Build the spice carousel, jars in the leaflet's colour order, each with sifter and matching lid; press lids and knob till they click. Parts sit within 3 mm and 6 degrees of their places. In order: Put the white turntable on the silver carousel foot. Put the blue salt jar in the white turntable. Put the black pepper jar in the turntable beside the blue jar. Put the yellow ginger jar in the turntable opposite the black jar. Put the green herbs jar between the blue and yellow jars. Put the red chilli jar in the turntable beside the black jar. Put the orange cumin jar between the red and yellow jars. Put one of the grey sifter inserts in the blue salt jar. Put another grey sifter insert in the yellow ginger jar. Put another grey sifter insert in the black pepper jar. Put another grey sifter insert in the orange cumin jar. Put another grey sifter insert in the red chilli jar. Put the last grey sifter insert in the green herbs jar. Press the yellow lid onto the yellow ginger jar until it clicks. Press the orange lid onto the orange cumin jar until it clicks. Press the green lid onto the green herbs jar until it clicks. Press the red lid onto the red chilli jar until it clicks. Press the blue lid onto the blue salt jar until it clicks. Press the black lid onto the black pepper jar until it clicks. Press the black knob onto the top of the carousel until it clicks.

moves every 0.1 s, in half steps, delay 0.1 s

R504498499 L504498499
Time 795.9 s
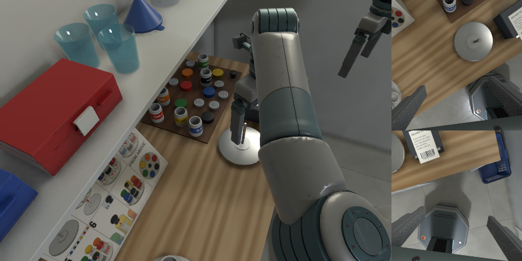C552 R620637420500600500574500567128e694581461 L533632357500600500574500567128e538579273

B501500503
B504499512
B509498525
B513497537
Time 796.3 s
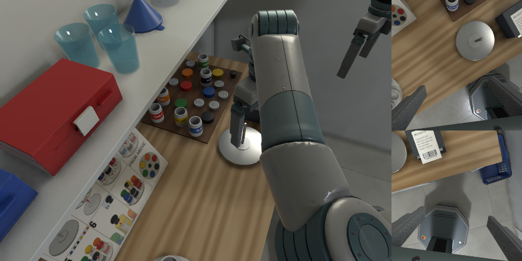C552 R618637419500600500572500569128e691581462 L532631354500600500572500569128e539579271

B517497547
R500500500 B521497557
R502498499 L502496499 B524496566
B525496572
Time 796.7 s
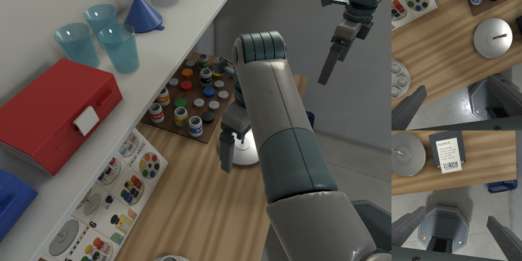C552 R601637415500600500563500578128e668581466 L524632339500600500563500578128e542579257

B527496576
B528496579
B528495580
B527496577
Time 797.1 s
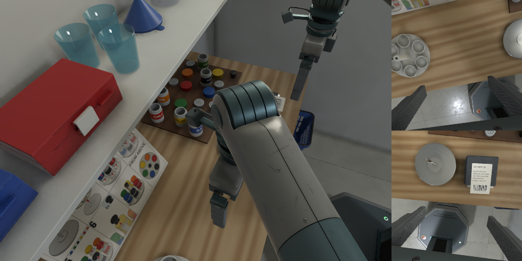C552 R571637399500600500542500591128e628581465 L515632306500600500542500591128e551579234

B526496573
B523496567
B521496560
B518497550
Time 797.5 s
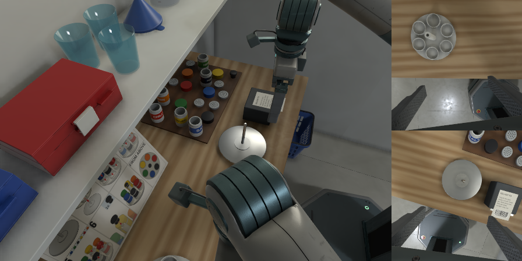C552 R551637382501600500524499597128e590581457 L514632281500600500524500597128e565579214

B514498539
B509498527
B505499515
hold
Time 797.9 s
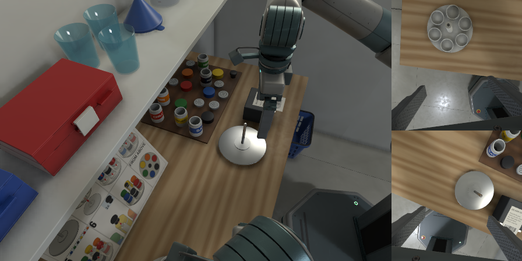C552 R540637369500600501512499599128e570581448 L515632264500600500512500599128e574579204

hold
hold
hold
hold
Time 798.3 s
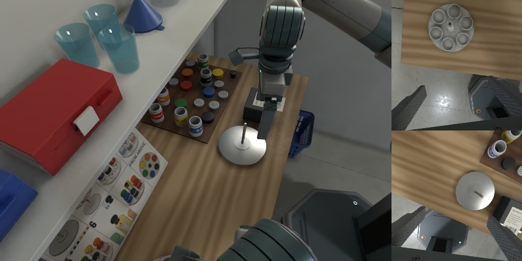C552 R540637369500600500511500599128e568581448 L516631263500600500511500599128e575579204

L482514505500498500491
L462530506500498500474
L433554509500496500500
L414570510500494500483
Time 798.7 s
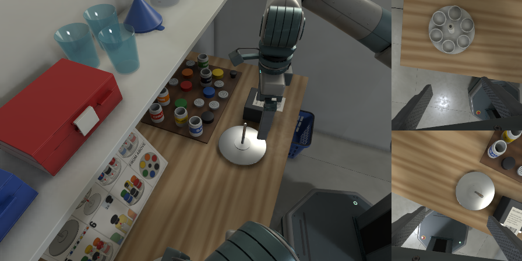C552 R540637369500600500511500599128e568581447 L512635264501600500510500599102e573580205

L402580512499492503500e438530551
L397584512499492503483e436532557
L397586512499492503500e436536561
L397588512501494502492e435544566
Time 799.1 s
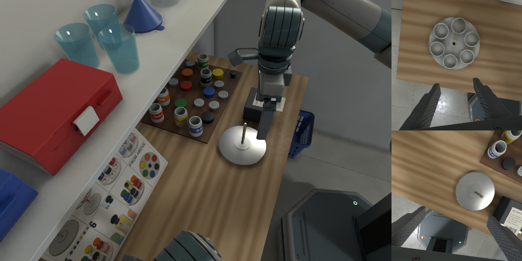C552 R540637369500600500511500599128e568581447 L495648265501600500506500600068e564585213

L404592511501494502500e438550567
L409592509
L432582507
L455568506
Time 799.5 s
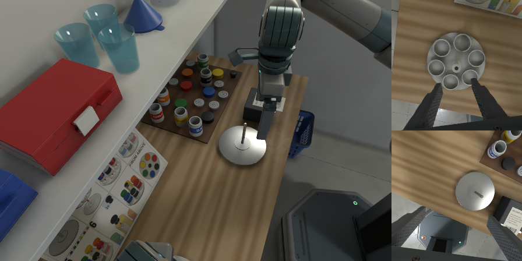C552 R540637369500600500511500599128e568581447 L479664267502600501503499600060e553592223

L478540504
L493518503
hold
L503498501499500503500
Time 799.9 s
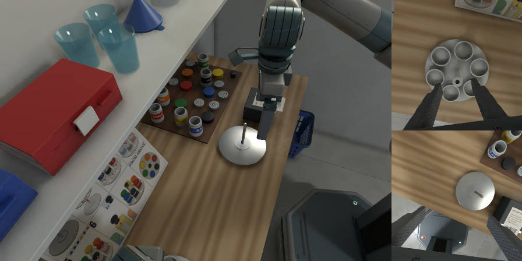C552 R540637369500600500511500599128e568581448 L474672268501600501503499600060e549598228

hold
hold
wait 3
L504494500
hold
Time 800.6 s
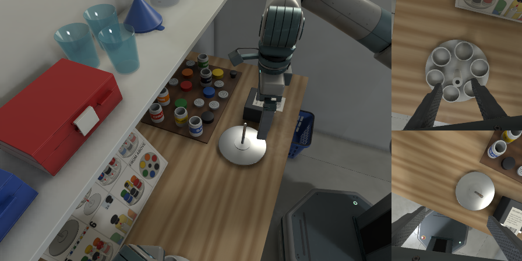C552 R540637369500600500511500599128e568581448 L474672268500600500503500600060e550597227

hold
hold
hold
L503518503
L504542505
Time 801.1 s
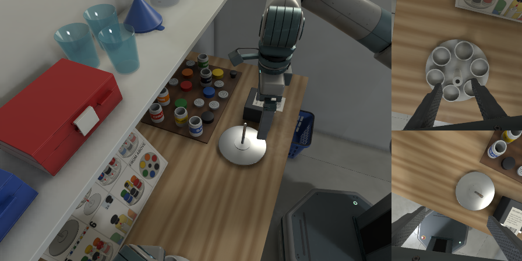C552 R540637369500600500511500599128e568581448 L474671268500600500503500600060e550597227

L506572504
L503588503
L503584501
L503568501e492530507
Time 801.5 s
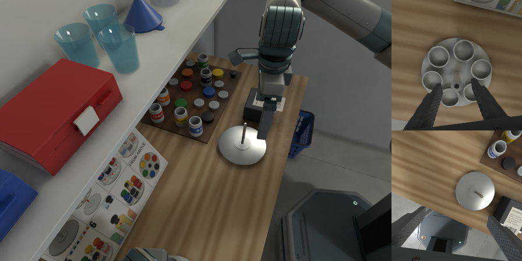C552 R540637369500600500511500599128e568581448 L475681268500600500503500600060e549602227

L503538503e494520507
L503516503e495506508
Le498506505
hold
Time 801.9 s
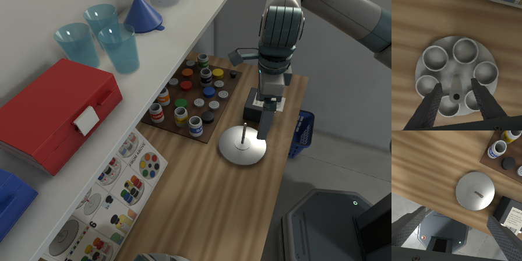C552 R540637369500600500511500599128e568581448 L475690268500600500503500600060e548606227

hold
L502498499500500500460
L503498501500500500460
L503498501500500500460
L503498501500500500473
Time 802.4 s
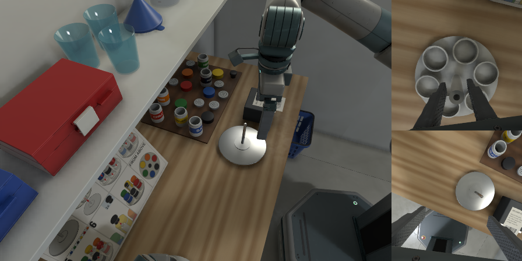C552 R540637369500600500511500599128e568581448 L475691268500600500503500600027e548606227

hold
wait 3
R525498499 L512490521
R552498497 L523480543500502500500
R587498492 L537466574500506500500
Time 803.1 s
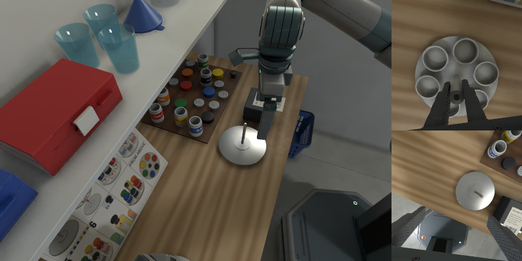C552 R540637369500600500511500599128e569581448 L475691269500600500503500600023e548606227

R610498492e516482513 L547454594500508500500
R627496490e517476511 L554448608500508500500
R631496488e517472506 L556448613500508500500
R632498488e515470499 L557448615500506500500
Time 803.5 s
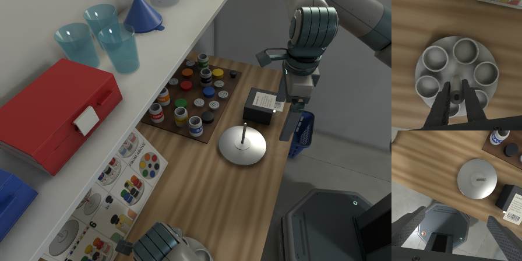C552 R557637367499600500511500599128e571578450 L482685283500600500507500600023e547602230

R626500488e512470493 L559452614500508500500
R605500490e510472492 L558450613502508499500
R583498492 L558452613502508499500
R550498496 L556450613502508499500e483464567
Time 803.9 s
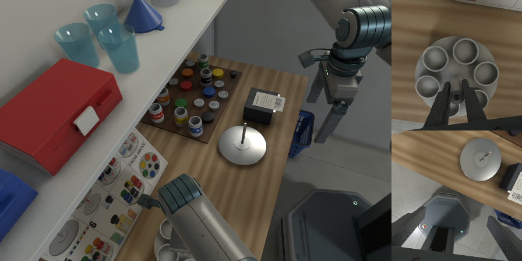C552 R577637365499600500511500599128e574571449 L491677302500600500511500599023e545596237

L557450615500508500500
R509500501 L557450615500508500500
R504500500 L556450613500508500500
L558452613
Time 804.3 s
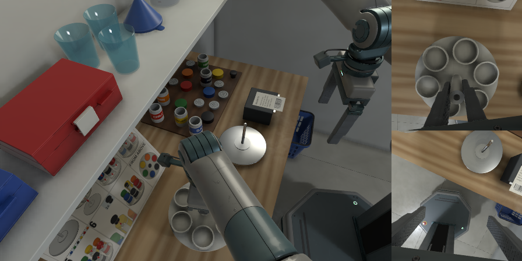C552 R583637364500600500511500599128e574569448 L501669321500600500516500599023e543589248

L558452613500508500500e492468586
L556452611500508500500e496468589
L553454606500508500500e499470586
L544460588502506499500e499480571
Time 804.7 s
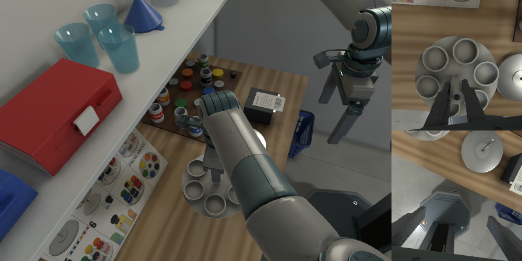C552 R583637364500600500511500599128e574569448 L510661340500600500520500598023e542583262

L534468566e500486556
L521480537
hold
hold
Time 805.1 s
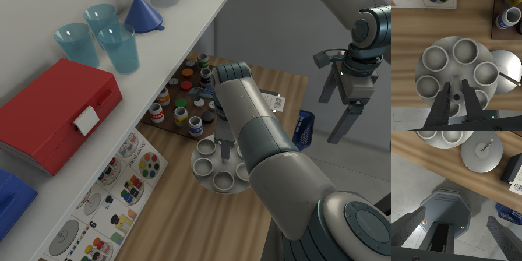C552 R583637364500600500511500599128e574569448 L516656353500600500522500597023e542580272

hold
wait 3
R504498499
R505496496 L501498497
hold
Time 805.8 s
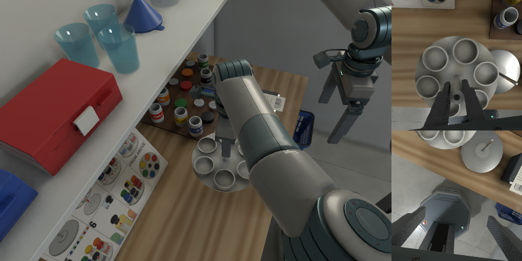C552 R583637364500600500511500599128e574569448 L516655354500600500522500597023e542580273

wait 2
L502498499
hold
L503496501
L509484514
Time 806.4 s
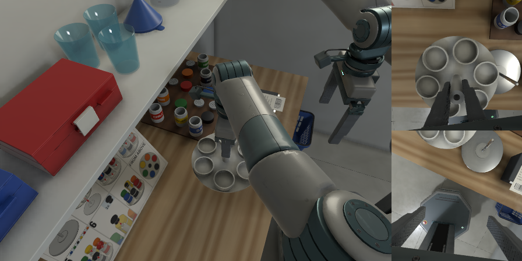C552 R584637364500600500511500599128e574569447 L516656354500600500522500597023e542580273

L520472531500502500500
L534470560498510501500
L546478585498516501500
L555488603501522502500e506496594
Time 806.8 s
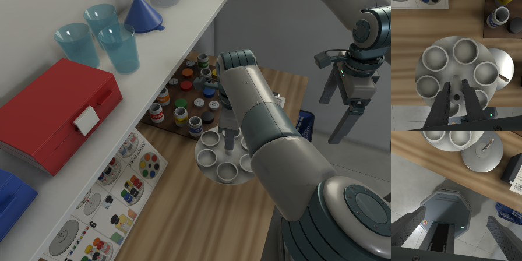C552 R584637364500600500511500599128e574569447 L520652360500600500525500597023e542578277

L557496611501526502500e508500600
L559500610501528502500e511504601
L557502604502526499500e513510600
L548502586502522499500
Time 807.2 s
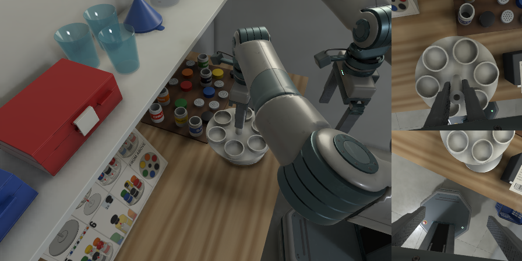C552 R584637364500600500511500599128e574569447 L528652376500600499538501593023e544578293

L536502566502516499500
L521502537
L510504515
hold
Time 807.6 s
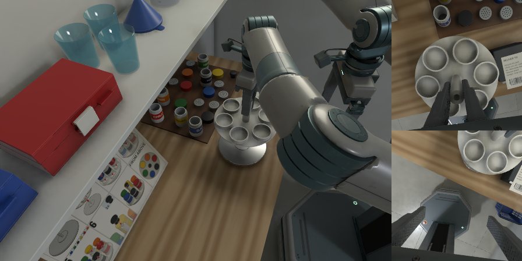C552 R584637364500600500511500599128e574569447 L534653389500600500547500588023e546579305

hold
L503498497
L503498497
hold
hold
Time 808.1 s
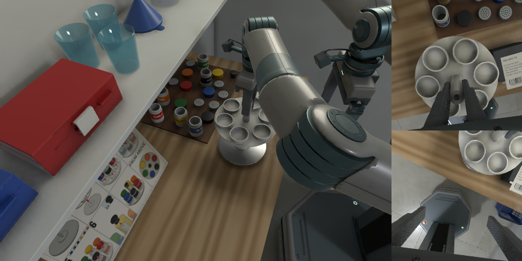C552 R584637364500600500511500599128e575569447 L535653390500600500548500588023e546579306

hold
hold
L501496497
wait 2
L500502496
L502506495
L502512495
L503514497
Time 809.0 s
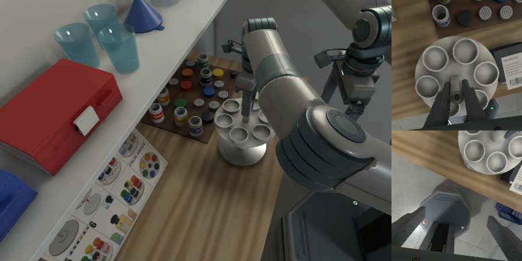C552 R584637364500600500511500599128e574569447 L535654390500600500548500588023e545580305

L501520497
L502520499
L501516497
hold
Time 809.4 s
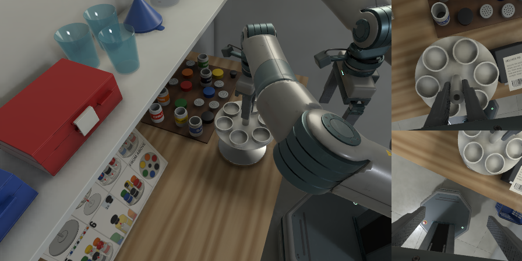C552 R584637364500600500511500599128e574569447 L535657389501600500548500588023e545582305

L501500497
hold
hold
L501516497
L501540497
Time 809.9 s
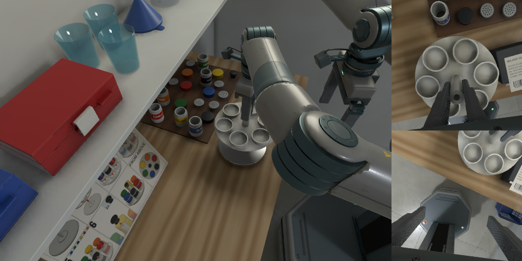C552 R584637364500600500511500599128e574569447 L535659389500600500548500588023e544583305

L501568497
L501582497
L501586497e488546507
L501584497
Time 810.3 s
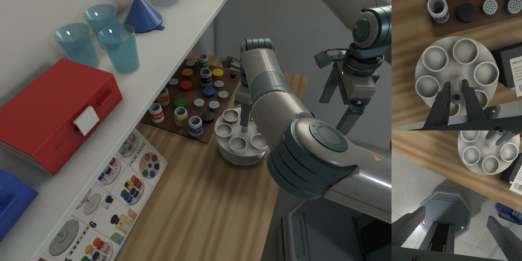C552 R584637364500600500511500599128e574569447 L535667389500600500548500588023e543588306

L501566497
L501550497
L499534498
L501528497
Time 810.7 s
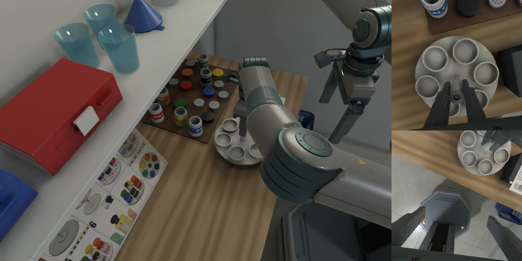C552 R584637364500600500511500599128e574569447 L535681389500600500547500588023e541594307

hold
hold
L501500497
hold
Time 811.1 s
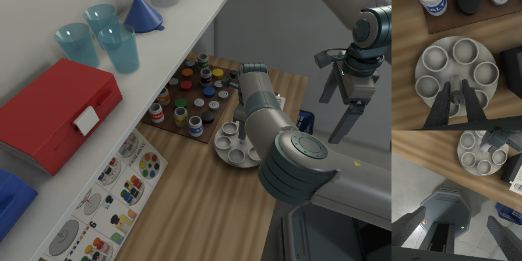C552 R584637364500600500511500599128e574569447 L535685389500600500548500588023e541597307

hold
L501500497500500500522
hold
L502498499
hold
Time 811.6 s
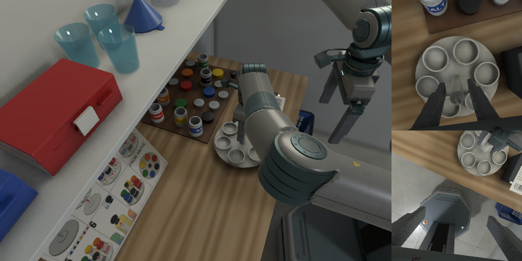C552 R584637364500600500511500599128e574569447 L534685389500600500547500588045e541597307

L502484499
L502460499
L501428497
L503396497
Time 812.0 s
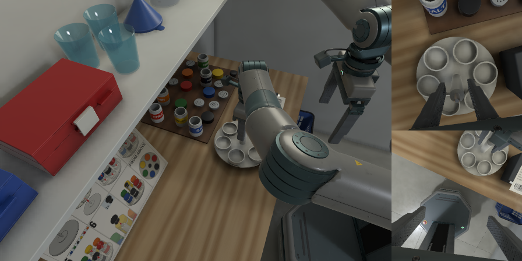C552 R584637364500600500511500599128e574569447 L534682390500600500547500588045e541596307

L504380481
L507382457e511430457
L509412424
L513454394
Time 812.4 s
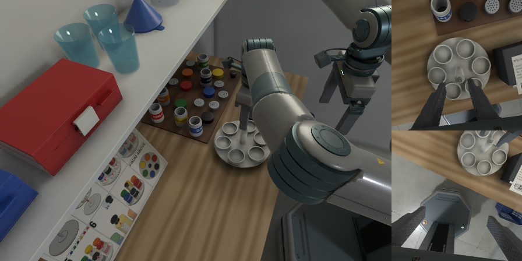C552 R584637364500600500511500599128e574569447 L535665387500600500547500588045e543585303

L514494375
L515520366e488500374
L516532363e493506374
L518534362e499510374
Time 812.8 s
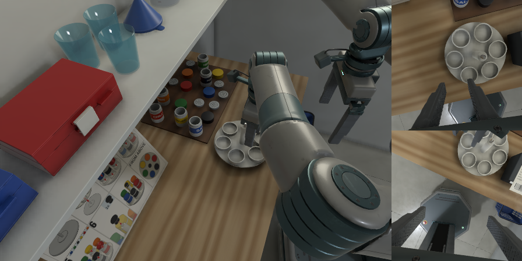C552 R584637364500600500511500599128e574569447 L537661368499600501548500588045e542580284

L519534364e503516375
L517534365e510520374
R490502506499500503495 L517534365e516522374
R465512515500502506500 L517534365e522526374
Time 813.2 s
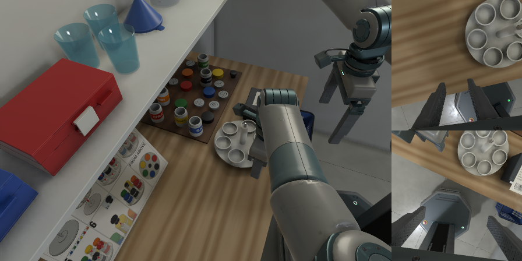C552 R584637364500600500511500599128e574569448 L539668342500600501548500588045e542582262

R435522531502502510490 L516534368e529528373
R406534545501504515500 L516534369e534530378
R386540554503504518491 L515530383e538528391
R375544559503504520500 L513522405e535522412
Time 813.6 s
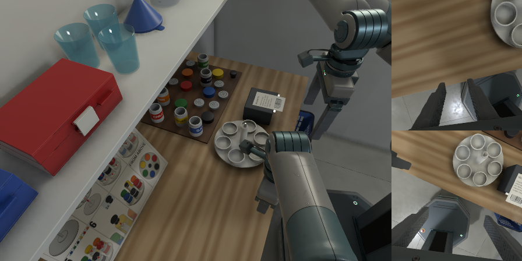C552 R572641369495600500513500599105e575574452 L542674320500600501548499588045e547586239

R371544560504504522490 L510514436
R370542563504504522500 L506506466
R372544562504504522491e506554538
R372544562504504522500e506550532
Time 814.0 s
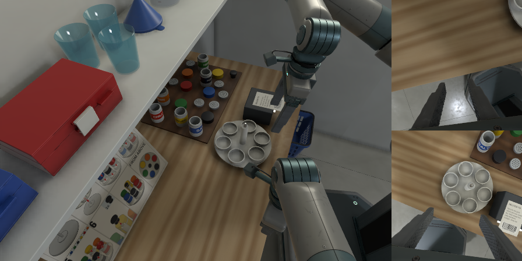C552 R550649379484599502515500599086e576584460 L543676309500600501548499588045e552589227

R372544562503504518491e506544528
R374544561502506512500
R375546561501506508491
R378552557
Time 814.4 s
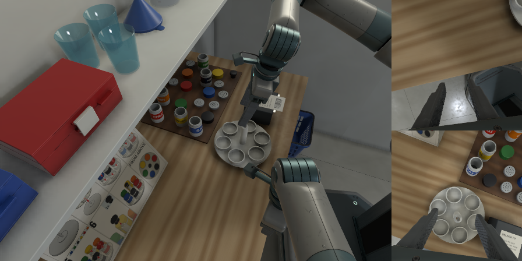C552 R531655388476597504517500599077e577592465 L543676309500600500548500588045e552589227

R380558555501504504496
R383564553
R386570550501502502500
R392576548
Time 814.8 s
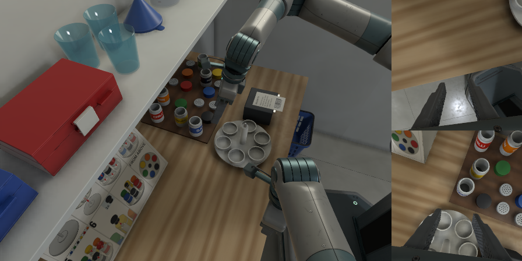C552 R510665398476597505520500598064e574600465 L543676309500600500547500588045e552589227

R402572542e477544479
R422560532
R446538521
R472520511
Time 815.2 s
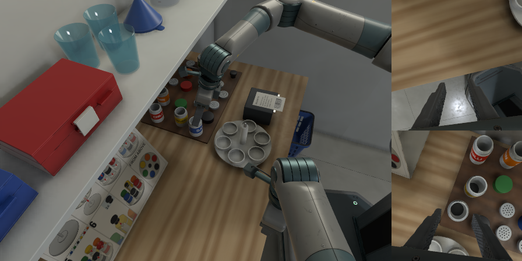C552 R493678405476597505520500598064e570608462 L543677309500600500548500588045e552589227

hold
hold
hold
hold
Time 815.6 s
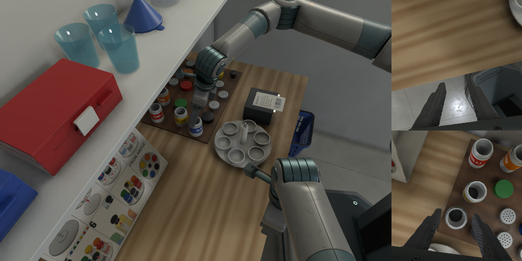C552 R490681407475597505520500598064e569609461 L543676309500600500548500588045e552589227

hold
L501500502
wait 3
R504522500
R507548502
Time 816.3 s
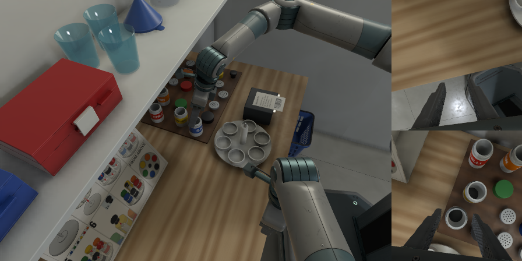C552 R489681407475597505520500598064e569609461 L543677309500600500547500588045e552589227

R509568501
R506568500
R504546499
hold
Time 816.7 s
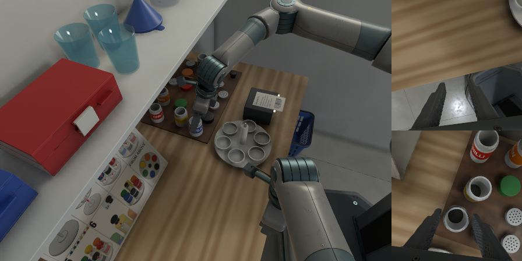C552 R490689407475597505520500598064e569614461 L543677309500600500548500588045e552589227

hold
hold
R503498501500500500460
R501498502500500500460
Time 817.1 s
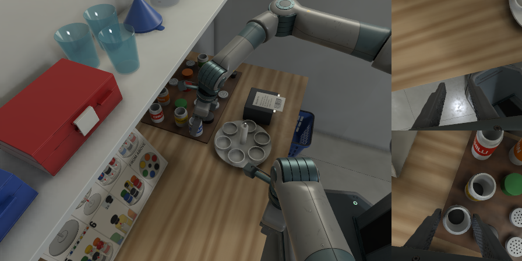C552 R490693407475597505520500598064e569616461 L543677309500600500548500588045e552589227

R500498500500500500460
R502498499500500500490
R502498499500500500490
R502498499501500502490
hold
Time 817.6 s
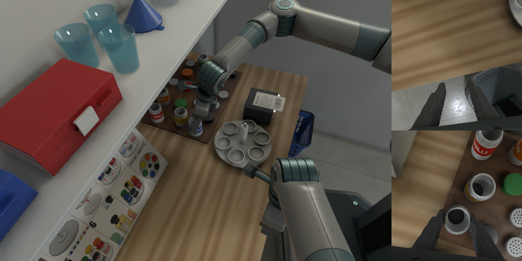C552 R490693407475597505520500598049e569616461 L543677309500600500548500588045e552589227

hold
hold
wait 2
R504472499
R512448493
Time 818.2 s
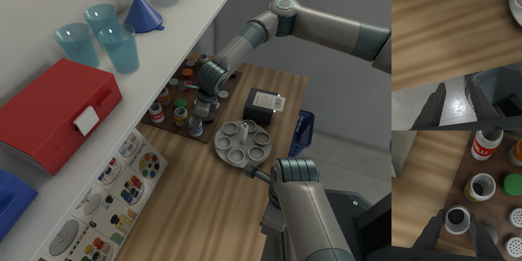C552 R490693407474597506520500598049e569616461 L543677309500600500548500588045e552589227

R542430475
R575432454
R597450429499500498500
R602466409e492470486
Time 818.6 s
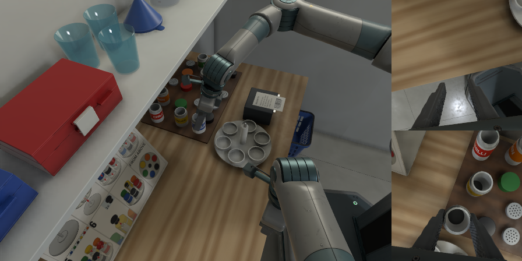C552 R496684403474596506520500598049e571611462 L543677309500600500548500588045e552589227

R602482397
R603490394
R610494400
R616494413
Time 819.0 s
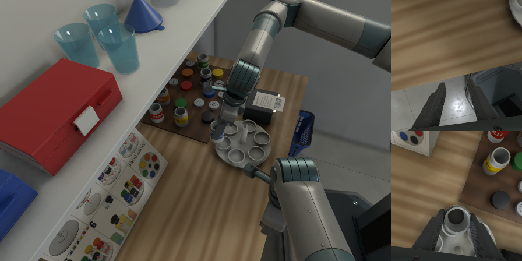C552 R512680387474596505520500598049e569607459 L543677309500600500547500588045e552589227

R627494441 L503498501
R631498467
R618502489
R592506499
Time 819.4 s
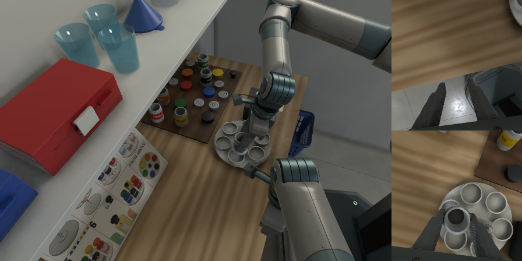C552 R533679376474596505520500598049e566605455 L543677309500600500548500588045e552589227

R556510502
R527510503
R509508501
hold
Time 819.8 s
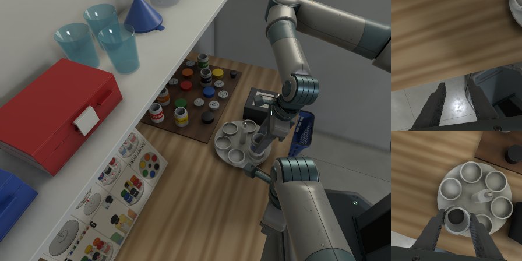C552 R544681376474597505520500598049e567606456 L543677309500600500548500588045e552589227

hold
hold
R504500499e499496498
R506502498
R504510499
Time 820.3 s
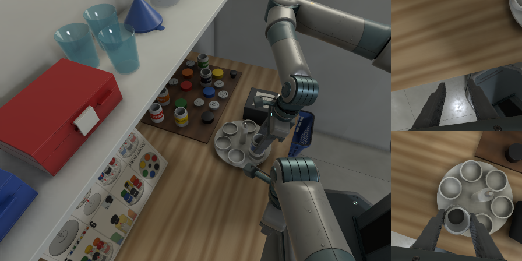C552 R545681376475597505520500598049e566606456 L543677309500600500548500588045e552589227

R504516499
R502524499
R502524499
R502518499
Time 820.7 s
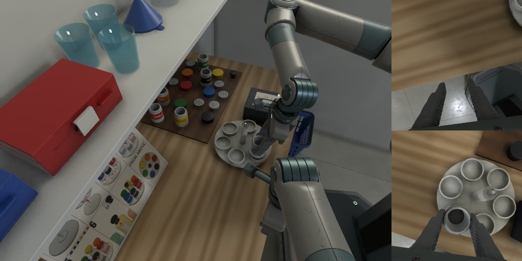C552 R545684375475597505520500598049e566607455 L543677309500600500548500588045e552589227

hold
hold
hold
R503508501
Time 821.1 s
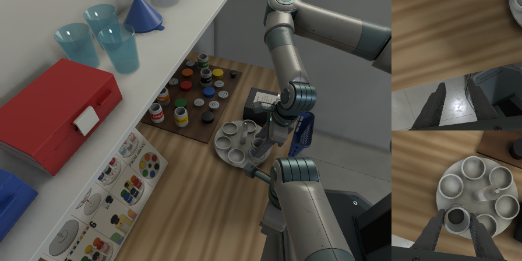C552 R545686375475597505520500598049e566609455 L543677309500600500548500588045e552589227

R503516501
hold
R503506501500500500511
hold
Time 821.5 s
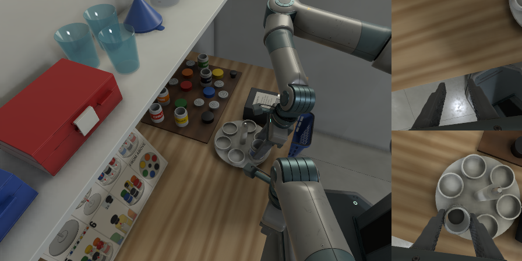C552 R545689375475597505520500598052e566611455 L543677309500600500548500588045e552589227

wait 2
R500494500
R500474500
R500448500501502502500
R504426500
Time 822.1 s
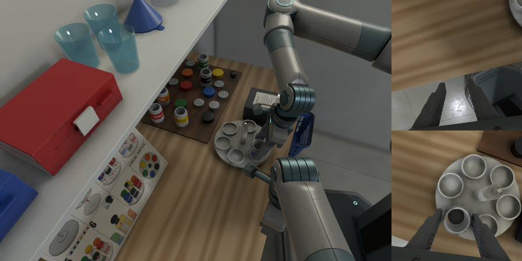C552 R545688375475597505520500598060e566610455 L543677309500600500548500588045e552589227

R512416504
R524424523498502494500
R528436549497500493500e547462555
R518454585499500498500e568478583
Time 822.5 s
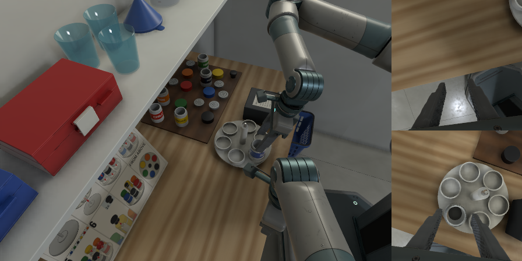C552 R546675376475597506521500598060e568602457 L543677309500600500548500588045e552589227

R502470611502500510500e584492596
R482486625504500516500e596508605
R467498631505500518500
R456504630505500513500
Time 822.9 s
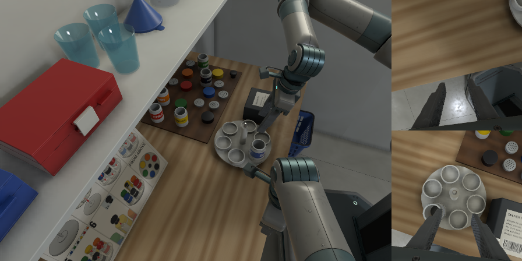C552 R548669390473596505521501598060e581599472 L543677309500600500548500588045e552589227

R451510630504500511500
R449514629504500509500
R446516628503500507503
R445516626503500507500e579526549
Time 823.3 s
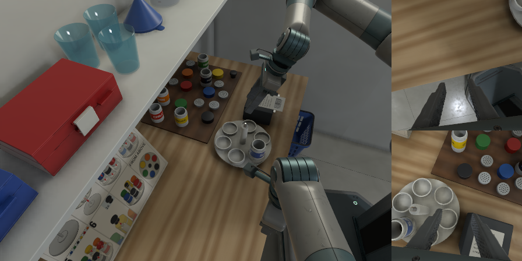C552 R540670412466594507520500598060e598605487 L543677309500600500548500588045e552589227

R444516627503502507500e571524541
R443516625504502509500e562520532
R441516625502500510500e558520527
R438514624
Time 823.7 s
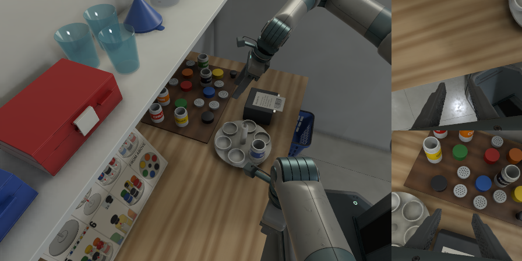C552 R530673434463592508521500598063e611610494 L543677309500600500547500588045e552589227

R436512623503500507500
R433510620
R428508613
R418502604
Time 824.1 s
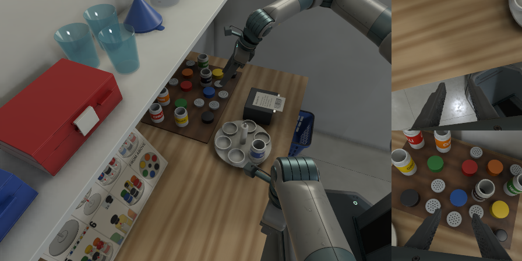C552 R518677458459591508520500598063e618612497 L543677310500600500548500588045e552589227

R413500591501500502500
R423508568
R444516543
R469514518
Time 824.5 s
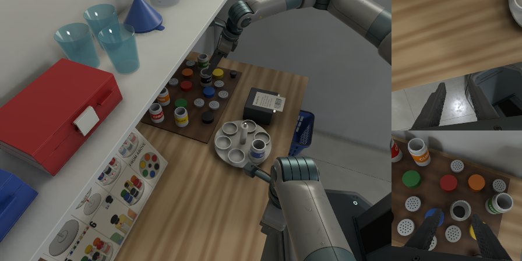C552 R504678475459591508520500598063e613614496 L543677310500600500547500588045e552589227

R485506506
hold
hold
hold
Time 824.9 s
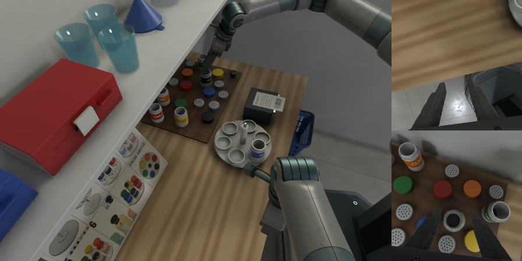C552 R500680478458591509520500598063e611614494 L543677310500600500548500588045e552589227

hold
hold
R500496496
R500496494
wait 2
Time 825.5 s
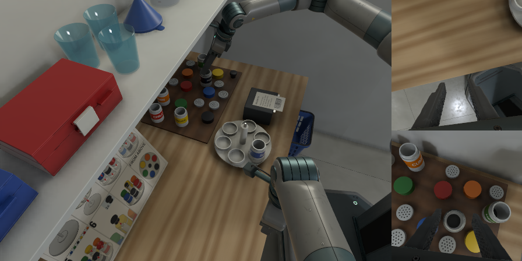C552 R500680477458591509520500598063e610614494 L543677309500600500547500588045e552589227

hold
hold
R505522496e495504498
R507548495e497512499
R507568495
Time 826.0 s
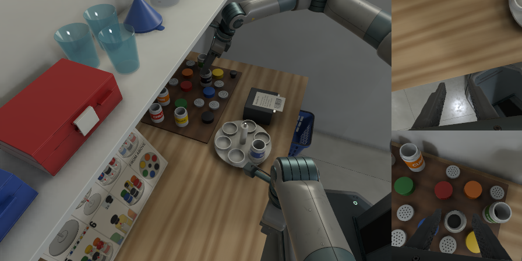C552 R500681477458590509520500598063e610614494 L543677309500600500548500588045e552589227

R506566498
R504546499
hold
hold
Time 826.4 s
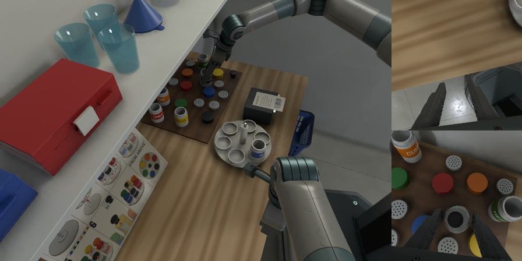C552 R501692477459591509520500598063e610618494 L543677310500600500548500588045e552589227

hold
R501496497500500500460
R501498497500500500460
R501498497500500500460
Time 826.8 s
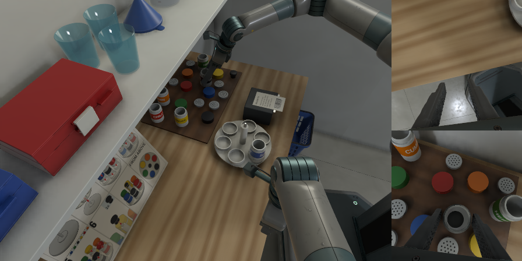C552 R501693477458591509520500598055e610618494 L543677309500600500548500588045e552589227

R502498499500500500490
R502498499500500500490
R502498499500500500490
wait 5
R503472497
R507444495
R525410486
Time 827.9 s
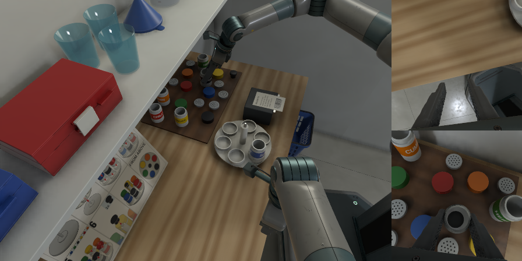C552 R501692477459591509520500598050e610618494 L543677309500600500547500588045e552589227

R545396472
R562404449500502500500
R568424427500506500500
R565450413499518498500e504474500
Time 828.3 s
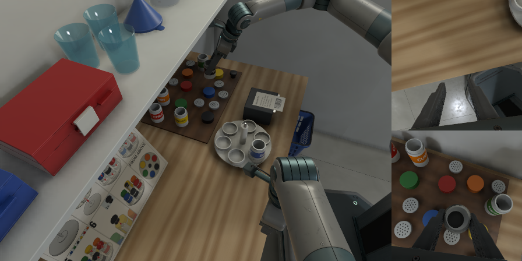C552 R505679474458590509521500598050e615613496 L543677310500600500548500588045e552589227

R561470408499532498500
R554480406499542498500
R554488406499548498500
R552492407499548498500
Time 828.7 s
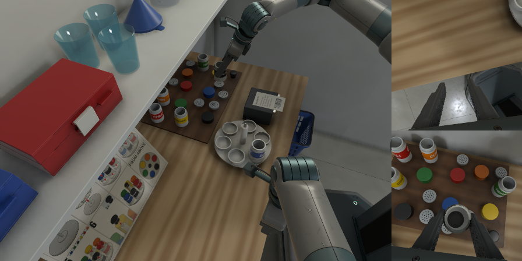C552 R516671460459590514532500595050e614609496 L543677309500600500547500588045e552589227

R553494405499550498500
R553494405500548500500
R553496405500548500500e415478447
R553496405500548500500
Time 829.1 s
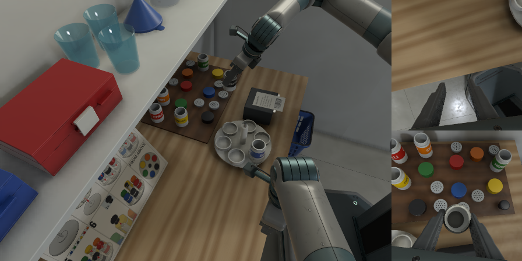C552 R524669445465591524558500582050e604607490 L543677309500600500547500588045e552589227

R553496405499550498500
R553496405499550498500e410474427
R553496405499548498500e412458416
R553496405500548500500e421434410
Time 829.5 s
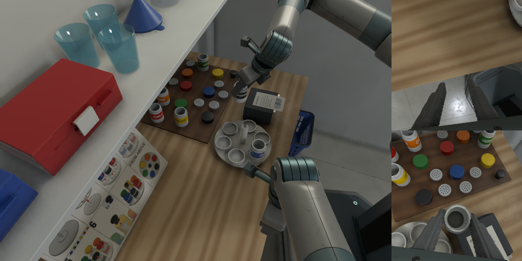C552 R534669427475591534581500559050e589603480 L543677309500600500547500588045e552589227

R555498404500548500500e425424400
R555502404500550500500e430430396
R554508406499548498500e434456401
R552522407499540498500e436486405
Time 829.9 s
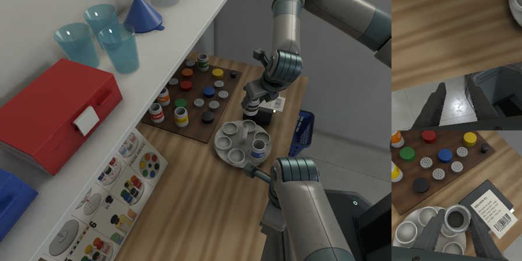C552 R542669413483590540593501537050e576591463 L543677309500600500547500588045e552589227

R549536410497528499500e441510413
R537548430
R525550454498508501500
R513540478
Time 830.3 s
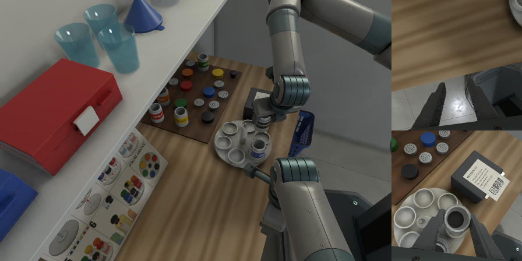C552 R550673397493590542599500516050e565590448 L543677309500600500548500588045e552589227

R508526493
R504512499
hold
hold
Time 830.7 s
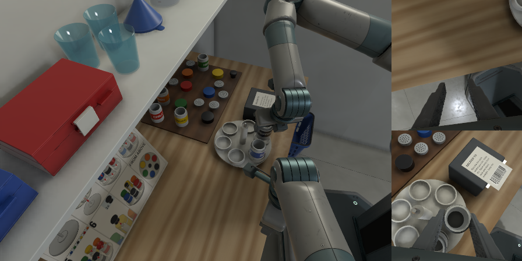C552 R552680393494591542599500514050e563594445 L543677309500600500548500588045e552589227

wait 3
R503500503
hold
R503500503
hold
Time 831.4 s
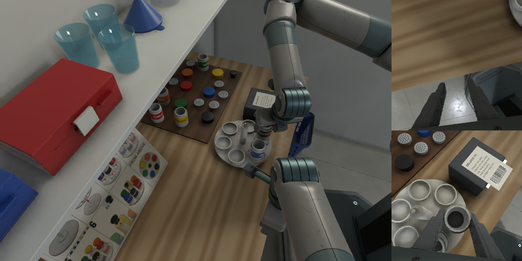C552 R552680393494591542599500514050e563594446 L543677309500600500547500588045e552589227

hold
R503510501
R502522499
R502530499
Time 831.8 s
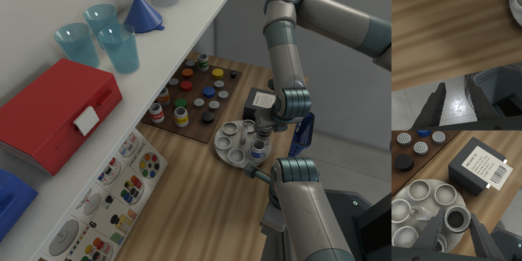C552 R552681393494591542599500514050e563595446 L543677309500600500547500588045e552589227

R500528500
R501518502
hold
hold
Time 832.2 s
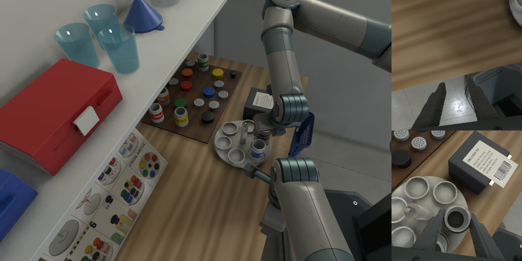C552 R552686393494591542599500514050e562598445 L543677309500600500547500588045e552589227

hold
R503508501
R503516501
R502516499
R502506499500500500510
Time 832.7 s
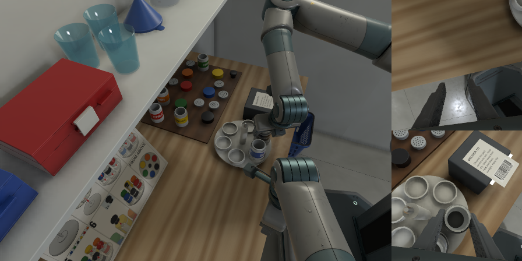C552 R552687393494591542599500514050e562599445 L543677309500600500548500588045e552589227

hold
hold
hold
R503494501
R502476499
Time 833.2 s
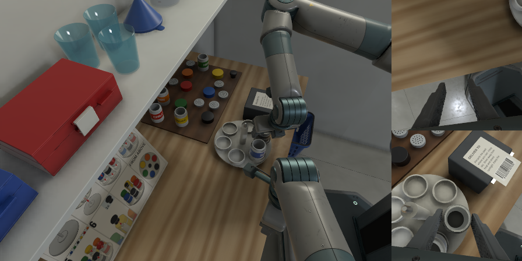C552 R552688393494591542599500514060e561600445 L543677309500600500548500588045e552589227

R502450499502500499500
R500422504504500500500e513444499
R496402512506502500500e520426501
R488394526507502502500e533400502
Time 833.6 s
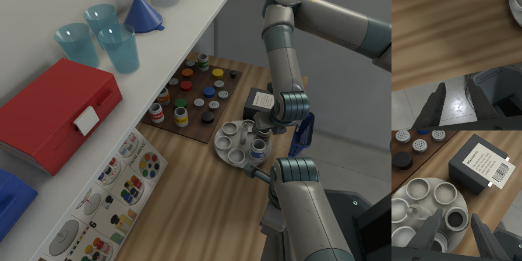C552 R552682393494590542599500514060e562596445 L543677309500600500548500588045e552589227

R480398538507502502500e540406510
R459420544504498500500e538436522
R437446543500496500503e528474528
R411476543500494500500
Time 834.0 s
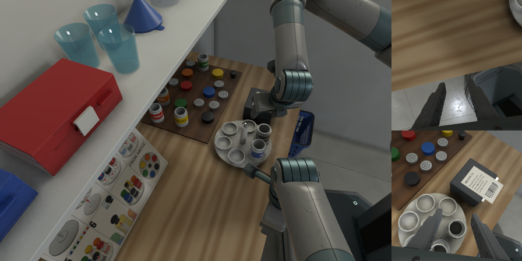C552 R550666397494589546599500513060e569580447 L543677309500600500548500588045e552589227

R395500540
R386518537
R381528537503498501500
R379532538
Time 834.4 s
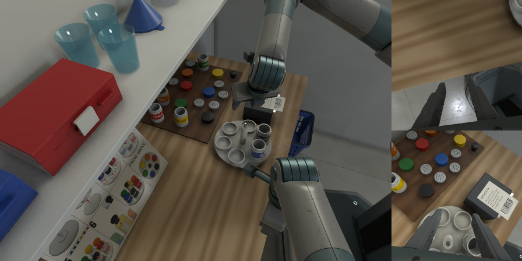C552 R532663405493589545599499516063e569582450 L543677309500600500547500588045e552589227

R379536538503498503500e469538469
R379536536503498503500
R378536534504498505500
R376536535
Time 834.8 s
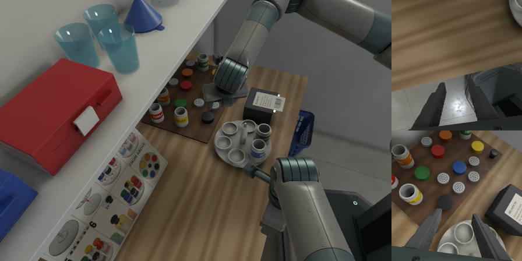C552 R514668411494589546599499516063e565588447 L543677309500600500548500588045e552589227

R378536534503498503500
R381534535505500502500
R388532532505502502500
R409530524504502505500
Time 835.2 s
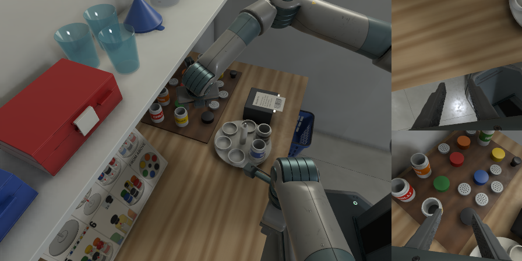C552 R490675417494588548599499516063e559596438 L543677309500600500547500588045e552589227

R435526514502502506500
R464518507
hold
R496502501
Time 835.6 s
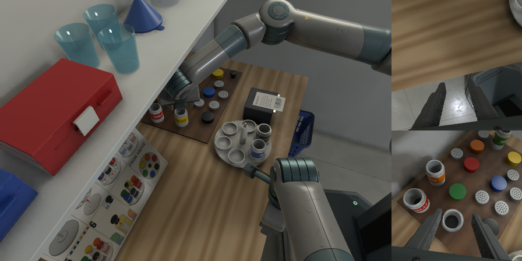C552 R478679421494587549599499514063e554603430 L543677309500600500548500588045e552589227

R500500500
R502500499500500500500
hold
hold
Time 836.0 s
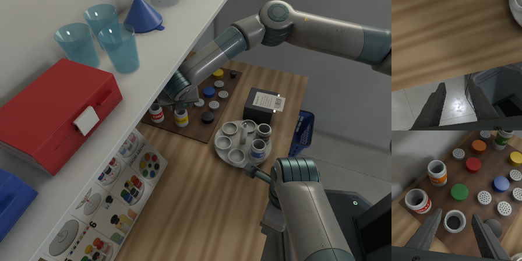C552 R477680421493587549599500514063e554603429 L543677309500600500548500588045e552589227

hold
R500524500
R499550498
R499568498
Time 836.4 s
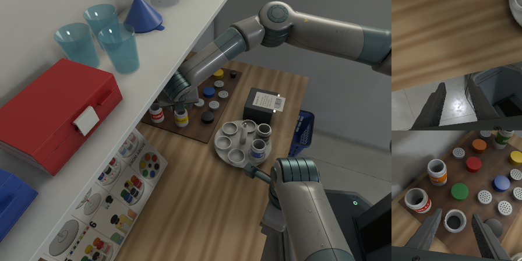C552 R477682421493587549599500514063e554604429 L543677309500600500547500588045e552589227

R502566499
R502544499
hold
R503504501
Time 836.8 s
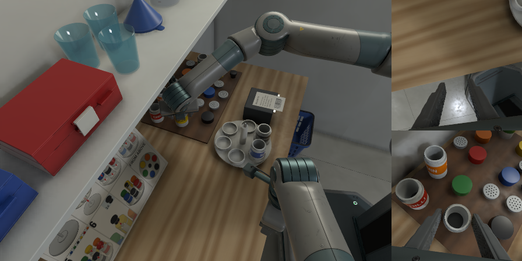C552 R476692420493587549599500514063e553610428 L543677309500600500547500588045e552589227

hold
R503500501500500500460
R503500501500500500460
R503500501500500500460
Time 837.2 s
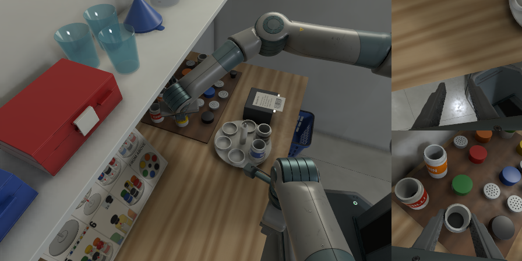C552 R476693420493587550599500514050e553611428 L543677309500600500548500588045e552589227

R503498501500500500490
R503498501500500500490
R503498501500500500490
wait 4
R504474499
R513452495
R544438481
R581444467e518446536
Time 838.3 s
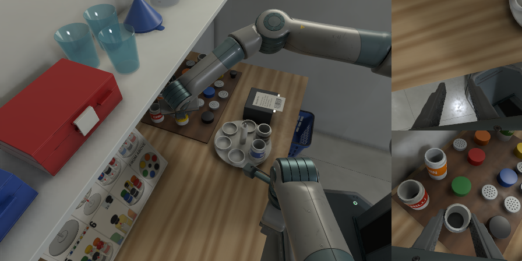C552 R477688420493587550599500514050e553609428 L543677309500600500548500588045e552589227

R609456450e521446539
R619466437e520452529
R616476423
R610482413
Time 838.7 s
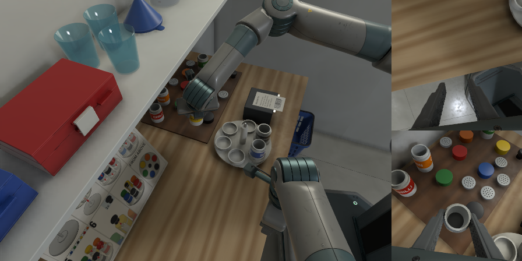C552 R494681411492586550599501515050e557599435 L543677309500600500547500588045e552589227

R603486405
R594490404
R577496417
R559502435
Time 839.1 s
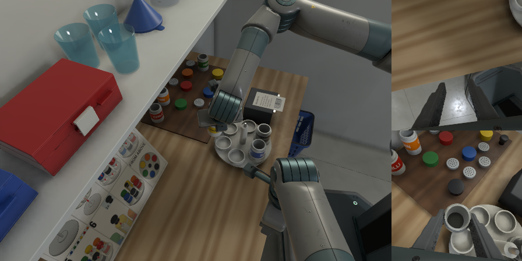C552 R511679396492586550599501515050e557595433 L543677309500600500547500588045e552589227

R536506460
R519508482
hold
hold
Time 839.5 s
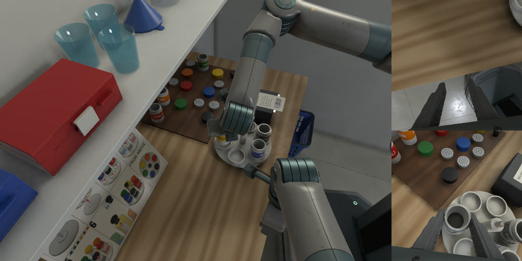C552 R516680389493586550599500514050e556595429 L543677309500600500548500588045e552589227

hold
hold
R502512499
R502522499
R502530499
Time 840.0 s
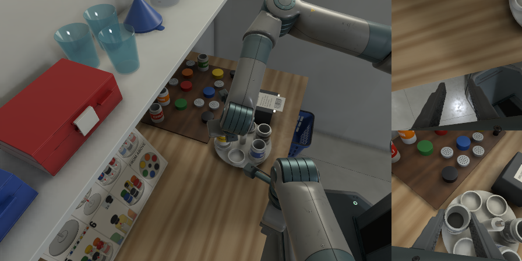C552 R516681389493587550599500514050e556595429 L543677309500600500548500588045e552589227

R502528499
hold
hold
hold
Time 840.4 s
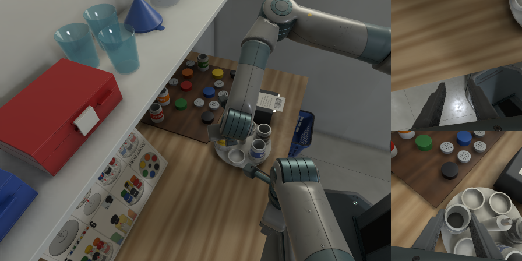C552 R516686389493586550599500514050e555598428 L543677309500600500547500588045e552589227

R503500501
hold
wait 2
R503506501
R503514501
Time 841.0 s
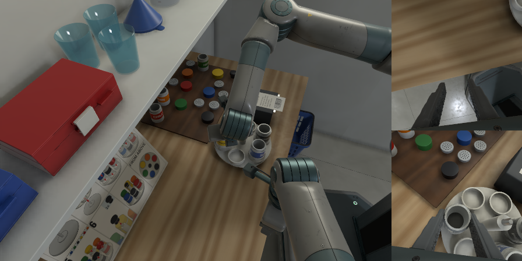C552 R516686389493587550599500514050e555599428 L543677309500600500548500588045e552589227

R503514501
R502506499500500500510
hold
hold
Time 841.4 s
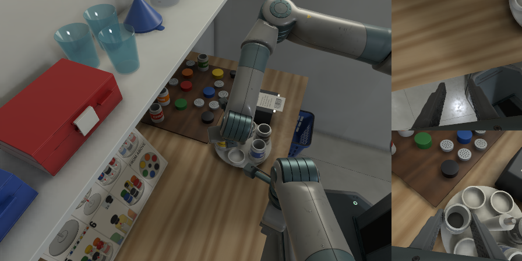C552 R517688389493586550599500514060e554600428 L543677309500600500548500588045e552589227

R501498502
R501494502
R503474501
R503448503
R502416510
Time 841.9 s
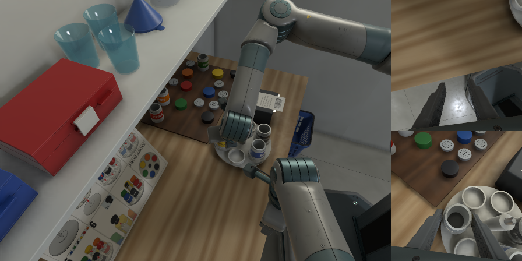C552 R516687389493586550599500514060e554599428 L543677309500600500547500588045e552589227

R499396524
R493404554500494500500e532440545
R489426588500488500500
R484462615500484500500
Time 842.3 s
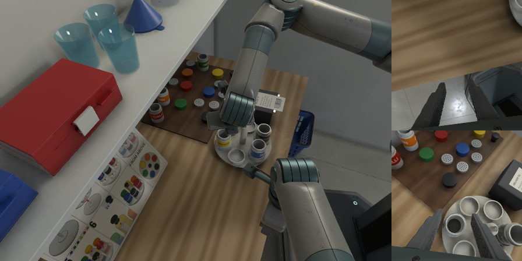C552 R516674391493587550599500515060e558590432 L543677309500600500548500588045e552589227

R482488627500482500500
R480504632500480500500
R480510632500480500500
R482512631501478502500
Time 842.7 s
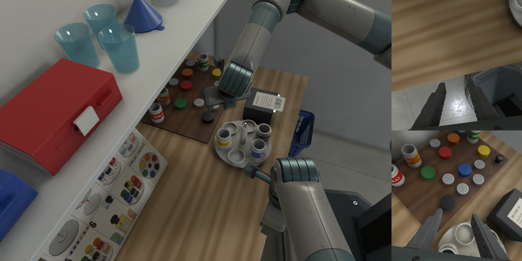C552 R513668412488587548597500525060e566588448 L543677309500600500548500588045e552589227

R482512631501480502500e560514589
R482512631501478502500
R480512632502480499503
R482512631502478499500
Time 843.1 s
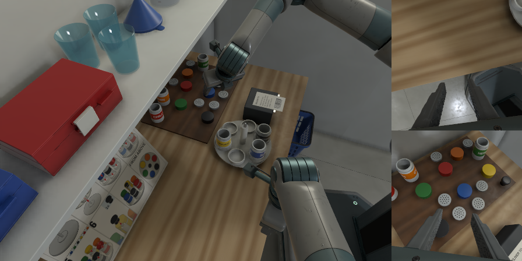C552 R509670435481587546593500537060e577590465 L543677309500600500547500588045e552589227

R482512631500480500500
R482510631501480502500
R482512631501480502500
R481512629501478502500e555522548
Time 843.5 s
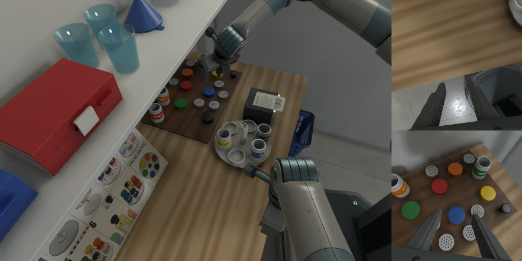C552 R505673457476587543588500548063e588594477 L543677309500600500548500588045e552589227

R481512629501478502500
R479510630501478502500
R481510629503480501500
R482512627503480501500
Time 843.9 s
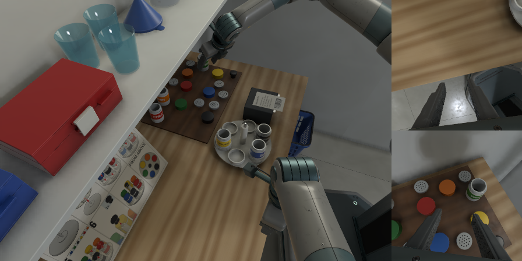C552 R502675479471587540581500559063e598598486 L543677309500600500547500588045e552589227

R484512620501482502500
R487514599501486502500
R491516572
R495512538
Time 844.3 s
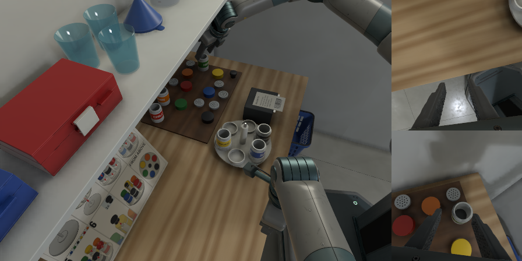C552 R499678500467587536574500568063e604603490 L543677310500600500548500588045e552589227

hold
hold
R502496499
hold
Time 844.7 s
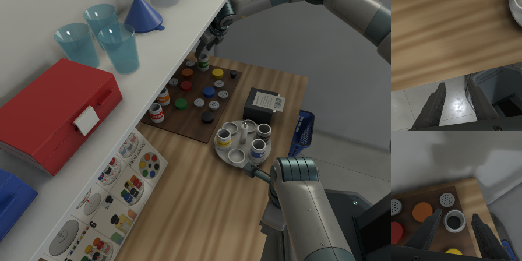C552 R498680505466587536573500569063e604604490 L543677309500600500548500588045e552589227

hold
hold
hold
R500496494
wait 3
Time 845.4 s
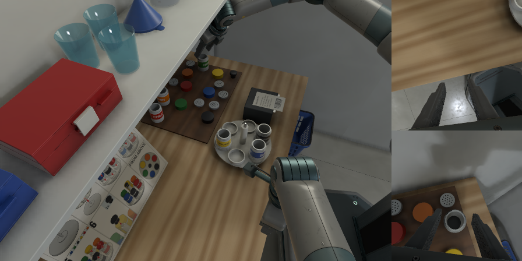C552 R498680505466587536573500568063e604604490 L543677310500600500548500588045e552589227

hold
R503522497e487504494
R503548497
R501568497
R502566499
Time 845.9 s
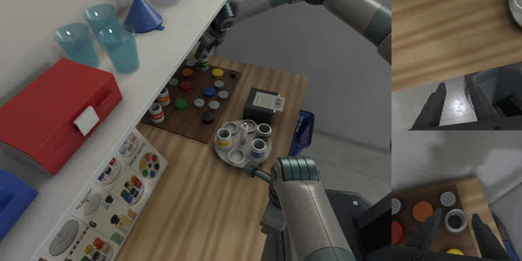C552 R498683505466587537573500568063e603605490 L543677309500600500548500588045e552589227

R502544499
hold
hold
R503498497
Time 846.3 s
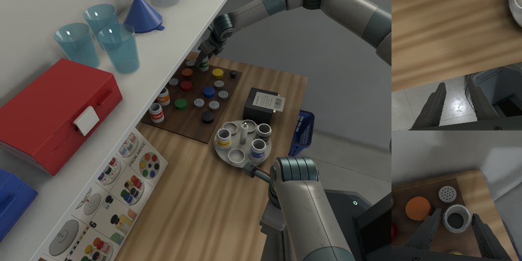C552 R498693505466587537573500568063e602609490 L543677310500600500548500588045e552589227

R503498497500500500460
R501498497500500500460
R501498497500500500460
R501498497500500500490
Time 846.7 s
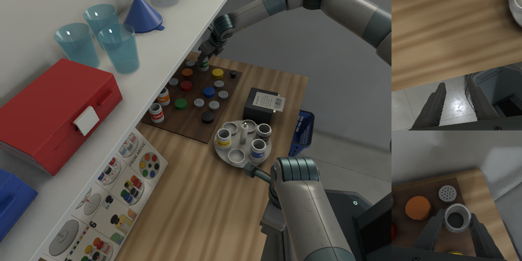C552 R498693505466587537573500568050e602609490 L543677309500600500548500588045e552589227

R501498497500500500490
R502498499500500500490
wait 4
R505474490
R508450476
R512432442500496500500
R521432409500490500500
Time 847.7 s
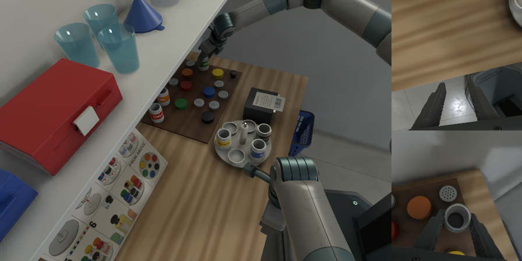C552 R498690504466587536573500568050e603607490 L543677310500600500547500588045e552589227

R525444381500486500500e506466498
R528456367500484500500
R531466362499484498500
R532468359499484498500
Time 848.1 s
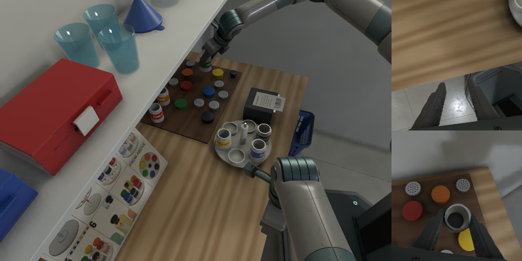C552 R501681489463586535569500572050e605602490 L543677309500600500547500588045e552589227

R532468359499484498500
R532470359500484500500e472472478
R532470359500484500500e466470472
R532470359500482500500e459468466
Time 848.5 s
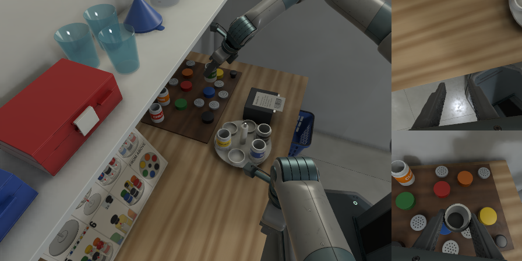C552 R507675463460586531561500579050e603598488 L543677309500600500548500588045e552589227

R532470359499482498500e453470460
R532470359499482498500e449468455
R532470359499484498500e445468452
R534470359499484498500e442468445
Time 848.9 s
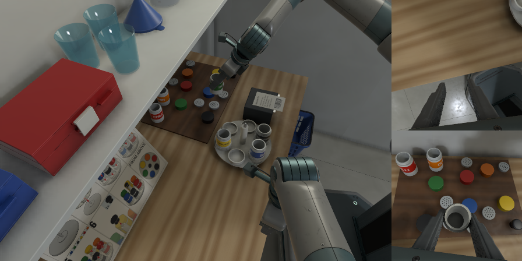C552 R511671442457586527554500584050e596592483 L543677309500600500548500588045e552589227

R532470359497484499500e440468437
R532470361498484501500e440466433
R532470361500482500500e440462429
R532470361500482500500
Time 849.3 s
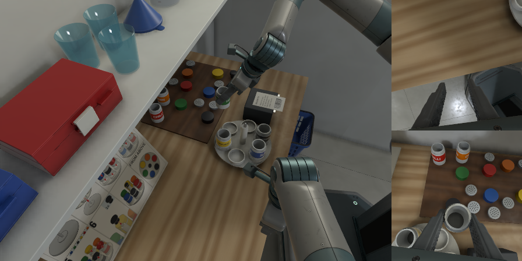C552 R517666416455587522545500590050e587587473 L543677309500600500548500588045e552589227

R532470361499482498500
R532474361499484498500
R532492366500484500500e439478403
R530516373498486501500e439492401
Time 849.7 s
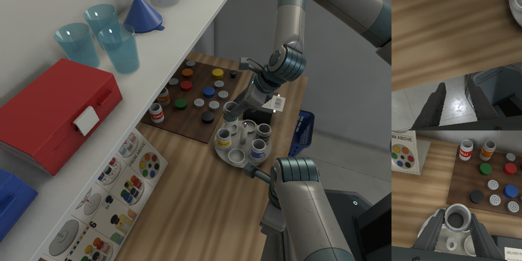C552 R522661392453587518535499594050e576580459 L543677309500600500548500588045e552589227

R525558403498490501500
R517590438
R508598471
R505582490
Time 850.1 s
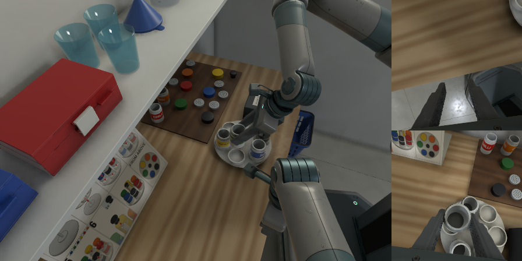C552 R526668374452587515529499596050e566582444 L543677309500600500548500588045e552589227

R504554499
R504530500
hold
hold
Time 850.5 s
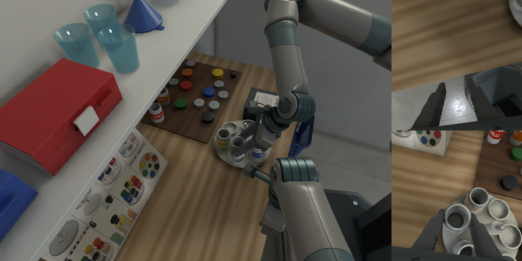C552 R526680373452587514529500596050e562590442 L543677309500600500548500588045e552589227

hold
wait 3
R501498504
R502498506
hold
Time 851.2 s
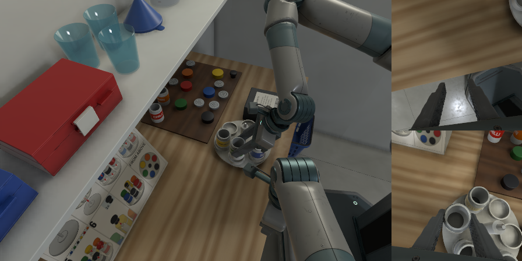C552 R526680373452587514529500596050e562591442 L543677309500600500547500588045e552589227

hold
hold
hold
R503510501
R503522501
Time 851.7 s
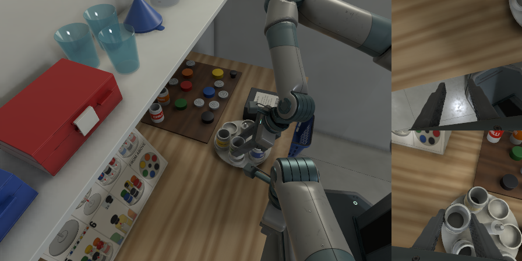C552 R526680373452587514529500596050e562591442 L543677309500600500547500588045e552589227

R503530501
R503528501
R503518501
hold
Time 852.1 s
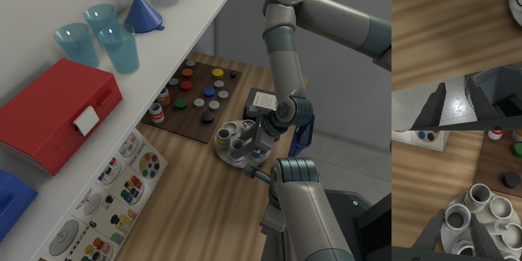C552 R526684373452587515529500596050e561594442 L543677309500600500548500588045e552589227

hold
hold
R503508501
R503516501
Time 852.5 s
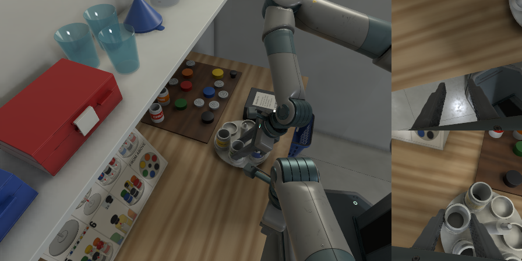C552 R526686373452587514529500596050e561595442 L543677309500600500548500588045e552589227

R503516501
R502506499500500500510
hold
hold
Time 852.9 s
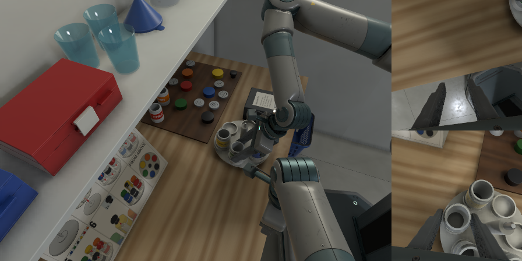C552 R526688373452587515529500596060e560597442 L543677309500600500548500588045e552589227

hold
R503494501
R503474501e506478498
R503448501
R501414502
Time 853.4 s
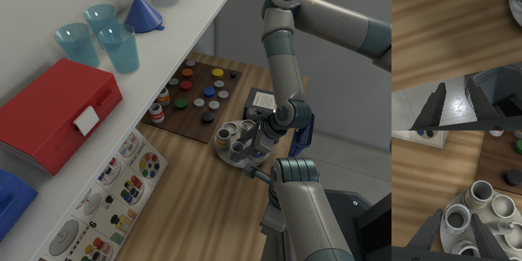C552 R526686373452587515529500596060e560596442 L543677309500600500548500588045e552589227

R496394506
R473402523501500502500
R444426545
R418462566501500504500
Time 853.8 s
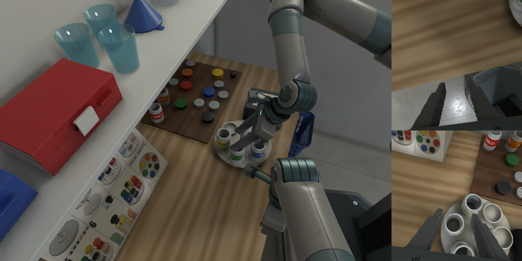C552 R524670375452586515529500596060e565585444 L543677309500600500548500588045e552589227

R403490576501500504503e523514549
R399508582502500506500e519522544
R397512582502500506500
R397514582502500506500
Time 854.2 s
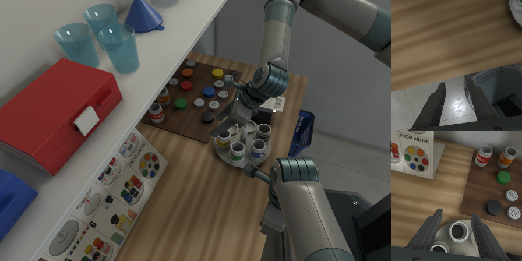C552 R507668388450585515529500596060e570585453 L543677309500600500547500588045e552589227

R395512583500500506500
R395514583501500508500
R395514583
R395514583503500507500
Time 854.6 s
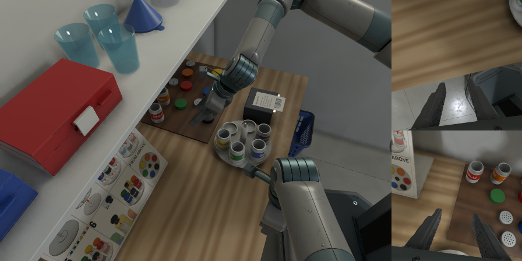C552 R492670400449584516529500596063e572591458 L543677309500600500547500588045e552589227

R394514581e488530496
R392518576502500506500e482530486
R389522568
R389526557
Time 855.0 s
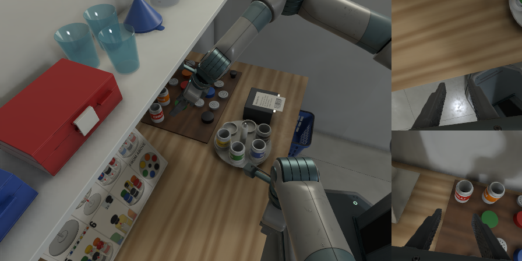C552 R473673414447583517529500596063e570595458 L543677309500600500547500588045e552589227

R393528550
R410524539
R431520526
R461510515
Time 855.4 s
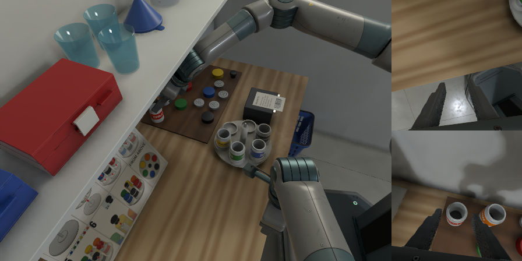C552 R453679424446583517529500596063e565603452 L543677309500600500548500588045e552589227

R482504505
hold
hold
R502498499501500502500
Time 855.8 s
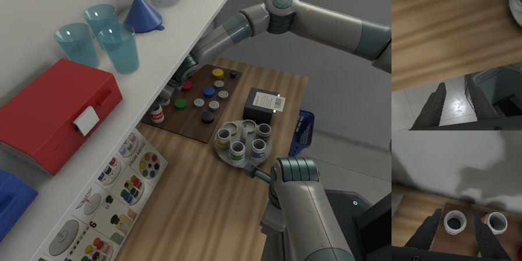C552 R450680426446582517529500596063e562605449 L543677309500600500548500588045e552589227

hold
hold
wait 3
R503498497
hold
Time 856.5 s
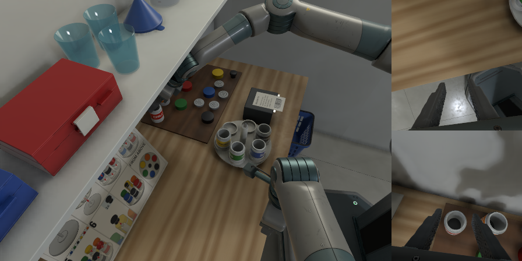C552 R449680426445582517529500596063e562605449 L543677309500600500547500588045e552589227

hold
hold
hold
R503524501
R503550503
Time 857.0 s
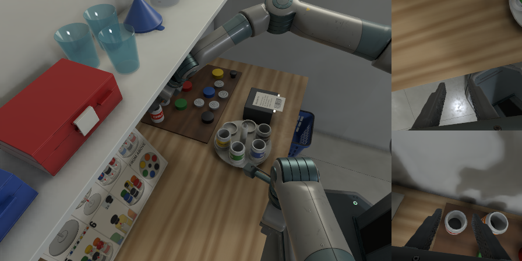C552 R450680425445582517529500596063e562605449 L543677309500600500547500588045e552589227

R503568503
R503566501
R503544501
hold
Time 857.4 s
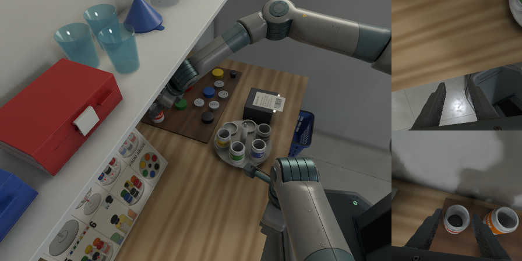C552 R450691426445582517529500596063e562611448 L543677309500600500548500588045e552589227

hold
hold
R502498499500500500460
R502500499500500500460
R502500499500500500460
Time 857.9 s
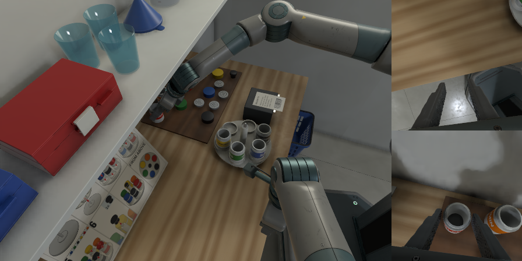C552 R450692426445582517529500596063e561612448 L543677309500600500548500588045e552589227

R502500499500500500490
R502500499500500500490
R502500499500500500490
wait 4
R511478496
R526458490
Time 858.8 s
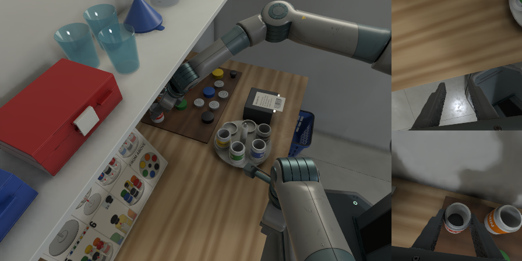C552 R450692426445582517529500596050e561613448 L543677309500600500548500588045e552589227

R562450476
R599458462
R625472456e542452554
R635478457
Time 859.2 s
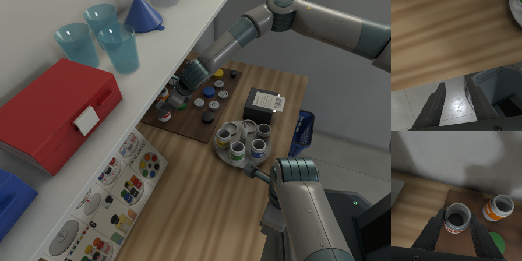C552 R460686421445581517529500596050e565607454 L543677309500600500548500588045e552589227

R640482463499508498500
R642484469499520498500
R644484475499528498500
R645486476499530498500
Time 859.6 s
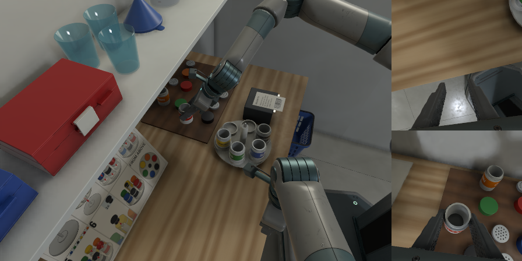C552 R484683415446581520535500594050e572600462 L543677309500600500547500588045e552589227

R646486478499532498500e508482503
R645488481499532498500e503480497
R645486481501532497500
R647488480501532497500
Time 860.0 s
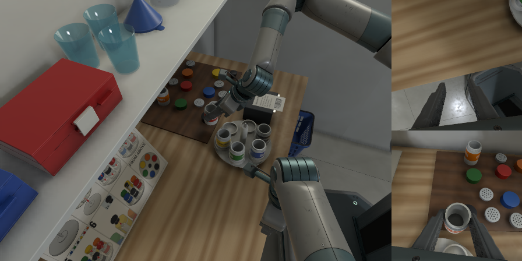C552 R505681412449582528549501587050e575596464 L543677309500600500548500588045e552589227

R645488481501530497500
R638490481502526499500
R618494485502518499500e485492478
R591498486
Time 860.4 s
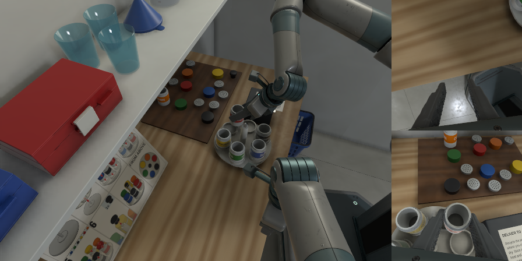C552 R532679408455582537564500577050e574594463 L543677309500600500548500588045e552589227

R555502492
R526506496499502498500
R510506498
hold
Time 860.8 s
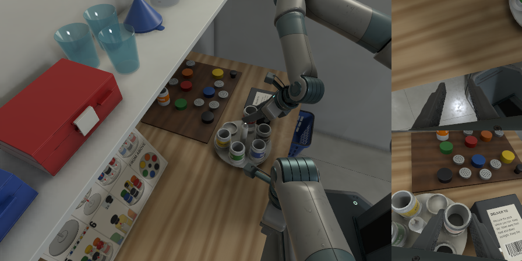C552 R541680407457582538566500575050e572594460 L543677309500600500548500588045e552589227

hold
hold
R502510499
R502522499
R502530499
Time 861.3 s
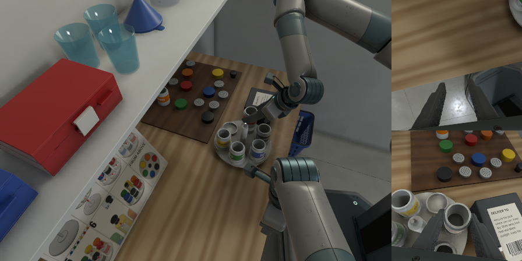C552 R541681407457582538567500575050e572595460 L543677309500600500548500588045e552589227

R502530499
hold
R502508499
hold
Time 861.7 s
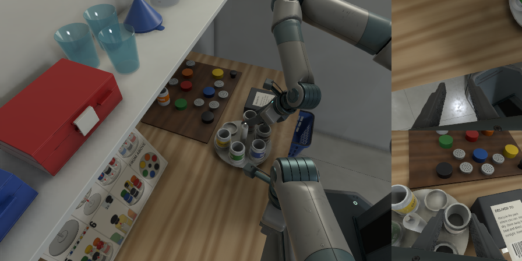C552 R541685407457582538567500575050e571598460 L543677309500600500547500588045e552589227

hold
hold
R503508501
R503516501
hold
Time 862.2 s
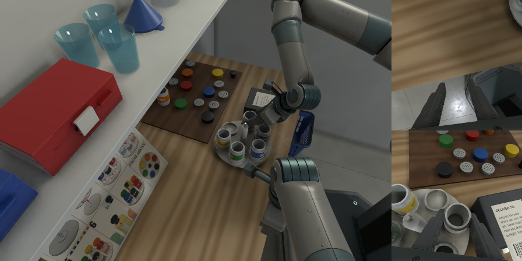C552 R541686407457582538566500575050e570599460 L543677309500600500548500588045e552589227

R502506499500500500510
hold
hold
hold
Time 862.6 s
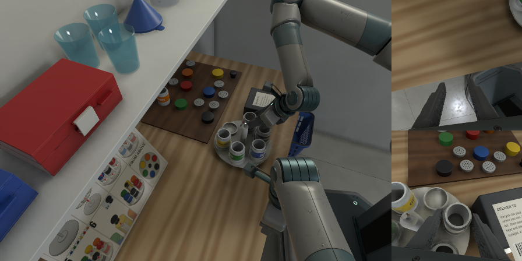C552 R541688407457582538567500575060e570600459 L543677309500600500547500588045e552589227

R500494500
R503474501
R501448502
R495414504e524436508
R480394510
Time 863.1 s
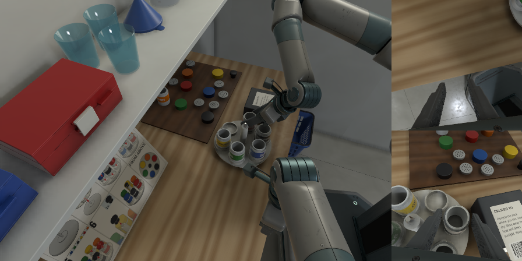C552 R541684407457582538567500575060e571598460 L543677309500600500548500588045e552589227

R454398524501500502500
R425420539
R400452553503500503500
R386476561
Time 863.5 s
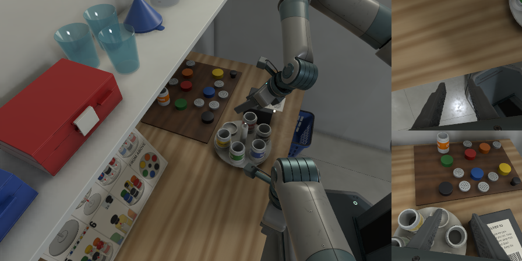C552 R534668410457582538566500575060e577587464 L543677309500600500548500588045e552589227

R383492564504500505500e507512512
R381498563504500505503e500514506
R381500563505500507500e494516500
R381502563505500507500e487522494
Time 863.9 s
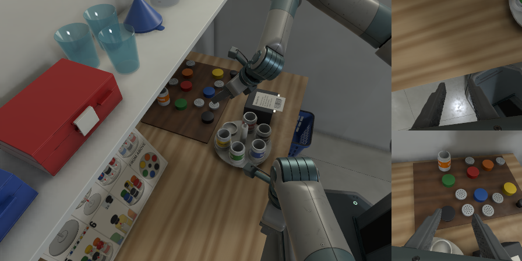C552 R514666420456581540567500575063e580588467 L543677309500600500547500588045e552589227

R381502565e484522491
R379502564505500507500e480522486
R379504564
R380510561505498507500
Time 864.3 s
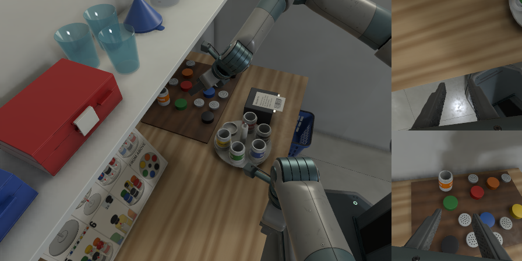C552 R491666433454579542567500574063e578591466 L543677309500600500547500588045e552589227

R381520558
R384530555
R389542551
R396548546
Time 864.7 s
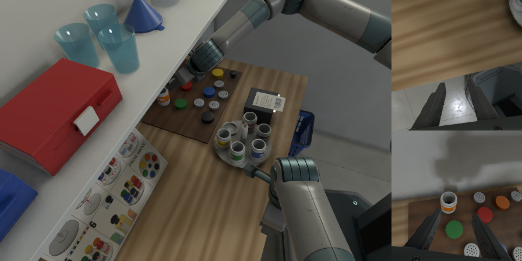C552 R471670443453577543567500574063e572596461 L543677309500600500547500588045e552589227

R412544538
R433534526
R463520514
hold
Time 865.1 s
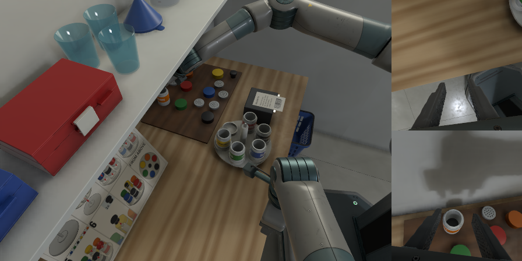C552 R456677449453577543567500574063e565604454 L543677309500600500548500588045e552589227

hold
R501500497
hold
hold
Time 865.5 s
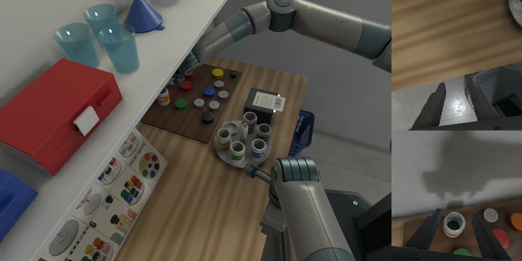C552 R455678450452577543567500575063e564606453 L543677309500600500548500588045e552589227

R500514500
R499532498
R500554500
R500566500
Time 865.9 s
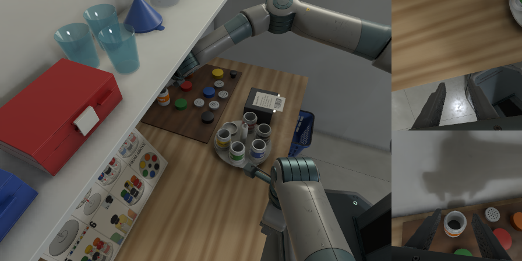C552 R454681450452577543566500575063e564607452 L543677309500600500547500588045e552589227

R503562501
R502550499
R502528499
hold
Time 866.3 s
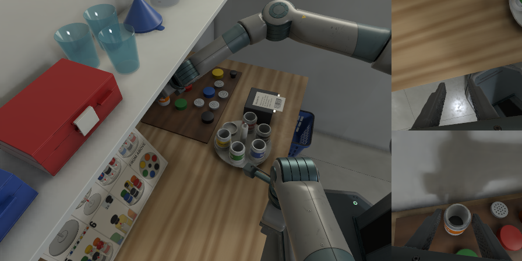C552 R454691450452577543567500575063e563613451 L543677309500600500547500588045e552589227

hold
hold
R504498499500500500460
R502498499500500500460
R502498499500500500460
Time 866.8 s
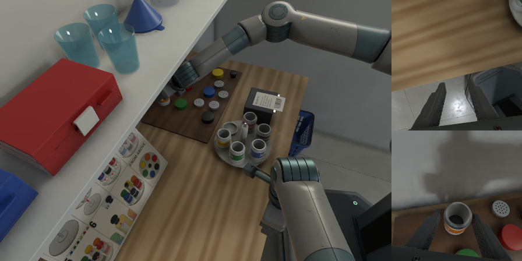C552 R454692450452577543566500575063e563614451 L543677309500600500548500588045e552589227

R502498499500500500490
R502498499500500500490
R502498499500500500490
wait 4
R504476499
R511452496
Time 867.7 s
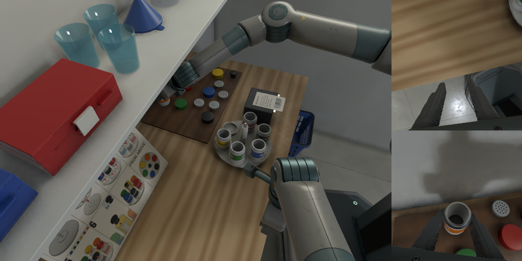C552 R454692450452577543567500575050e562614450 L543677309500600500548500588045e552589227

R539432485
R570428471e530442538
R598438458e536440544
R610450451
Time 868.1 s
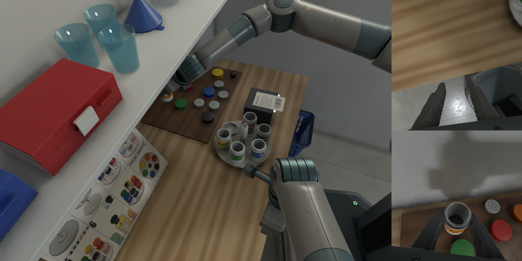C552 R461682446452576543566500575050e566608455 L543677309500600500548500588045e552589227

R607466448499496498500
R596478448499490498500
R583488449499478498500
R573494451500466500500
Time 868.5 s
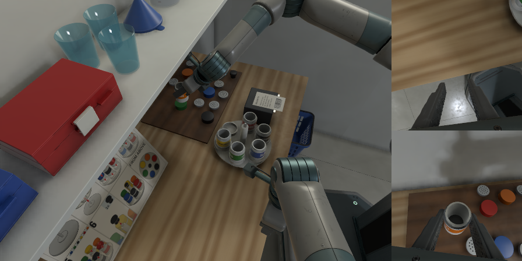C552 R478677438450576541563500577050e573600463 L543677309500600500547500588045e552589227

R567496451500458500500
R564498450500456500500
R564498450499454498500
R565500447499454498500
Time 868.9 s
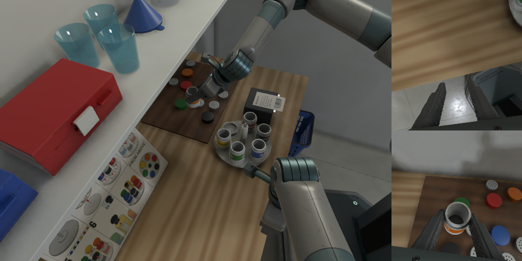C552 R489676429442576528544500590050e580598471 L543677309500600500548500588045e552589227

R566502449499454498500e542500537
R565502447500454500500e541498536
R565502447500454500500
R567502446500452500500
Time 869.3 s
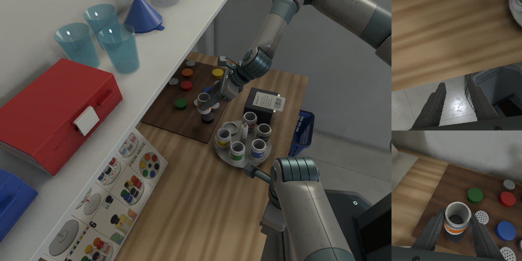C552 R500677421436576512518500598050e588598478 L543677309500600500548500588045e552589227

R567504446499452498500
R567504446500454500500
R568504448500458500500
R569504450500464500500
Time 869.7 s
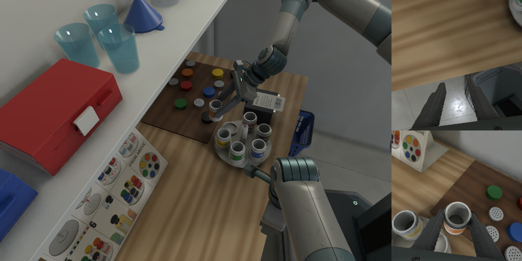C552 R511677412436576494490499600050e596599484 L543677309500600500548500588045e552589227

R564504454e512502508
R556506461e501502502
R537508473500496500500
R518510487
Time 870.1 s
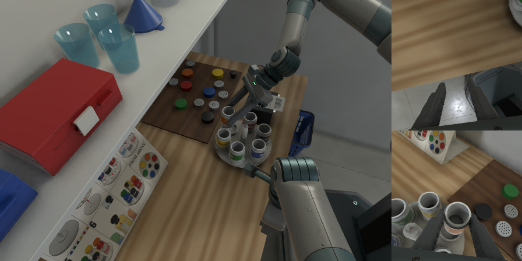C552 R521679404437576486478500597050e599600486 L543677309500600500547500588045e552589227

hold
hold
hold
hold
R504510499
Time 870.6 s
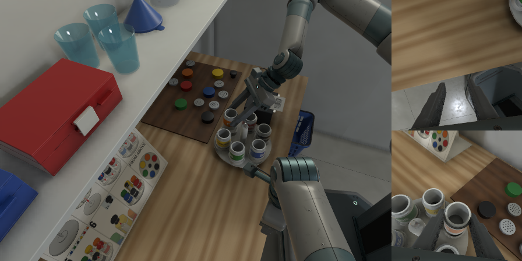C552 R523680404437577485477500597050e599601486 L543677309500600500548500588045e552589227

R504522499
R504530500
R502528499
R502518499
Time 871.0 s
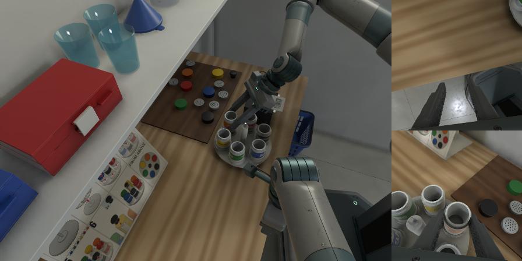C552 R523684404437577486477499597050e598603486 L543677309500600500548500588045e552589227

R502508499
hold
hold
R502508499
R502516499
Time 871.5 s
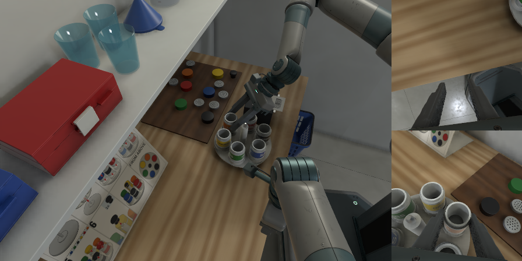C552 R523686404437577486477500597050e597605486 L543677309500600500547500588045e552589227

hold
R502506499500500500510
hold
hold
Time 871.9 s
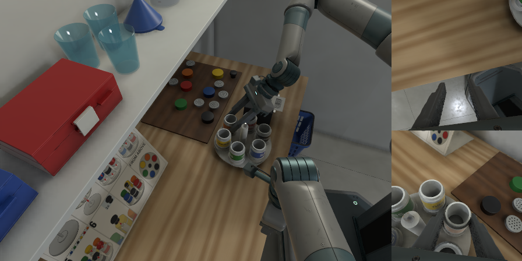C552 R523688404437577485477500597060e597606486 L543677309500600500548500588045e552589227

hold
R502494499
R502472499
R502444499e508460499
R500408500e517438500
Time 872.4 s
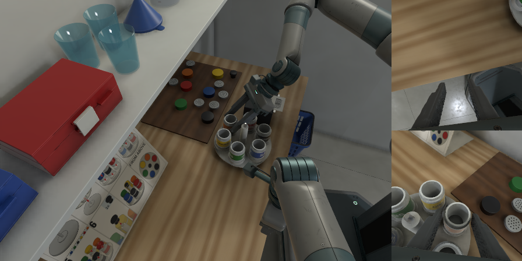C552 R523686404437577486477500597060e597606486 L543677309500600500548500588045e552589227

R500390506499502498500e526426501
R499412530501508491500
R497450559504514481500
R495496581506522470500
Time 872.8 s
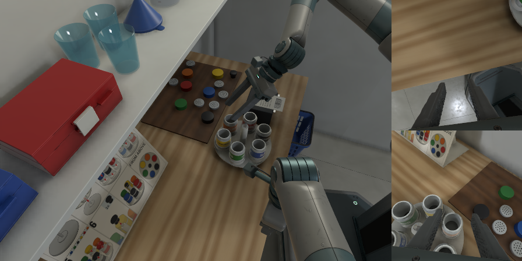C552 R523671405438577486478500598060e602595487 L543677309500600500548500588045e552589227

R496524591505526464497
R497538593505528462500e492488490
R499542592503530463500e490492491
R498542591503530463500
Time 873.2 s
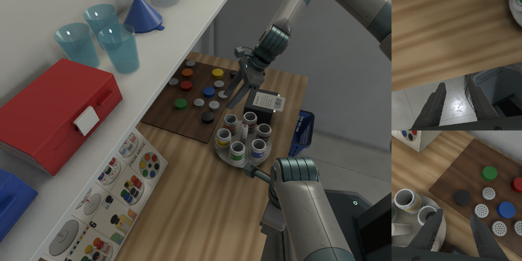C552 R522674422455589497494500600057e604591487 L543677309500600500547500588045e552589227

R498540591500530461500
R498540591498528462500e479528495
R500540590496528461500e474536495
R501542587494528462500e472538494
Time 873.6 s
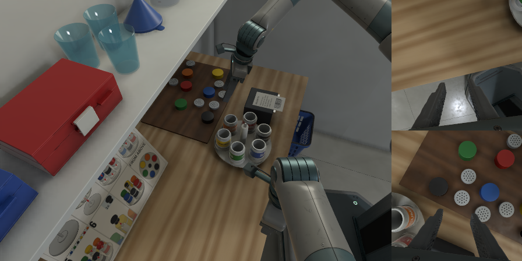C552 R521682438477597502511500599057e602592486 L543677309500600500548500588045e552589227

R500540584495528464500
R499540571496524472500
R500538556497516482500
R500526534498508490500
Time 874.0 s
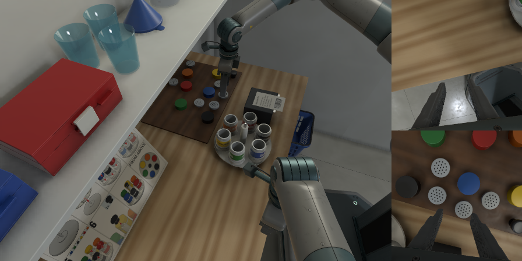C552 R521689451497600500526500596057e598598485 L543677309500600500547500588045e552589227

hold
hold
hold
hold
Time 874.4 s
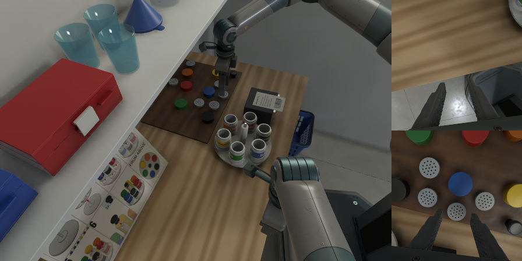C552 R521692455500600500529500596057e597600485 L543677309500600500548500588045e552589227

hold
hold
R501498497
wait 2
R501514497
R500532500
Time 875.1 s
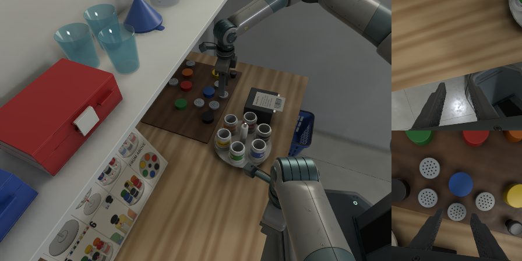C552 R520692454500600500529500596057e597600485 L543677309500600500547500588045e552589227

R502544499
R500542500
R502526499
R502512499
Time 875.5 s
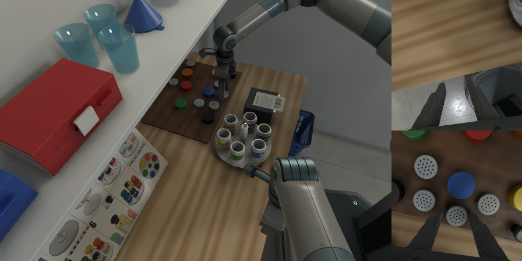C552 R520699454500600500529500596057e595603485 L543677309500600500548500588045e552589227

hold
hold
hold
R501498497500500500482
hold
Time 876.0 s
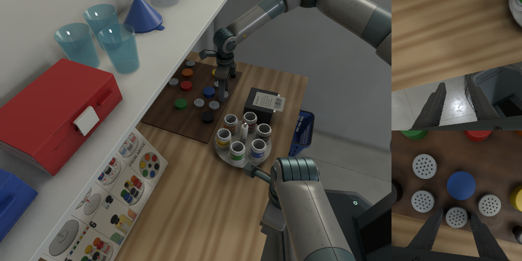C552 R520700455500600500529500596057e595604485 L543677309500600500548500588045e552589227

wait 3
R502498499500500500496
hold
hold
R504472499
R509446496e506474500
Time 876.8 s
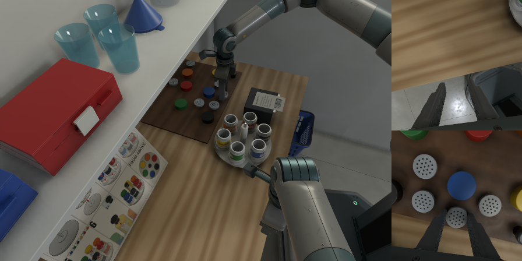C552 R520700454500600500529500596043e595604485 L543677309500600500548500588045e552589227

R529418487e524458508
R555404475
R576400462
R584404451
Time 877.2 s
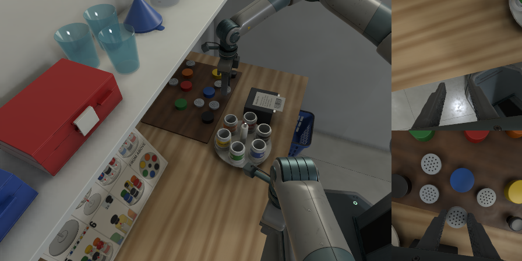C552 R523691453500600500529500596043e600598486 L543677309500600500548500588045e552589227

R582418430
R574434407e511462496
R561452386e483460479
R548468374e460460464
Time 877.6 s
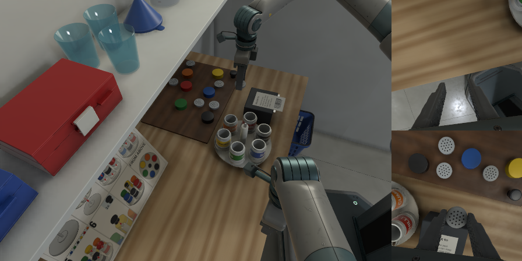C552 R536676444499600500529500596043e607592489 L543677309500600500547500588045e552589227

R538484365e441466452
R530494360e428468442
R524500360e420468432
R519502360
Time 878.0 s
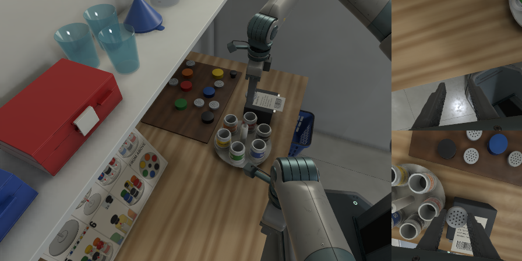C552 R544671424500600501529499596043e600585482 L543677309500600500547500588045e552589227

R517502359
R512504358
R505504361e414480398
R499506370
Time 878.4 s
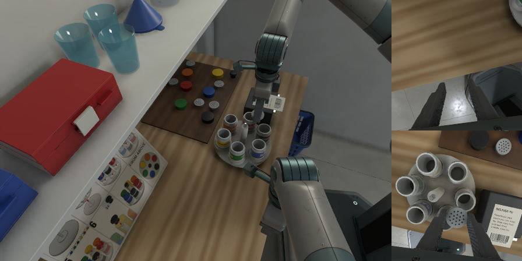C552 R546671400500600501529499596043e585580469 L543677309500600500548500588045e552589227

R495510393
R495514420
R497512454
hold
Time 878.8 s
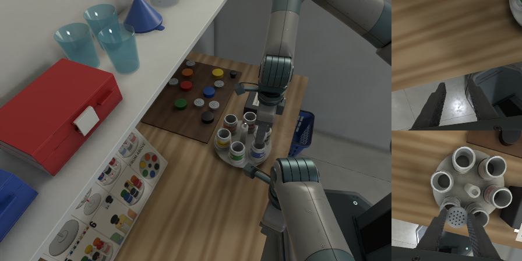C552 R546673378501600501529499596043e573578453 L543677309500600500548500588045e552589227

hold
hold
hold
hold
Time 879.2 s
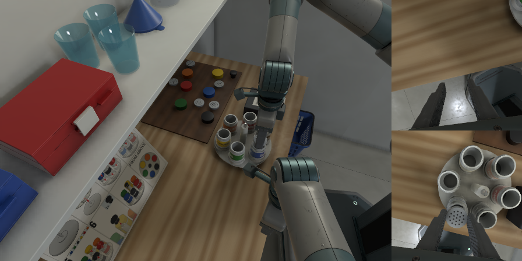C552 R546674375500600500529500596043e572579451 L543677309500600500548500588045e552589227

hold
hold
R503500503
hold
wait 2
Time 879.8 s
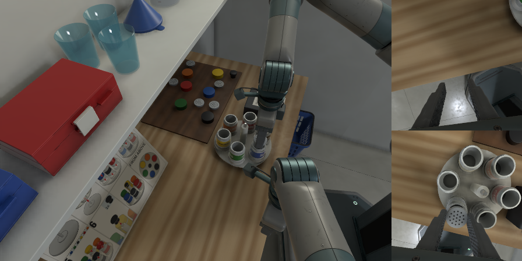C552 R546674375500600500529500596043e572579451 L543677309500600500547500588045e552589227

hold
R500508500
R500518500
R500524500
R502522499
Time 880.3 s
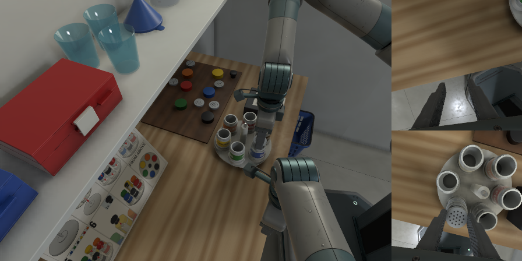C552 R545676375500600500529500596043e571580451 L543677309500600500547500588045e552589227

R502516499
R503512501
hold
hold
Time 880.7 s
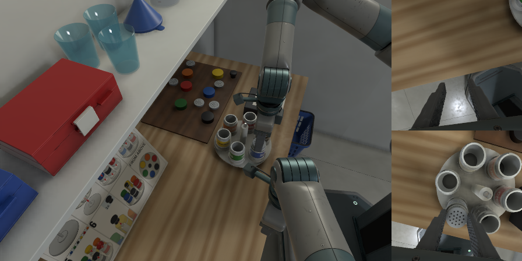C552 R545679375500600500528500596043e570582451 L543677309500600500547500588045e552589227

hold
hold
R502498499500500500510
hold
hold
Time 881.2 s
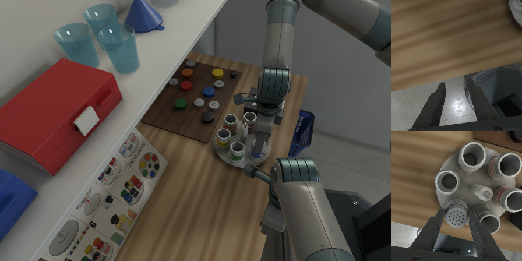C552 R545680375500600500529500596053e570582451 L543677309500600500548500588045e552589227

hold
R501490502
R497474503500502500500e506482498
R488454520501504502500
R473436547501508502500
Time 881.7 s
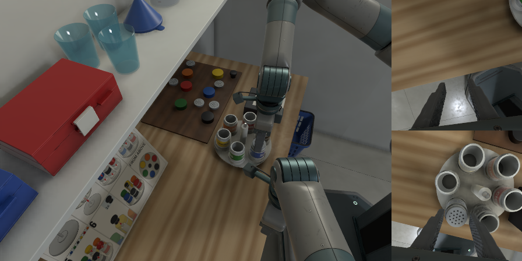C552 R545678375500600500529500596053e570581451 L543677309500600500548500588045e552589227

R461432577
R451438596500506500500
R446454604
R441474608e536514550
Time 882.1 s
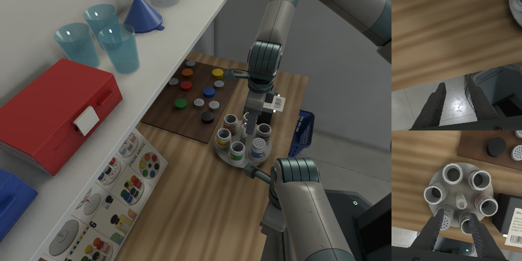C552 R538667388500600500533500595053e577578459 L543677309500600500548500588045e552589227

R442498610e531524546
R444522611e522534541
R449544612503502501503e518544540
R452560610e511550534
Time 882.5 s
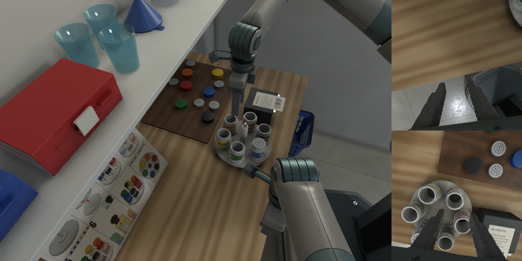C552 R528667407500600500533500594053e584581468 L543677309500600500547500588045e552589227

R454568608e508556531
R454572603501502502500e506554526
R453572600501504502500
R449572595501506502500
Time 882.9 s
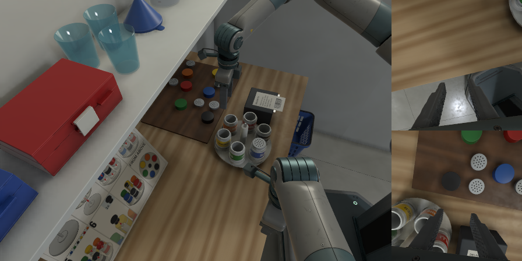C552 R519679425500600500534500594056e586590474 L543677309500600500547500588045e552589227

R449566580
R456556560501504502500
R471540535
hold
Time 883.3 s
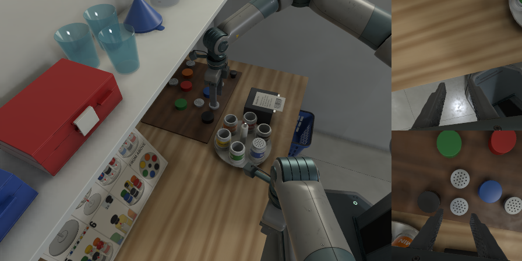C552 R512689437501600499536500593056e585598475 L543677309500600500548500588045e552589227

hold
hold
hold
hold
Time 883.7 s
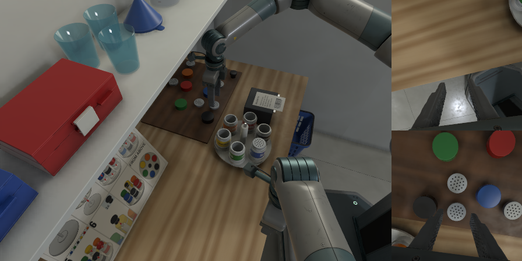C552 R510692439500600500537500593056e584600475 L543677309500600500548500588045e552589227

hold
hold
R501496497
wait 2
R501514497
R502532499
R502544499
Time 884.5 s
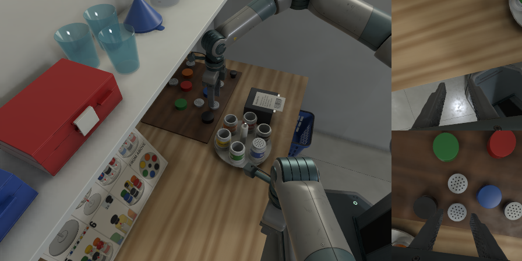C552 R510693439500600500537500593056e584600475 L543677309500600500548500588045e552589227

R502542499
R502528499e488512492
hold
hold
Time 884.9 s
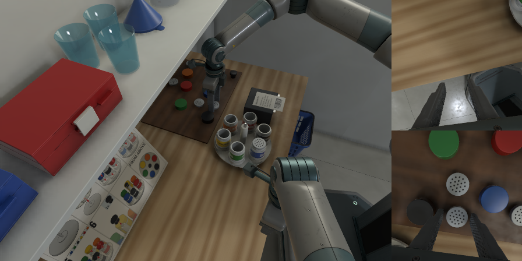C552 R510700439500600500537500593056e583604475 L543677309500600500548500588045e552589227

hold
hold
R502498499500500500483
hold
hold
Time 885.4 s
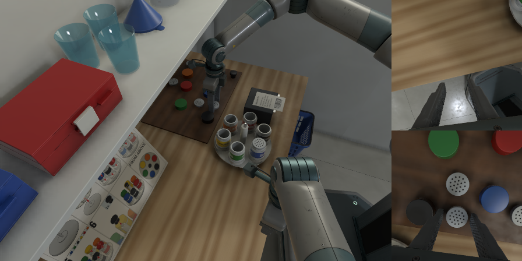C552 R510700439500600500537500593047e583603474 L543677309500600500548500588045e552589227

hold
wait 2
R502476499
R507452497
R531430486
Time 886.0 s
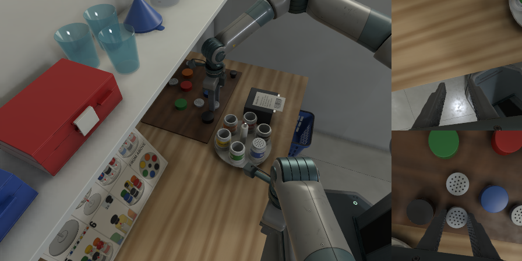C552 R510699439500600500537500593042e583603474 L543677309500600500547500588045e552589227

R558422473
R578420457
R584422444e534452515
R567430423e510452494
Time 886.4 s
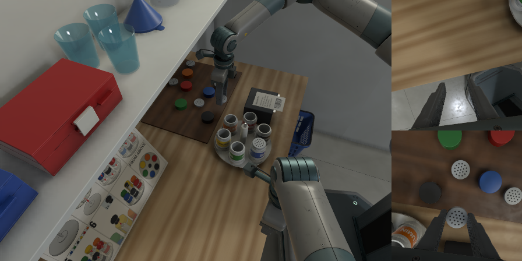C552 R519685435499600500537500593042e588596478 L543677309500600500548500588045e552589227

R544438404
R515448387
R494456378
R478464376e427470417
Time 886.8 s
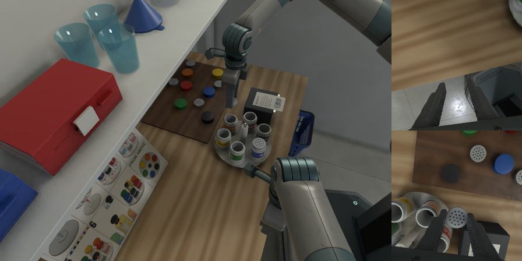C552 R526676421499600500537500593042e588589475 L543677309500600500547500588045e552589227

R471470374e427474410
R466480378e428482408
R467490386e433492410
R474508409
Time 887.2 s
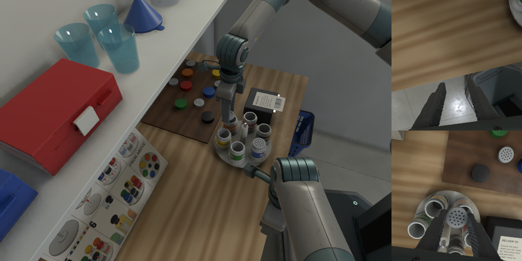C552 R520671398500600501537499593042e577584461 L543677309500600500548500588045e552589227

R483520438
R493520466
hold
R501502497
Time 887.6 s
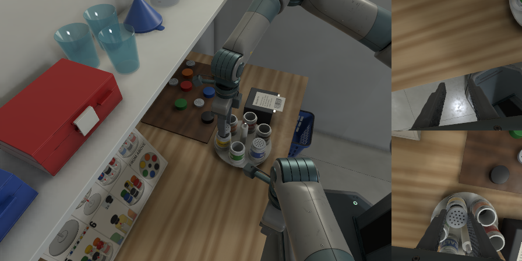C552 R517674387500600500537500593042e569584451 L543677309500600500548500588045e552589227

hold
hold
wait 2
R503498503
hold
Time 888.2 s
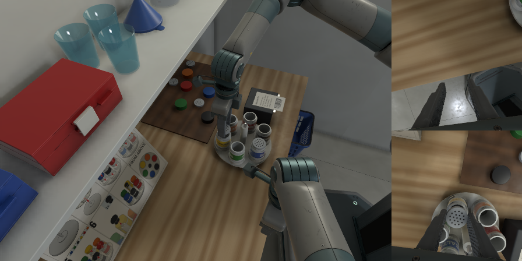C552 R517674387500600500537500593042e569585451 L543677309500600500547500588045e552589227

hold
hold
hold
R502510499
R502520499
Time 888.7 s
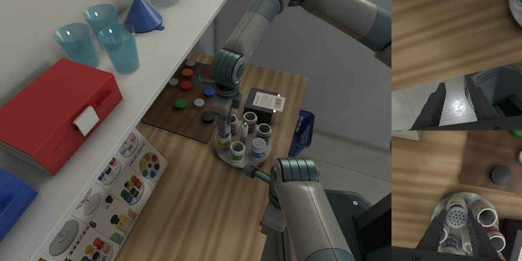C552 R517674387500600500537500593042e569585451 L543677309500600500547500588045e552589227

R502526499
R501524502
R501516502
R503512501
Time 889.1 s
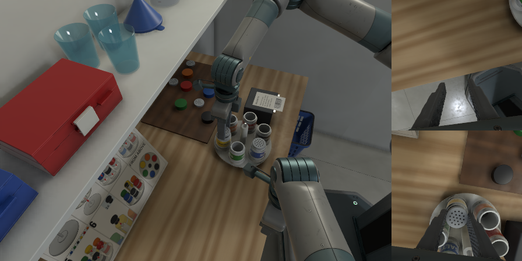C552 R517678387500600500537500593042e568587451 L543677309500600500547500588045e552589227

hold
R502502499
hold
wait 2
R502500499500500500510
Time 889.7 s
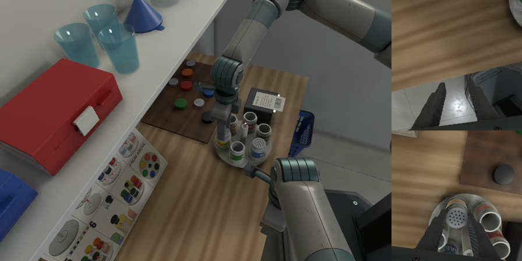C552 R517679387500600500537500593042e568588451 L543677309500600500548500588045e552589227

hold
hold
R503498501
R503494501
R503474501
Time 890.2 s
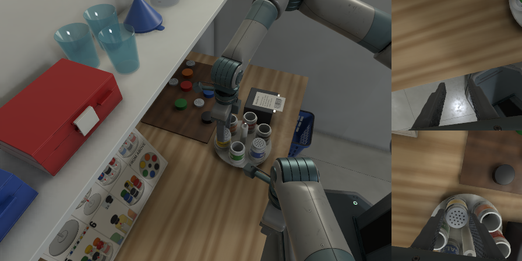C552 R517680387500600500537500593052e568588451 L543677309500600500547500588045e552589227

R502452506
R505440530
R509446563e535480540
R513474596500498500500e544494560
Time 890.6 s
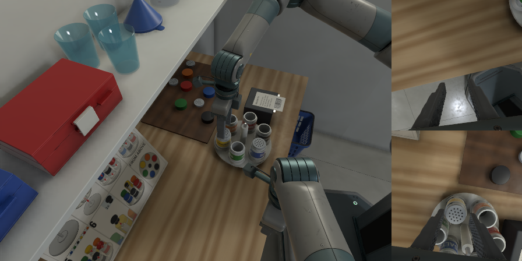C552 R517674389500600500537500593052e570585452 L543677309500600500548500588045e552589227

R515504616500496500500e551512572
R516526625e553528578
R516534627500496500500e552536574
R516534627502496499500e555534571
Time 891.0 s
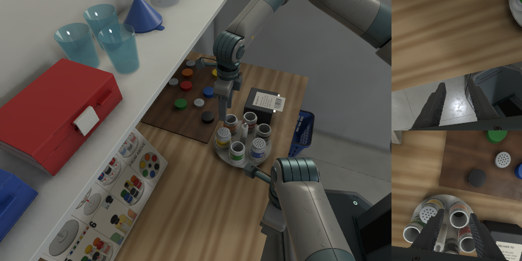C552 R519672406500600500535500594052e579586464 L543677309500600500548500588045e552589227

R517536628502496499500e555532565
R517534628502496499500
R516534627500496500500
R516534627500496500500
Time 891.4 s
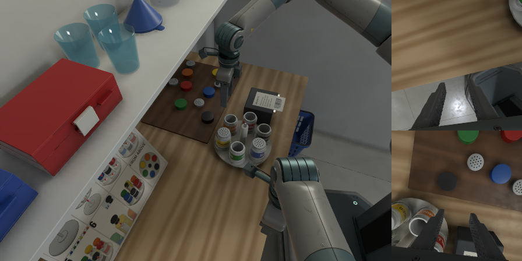C552 R521679428500600500533500594052e589591477 L543677309500600500547500588045e552589227

R515534627503496501500
R515534627503496501500e550530541
R512534626503496501497e543526533
R496532619
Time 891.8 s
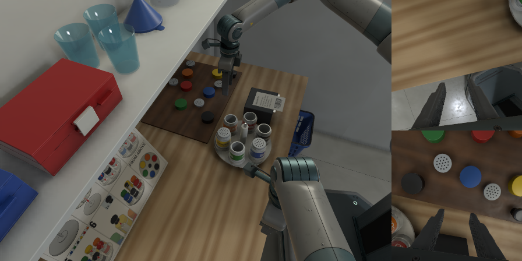C552 R524685450500600500531500595052e599597486 L543677309500600500548500588045e552589227

R479530607502498499500
R461524577
R455518549
R466508522
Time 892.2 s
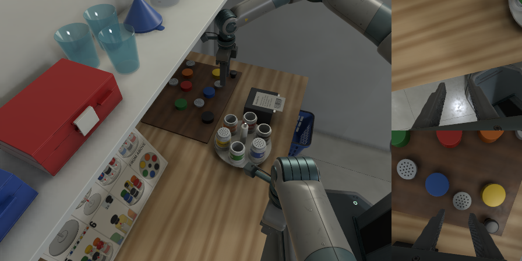C552 R521690469501600500529500596049e601602488 L543677310500600500547500588045e552589227

hold
R496498500501500502500
hold
hold
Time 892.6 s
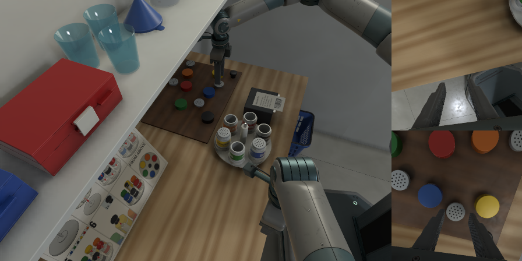C552 R517692472501600500529500596049e598603486 L543677309500600500548500588045e552589227

hold
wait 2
R503496497
R502494495
hold
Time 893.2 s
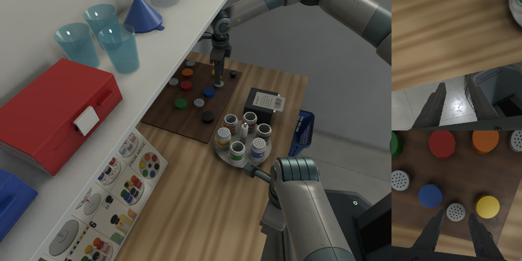C552 R517692472500600500529500596049e598603486 L543677309500600500547500588045e552589227

R501496497
hold
hold
R501514497
R501532497
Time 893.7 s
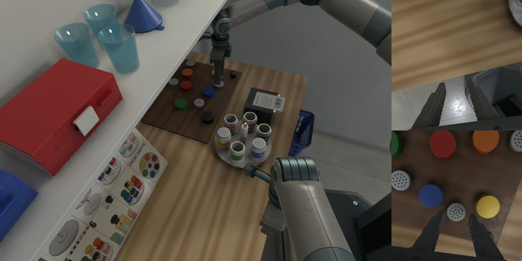C552 R516692472500600500529500596049e598603486 L543677309500600500548500588045e552589227

R503544497
R502540499
R502526499
hold
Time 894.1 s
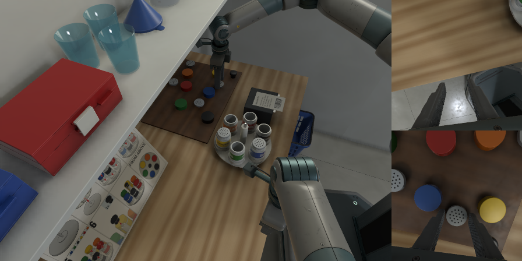C552 R517698471500600500529500596049e597606486 L543677309500600500548500588045e552589227

hold
hold
R504498499500500500490
hold
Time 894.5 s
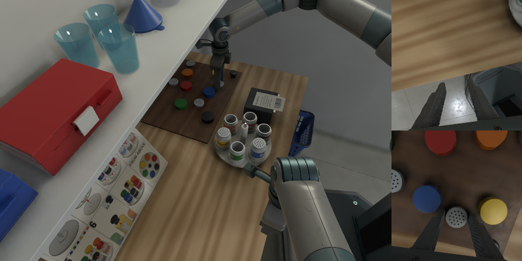C552 R516700471500600500529500596047e597607486 L543677309500600500548500588045e552589227

hold
R501498497
R501498497500500500496
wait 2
R504474494e499482496
R508450486
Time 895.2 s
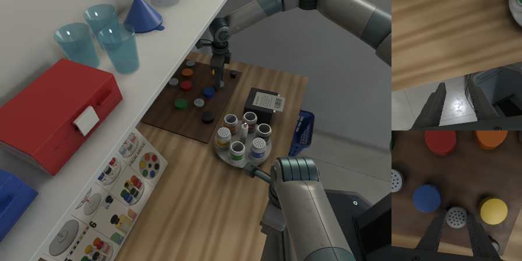C552 R517700471500600500529500596042e597607486 L543677309500600500548500588045e552589227

R520430458
R534428427
R545436399
R553444386
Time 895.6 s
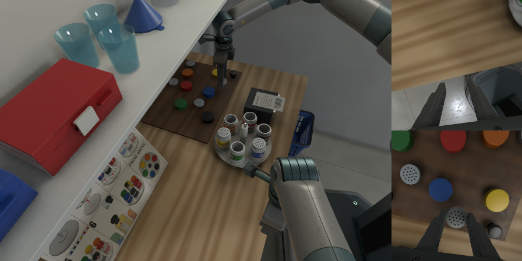C552 R519691466500600500529500596042e599601487 L543677310500600500547500588045e552589227

R557452380e499466492
R558454377e492462486
R558454377
R557454375
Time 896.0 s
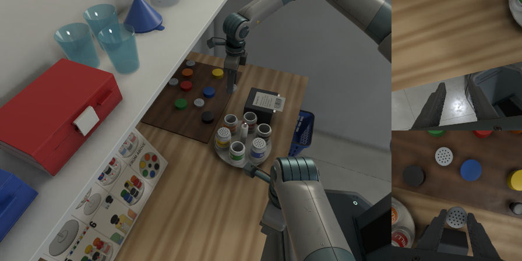C552 R529681444499600501529500596042e601595486 L543677309500600500548500588045e552589227

R557454375
R558456377e470462467
R558456377e465458460
R558456377e461456455
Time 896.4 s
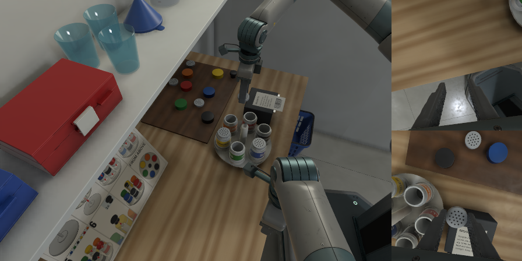C552 R538674423500600501529499596042e598589483 L543677309500600500548500588045e552589227

R557456375e457454448
R556458378e454454441
R554480385e451464440
R547506400
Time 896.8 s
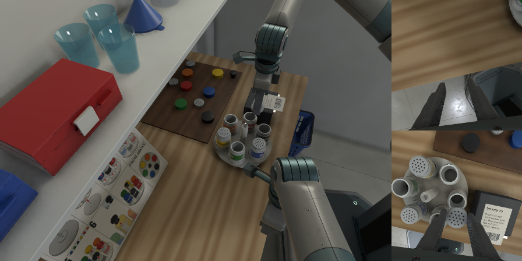C552 R547667403500600501529499596042e591580474 L543677309500600500548500588045e552589227

R534534431
R519548465
R506538489
R504522499
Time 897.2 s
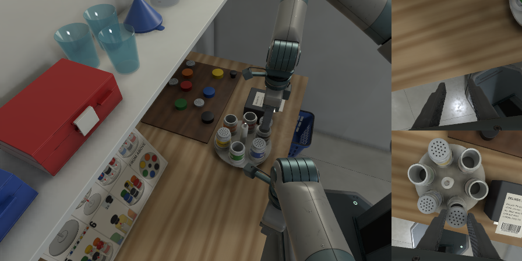C552 R552672392500600501529499596042e584579466 L543677309500600500548500588045e552589227

hold
hold
R502498499
hold
hold
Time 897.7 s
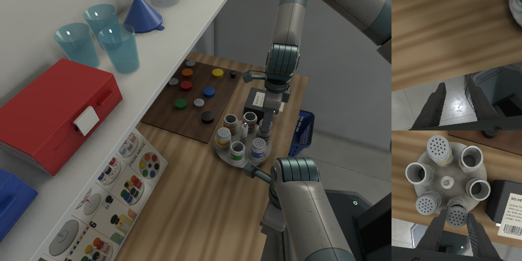C552 R553674392500600500529500596042e583581467 L543677309500600500548500588045e552589227

hold
R503498501
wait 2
R501510502
R501522502
R501528502
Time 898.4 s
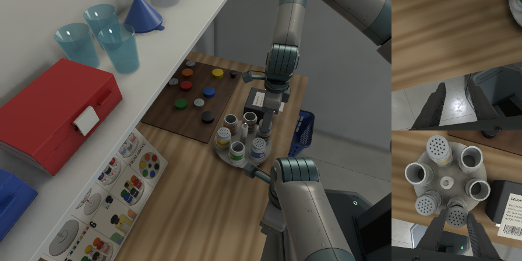C552 R552674392500600500529500596042e583581467 L543677309500600500547500588045e552589227

R503524501
R502516499e494504496
R502512499
hold
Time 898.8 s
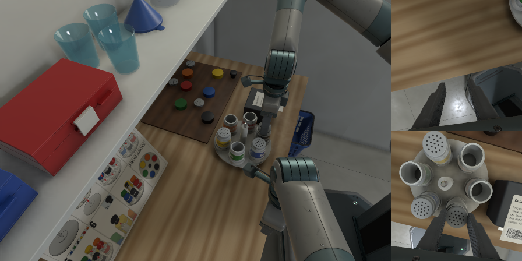C552 R552679392500600500529500596042e582584467 L543677309500600500547500588045e552589227

hold
hold
R502500499500500500510
hold
hold
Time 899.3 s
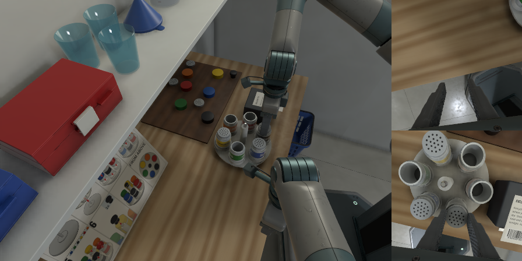C552 R552679392500600500529500596042e582583466 L543677309500600500548500588045e552589227

hold
R503494501
R500474504
R492452512501500502500
R470440533503500507500
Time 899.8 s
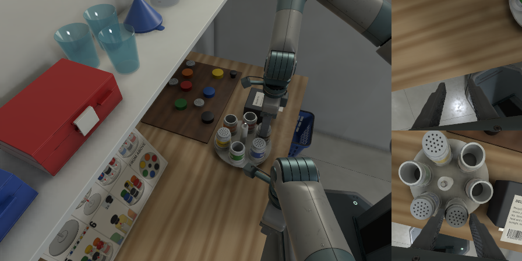C552 R552679392500600500529500596052e582583467 L543677309500600500548500588045e552589227

R448442559505500513500
R426464582505500519500e542494537
R412486596507500525503
R406504602509500529500
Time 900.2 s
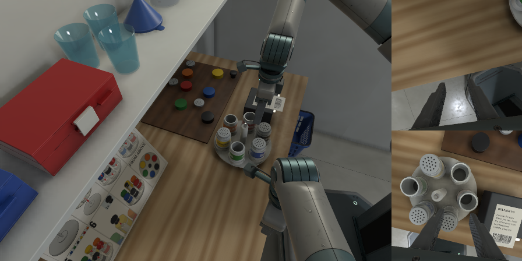C552 R545670400494600502529500596052e588580471 L543677309500600500548500588045e552589227

R405510605509500529500
R407514604509500522500
R408516602506500517500e516530524
R409522597e503530514
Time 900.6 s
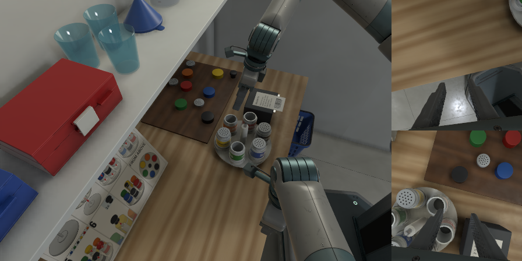C552 R528671418479598506529500596055e594584478 L543677309500600500547500588045e552589227

R408530591e491528504
R406544579
R404558567
R403568554
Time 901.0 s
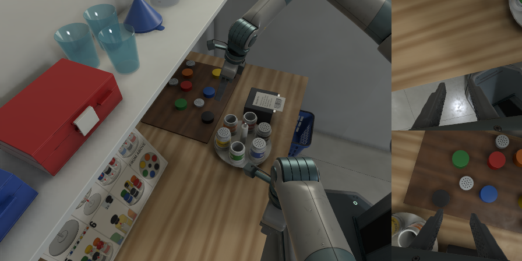C552 R515675432476597507529500596055e594589480 L543677309500600500547500588045e552589227

R408572544
R425564533
R443548524
R466528513
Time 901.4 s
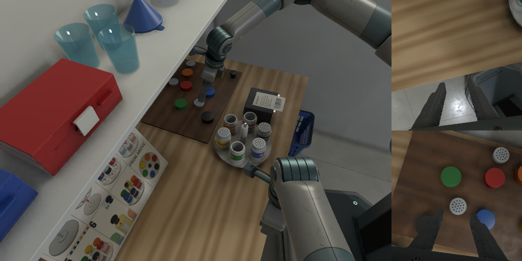C552 R497688442477597507529500596055e585598476 L543677309500600500547500588045e552589227

hold
hold
hold
hold
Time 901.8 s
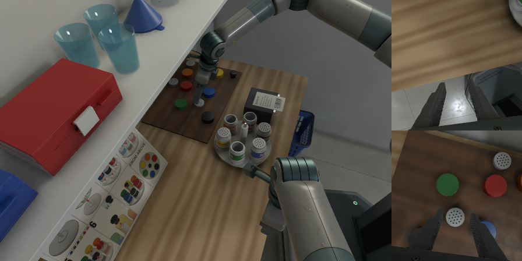C552 R493691444476597507529500596055e583600474 L543677309500600500548500588045e552589227

hold
R501498497
R502498495
hold
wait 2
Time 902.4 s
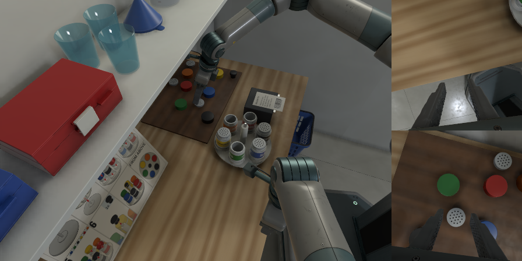C552 R493691444476597508529500596055e583600474 L543677309500600500547500588045e552589227

R502514499
R502530499
R503542501
R503542501
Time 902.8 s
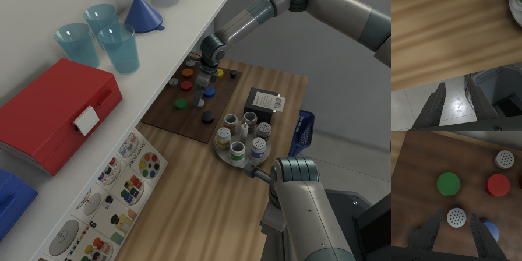C552 R493695444476597507529500596055e582601474 L543677309500600500548500588045e552589227

R503528501
Re493504494
hold
hold
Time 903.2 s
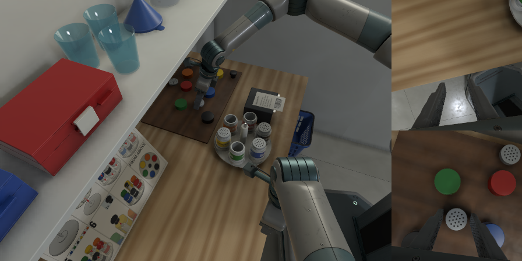C552 R493699444476597508529500596055e582604474 L543677309500600500548500588045e552589227

hold
R502498499500500500484
hold
hold
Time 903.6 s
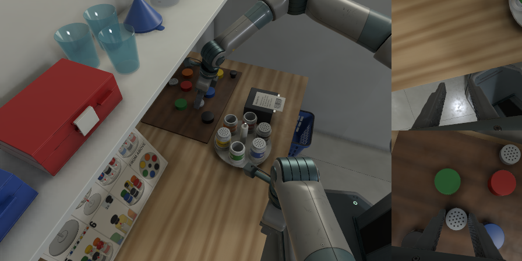C552 R493699444476597508529500596042e581604473 L543677309500600500548500588045e552589227

hold
hold
R502498499501500502496
hold
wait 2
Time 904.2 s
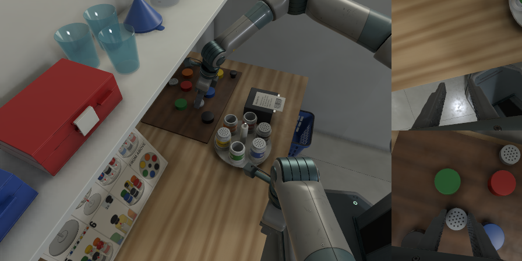C552 R493699444475596508529500596042e582604474 L543677309500600500548500588045e552589227

R504476499
R509452495
R531428486
R556420474
R580422463
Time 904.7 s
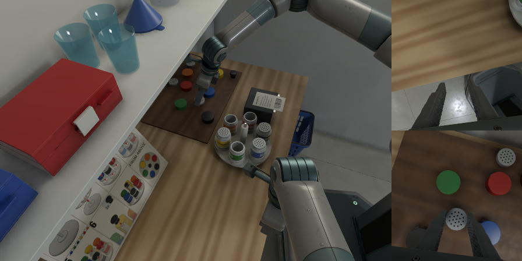C552 R493695444475596508529500596042e584601475 L543677309500600500548500588045e552589227

R591426452499500498500e540454521
R591434435e530454510
R582442419e514456497
R570454403e492460479
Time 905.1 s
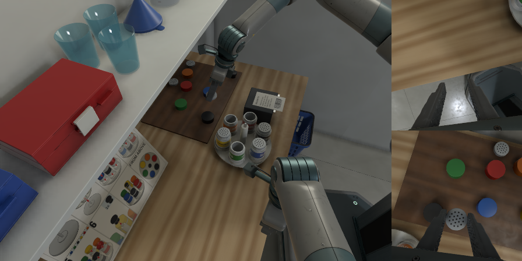C552 R508681436474596508529500596042e591592479 L543677309500600500548500588045e552589227

R558464390e474464465
R547474383e458468452
R540480386e454470447
R532490404
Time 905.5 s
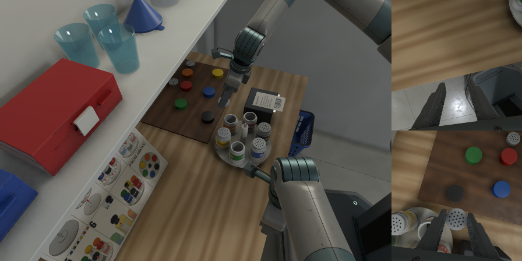C552 R517675421475596508529500596042e589586475 L543677309500600500547500588045e552589227

R524498429
R517502459
R508502482
hold
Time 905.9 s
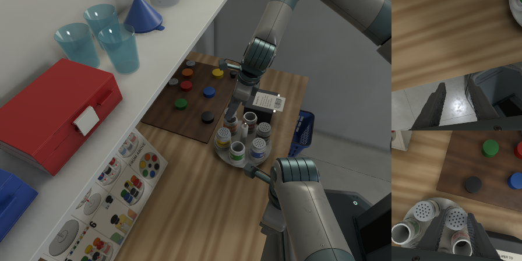C552 R522673405475596508529499596042e583583468 L543677309500600500548500588045e552589227

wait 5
R503498501
hold
hold
hold
R502510499
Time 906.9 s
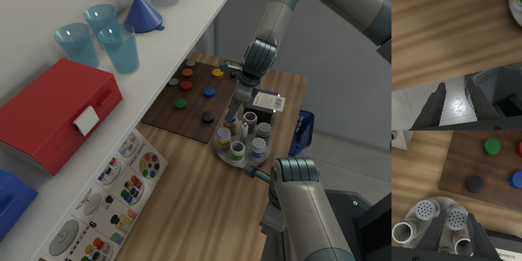C552 R523674404475597508529500596042e583583468 L543677309500600500547500588045e552589227

R502520499
R502526499
R502522499
R504518499
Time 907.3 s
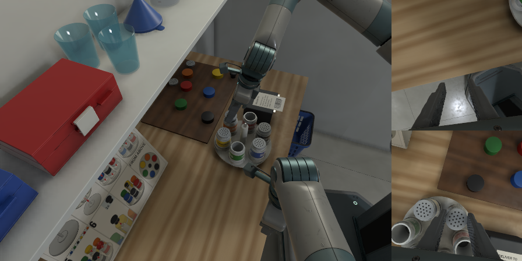C552 R523676404475597508529500596042e582584468 L543677309500600500547500588045e552589227

R504512499
R503506501
hold
hold
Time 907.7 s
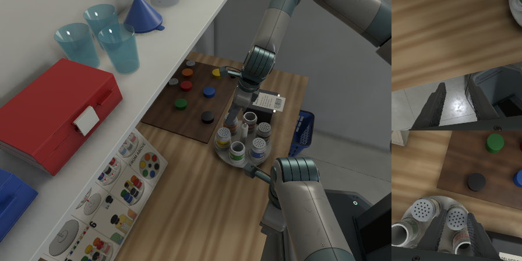C552 R523679404475597508529500596042e581586468 L543677309500600500548500588045e552589227

R502500499500500500510
hold
hold
hold
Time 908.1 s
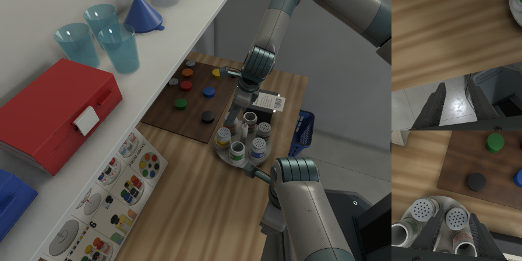C552 R523679404475597508529500596052e581586468 L543677309500600500548500588045e552589227

R503484501
R503462501
R496444517501502502500
R484438542501504504500e531474518
R471454575502508506500e537488531
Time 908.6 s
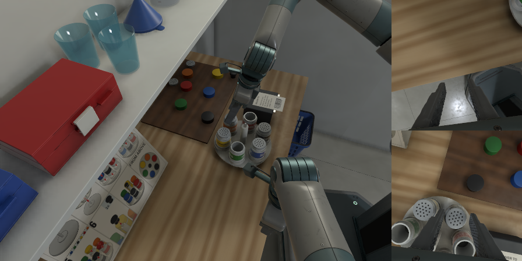C552 R523675405475596508529500596052e583584468 L543677309500600500548500588045e552589227

R460480603504512509500e541506540
R456508620504514511500e539526545
R452520626505516513500e536532544
R452522626506516515500e532534539
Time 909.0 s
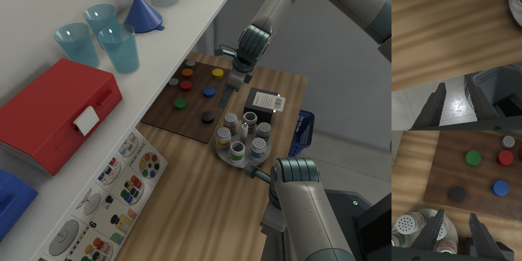C552 R517670420471595511535500594052e590584475 L543677309500600500548500588045e552589227

R452522626508516514500e528534534
R452522626508514514500e525536531
R452524627508514514500e521532526
R452522627508514514500
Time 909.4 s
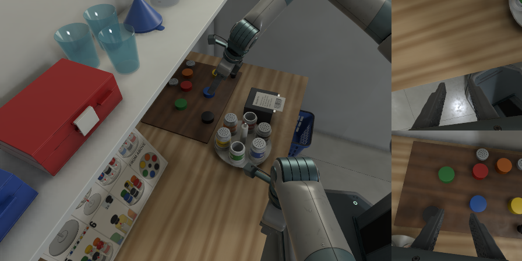C552 R509674439466593516542500591052e596589481 L543677309500600500547500588045e552589227

R452522627508516514500
R454522625507516512503
R454522625507516512500
R454522625508516510500
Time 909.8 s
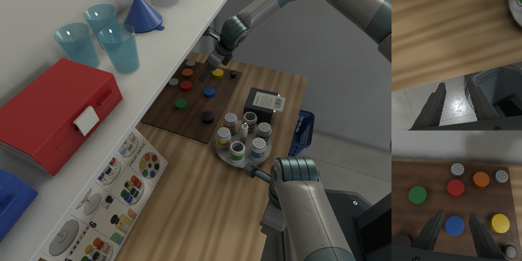C552 R500679463461589523551500586054e599595485 L543677309500600500548500588045e552589227

R456522624505516507500
R456522624503514503500
R455522622501514502500
R456522620501514502500
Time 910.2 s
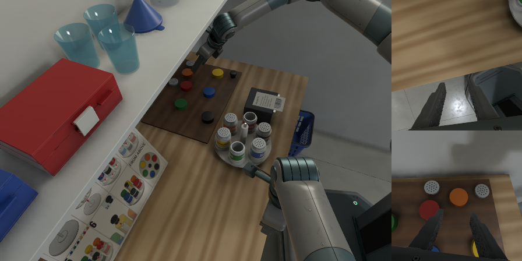C552 R492683485460587529558500581055e598600486 L543677309500600500548500588045e552589227

R458522619501516502500
R462524602503514501500
R471526580
R480520548
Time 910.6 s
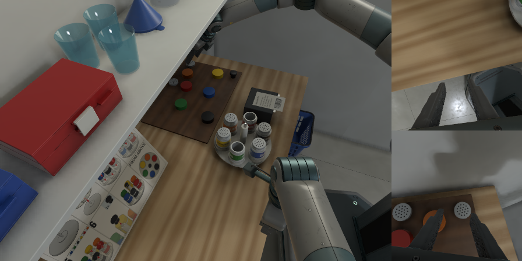C552 R484688506463587532565500576055e592606483 L543677310500600500547500588045e552589227

R490510523501502502500
hold
hold
hold
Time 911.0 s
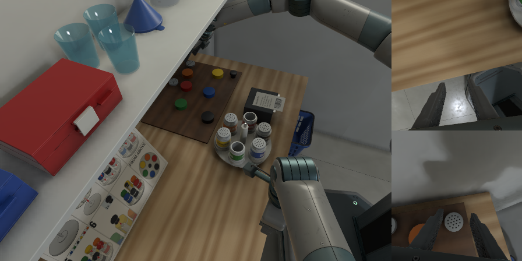C552 R482691512463587533567500575055e589610481 L543677310500600500548500588045e552589227

hold
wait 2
R502496495
hold
hold
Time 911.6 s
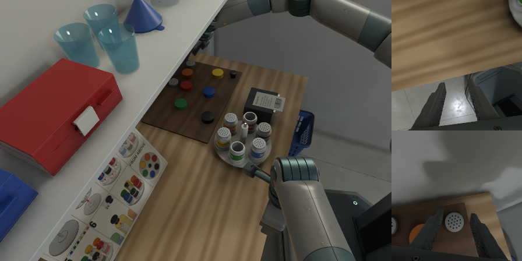C552 R482691512463587533567500575055e589610481 L543677309500600500547500588045e552589227

hold
R502514495
R502530495
R502542495
R502540495
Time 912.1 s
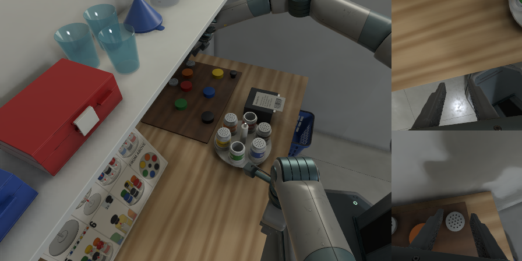C552 R482692512463587533567500575055e589611481 L543677309500600500548500588045e552589227

R503526497
R503512497
hold
hold
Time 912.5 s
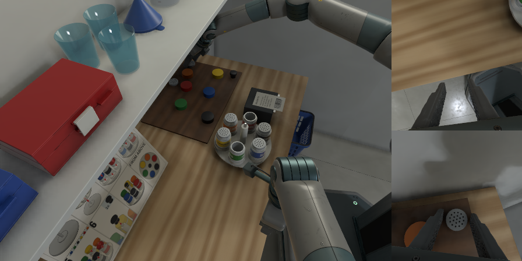C552 R482699511463587533567500575055e588614480 L543677310500600500548500588045e552589227

R502496499501500502484
hold
hold
R503496497
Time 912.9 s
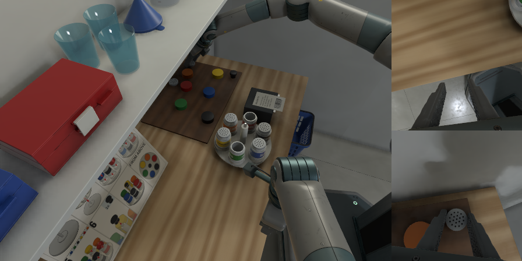C552 R482699511463586533567500575042e588614481 L543677309500600500548500588045e552589227

hold
R503496497500500500496
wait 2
R509476495
R519454488
R545444466
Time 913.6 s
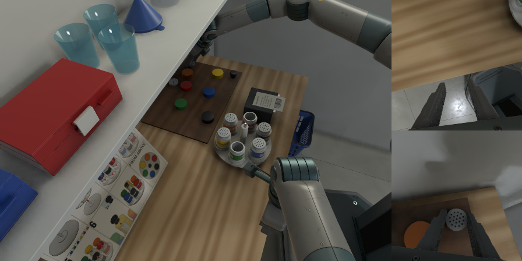C552 R482698511462587533567500575042e589613481 L543677310500600500547500588045e552589227

R570450441e559450535
R582460413e559466537
R580466395499500498500e553482531
R571470385
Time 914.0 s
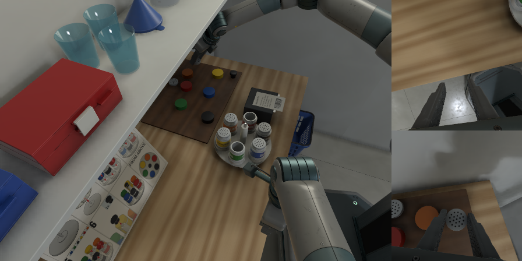C552 R489691505462586534567500575042e598606487 L543677310500600500548500588045e552589227

R566474381
R565474379
R564476377
R564474377e493480492
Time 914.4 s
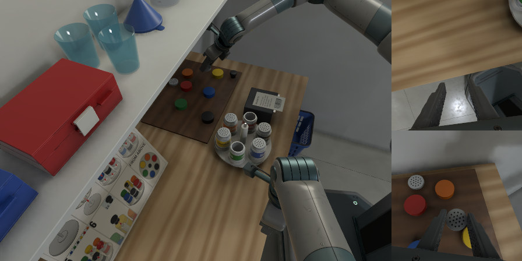C552 R503685484462586534567500575042e605604491 L543677309500600500547500588045e552589227

R562474376e484476487
R562476376e476476481
R562476376e470476477
R563476375e461474470
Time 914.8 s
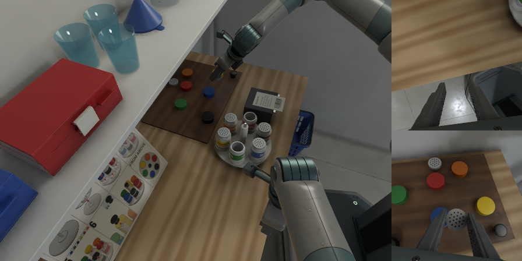C552 R513681463462586534567500575042e604600490 L543677309500600500548500588045e552589227

R563476375
R563474375
R562476376
R562478376
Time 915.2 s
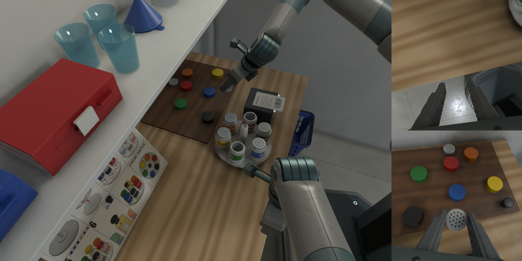C552 R523677442462586534567500575042e598596485 L543677309500600500548500588045e552589227

R562478376e430468435
R562482378e427466427
R561482385
R551490403
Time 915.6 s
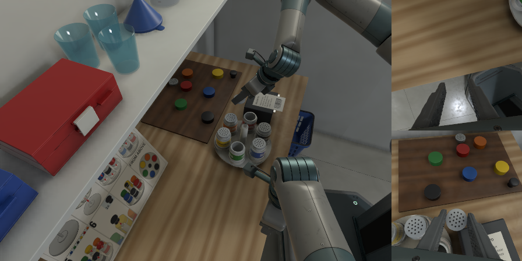C552 R533674422462586534567500575042e587590475 L543677309500600500547500588045e552589227

R538496426
R524502457
hold
hold
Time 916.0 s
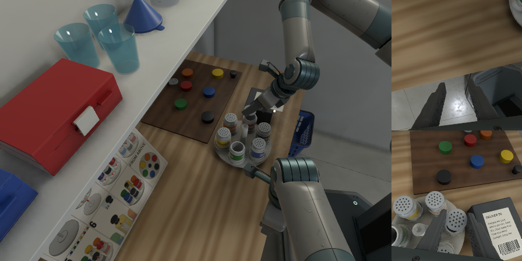C552 R540673408463586534567500575042e578587464 L543677309500600500548500588045e552589227

R502498499
hold
hold
hold
hold
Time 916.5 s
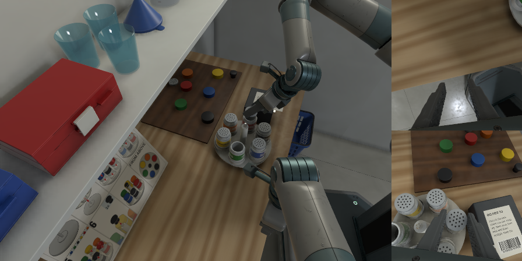C552 R541673407463586534567500575042e577588464 L543677309500600500548500588045e552589227

R503500501
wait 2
R503510501
R503520501
R502526499
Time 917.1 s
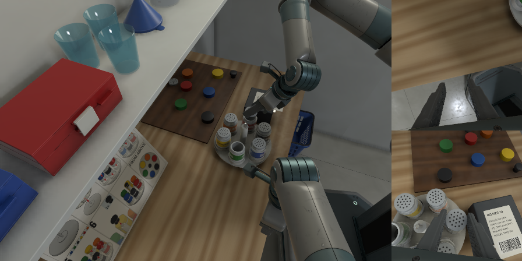C552 R541673407463586534567500575042e577588464 L543677309500600500547500588045e552589227

R502524499
R502518499
R502512499
hold
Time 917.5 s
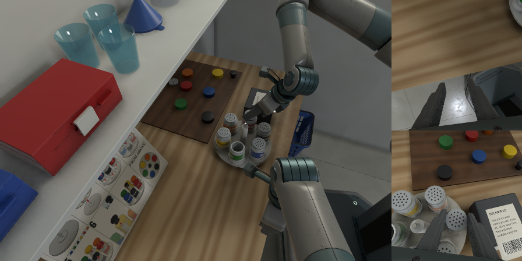C552 R541677407463586534567500575042e576591464 L543677309500600500547500588045e552589227

hold
R503502501500500500510
hold
hold
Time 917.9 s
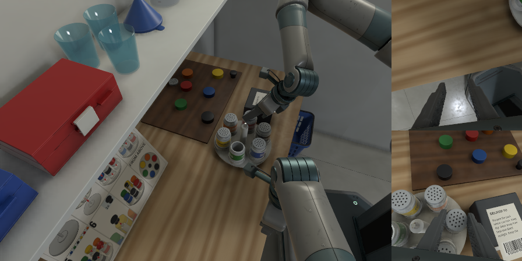C552 R541678407462586534567500574047e576591464 L543677309500600500548500588045e552589227

R502498499
R502494499
R499474503
R491456510e520470512
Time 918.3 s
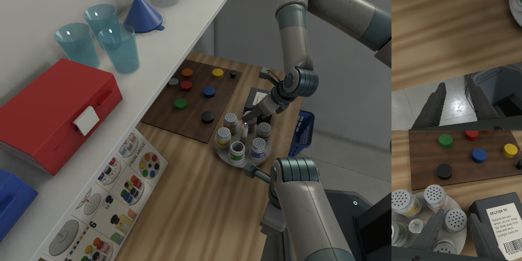C552 R541678407463586534567500575052e576592464 L543677309500600500548500588045e552589227

R466454534500496500500e538472532
R439468560500492500500
R420492582500488500500
R409506593500486500500
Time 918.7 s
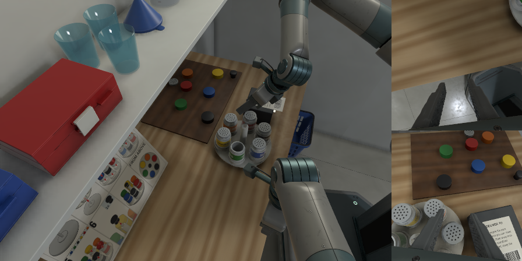C552 R534672413462587533565499576052e581588468 L543677309500600500547500588045e552589227

R405516594500486500500
R405518594501486502500
R405518594501486502500e530526533
R407518593501486502500
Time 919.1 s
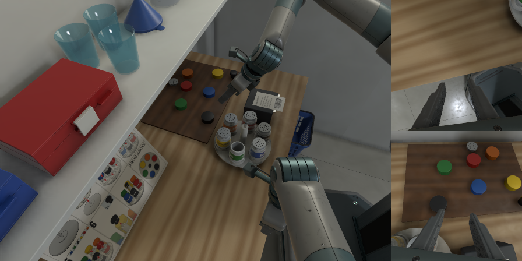C552 R520674427461587530559499581052e589593477 L543677309500600500547500588045e552589227

R405516592501484502500
R405518592501484502503
R405518592501484502500
R405518594501486502500
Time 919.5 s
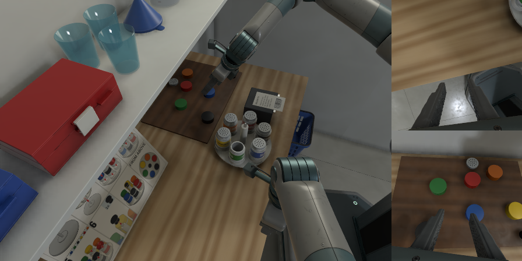C552 R501678445458587526551499586055e593597481 L543677309500600500547500588045e552589227

R405518594501486504500
R407518592500486504500e479524489
R406518590500486504500
R405518588501486502500
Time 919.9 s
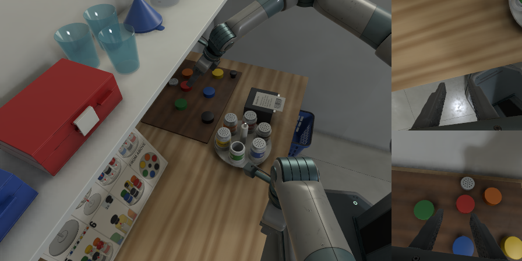C552 R485682461456587522544500590055e591601481 L543677309500600500547500588045e552589227

R402526580501488502500
R404536569501492502500
R419538550
R439534532
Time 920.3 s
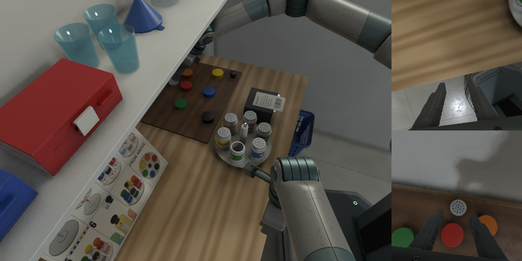C552 R471686474455587518538500593055e584607476 L543677309500600500547500588045e552589227

R465520514
hold
R495500498
hold
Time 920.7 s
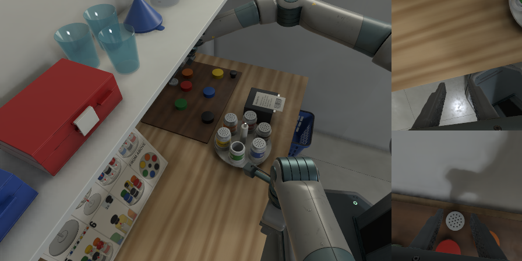C552 R463691478454587518537500593055e577613470 L543677309500600500548500588045e552589227

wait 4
R503496497
hold
hold
hold
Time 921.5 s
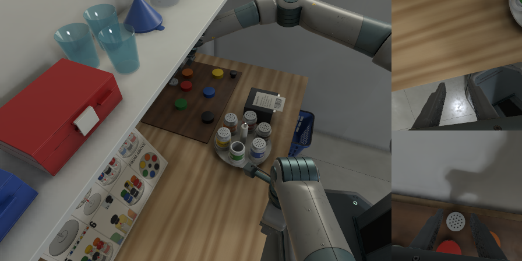C552 R462691478454587519538500593055e577613470 L543677309500600500547500588045e552589227

R504514499
R504530500
R504544500
R502542499
R501526497
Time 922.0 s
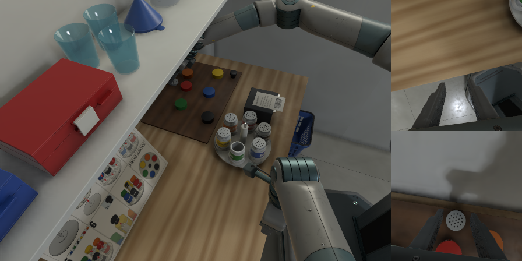C552 R463695478454587519538500593055e577615470 L543677309500600500548500588045e552589227

hold
R504500499
hold
R504498499500498500484
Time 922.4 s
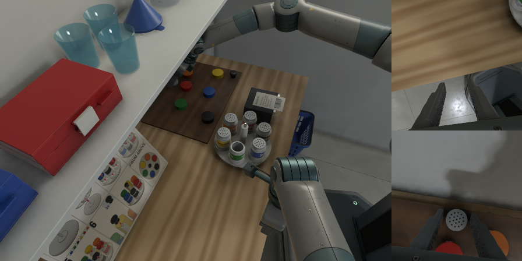C552 R462699478454587519538500593055e576617470 L543677309500600500548500588045e552589227

hold
hold
hold
R502498499500500500496
hold
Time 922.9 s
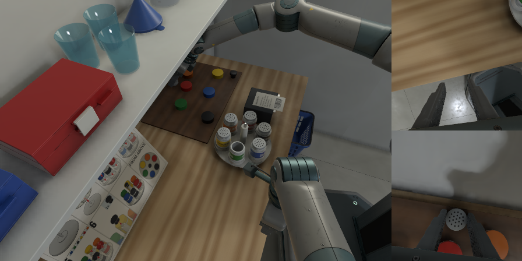C552 R463699478454587518537500593042e577617470 L543677309500600500548500588045e552589227

hold
R504474499
R509448496
R535424485
R563416469
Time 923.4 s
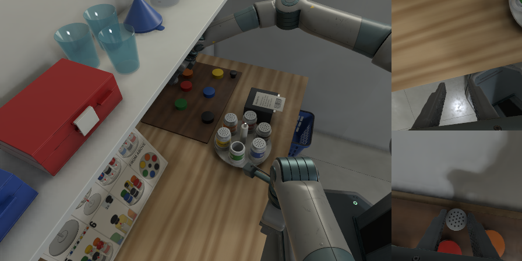C552 R463694478454587518537500593042e577616470 L543677309500600500548500588045e552589227

R587418454e562434551
R597426441
R595440423
R589454408
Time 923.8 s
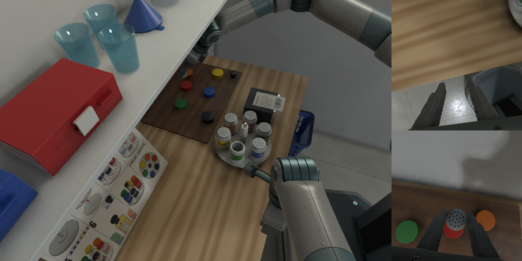C552 R477681471453586519537500593042e588605479 L543677309500600500547500588045e552589227

R579464393
R573470384
R567476378e493470488
R563482375
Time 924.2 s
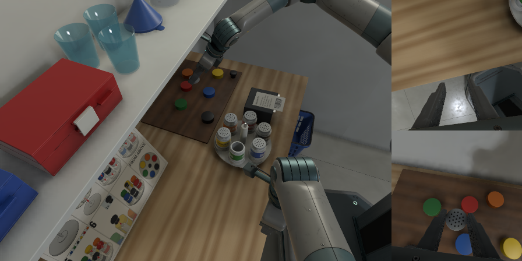C552 R489676456453586519537500593042e594599483 L543677309500600500547500588045e552589227

R561484374
R561488374
R558486373
R558486373e450476448
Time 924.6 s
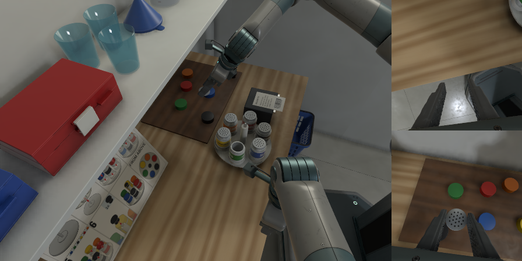C552 R500673432453586519537500593042e591594479 L543677309500600500548500588045e552589227

R558486373e447470441
R557486375
R557488375
R557488375
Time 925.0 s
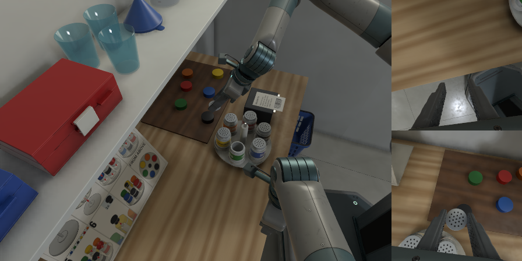C552 R509670411453586519537500593042e583589471 L543677309500600500548500588045e552589227

R559490375
R559492375e438476406
R558498377
R554506385
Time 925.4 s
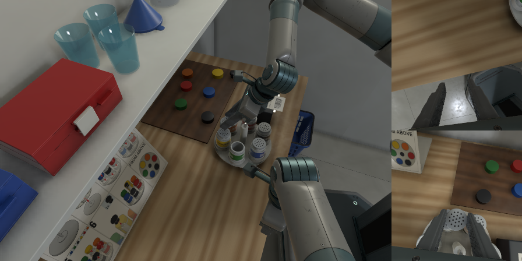C552 R519669389453586519537500593042e573586457 L543677309500600500548500588045e552589227

R542518409
R531526437
R518522468
R509512486
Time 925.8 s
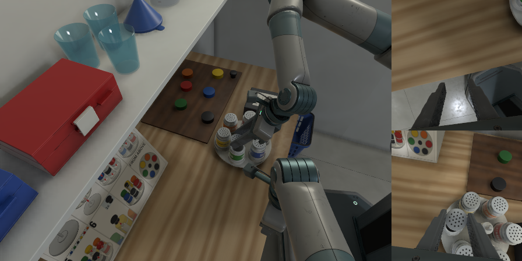C552 R526672374454587519537500593042e564585442 L543677309500600500548500588045e552589227

hold
R503500501500500500500
R503498501
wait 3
R501498504
hold
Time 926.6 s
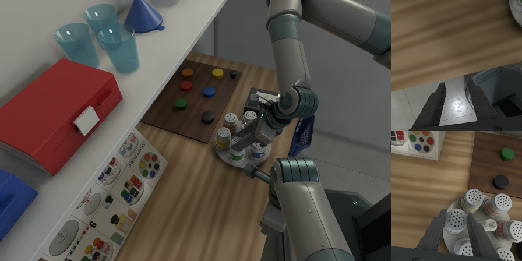C552 R526673373454587519537500593042e563586440 L543677309500600500548500588045e552589227

hold
hold
hold
R503510501
R504518500
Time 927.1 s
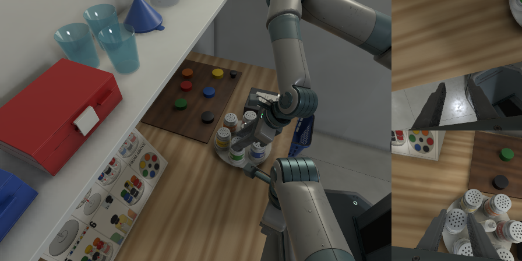C552 R526673374454587519537500593042e563586441 L543677309500600500547500588045e552589227

R504524500
R503522501
R503516501
R502512499
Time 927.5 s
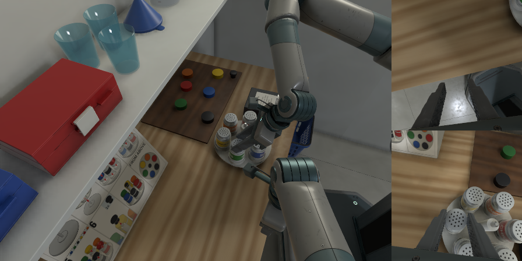C552 R526676374454587519537500593042e562588440 L543677309500600500548500588045e552589227

hold
hold
R503500501
hold
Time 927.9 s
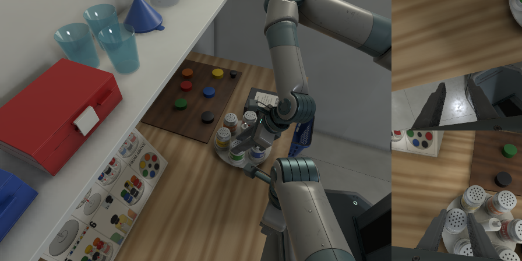C552 R526678374453587519537500593042e561589440 L543677309500600500548500588045e552589227

hold
R503500501500500500510
hold
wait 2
R501486502
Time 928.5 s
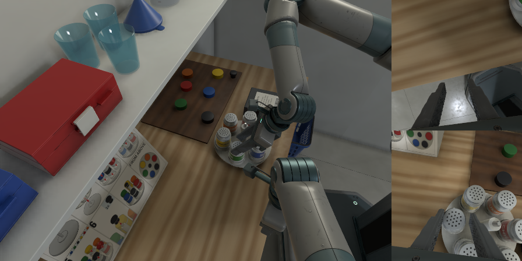C552 R526678374453587518537500593052e561589440 L543677309500600500548500588045e552589227

R498462505
R483444522499500498500
R461438545498502494500e536468548
R446456576496502489503e544486571
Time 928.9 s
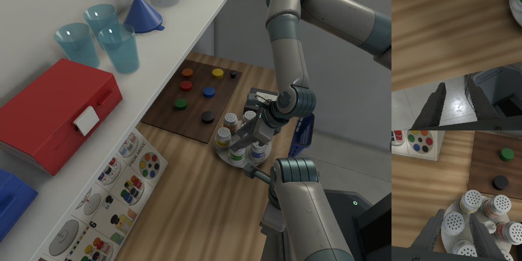C552 R525672375454587518537500593052e563587442 L543677309500600500548500588045e552589227

R443486603495504487500e550504586
R454510620494502485500
R469524632494504485500
R483526635492504484500
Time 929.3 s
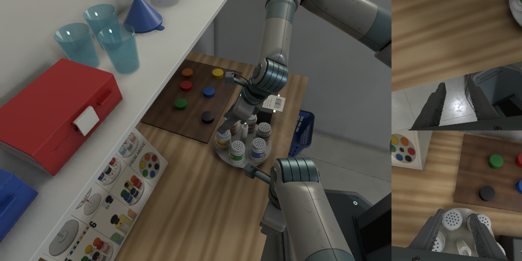C552 R516670392462591516538499592055e571586455 L543677309500600500548500588045e552589227

R492526636492504484500
R497526638494502485503
R501526637494502485500e564530572
R505526637494504485500e564528566
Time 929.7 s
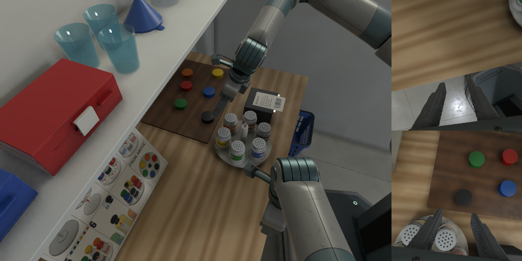C552 R514675416471595513540500592058e583592471 L543677309500600500548500588045e552589227

R505524637494504483500e558526555
R507524636494504483503e553530548
R507526636494504483500e545532540
R507526636494504485500e541528534
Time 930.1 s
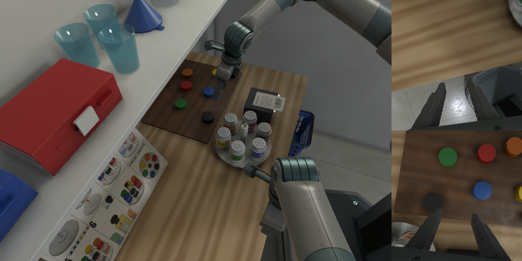C552 R514680439481598509542500591061e593597482 L543677309500600500547500588045e552589227

R505526635492504486500
R505524635492502486500
R505524635494502483500
R507524635494504485504
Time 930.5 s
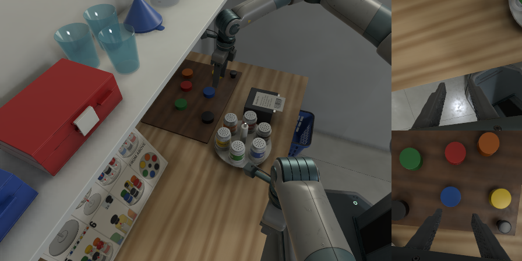C552 R515684463490599504543501590061e601602488 L543677309500600500547500588045e552589227

R507526630494504485500
R506526616496504489500e485522495
R505526592497502493500
R501520559
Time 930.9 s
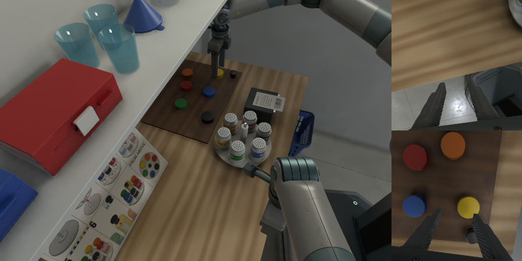C552 R516689484499600500545501589065e601607489 L543677310500600500547500588045e552589227

R503512529
hold
hold
R502496499502500499500
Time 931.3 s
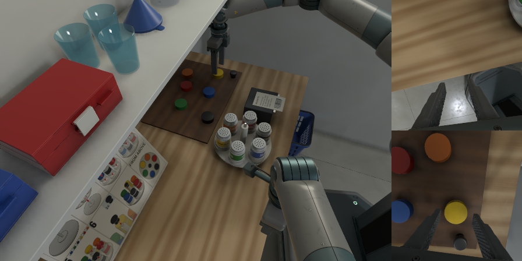C552 R516692490500600500545500589065e600609489 L543677310500600500548500588045e552589227

hold
hold
R500514496
R500532494
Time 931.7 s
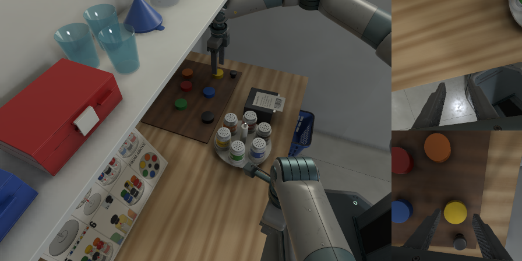C552 R516692490500600500545500589065e600609488 L543677310500600500548500588045e552589227

R500544494
R500542496
R501526497
R501512497
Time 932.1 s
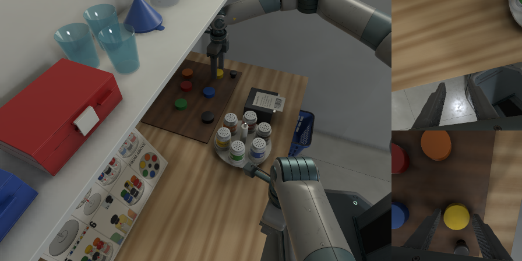C552 R516699490500600500545500589065e599611488 L543677310500600500548500588045e552589227

hold
hold
R503496497500500500460
R503498497500500500460
R503498497500500500460
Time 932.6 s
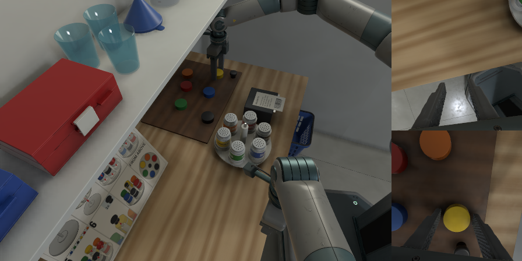C552 R515700490500600500545500589065e599612488 L543677309500600500548500588045e552589227

R502498499501500502490
R502498499500500500490
R502498499500500500490
hold
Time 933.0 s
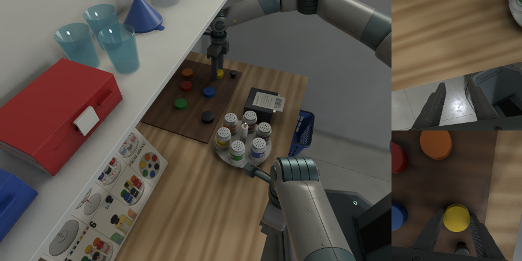C552 R516700489500600500545500589052e599612488 L543677309500600500548500588045e552589227

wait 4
R501498497
hold
R500498496
hold
hold
R504490473
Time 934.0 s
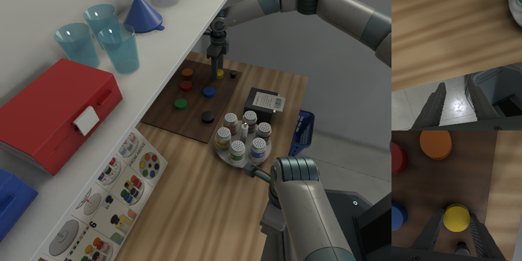C552 R516700489500600500545500589052e599612488 L543677310500600500548500588045e552589227

R509480445500504500500
R518468412501508502500e503474501
R526460389500514500500
R531456375500516500500
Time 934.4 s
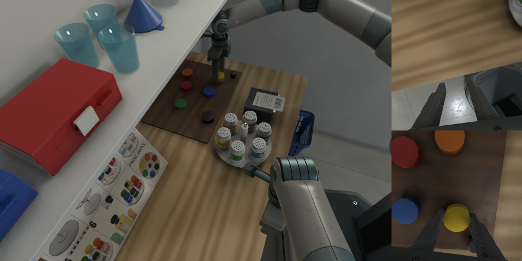C552 R517697480500600501548499588052e600610488 L543677310500600500548500588045e552589227

R531454368499518498500
R526450366497516499500
R519448366497514499500e472466477
R515444366497510499500e463464469
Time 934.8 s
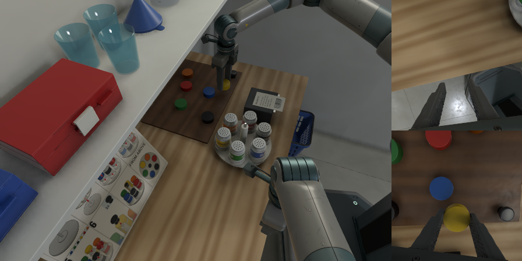C552 R521690458500600501556500583052e600605488 L543677309500600500547500588045e552589227

R510442365499508498500e455460461
R505442363e449464455
R503442364500504500500e441462446
R499446363500504500500e438462440
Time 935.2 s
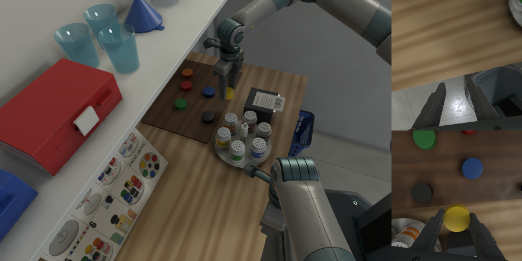C552 R523680435500600501560499580052e594598482 L543677309500600500547500588045e552589227

R497450364498508501500e436462433
R493458364498520501500e433466425
R487466366498534501500e430470418
R481478368498544501500e430474411
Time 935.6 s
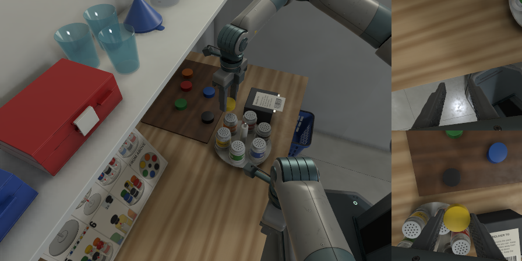C552 R522672412500600501566499575052e583591472 L543677309500600500547500588045e552589227

R479486373498546501500
R482496391498536501500
R485502416498524501500
R491506450
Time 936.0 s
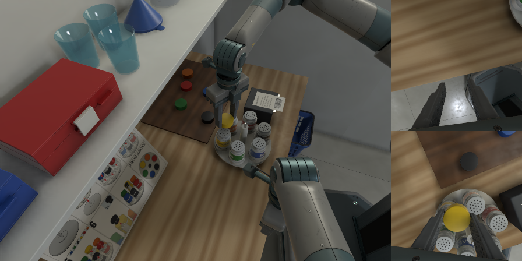C552 R518670392500600501582499557052e572587457 L543677309500600500548500588045e552589227

R498508477
R500506496
hold
hold
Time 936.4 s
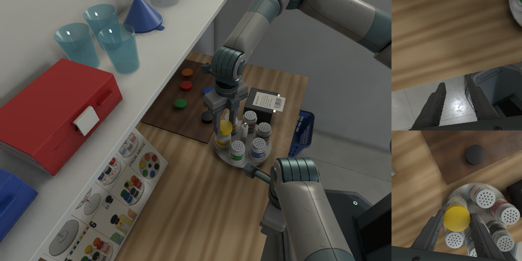C552 R517672387500600500584500555052e569588453 L543677309500600500548500588045e552589227

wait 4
R503498503
hold
hold
hold
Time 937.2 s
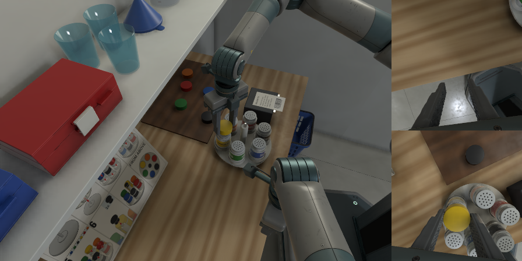C552 R517672387500600500584500555052e569588453 L543677309500600500547500588045e552589227

hold
R500512500
R500524500
R500532500
R500530500
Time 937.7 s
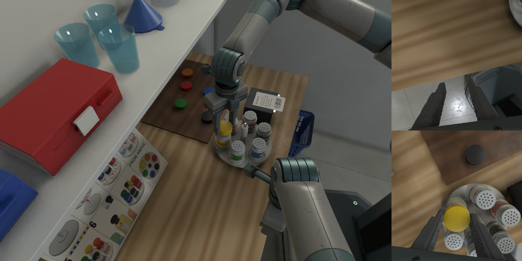C552 R517673387500600500584500555052e569589453 L543677309500600500548500588045e552589227

R502524499
R502522499
hold
R503506501
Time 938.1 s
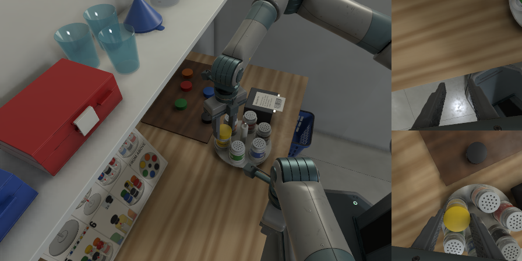C552 R517679387500600500584500555052e568592453 L543677309500600500547500588045e552589227

R503500501
hold
hold
R502508499e495502493
R502516499
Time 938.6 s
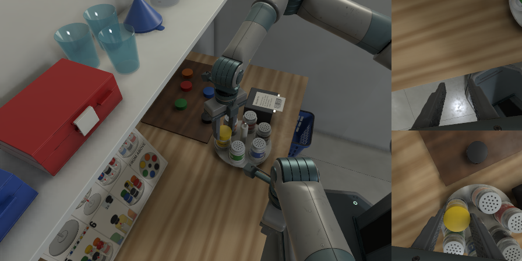C552 R517680388500600500584500555052e568592453 L543677309500600500548500588045e552589227

R502520499
R503526501
hold
R503522501
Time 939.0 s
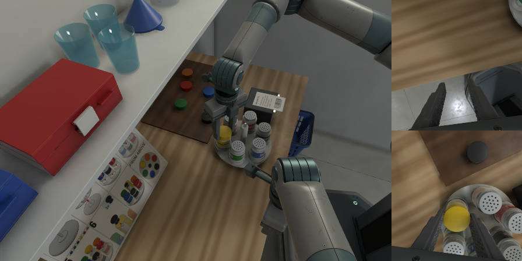C552 R517680387499600500584500555052e567592453 L543676309500600500548500588045e552589227

R503504501
R503488501
R503484501
hold
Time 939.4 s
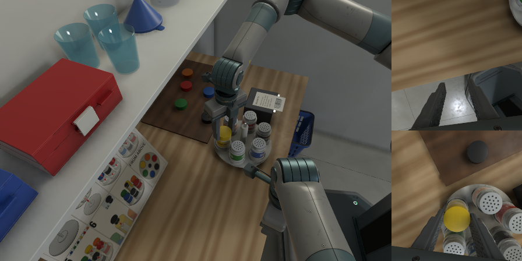C552 R517680387500600500584500555052e568592453 L543677309500600500548500588045e552589227

R504488500
hold
hold
hold
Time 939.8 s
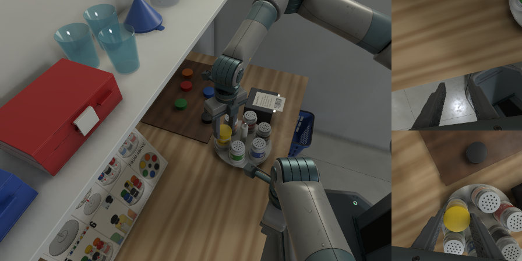C552 R517679387500600500584500555052e568591453 L543677309500600500547500588045e552589227

R502506499
R502512499
hold
R503506501500500500510
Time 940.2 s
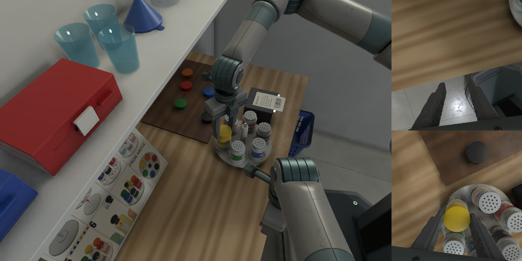C552 R517679387500600500584500555052e568592453 L543677309500600500547500588045e552589227

hold
hold
hold
R500494500
R500474500
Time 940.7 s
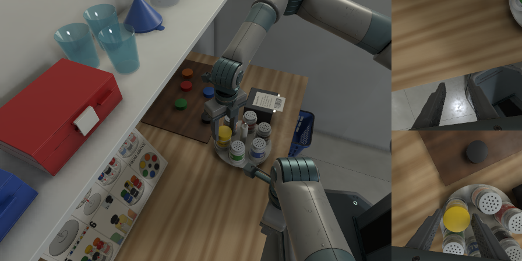C552 R517681388500600500584500555062e568592453 L543677309500600500548500588045e552589227

R500450504
R496438534503496503500
R492442567508492505500e528472528
R484466605512486508500e535482542
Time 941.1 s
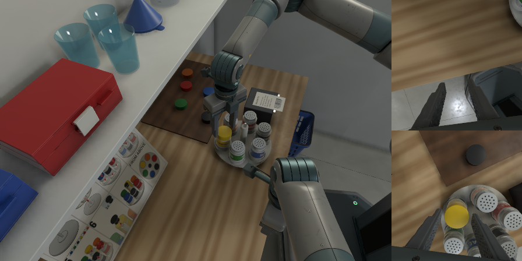C552 R516674389500600500583500555062e569589454 L543677309500600500548500588045e552589227

R482494625515482511500e538494550
R478514637518478513500
R478522637518478514500
R478522637519478516500
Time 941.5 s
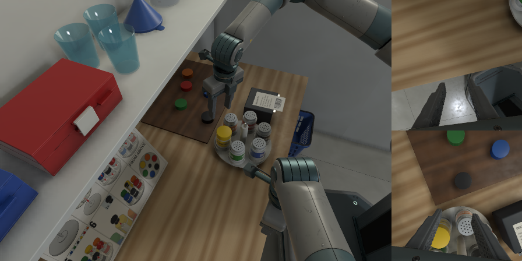C552 R513671408493599508578500563062e576587462 L543677309500600500548500588045e552589227

R478522637517478517500
R478520637517478517500e552520557
R476520638517478517503
R475518636515478516500
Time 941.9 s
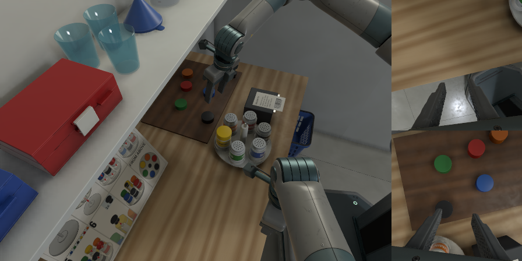C552 R509676432483597516569500573062e585591473 L543677309500600500547500588045e552589227

R476520633511480513500
R479520635507480508500
R480522632504478505500e545528539
R480520632501478504500
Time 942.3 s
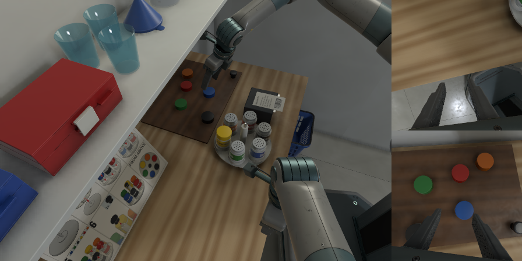C552 R504679455474594519559500581065e595596483 L543677309500600500548500588045e552589227

R477522629501478502500
R460524620501482502500
R438528605503486501500
R414530584
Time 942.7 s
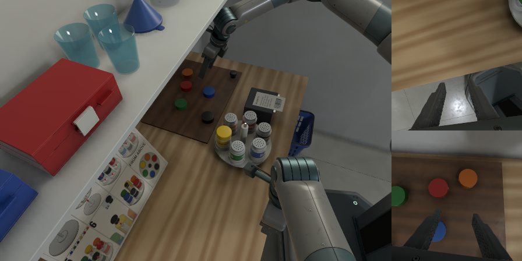C552 R500684477471594516548500588065e600601488 L543677309500600500547500588045e552589227

R401530561
R409524541
R429518527
R458508514
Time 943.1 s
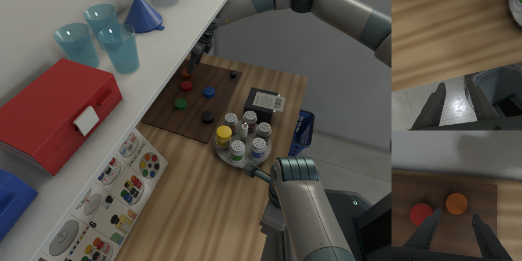C552 R485689490470594515545500589065e589608480 L543677309500600500547500588045e552589227

hold
hold
hold
hold
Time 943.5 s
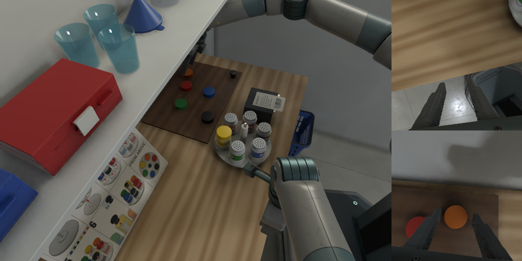C552 R480691492470594515545500589065e584610477 L543677310500600500548500588045e552589227

hold
hold
R501496497
R500494496
hold
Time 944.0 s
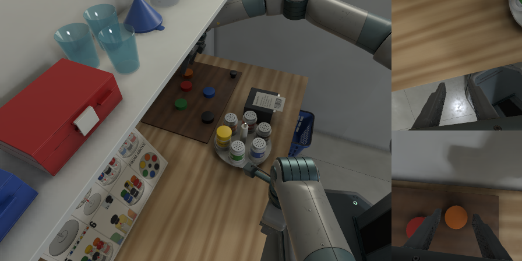C552 R479691492470594516545500589065e584610476 L543677309500600500547500588045e552589227

hold
hold
hold
R502516499
R503532501
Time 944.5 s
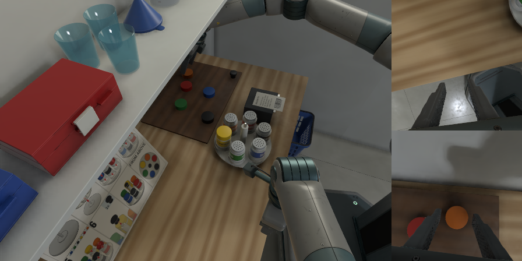C552 R479690492470594516545500589065e584610476 L543677309500600500547500588045e552589227

R503546501
R503544501
R502530499
hold
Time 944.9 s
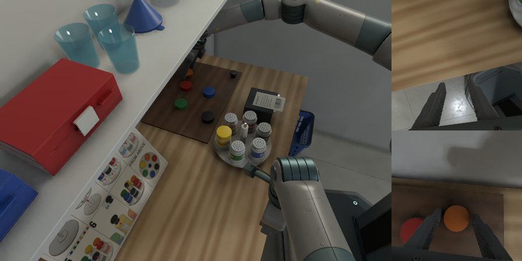C552 R479698492470594516545500589065e583614476 L543677309500600500548500588045e552589227

hold
hold
R504496499500500500460
R504498499500500500460
R504498499500500500460
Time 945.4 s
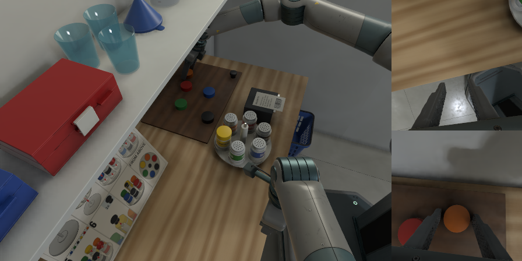C552 R479699492470594516545500589053e583615476 L543677309500600500548500588045e552589227

R501498497500500500490
R501496497500500500490
R501496497500500500490
hold
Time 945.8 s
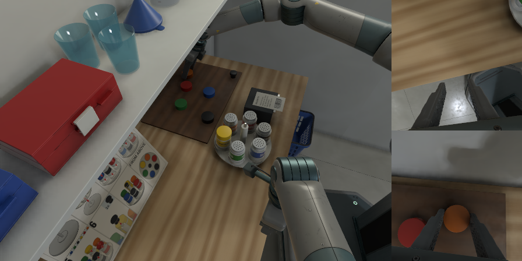C552 R479699492470594516545500589052e583615476 L543677309500600500547500588045e552589227

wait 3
R511474496e505482502
R521454488
R547442465
R568446437500498500500
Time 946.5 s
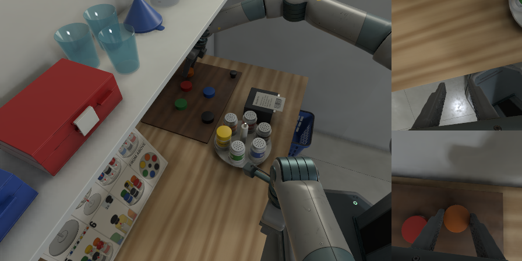C552 R480696492469594516545500589052e584612477 L543677310500600500548500588045e552589227

R577454410500490500500
R574460390499478498500
R564462377499470498500
R558464373499464498500e526470512
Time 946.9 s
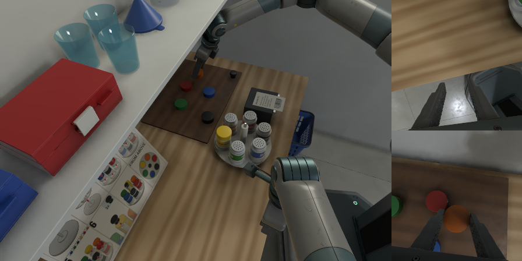C552 R493687476468594514538499592052e594604484 L543677309500600500547500588045e552589227

R557464369499460498500
R557466369497458499500
R556466367497458499500
R554466368497458499500
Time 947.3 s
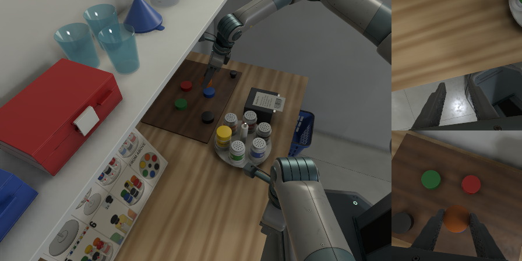C552 R501682457466594508520499598052e600599487 L543677309500600500548500588045e552589227

R554466368499460498500e492478490
R554466368499460498500e485474484
R554466368499458498500e479472480
R556468367499458498500
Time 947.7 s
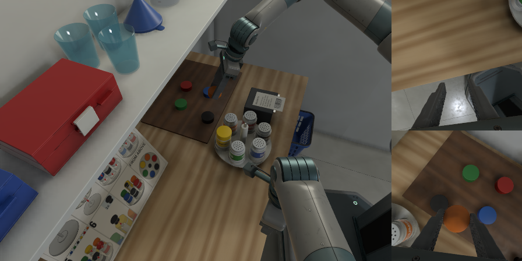C552 R511676433465594498493499600052e600596486 L543677309500600500548500588045e552589227

R555466370499462498500
R553470377499466498500
R544476397
R535486422499488498500e473480474
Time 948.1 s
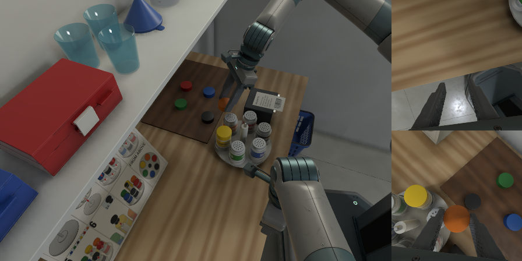C552 R519671411467594491472499596052e596591482 L543677309500600500548500588045e552589227

R523496453
R512502476
hold
R502502499498500501500
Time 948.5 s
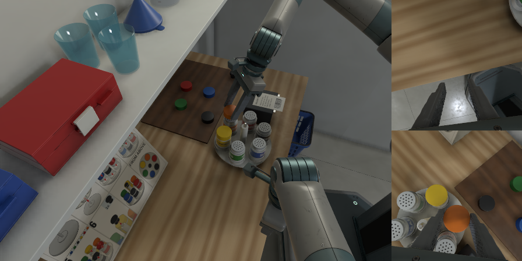C552 R523670403468594490469499595052e592589478 L543677309500600500548500588045e552589227

hold
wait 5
R503500501
hold
hold
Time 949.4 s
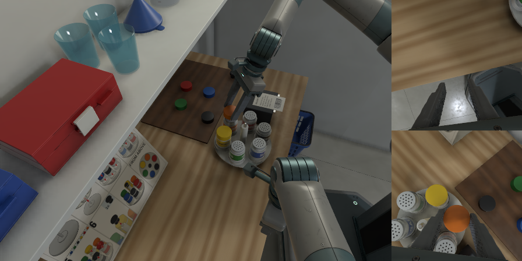C552 R523671403468594489469500595052e592589479 L543677309500600500548500588045e552589227

R502498499
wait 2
R502510499
R504522499
R504530499
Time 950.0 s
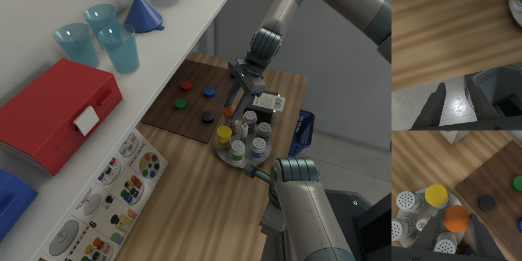C552 R523671404468594489469500595052e592590479 L543677309500600500547500588045e552589227

R502530499
R502526499
R502522499
R504514499
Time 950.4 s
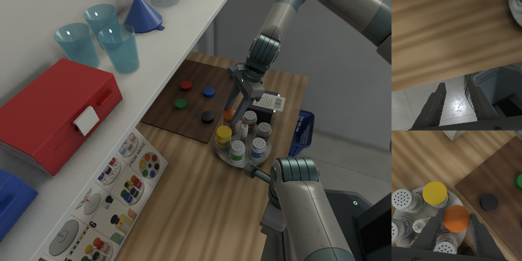C552 R523677404468594489469500595052e591592479 L543677309500600500548500588045e552589227

hold
hold
R503504501
hold
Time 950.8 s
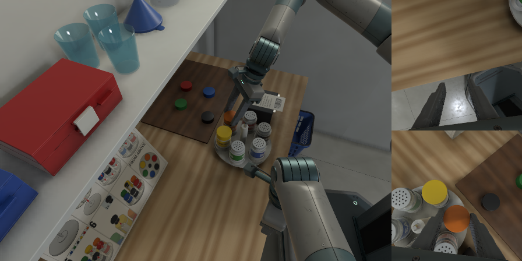C552 R523678403468594489469500595052e591593479 L543677309500600500548500588045e552589227

hold
hold
hold
R499506498
R499514498
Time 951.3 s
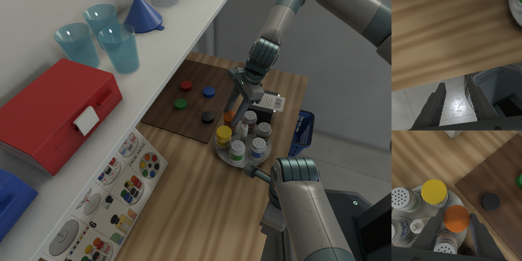C552 R523679404468594489469500595052e591594479 L543677309500600500548500588045e552589227

R499520498
R501524497
R500524500
R500520500
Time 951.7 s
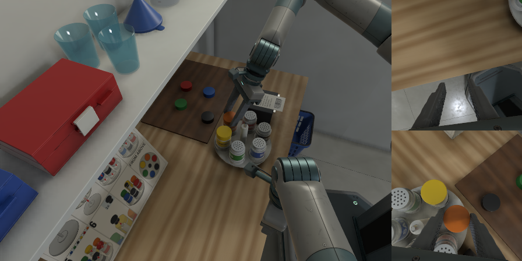C552 R523679403467594489469500595052e591594479 L543676309500600500548500588045e552589227

R502502499
R502484499e500484496
R504480499e500484496
hold
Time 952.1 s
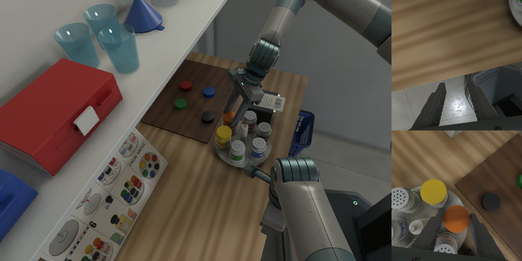C552 R523680404467594489469500595052e591594479 L543677309500600500548500588045e552589227

hold
hold
hold
hold
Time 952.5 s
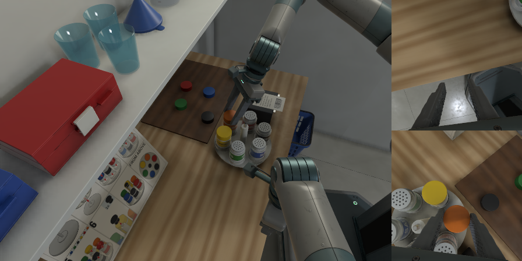C552 R523677403467594489469500595052e591592479 L543677309500600500547500588045e552589227

R502506499
R502512499
R502512499
R502506499500500500510
R502500499500500500509
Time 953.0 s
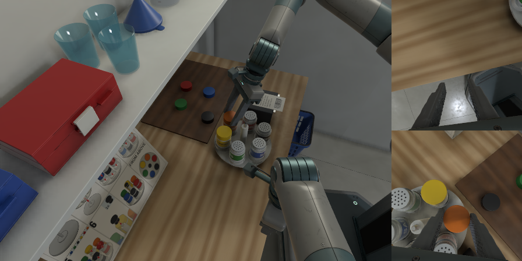C552 R523679404467594489469500595052e591593479 L543677309500600500547500588045e552589227

hold
hold
R502494499
R502474499
R499452503
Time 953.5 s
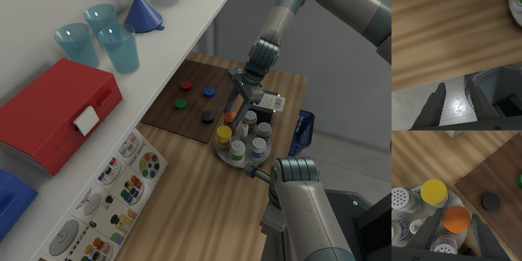C552 R523679404468594489469500595061e591594479 L543677309500600500548500588045e552589227

R482430520500504500500
R464428540500510500500
R438456562500522500500e503484497
R424496576500532500503
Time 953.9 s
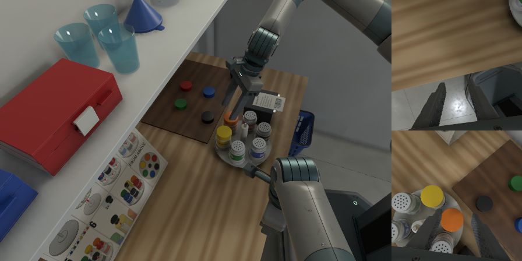C552 R520670406467594490471500596061e593590480 L543677309500600500548500588045e552589227

R415530586502540499500
R414546589503542501504
R413552587501542502500
R410554584501540502500e461532476
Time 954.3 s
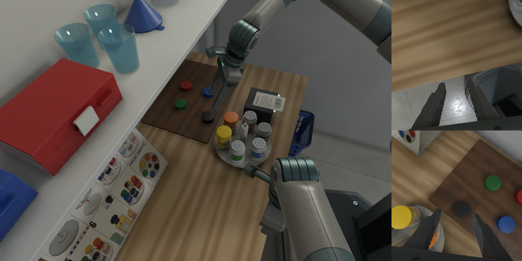C552 R506672420467594497491500600065e591591478 L543677309500600500547500588045e552589227

R406554574501530502500e454534469
R404554567503520501500e446536461
R400554558
R403554550
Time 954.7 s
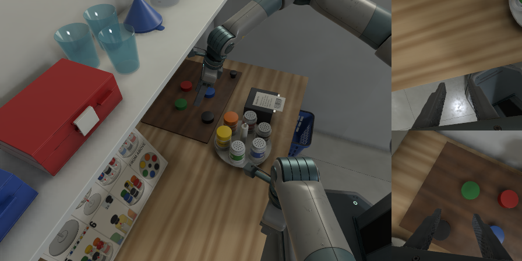C552 R491681433467594503510500600065e584597474 L543677309500600500548500588045e552589227

R418546538
R438534528501500504500
R463518516
hold
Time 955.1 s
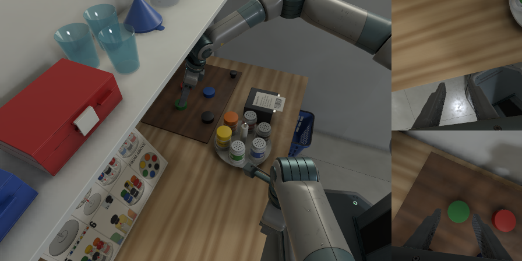C552 R477689440467594504512500599065e576604467 L543677309500600500548500588045e552589227

hold
hold
hold
R502516499
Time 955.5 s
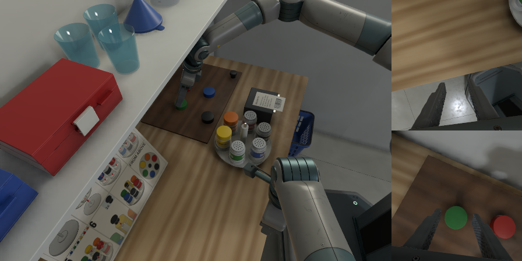C552 R474691442466594504512500599065e575606467 L543677309500600500548500588045e552589227

R502532499
R502546499
R502542499
R502528499
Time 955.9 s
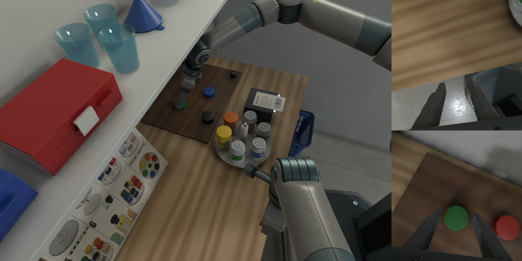C552 R474694442466594504512499599065e574608466 L543677309500600500547500588045e552589227

R502512499
hold
hold
R502498499500500500460
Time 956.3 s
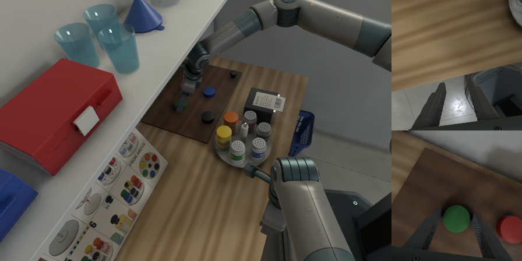C552 R473699442466594504512500599065e574610466 L543677309500600500547500588045e552589227

R502498499500500500460
R502498499500500500460
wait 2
R502498499500500500490
R502498499500500500490
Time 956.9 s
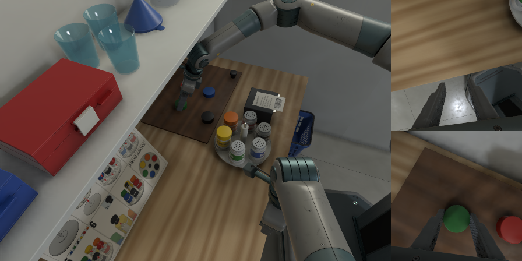C552 R473699442466594504512500599052e574610466 L543677309500600500548500588045e552589227

R502498499500500500490
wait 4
R504474499
R511450496
R535426485
R562418472e537442529
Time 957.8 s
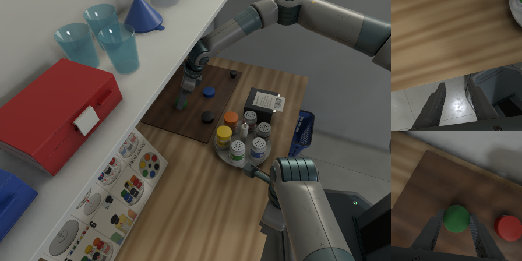C552 R474695442466594504512500599052e574609467 L543677309500600500548500588045e552589227

R587418458
R597424446
R595436429
R589446414
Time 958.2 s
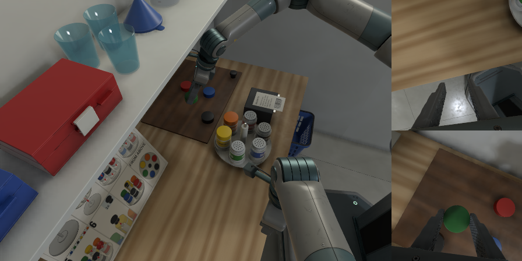C552 R486683436465594505512499599052e582598473 L543677309500600500548500588045e552589227

R584454401
R580460395e495458481
R575466388e484460470
R571468385e476458460
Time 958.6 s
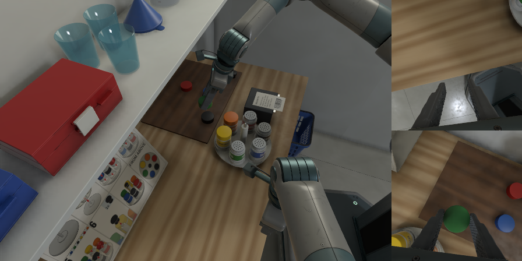C552 R500675421465594505512499599052e585591473 L543677309500600500547500588045e552589227

R568472382
R566472381
R566476381
R566478382
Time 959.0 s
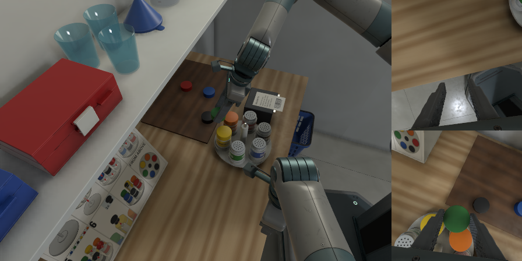C552 R513669398466594505512499599052e581584466 L543677309500600500548500588045e552589227

R567486384e458470428
R563494390e456476425
R550508412e462486433
R536520437
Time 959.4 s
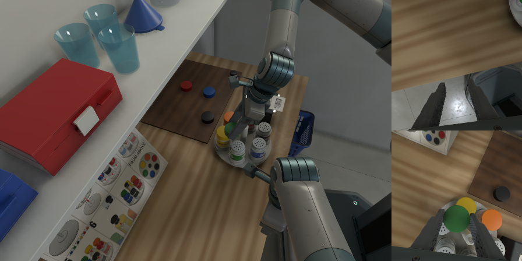C552 R523667379466594505512499599052e574579454 L543677309500600500548500588045e552589227

R521522466
R509518486
hold
hold
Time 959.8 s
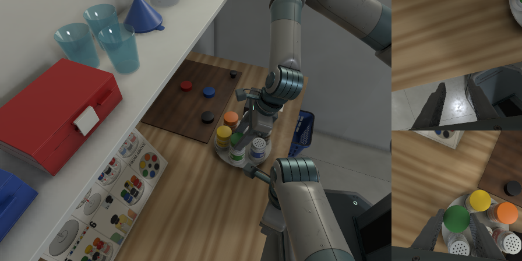C552 R527671373466594505512499599052e569579447 L543677309500600500548500588045e552589227

hold
R503498501
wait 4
R503498501
hold
hold
R503510501
R503522501
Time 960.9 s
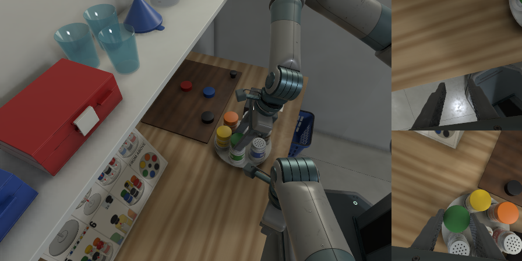C552 R527671373466594505512499599052e569579448 L543677309500600500547500588045e552589227

R503530501
R503530501
R503528501
R503524501
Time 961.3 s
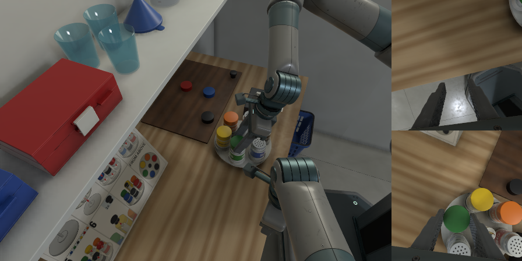C552 R527675373466594505512499599052e568582448 L543677309500600500547500588045e552589227

R503514501
hold
hold
hold
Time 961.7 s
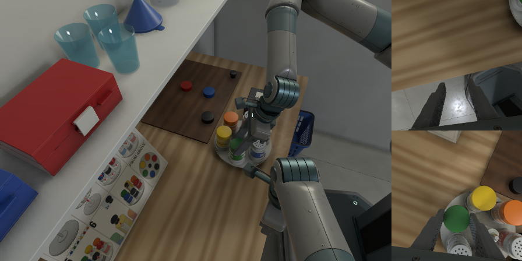C552 R527679373466594505512499599052e567584447 L543677309500600500548500588045e552589227

R500508500
R500516500
R498520501
R498524501
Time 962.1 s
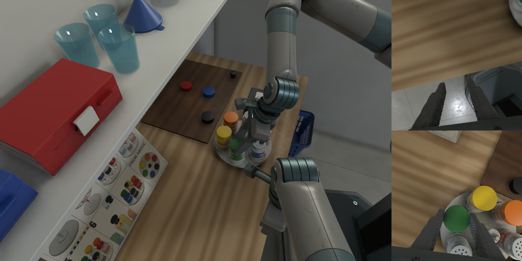C552 R527679373466594505512499599052e567585447 L543677309500600500548500588045e552589227

R499524503
R499520503
R501500502
R503484501e505488502
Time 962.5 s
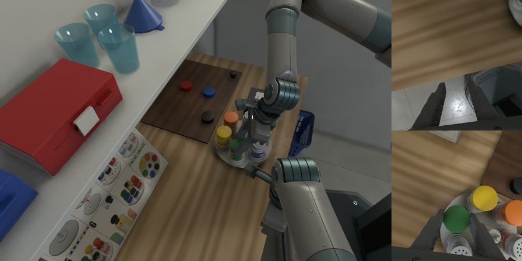C552 R526680373465594505512499599052e566586447 L543677309500600500548500588045e552589227

R504480500e506482500
hold
hold
hold
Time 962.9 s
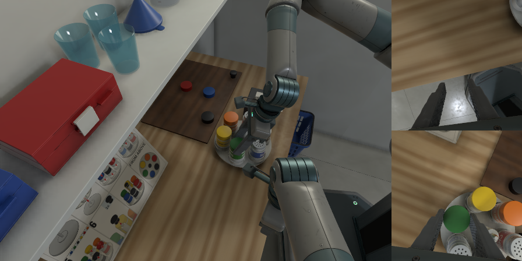C552 R527678373466594504512500599052e567583447 L543677309500600500547500588045e552589227

hold
hold
R503504501
R503512501
R503512501
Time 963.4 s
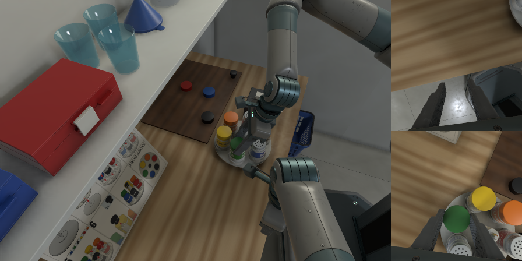C552 R527678373466594504512500599052e567583447 L543677309500600500547500588045e552589227

R503506501500500500510
R503500501500500500509
hold
hold
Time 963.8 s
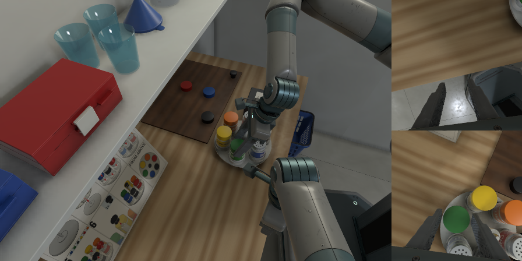C552 R527679373466594504512500599061e567584447 L543677309500600500548500588045e552589227

R502496499
R501474502
R498446507
R486422531
R473418558
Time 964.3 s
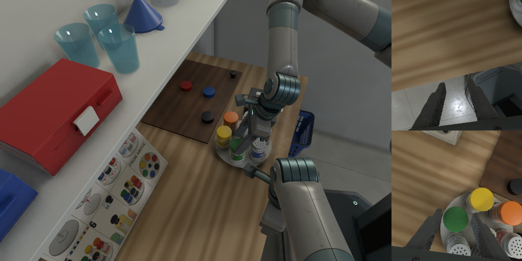C552 R526674374466594504512500599061e568582448 L543677309500600500548500588045e552589227

R457446589501502502500
R448482610499504503500e548512574
R442514623500504504500e543532573
R439528626501504504500e542536572
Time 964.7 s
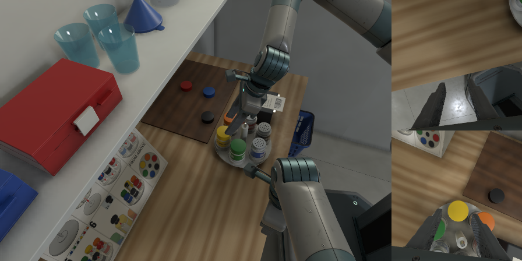C552 R519667389465594504513500599061e576580458 L543677309500600500548500588045e552589227

R440532628501504504500
R439532626501504504500
R439532626502504506500
R439532626502504506503
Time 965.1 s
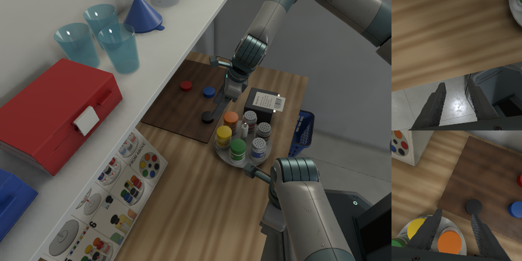C552 R510671408464593505515500599061e583586470 L543677309500600500547500588045e552589227

R439532626502504506500e524538536
R439532626e520534529
R439532626502504506500
R439532626
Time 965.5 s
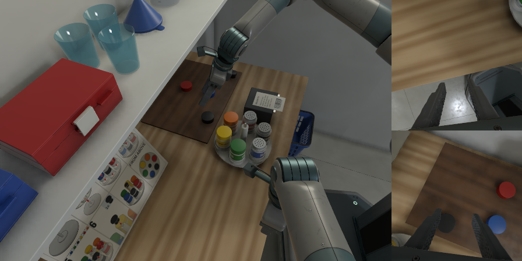C552 R497678432462592506517500599064e588593477 L543677309500600500547500588045e552589227

R440532624502504506500
R440530624502504506500
R440530624502504506500
R442532617502504506500
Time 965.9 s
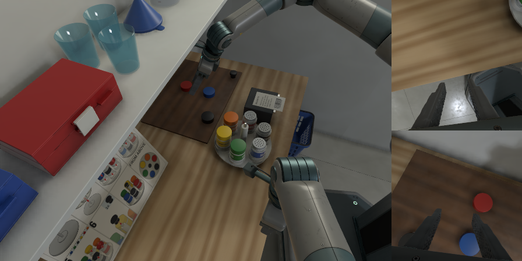C552 R487684453460591508519500598064e590600480 L543677309500600500548500588045e552589227

R453532595
R466530569e480528488
R480518538501502502500
R491506516
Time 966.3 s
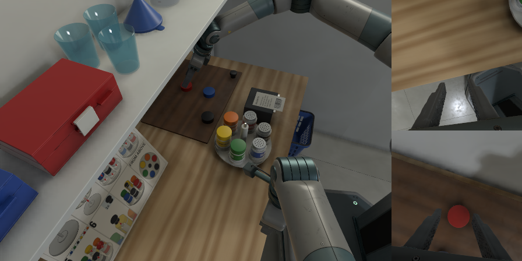C552 R479690469459591509520500598064e588606480 L543677310500600500547500588045e552589227

hold
hold
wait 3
R500496496
R500496494
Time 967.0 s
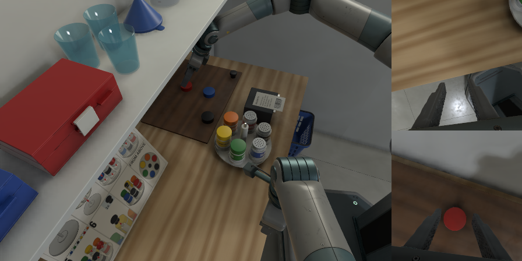C552 R478691471459591509521500598064e587607479 L543677309500600500548500588045e552589227

hold
hold
hold
R504514499
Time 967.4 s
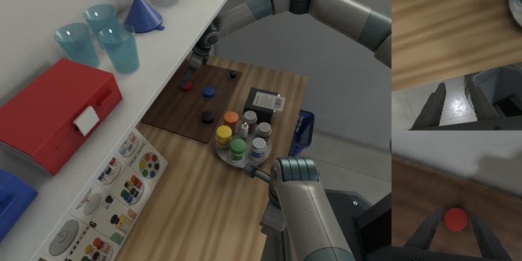C552 R478690470459591509521500598064e587606479 L543677309500600500548500588045e552589227

R504532499
R504544499
R504544499
R502528499
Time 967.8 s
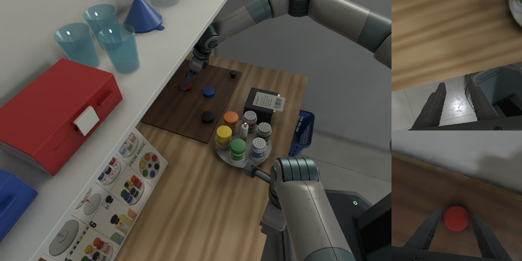C552 R478695470459591509521500598064e587609479 L543677309500600500548500588045e552589227

hold
hold
hold
R502498499500500500460
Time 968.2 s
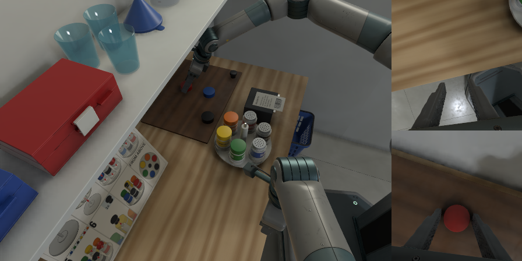C552 R478699470459591509521500598064e586611479 L543677309500600500548500588045e552589227

R502498499500500500460
R501498497500500500460
R501498497500500500490
R501498497500500500490
R501498497500500500490
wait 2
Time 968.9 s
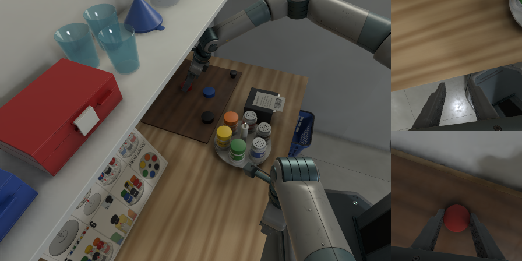C552 R478699470459591509521500598052e586611479 L543677309500600500548500588045e552589227

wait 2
R504474499
R511452496
R537432484
R570430469
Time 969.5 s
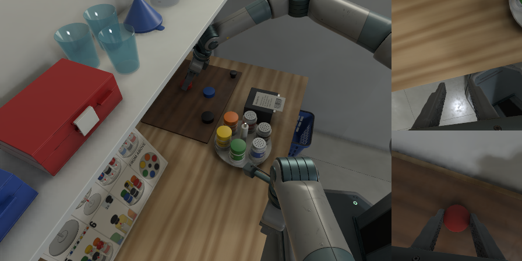C552 R478696470459591509521500598052e587609479 L543677309500600500547500588045e552589227

R592436454e564454540
R603444444e564462538
R604454430e556464530
R600460419
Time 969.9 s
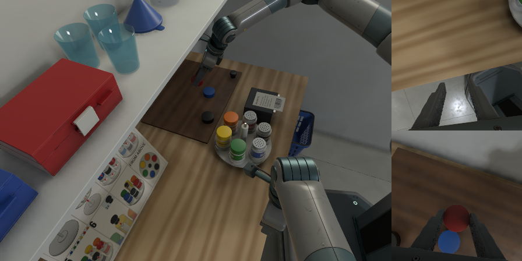C552 R491685464458590509521499598052e597602486 L543677309500600500548500588045e552589227

R595464408499502498500
R591468403499504498500
R587472398499506498500
R585474397499506498500
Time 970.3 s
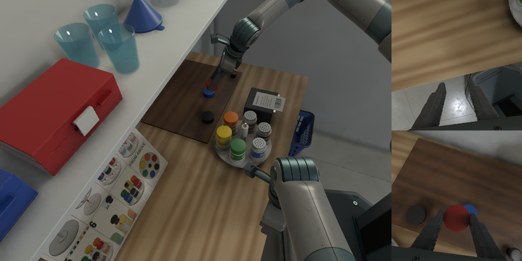C552 R507679449458590510522499598052e604597489 L543677309500600500547500588045e552589227

R584474395499506498500e483472483
R582474396499506498500e477466479
R581474394499506498500e468464472
R581476394499506498500e458466463
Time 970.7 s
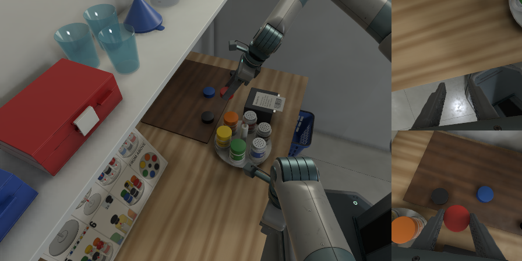C552 R521674432458590511525500597052e603593487 L543677309500600500548500588045e552589227

R581478394e451466457
R577480400499504498500e450464453
R565486417
R551492438
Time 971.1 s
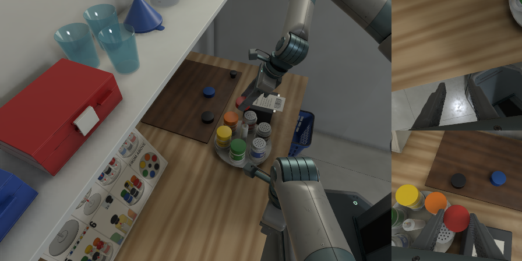C552 R536670412459590512528500596052e596587481 L543677309500600500548500588045e552589227

R531500463
R514504482
R506506493
hold
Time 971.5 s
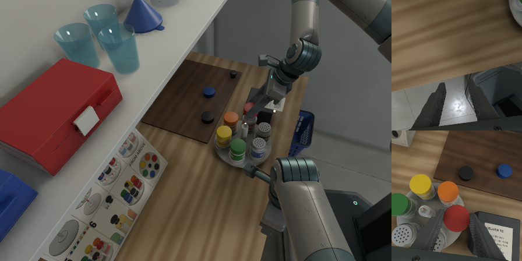C552 R541670406460591512529500596052e591584476 L543677309500600500548500588045e552589227

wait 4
R503498501
R503500501
hold
hold
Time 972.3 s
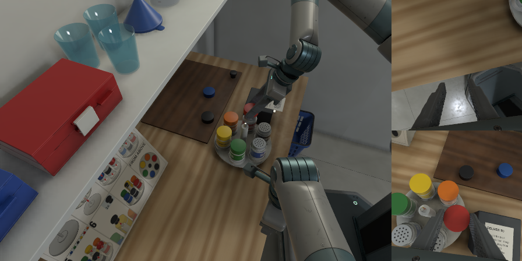C552 R541671406460591512529500596052e591585476 L543677309500600500548500588045e552589227

hold
R502510499
R502522499
R502530499
R502528499
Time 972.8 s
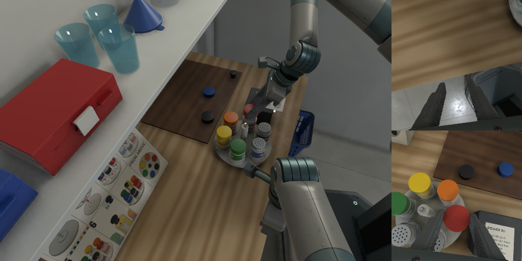C552 R541672406460591512529500596052e590586476 L543677309500600500547500588045e552589227

R502526499
R502522499
R502514499
hold
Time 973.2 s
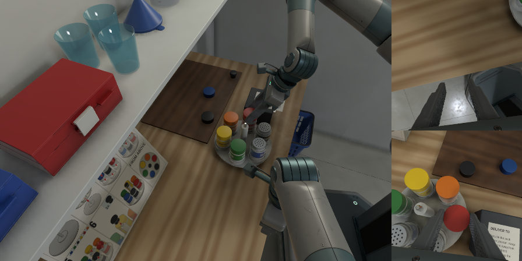C552 R541677406460591512529500596052e589589476 L543677309500600500547500588045e552589227

hold
hold
R500508500
R500516500
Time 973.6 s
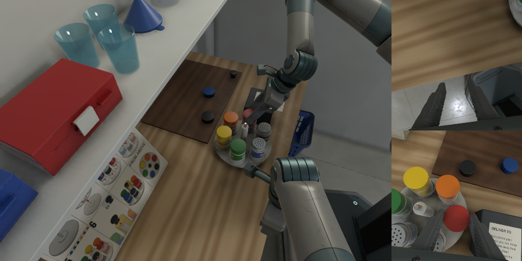C552 R541678406460591512529500596052e588590476 L543677309500600500548500588045e552589227

R498520501
R498524501e492508497
Re492510497
R498518501
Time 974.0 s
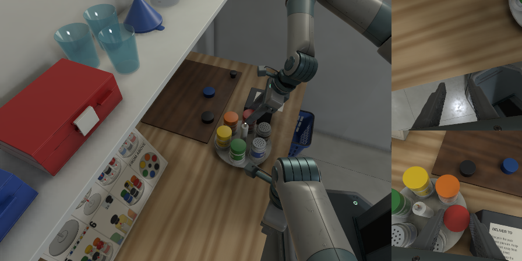C552 R541680406458590513529500596053e588591476 L543676309500600500548500588045e552589227

R502498499
R504482500
R504478500
R504480499
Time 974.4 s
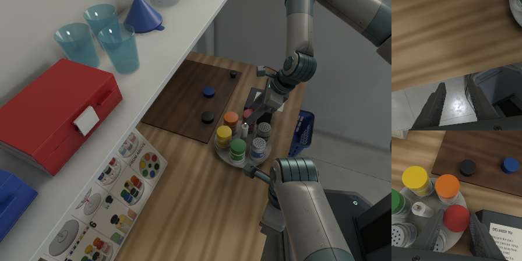C552 R540679406460591512529500596052e588590475 L542677309500600500547500588045e552589227

hold
hold
hold
hold
R502506499
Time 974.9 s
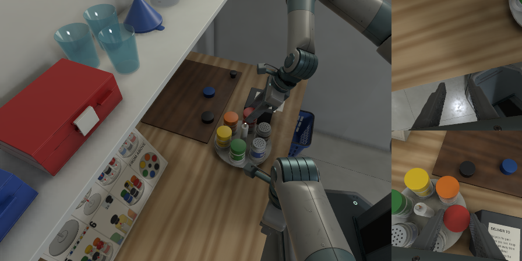C552 R541677406460591512529500596052e589589476 L543677309500600500547500588045e552589227

R502512499
hold
R502510499500500500510
R502502499500500500509
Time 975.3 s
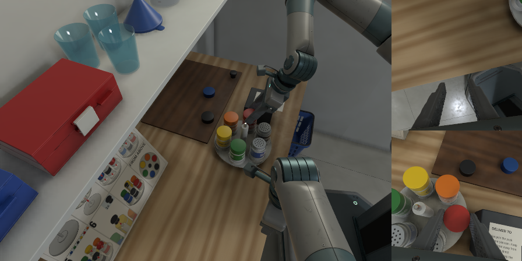C552 R541679406460591512529500596052e588590476 L543677309500600500548500588045e552589227

hold
hold
R502494499
R502474499
R500452504
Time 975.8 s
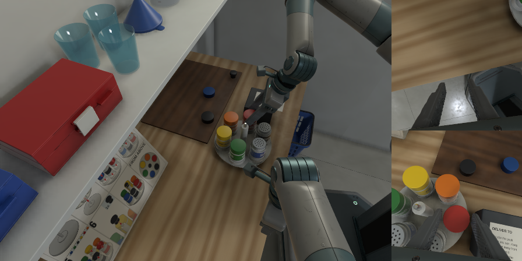C552 R541679406460591512529500596061e588590476 L543677309500600500548500588045e552589227

R487442527499500498500e538470520
R470450556498500494500e553482533
R453480584496500489500e558506544
R444510601494500485503e551526545
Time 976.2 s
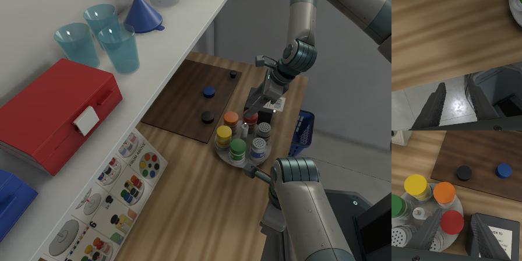C552 R539671410461591512529500596061e593586478 L543677309500600500548500588045e552589227

R441532608496500484500
R442540610496500484500
R441540608496500484500
R442540610496502484500
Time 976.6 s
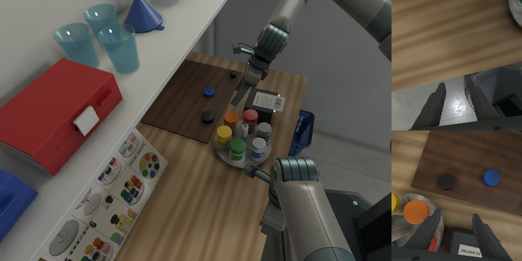C552 R529675428470595509528500596064e601591486 L543677309500600500548500588045e552589227

R439538609496500484500
R438540607497500486500e481524495
R432544597498500488500
R428548581499500492500
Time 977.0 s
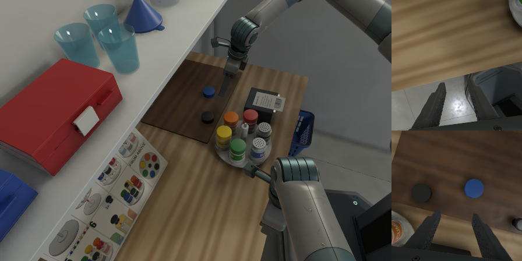C552 R518682446480598506529500596064e602597487 L543677309500600500547500588045e552589227

R432544558
R443536537
R463520516
hold
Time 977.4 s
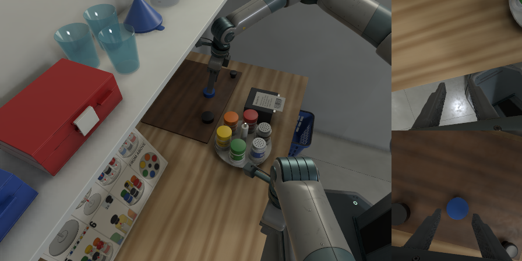C552 R507690458484599505529500596064e595601484 L543677309500600500547500588045e552589227

R497500499
hold
hold
hold
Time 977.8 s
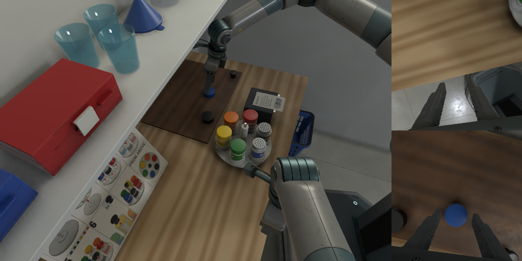C552 R504691459483598505528500596064e593602483 L543677309500600500548500588045e552589227

hold
hold
R501496497
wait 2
R501514497
R504532499
R504544499
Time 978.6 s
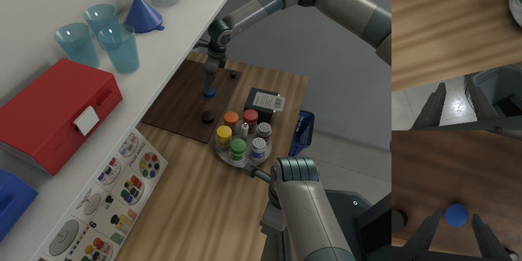C552 R504691459483598505529500596064e593602483 L543677309500600500547500588045e552589227

R502542499
R502528499
hold
hold
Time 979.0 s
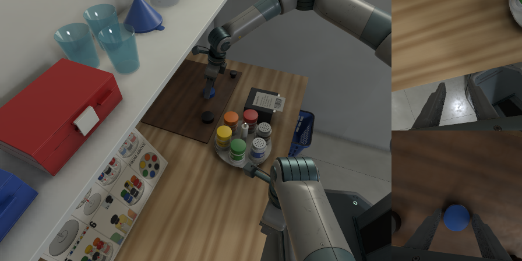C552 R504699459483598505529499596064e592606483 L543677309500600500548500588045e552589227

hold
R501498497500500500460
R501498497500500500460
R501498497500500500460
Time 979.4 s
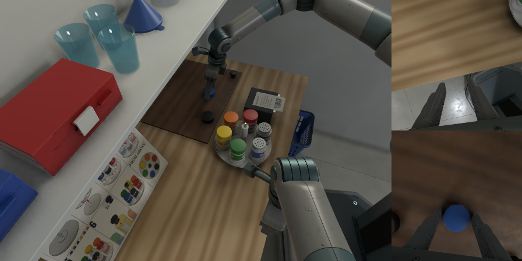C552 R504699459483598505529500596052e592606483 L543677309500600500548500588045e552589227

R502498499500500500490
R502498499500500500490
R502498499500500500490
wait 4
R504474499
R509452495
R536432482e526462512
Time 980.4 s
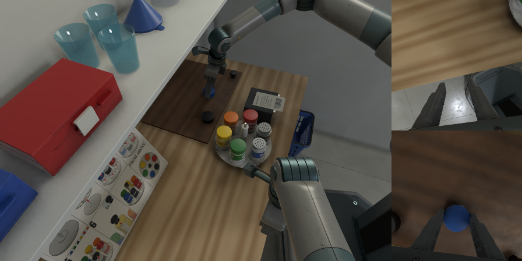C552 R505699459483598505529500596052e592606483 L543677309500600500547500588045e552589227

R570430469
R593434452
R600440436
R591446420499496498500
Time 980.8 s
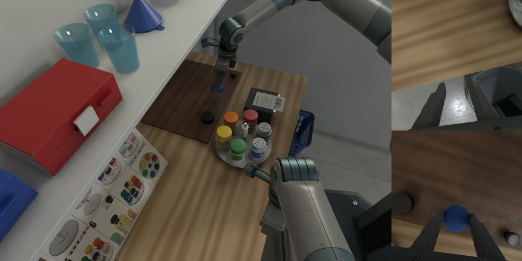C552 R515687453482598506529500596052e600599487 L543677309500600500548500588045e552589227

R582450406499494498500
R571452394499486498500e498464490
R563454386499482498500
R557454382499478498500
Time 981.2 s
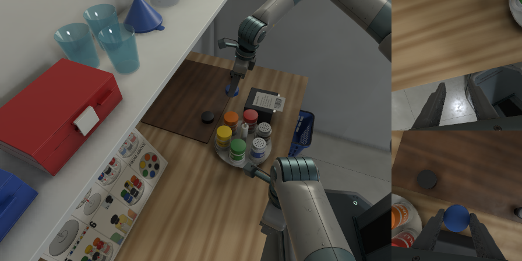C552 R529678438482598505524500597052e605595489 L543677309500600500547500588045e552589227

R554456379499476498500
R549458376499476498500
R546462375499476498500e449458451
R544464374499478498500e444456442
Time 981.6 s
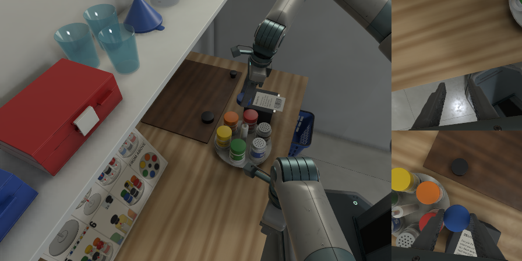C552 R536672420482598503512499599052e600588484 L543677309500600500548500588045e552589227

R541464373499476498500e442454439
R538468370499476498500e434462429
R532474370497476499500e432462419
R519490371497478499500
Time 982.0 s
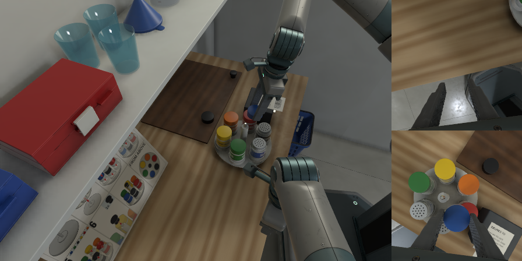C552 R544666396482598501497499600052e590580473 L543677309500600500548500588045e552589227

R509506379498480501500
R504526409500486500500
R501536442
R500532472
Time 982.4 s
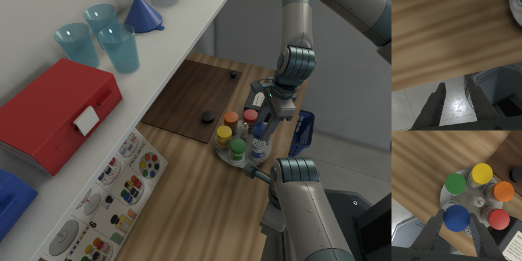C552 R545667377483599499486499599052e578577458 L543677309500600500548500588045e552589227

R503522490
R502510499498500501500
hold
hold
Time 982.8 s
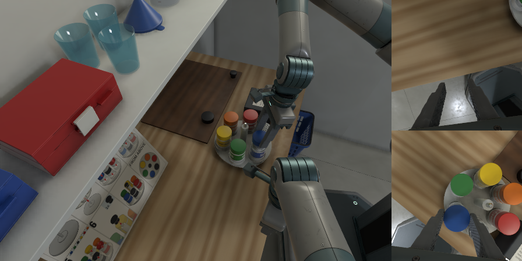C552 R545671375483598498486500599052e574579455 L543677309500600500548500588045e552589227

hold
hold
hold
R503500501
R503500503
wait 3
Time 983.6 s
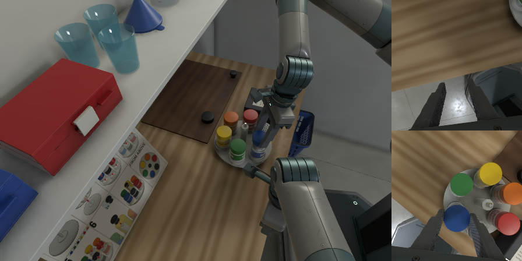C552 R545672375483598498486500599052e574580456 L543677309500600500547500588045e552589227

hold
R502510499
R502522499e492510497
R503530501
R503528501
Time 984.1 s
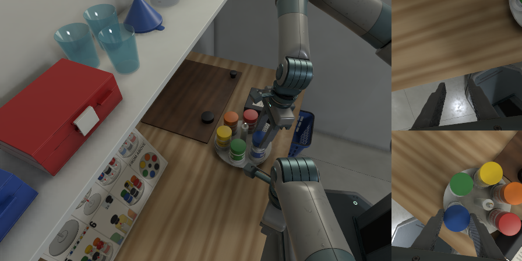C552 R545673375483599498486500599052e574581456 L543677309500600500548500588045e552589227

R503526501
R502522499
R502514499
R502506499
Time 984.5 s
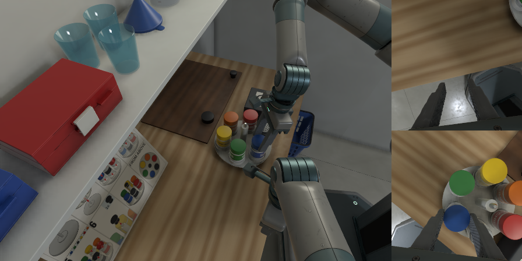C552 R545678375483599498486500599052e572583455 L543677309500600500548500588045e552589227

hold
hold
R503508501
R502516499
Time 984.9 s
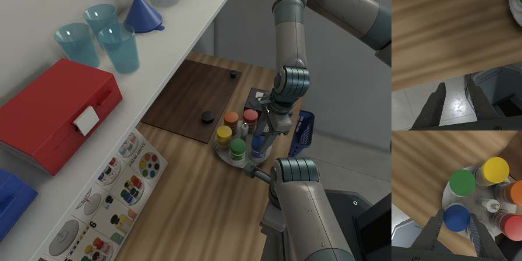C552 R545679375483598498486500599052e572584455 L543677309500600500548500588045e552589227

R500522500
R500524500
R501526502
R501520502
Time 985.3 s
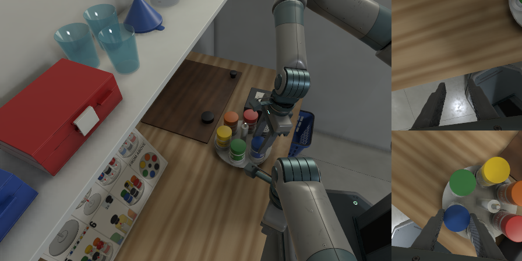C552 R545680375482598498486499599052e571585455 L543676309500600500548500588045e552589227

R503504501
R503486501
R503482501
hold
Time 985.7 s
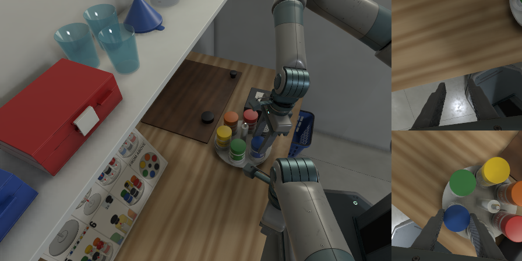C552 R545680375482598498486500599052e572585455 L543677309500600500548500588045e552589227

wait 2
R503498501
hold
R503502501
R503510501e497502497
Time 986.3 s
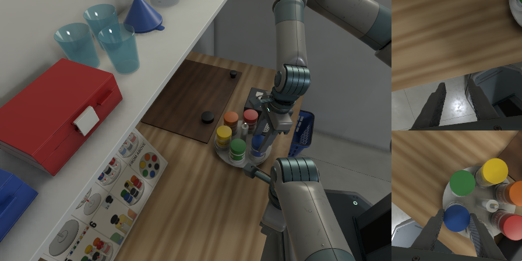C552 R545678375483598498486500599052e572584455 L543677309500600500547500588045e552589227

R503512501
R503510501
R503504501500500500510
R503500501
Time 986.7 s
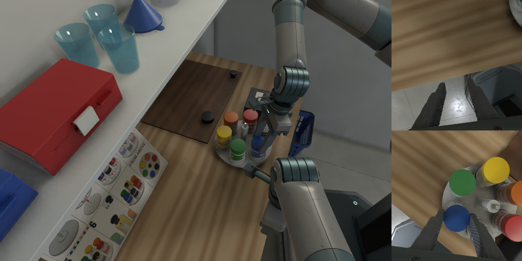C552 R545680375483598498486500599052e572584455 L543677309500600500547500588045e552589227

hold
R502498499
R502486499
R501464497
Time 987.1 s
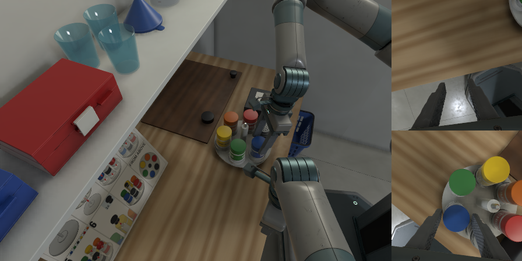C552 R545680375483598498486500599062e572584455 L543677309500600500548500588045e552589227

R487444494501502502500
R466436485500504504500
R444442483501506502500
R426456486e487486473
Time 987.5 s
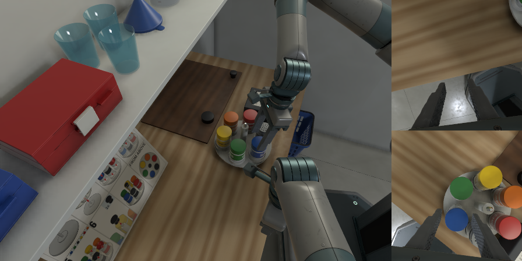C552 R542671374481598498487500599062e573580455 L543677309500600500548500588045e552589227

R417472506499504498500e490500485
R417484536e501510508
R421492567500500500500
R424496591
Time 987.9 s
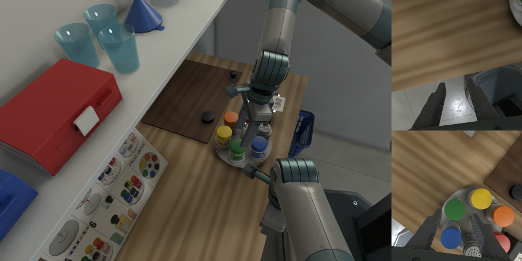C552 R528667376483598498489500599062e572579452 L543677309500600500548500588045e552589227

R426502603
R431510610
R435524611500498500503
R443538610501498497500e514542537
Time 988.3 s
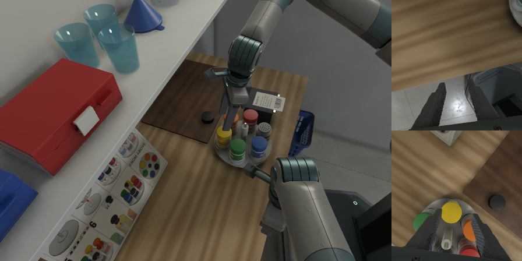C552 R515667393483599498489500599062e576584461 L543677309500600500548500588045e552589227

R452556604502498493500e506544526
R463574598503500490500
R471584586503502486500
R478584577504504483500
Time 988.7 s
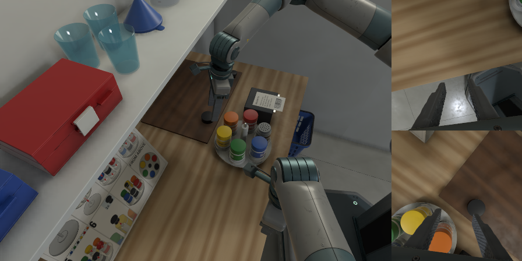C552 R507676409487599498487501599065e578592466 L543677309500600500547500588045e552589227

R483572562504508483500
R486558548503510486500
R491538531502512489500
R496520517
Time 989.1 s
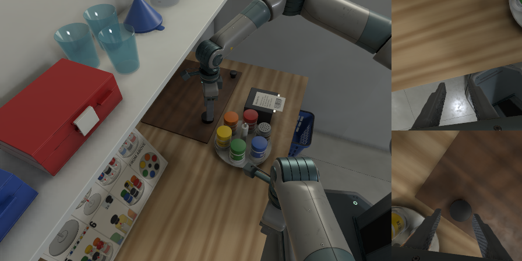C552 R504689420497600500491500600065e575600466 L543677309500600500547500588045e552589227

hold
hold
hold
hold
hold
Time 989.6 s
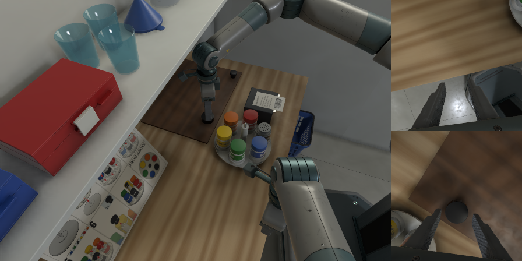C552 R503692423500600500495500600065e574602465 L543677309500600500548500588045e552589227

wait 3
R502516499
R502532499
R502546499
R500542500
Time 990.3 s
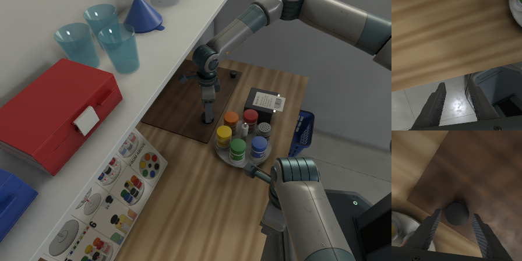C552 R503695423500600500495500600065e574603465 L543677309500600500548500588045e552589227

R502530499
hold
R502502499
hold
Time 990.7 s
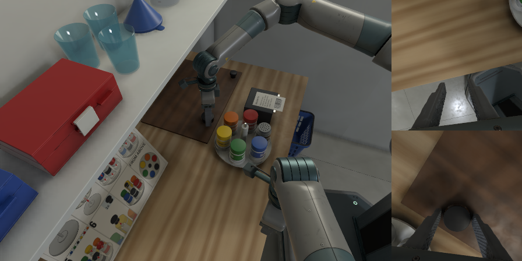C552 R503700423500600500495500600065e573607464 L543677309500600500548500588045e552589227

R502498499500500500460
R502498499500500500460
R502498499500500500460
R502498499500500500490
R502498499500500500490
R502498499500500500490
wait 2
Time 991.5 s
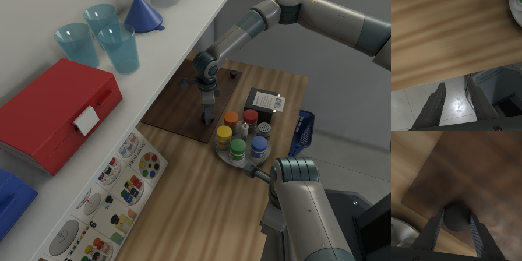C552 R503700423500600500495500600052e573607464 L543677309500600500548500588045e552589227

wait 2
R520480501e507486506
R537462503e523472521
R555440503500506500500e536458531
R565432501500514500500
R566428500500526500500
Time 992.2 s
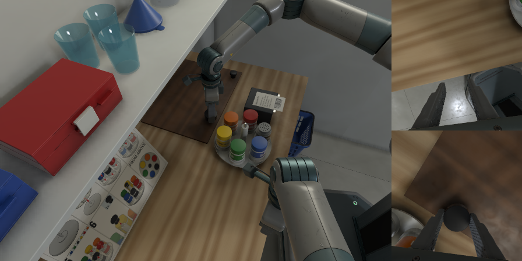C552 R506697423500600500495500600052e576603468 L543677309500600500548500588045e552589227

R565430496499536498500
R562432495499544498500
R564434493499546498500
R563436486499548498500e532460516
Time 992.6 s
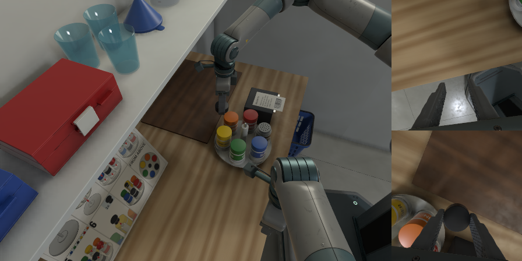C552 R518684423499600500514500599052e584595474 L543677309500600500547500588045e552589227

R565440479499548498500e530458512
R567448468499546498500
R569456456499546498500
R569466446500546500500
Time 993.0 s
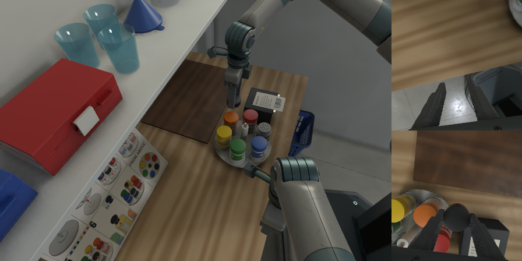C552 R528675420499600500538500593052e590588477 L543677309500600500548500588045e552589227

R567476436500548500500
R565486428499548498500
R561494423499548498500e479468467
R557500420499546498500
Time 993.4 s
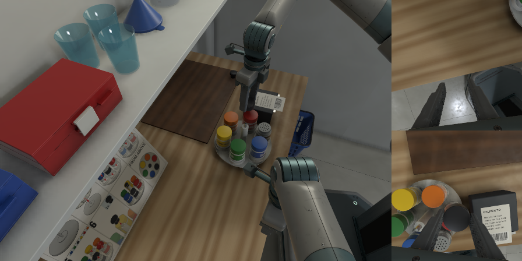C552 R539669411499600501562500579052e591583475 L543677309500600500548500588045e552589227

R555504421499544498500
R550506429498532501500
R542508441498518501500
R527510464498508501500
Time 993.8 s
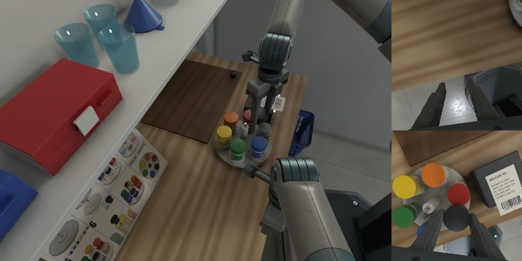C552 R548670398500600501581499559052e586578468 L543677309500600500547500588045e552589227

R514510482
hold
R504504499
hold
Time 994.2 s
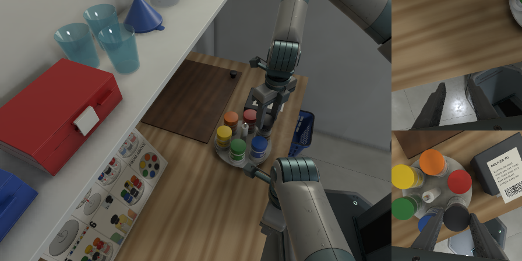C552 R552672392500600500584500555052e584578466 L543677309500600500548500588045e552589227

hold
hold
R502510499
R502524499
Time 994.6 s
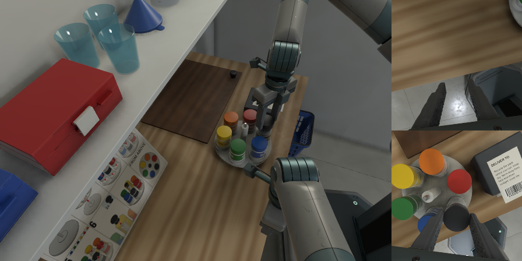C552 R553672392500600500584500555052e584578466 L543677309500600500548500588045e552589227

R502532499e487514494
R502530499
R502526499
R502522499
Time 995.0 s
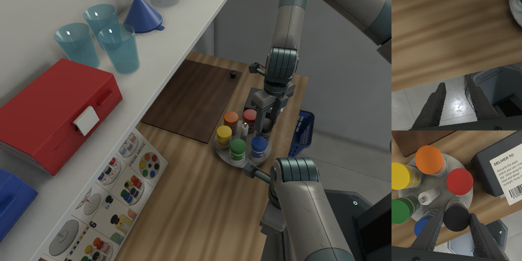C552 R553677392500600500584500555052e582580466 L543677309500600500547500588045e552589227

hold
R503506501
hold
hold
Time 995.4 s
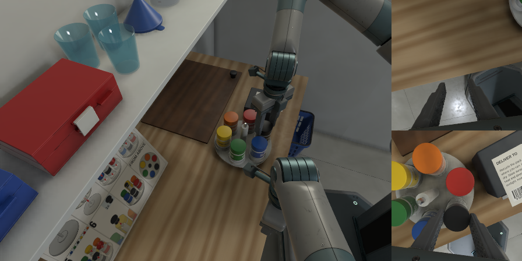C552 R552680392500600500584500555052e581581465 L543677309500600500548500588045e552589227

hold
R502508499
R502516499
R502522499
R500524500
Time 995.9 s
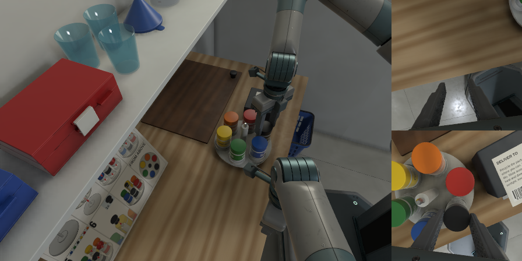C552 R553680392500600500584500555052e581582465 L543677309500600500548500588045e552589227

R500526500
R501520502
R501504502
R503486501
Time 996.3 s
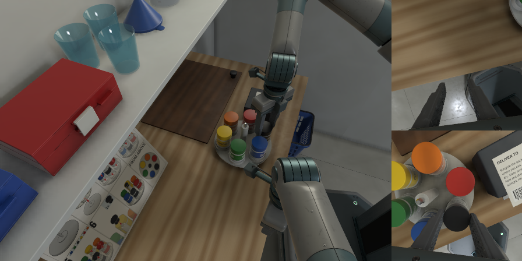C552 R553681392500600500584500555052e581582465 L543677309500600500548500588045e552589227

R503482501
hold
hold
hold
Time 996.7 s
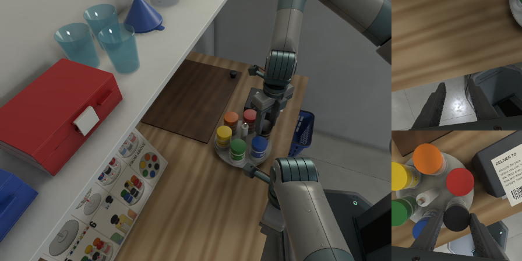C552 R552679392500600500584500555052e582582466 L543677309500600500547500588045e552589227

hold
hold
R502506499
R502512499
R502512499e493504494
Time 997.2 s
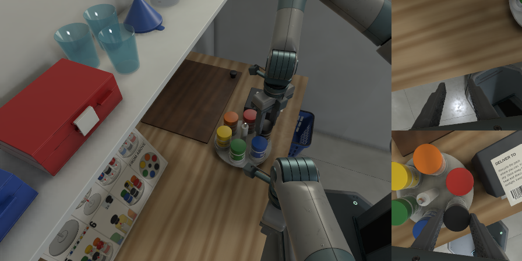C552 R553679392500600500584500555052e582582466 L543677309500600500547500588045e552589227

R500506500500500500510
R500500500500500500509
R502494499
R502472499
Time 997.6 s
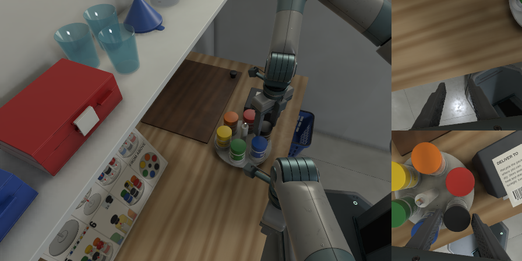C552 R552680392500600500584500555061e581582465 L543677309500600500548500588045e552589227

R500448506
R495438538
R487446573500500500497e559490552
R482472610e570512570
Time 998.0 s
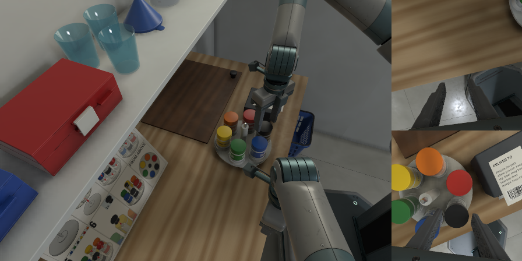C552 R552675392500600500584500555061e584579467 L543677309500600500548500588045e552589227

R477498629e572530575
R474516639e571544573
R475522640502500499496e568546566
R475524640e565544559
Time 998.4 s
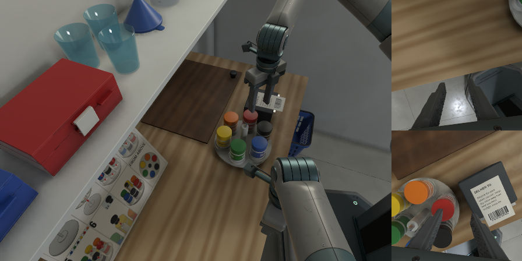C552 R548672413500600499584500555058e597583480 L543677309500600500548500588045e552589227

R474524639503500501500e560542550
R474524639e555540543
R474522639503500501496e548538535
R472522639e543546533
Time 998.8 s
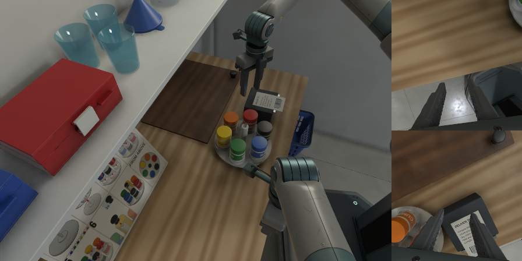C552 R543676437500600499584500555054e608590489 L543677309500600500547500588045e552589227

R473522641e534550528
R475522640
R474522639503500501496
R474526634
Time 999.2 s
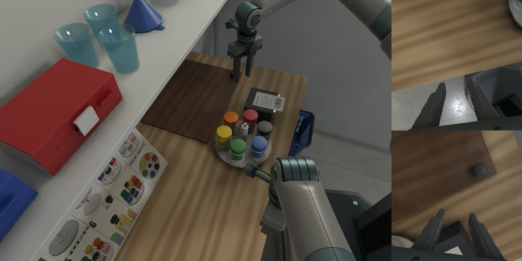C552 R539680458500600499584500555050e616598495 L543677309500600500548500588045e552589227

R475532625
R481542595
R488548558
R495536526e488508496
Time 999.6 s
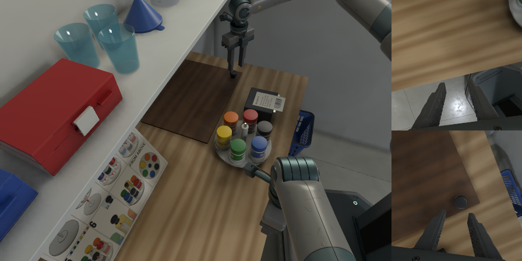C552 R535686483501600499584500555046e617603496 L543677310500600500548500588045e552589227

hold
hold
hold
hold
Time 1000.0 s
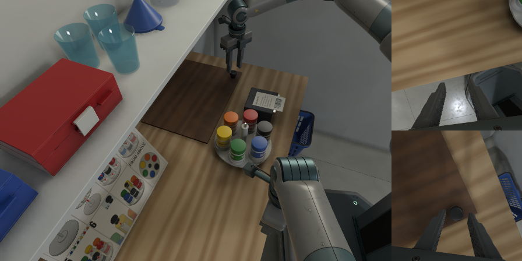C552 R534691486500600500584500555046e617604496 L543677310500600500548500588045e552589227

hold
hold
hold
R500496496
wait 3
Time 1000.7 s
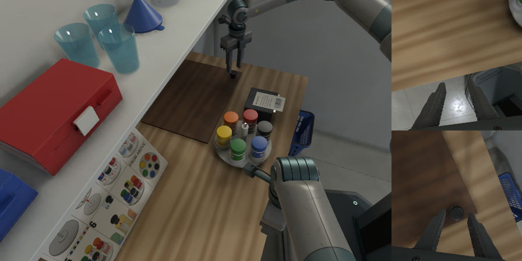C552 R534691486500600500584500555046e617604496 L543677310500600500548500588045e552589227

R501516497
R502534499
R502546499
R502544499
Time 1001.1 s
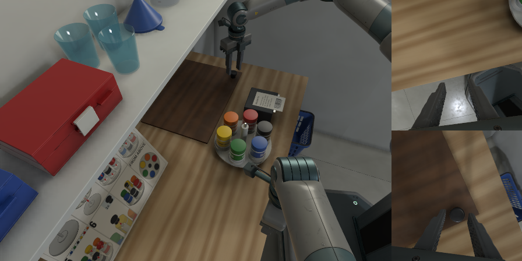C552 R534694486500600500584500555046e616605496 L543677309500600500547500588045e552589227

R500528500
hold
hold
R503498497
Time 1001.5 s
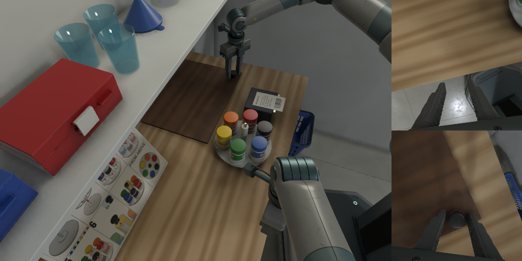C552 R533699486500600500584500555046e615608496 L543677310500600500548500588045e552589227

R503498497500500500460
R501498497500500500460
R501498497500500500467
hold
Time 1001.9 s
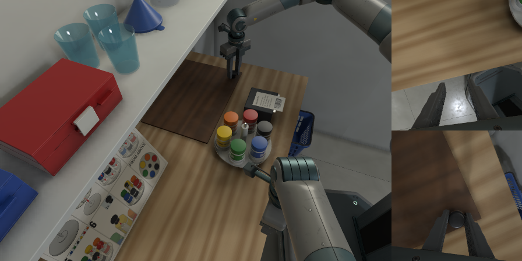C552 R533699486500600500584500555032e615608496 L543677310500600500548500588045e552589227

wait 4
R502498499
hold
hold
R504480483
R503462463
R503444430
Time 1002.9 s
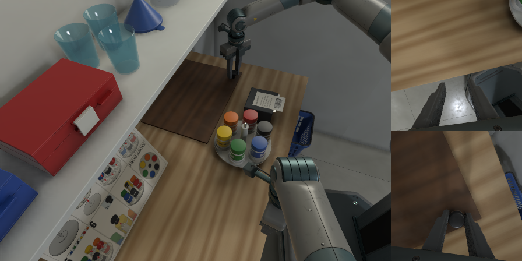C552 R534699486500600500584500555032e615608496 L543677310500600500547500588045e552589227

R503438402e480470488
R504440381e472464483
R503444373e464462478
R504448370e460462475
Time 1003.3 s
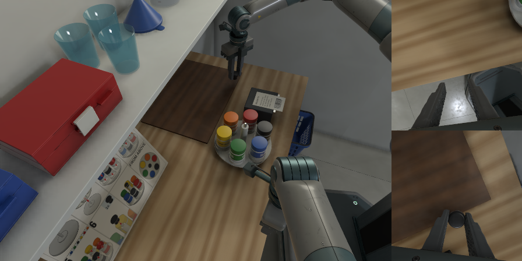C552 R534690472500600501584500555032e614603495 L543677309500600500548500588045e552589227

R505450367
R505450367
R505452367
R505452367e440462455
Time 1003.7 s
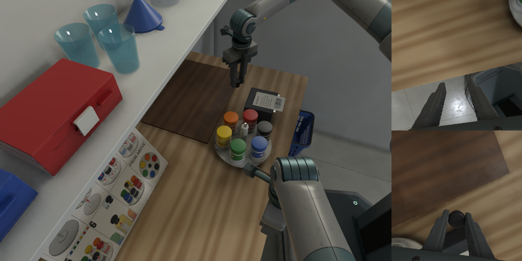C552 R534681450500600501584500555032e607596490 L543677309500600500547500588045e552589227

R503450368e438458449
R503450368e438454445
R505452367e436456439
R505452367e433458431
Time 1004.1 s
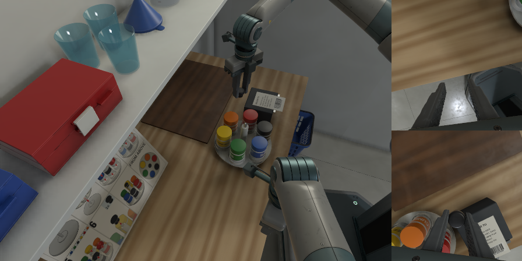C552 R534674430500600501584499555032e597589482 L543677309500600500548500588045e552589227

R504452370e436458428
R504454370e436460424
R504458376e440462422
R505466395e450470431
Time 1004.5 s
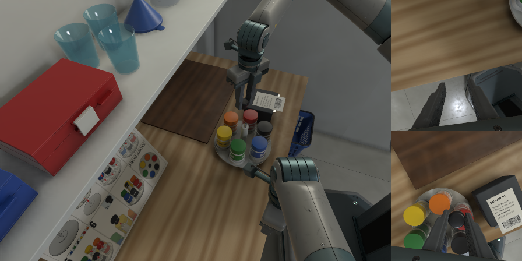C552 R535666405500600501584499555032e586582470 L543677309500600500548500588045e552589227

R503476419e462480446
R503490452e477492468
R502500478
hold
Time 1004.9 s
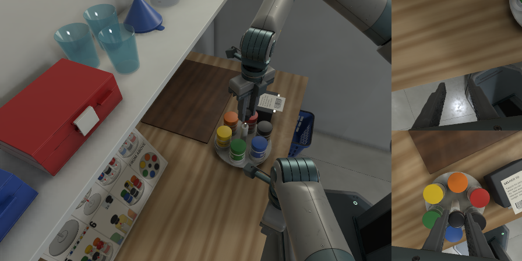C552 R535661391500600501584499555032e579577460 L543677309500600500548500588045e552589227

hold
hold
hold
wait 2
R503500501
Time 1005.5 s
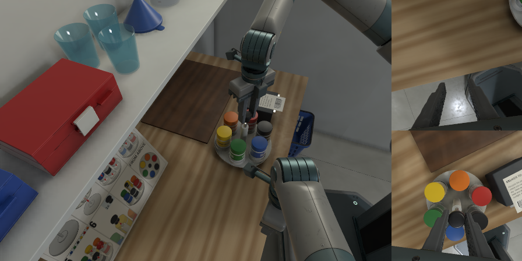C552 R535662389500600501584500555032e579577460 L543677309500600500548500588045e552589227

hold
hold
R503510501
R503522501
R503528501
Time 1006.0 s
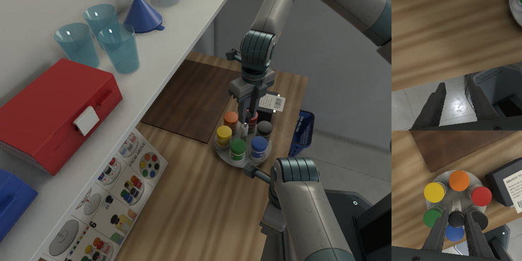C552 R535663389500600501584500555032e579577460 L543677309500600500547500588045e552589227

R502526499
R502522499
R502518499
hold
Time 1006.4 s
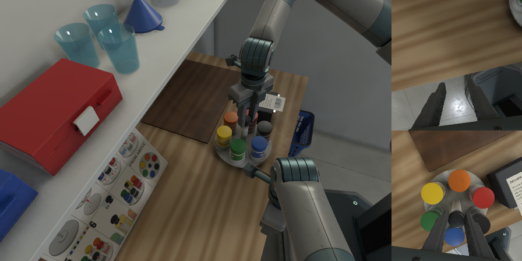C552 R535668389500600501584500555032e578580460 L543677309500600500547500588045e552589227

R503506501
hold
hold
hold
R502508499
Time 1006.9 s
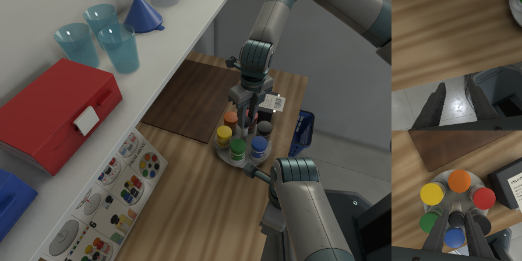C552 R535669390500600500584500555032e577581460 L543677309500600500548500588045e552589227

R504518499
R504524499
R503524501
hold
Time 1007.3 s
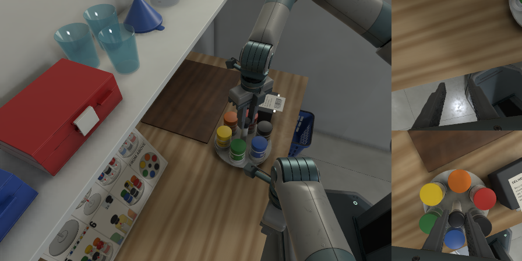C552 R535670390500600501584500555032e577581460 L543676309500600500548500588045e552589227

R504520500
R504506500
R504492500e501494497
R504488500e504490500
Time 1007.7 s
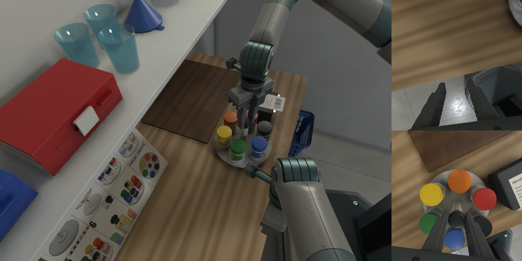C552 R535670390499600501584500555032e577582460 L543677309500600500548500588045e552589227

hold
hold
hold
hold
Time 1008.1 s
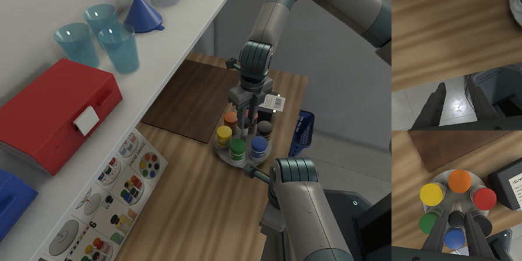C552 R535670390500600500584500555032e577581460 L543677309500600500547500588045e552589227

hold
R504492499
R504496499500500500510
hold
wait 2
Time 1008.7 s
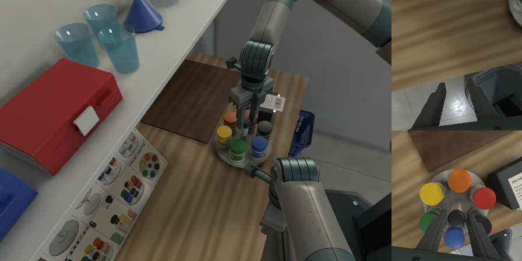C552 R535669389500600500584500555042e577581460 L543676309500600500548500588045e552589227

R500498500
R503480501
R503456501
R507424502
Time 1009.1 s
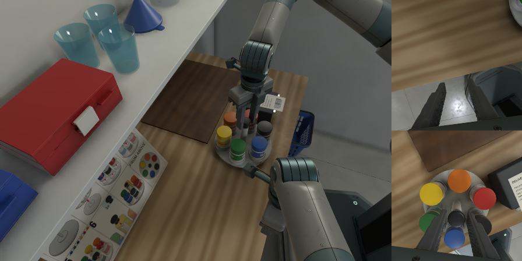C552 R535669390500600500584500555042e577580460 L543677309500600500548500588045e552589227

R516406502500500500516
R546414508e538456515
R577434517500500500520e550462530
R606458524e560472544
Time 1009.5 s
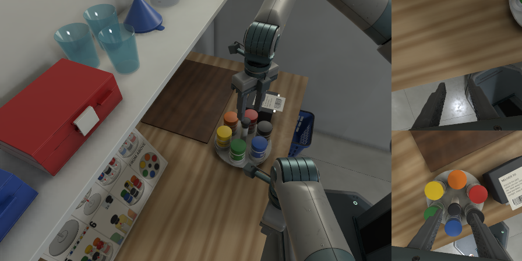C552 R537656390500600500584500555058e582574461 L543677309500600500548500588045e552589227

R615474527500500500516e562484549
R617484526e561490547
R612488524501500497507e555494543
R593490520e545496534
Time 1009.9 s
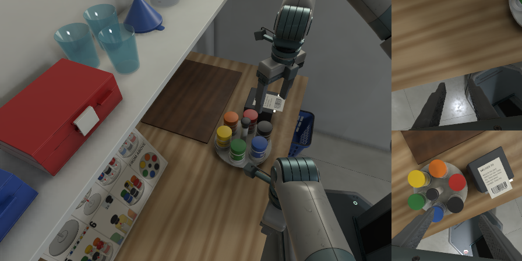C552 R553650394499600500584501555093e593570470 L543677309500600500548500588045e552589227

R572492515e536496527
R544494509e521500516
R520496503499500498500
R506498500
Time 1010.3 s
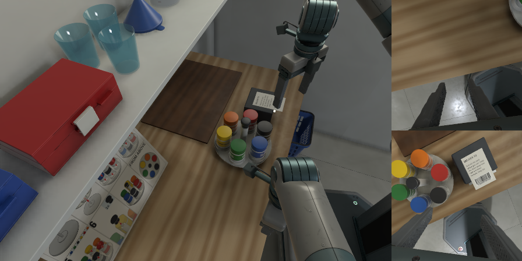C552 R569649397499600500584500555099e600569475 L543677309500600500547500588045e552589227

hold
hold
hold
hold
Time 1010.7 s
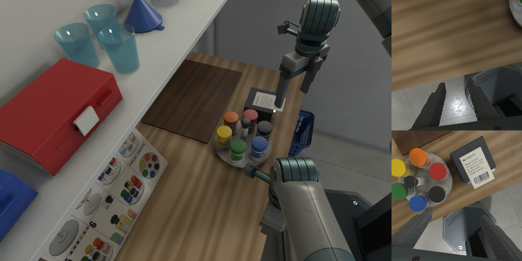C552 R569648397500600500584500555099e601569475 L543677309500600500547500588045e552589227

hold
hold
hold
hold
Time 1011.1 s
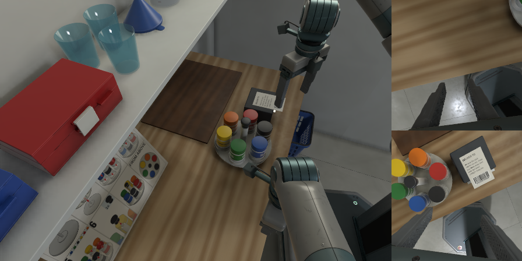C552 R569648397500600500584500555099e601569475 L543677309500600500548500588045e552589227

hold
hold
hold
hold
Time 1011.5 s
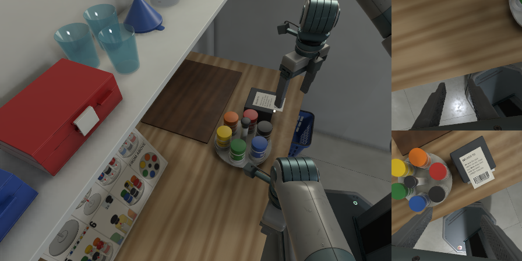C552 R569648397500600500584500555099e601569475 L543677309500600500548500588045e552589227

done
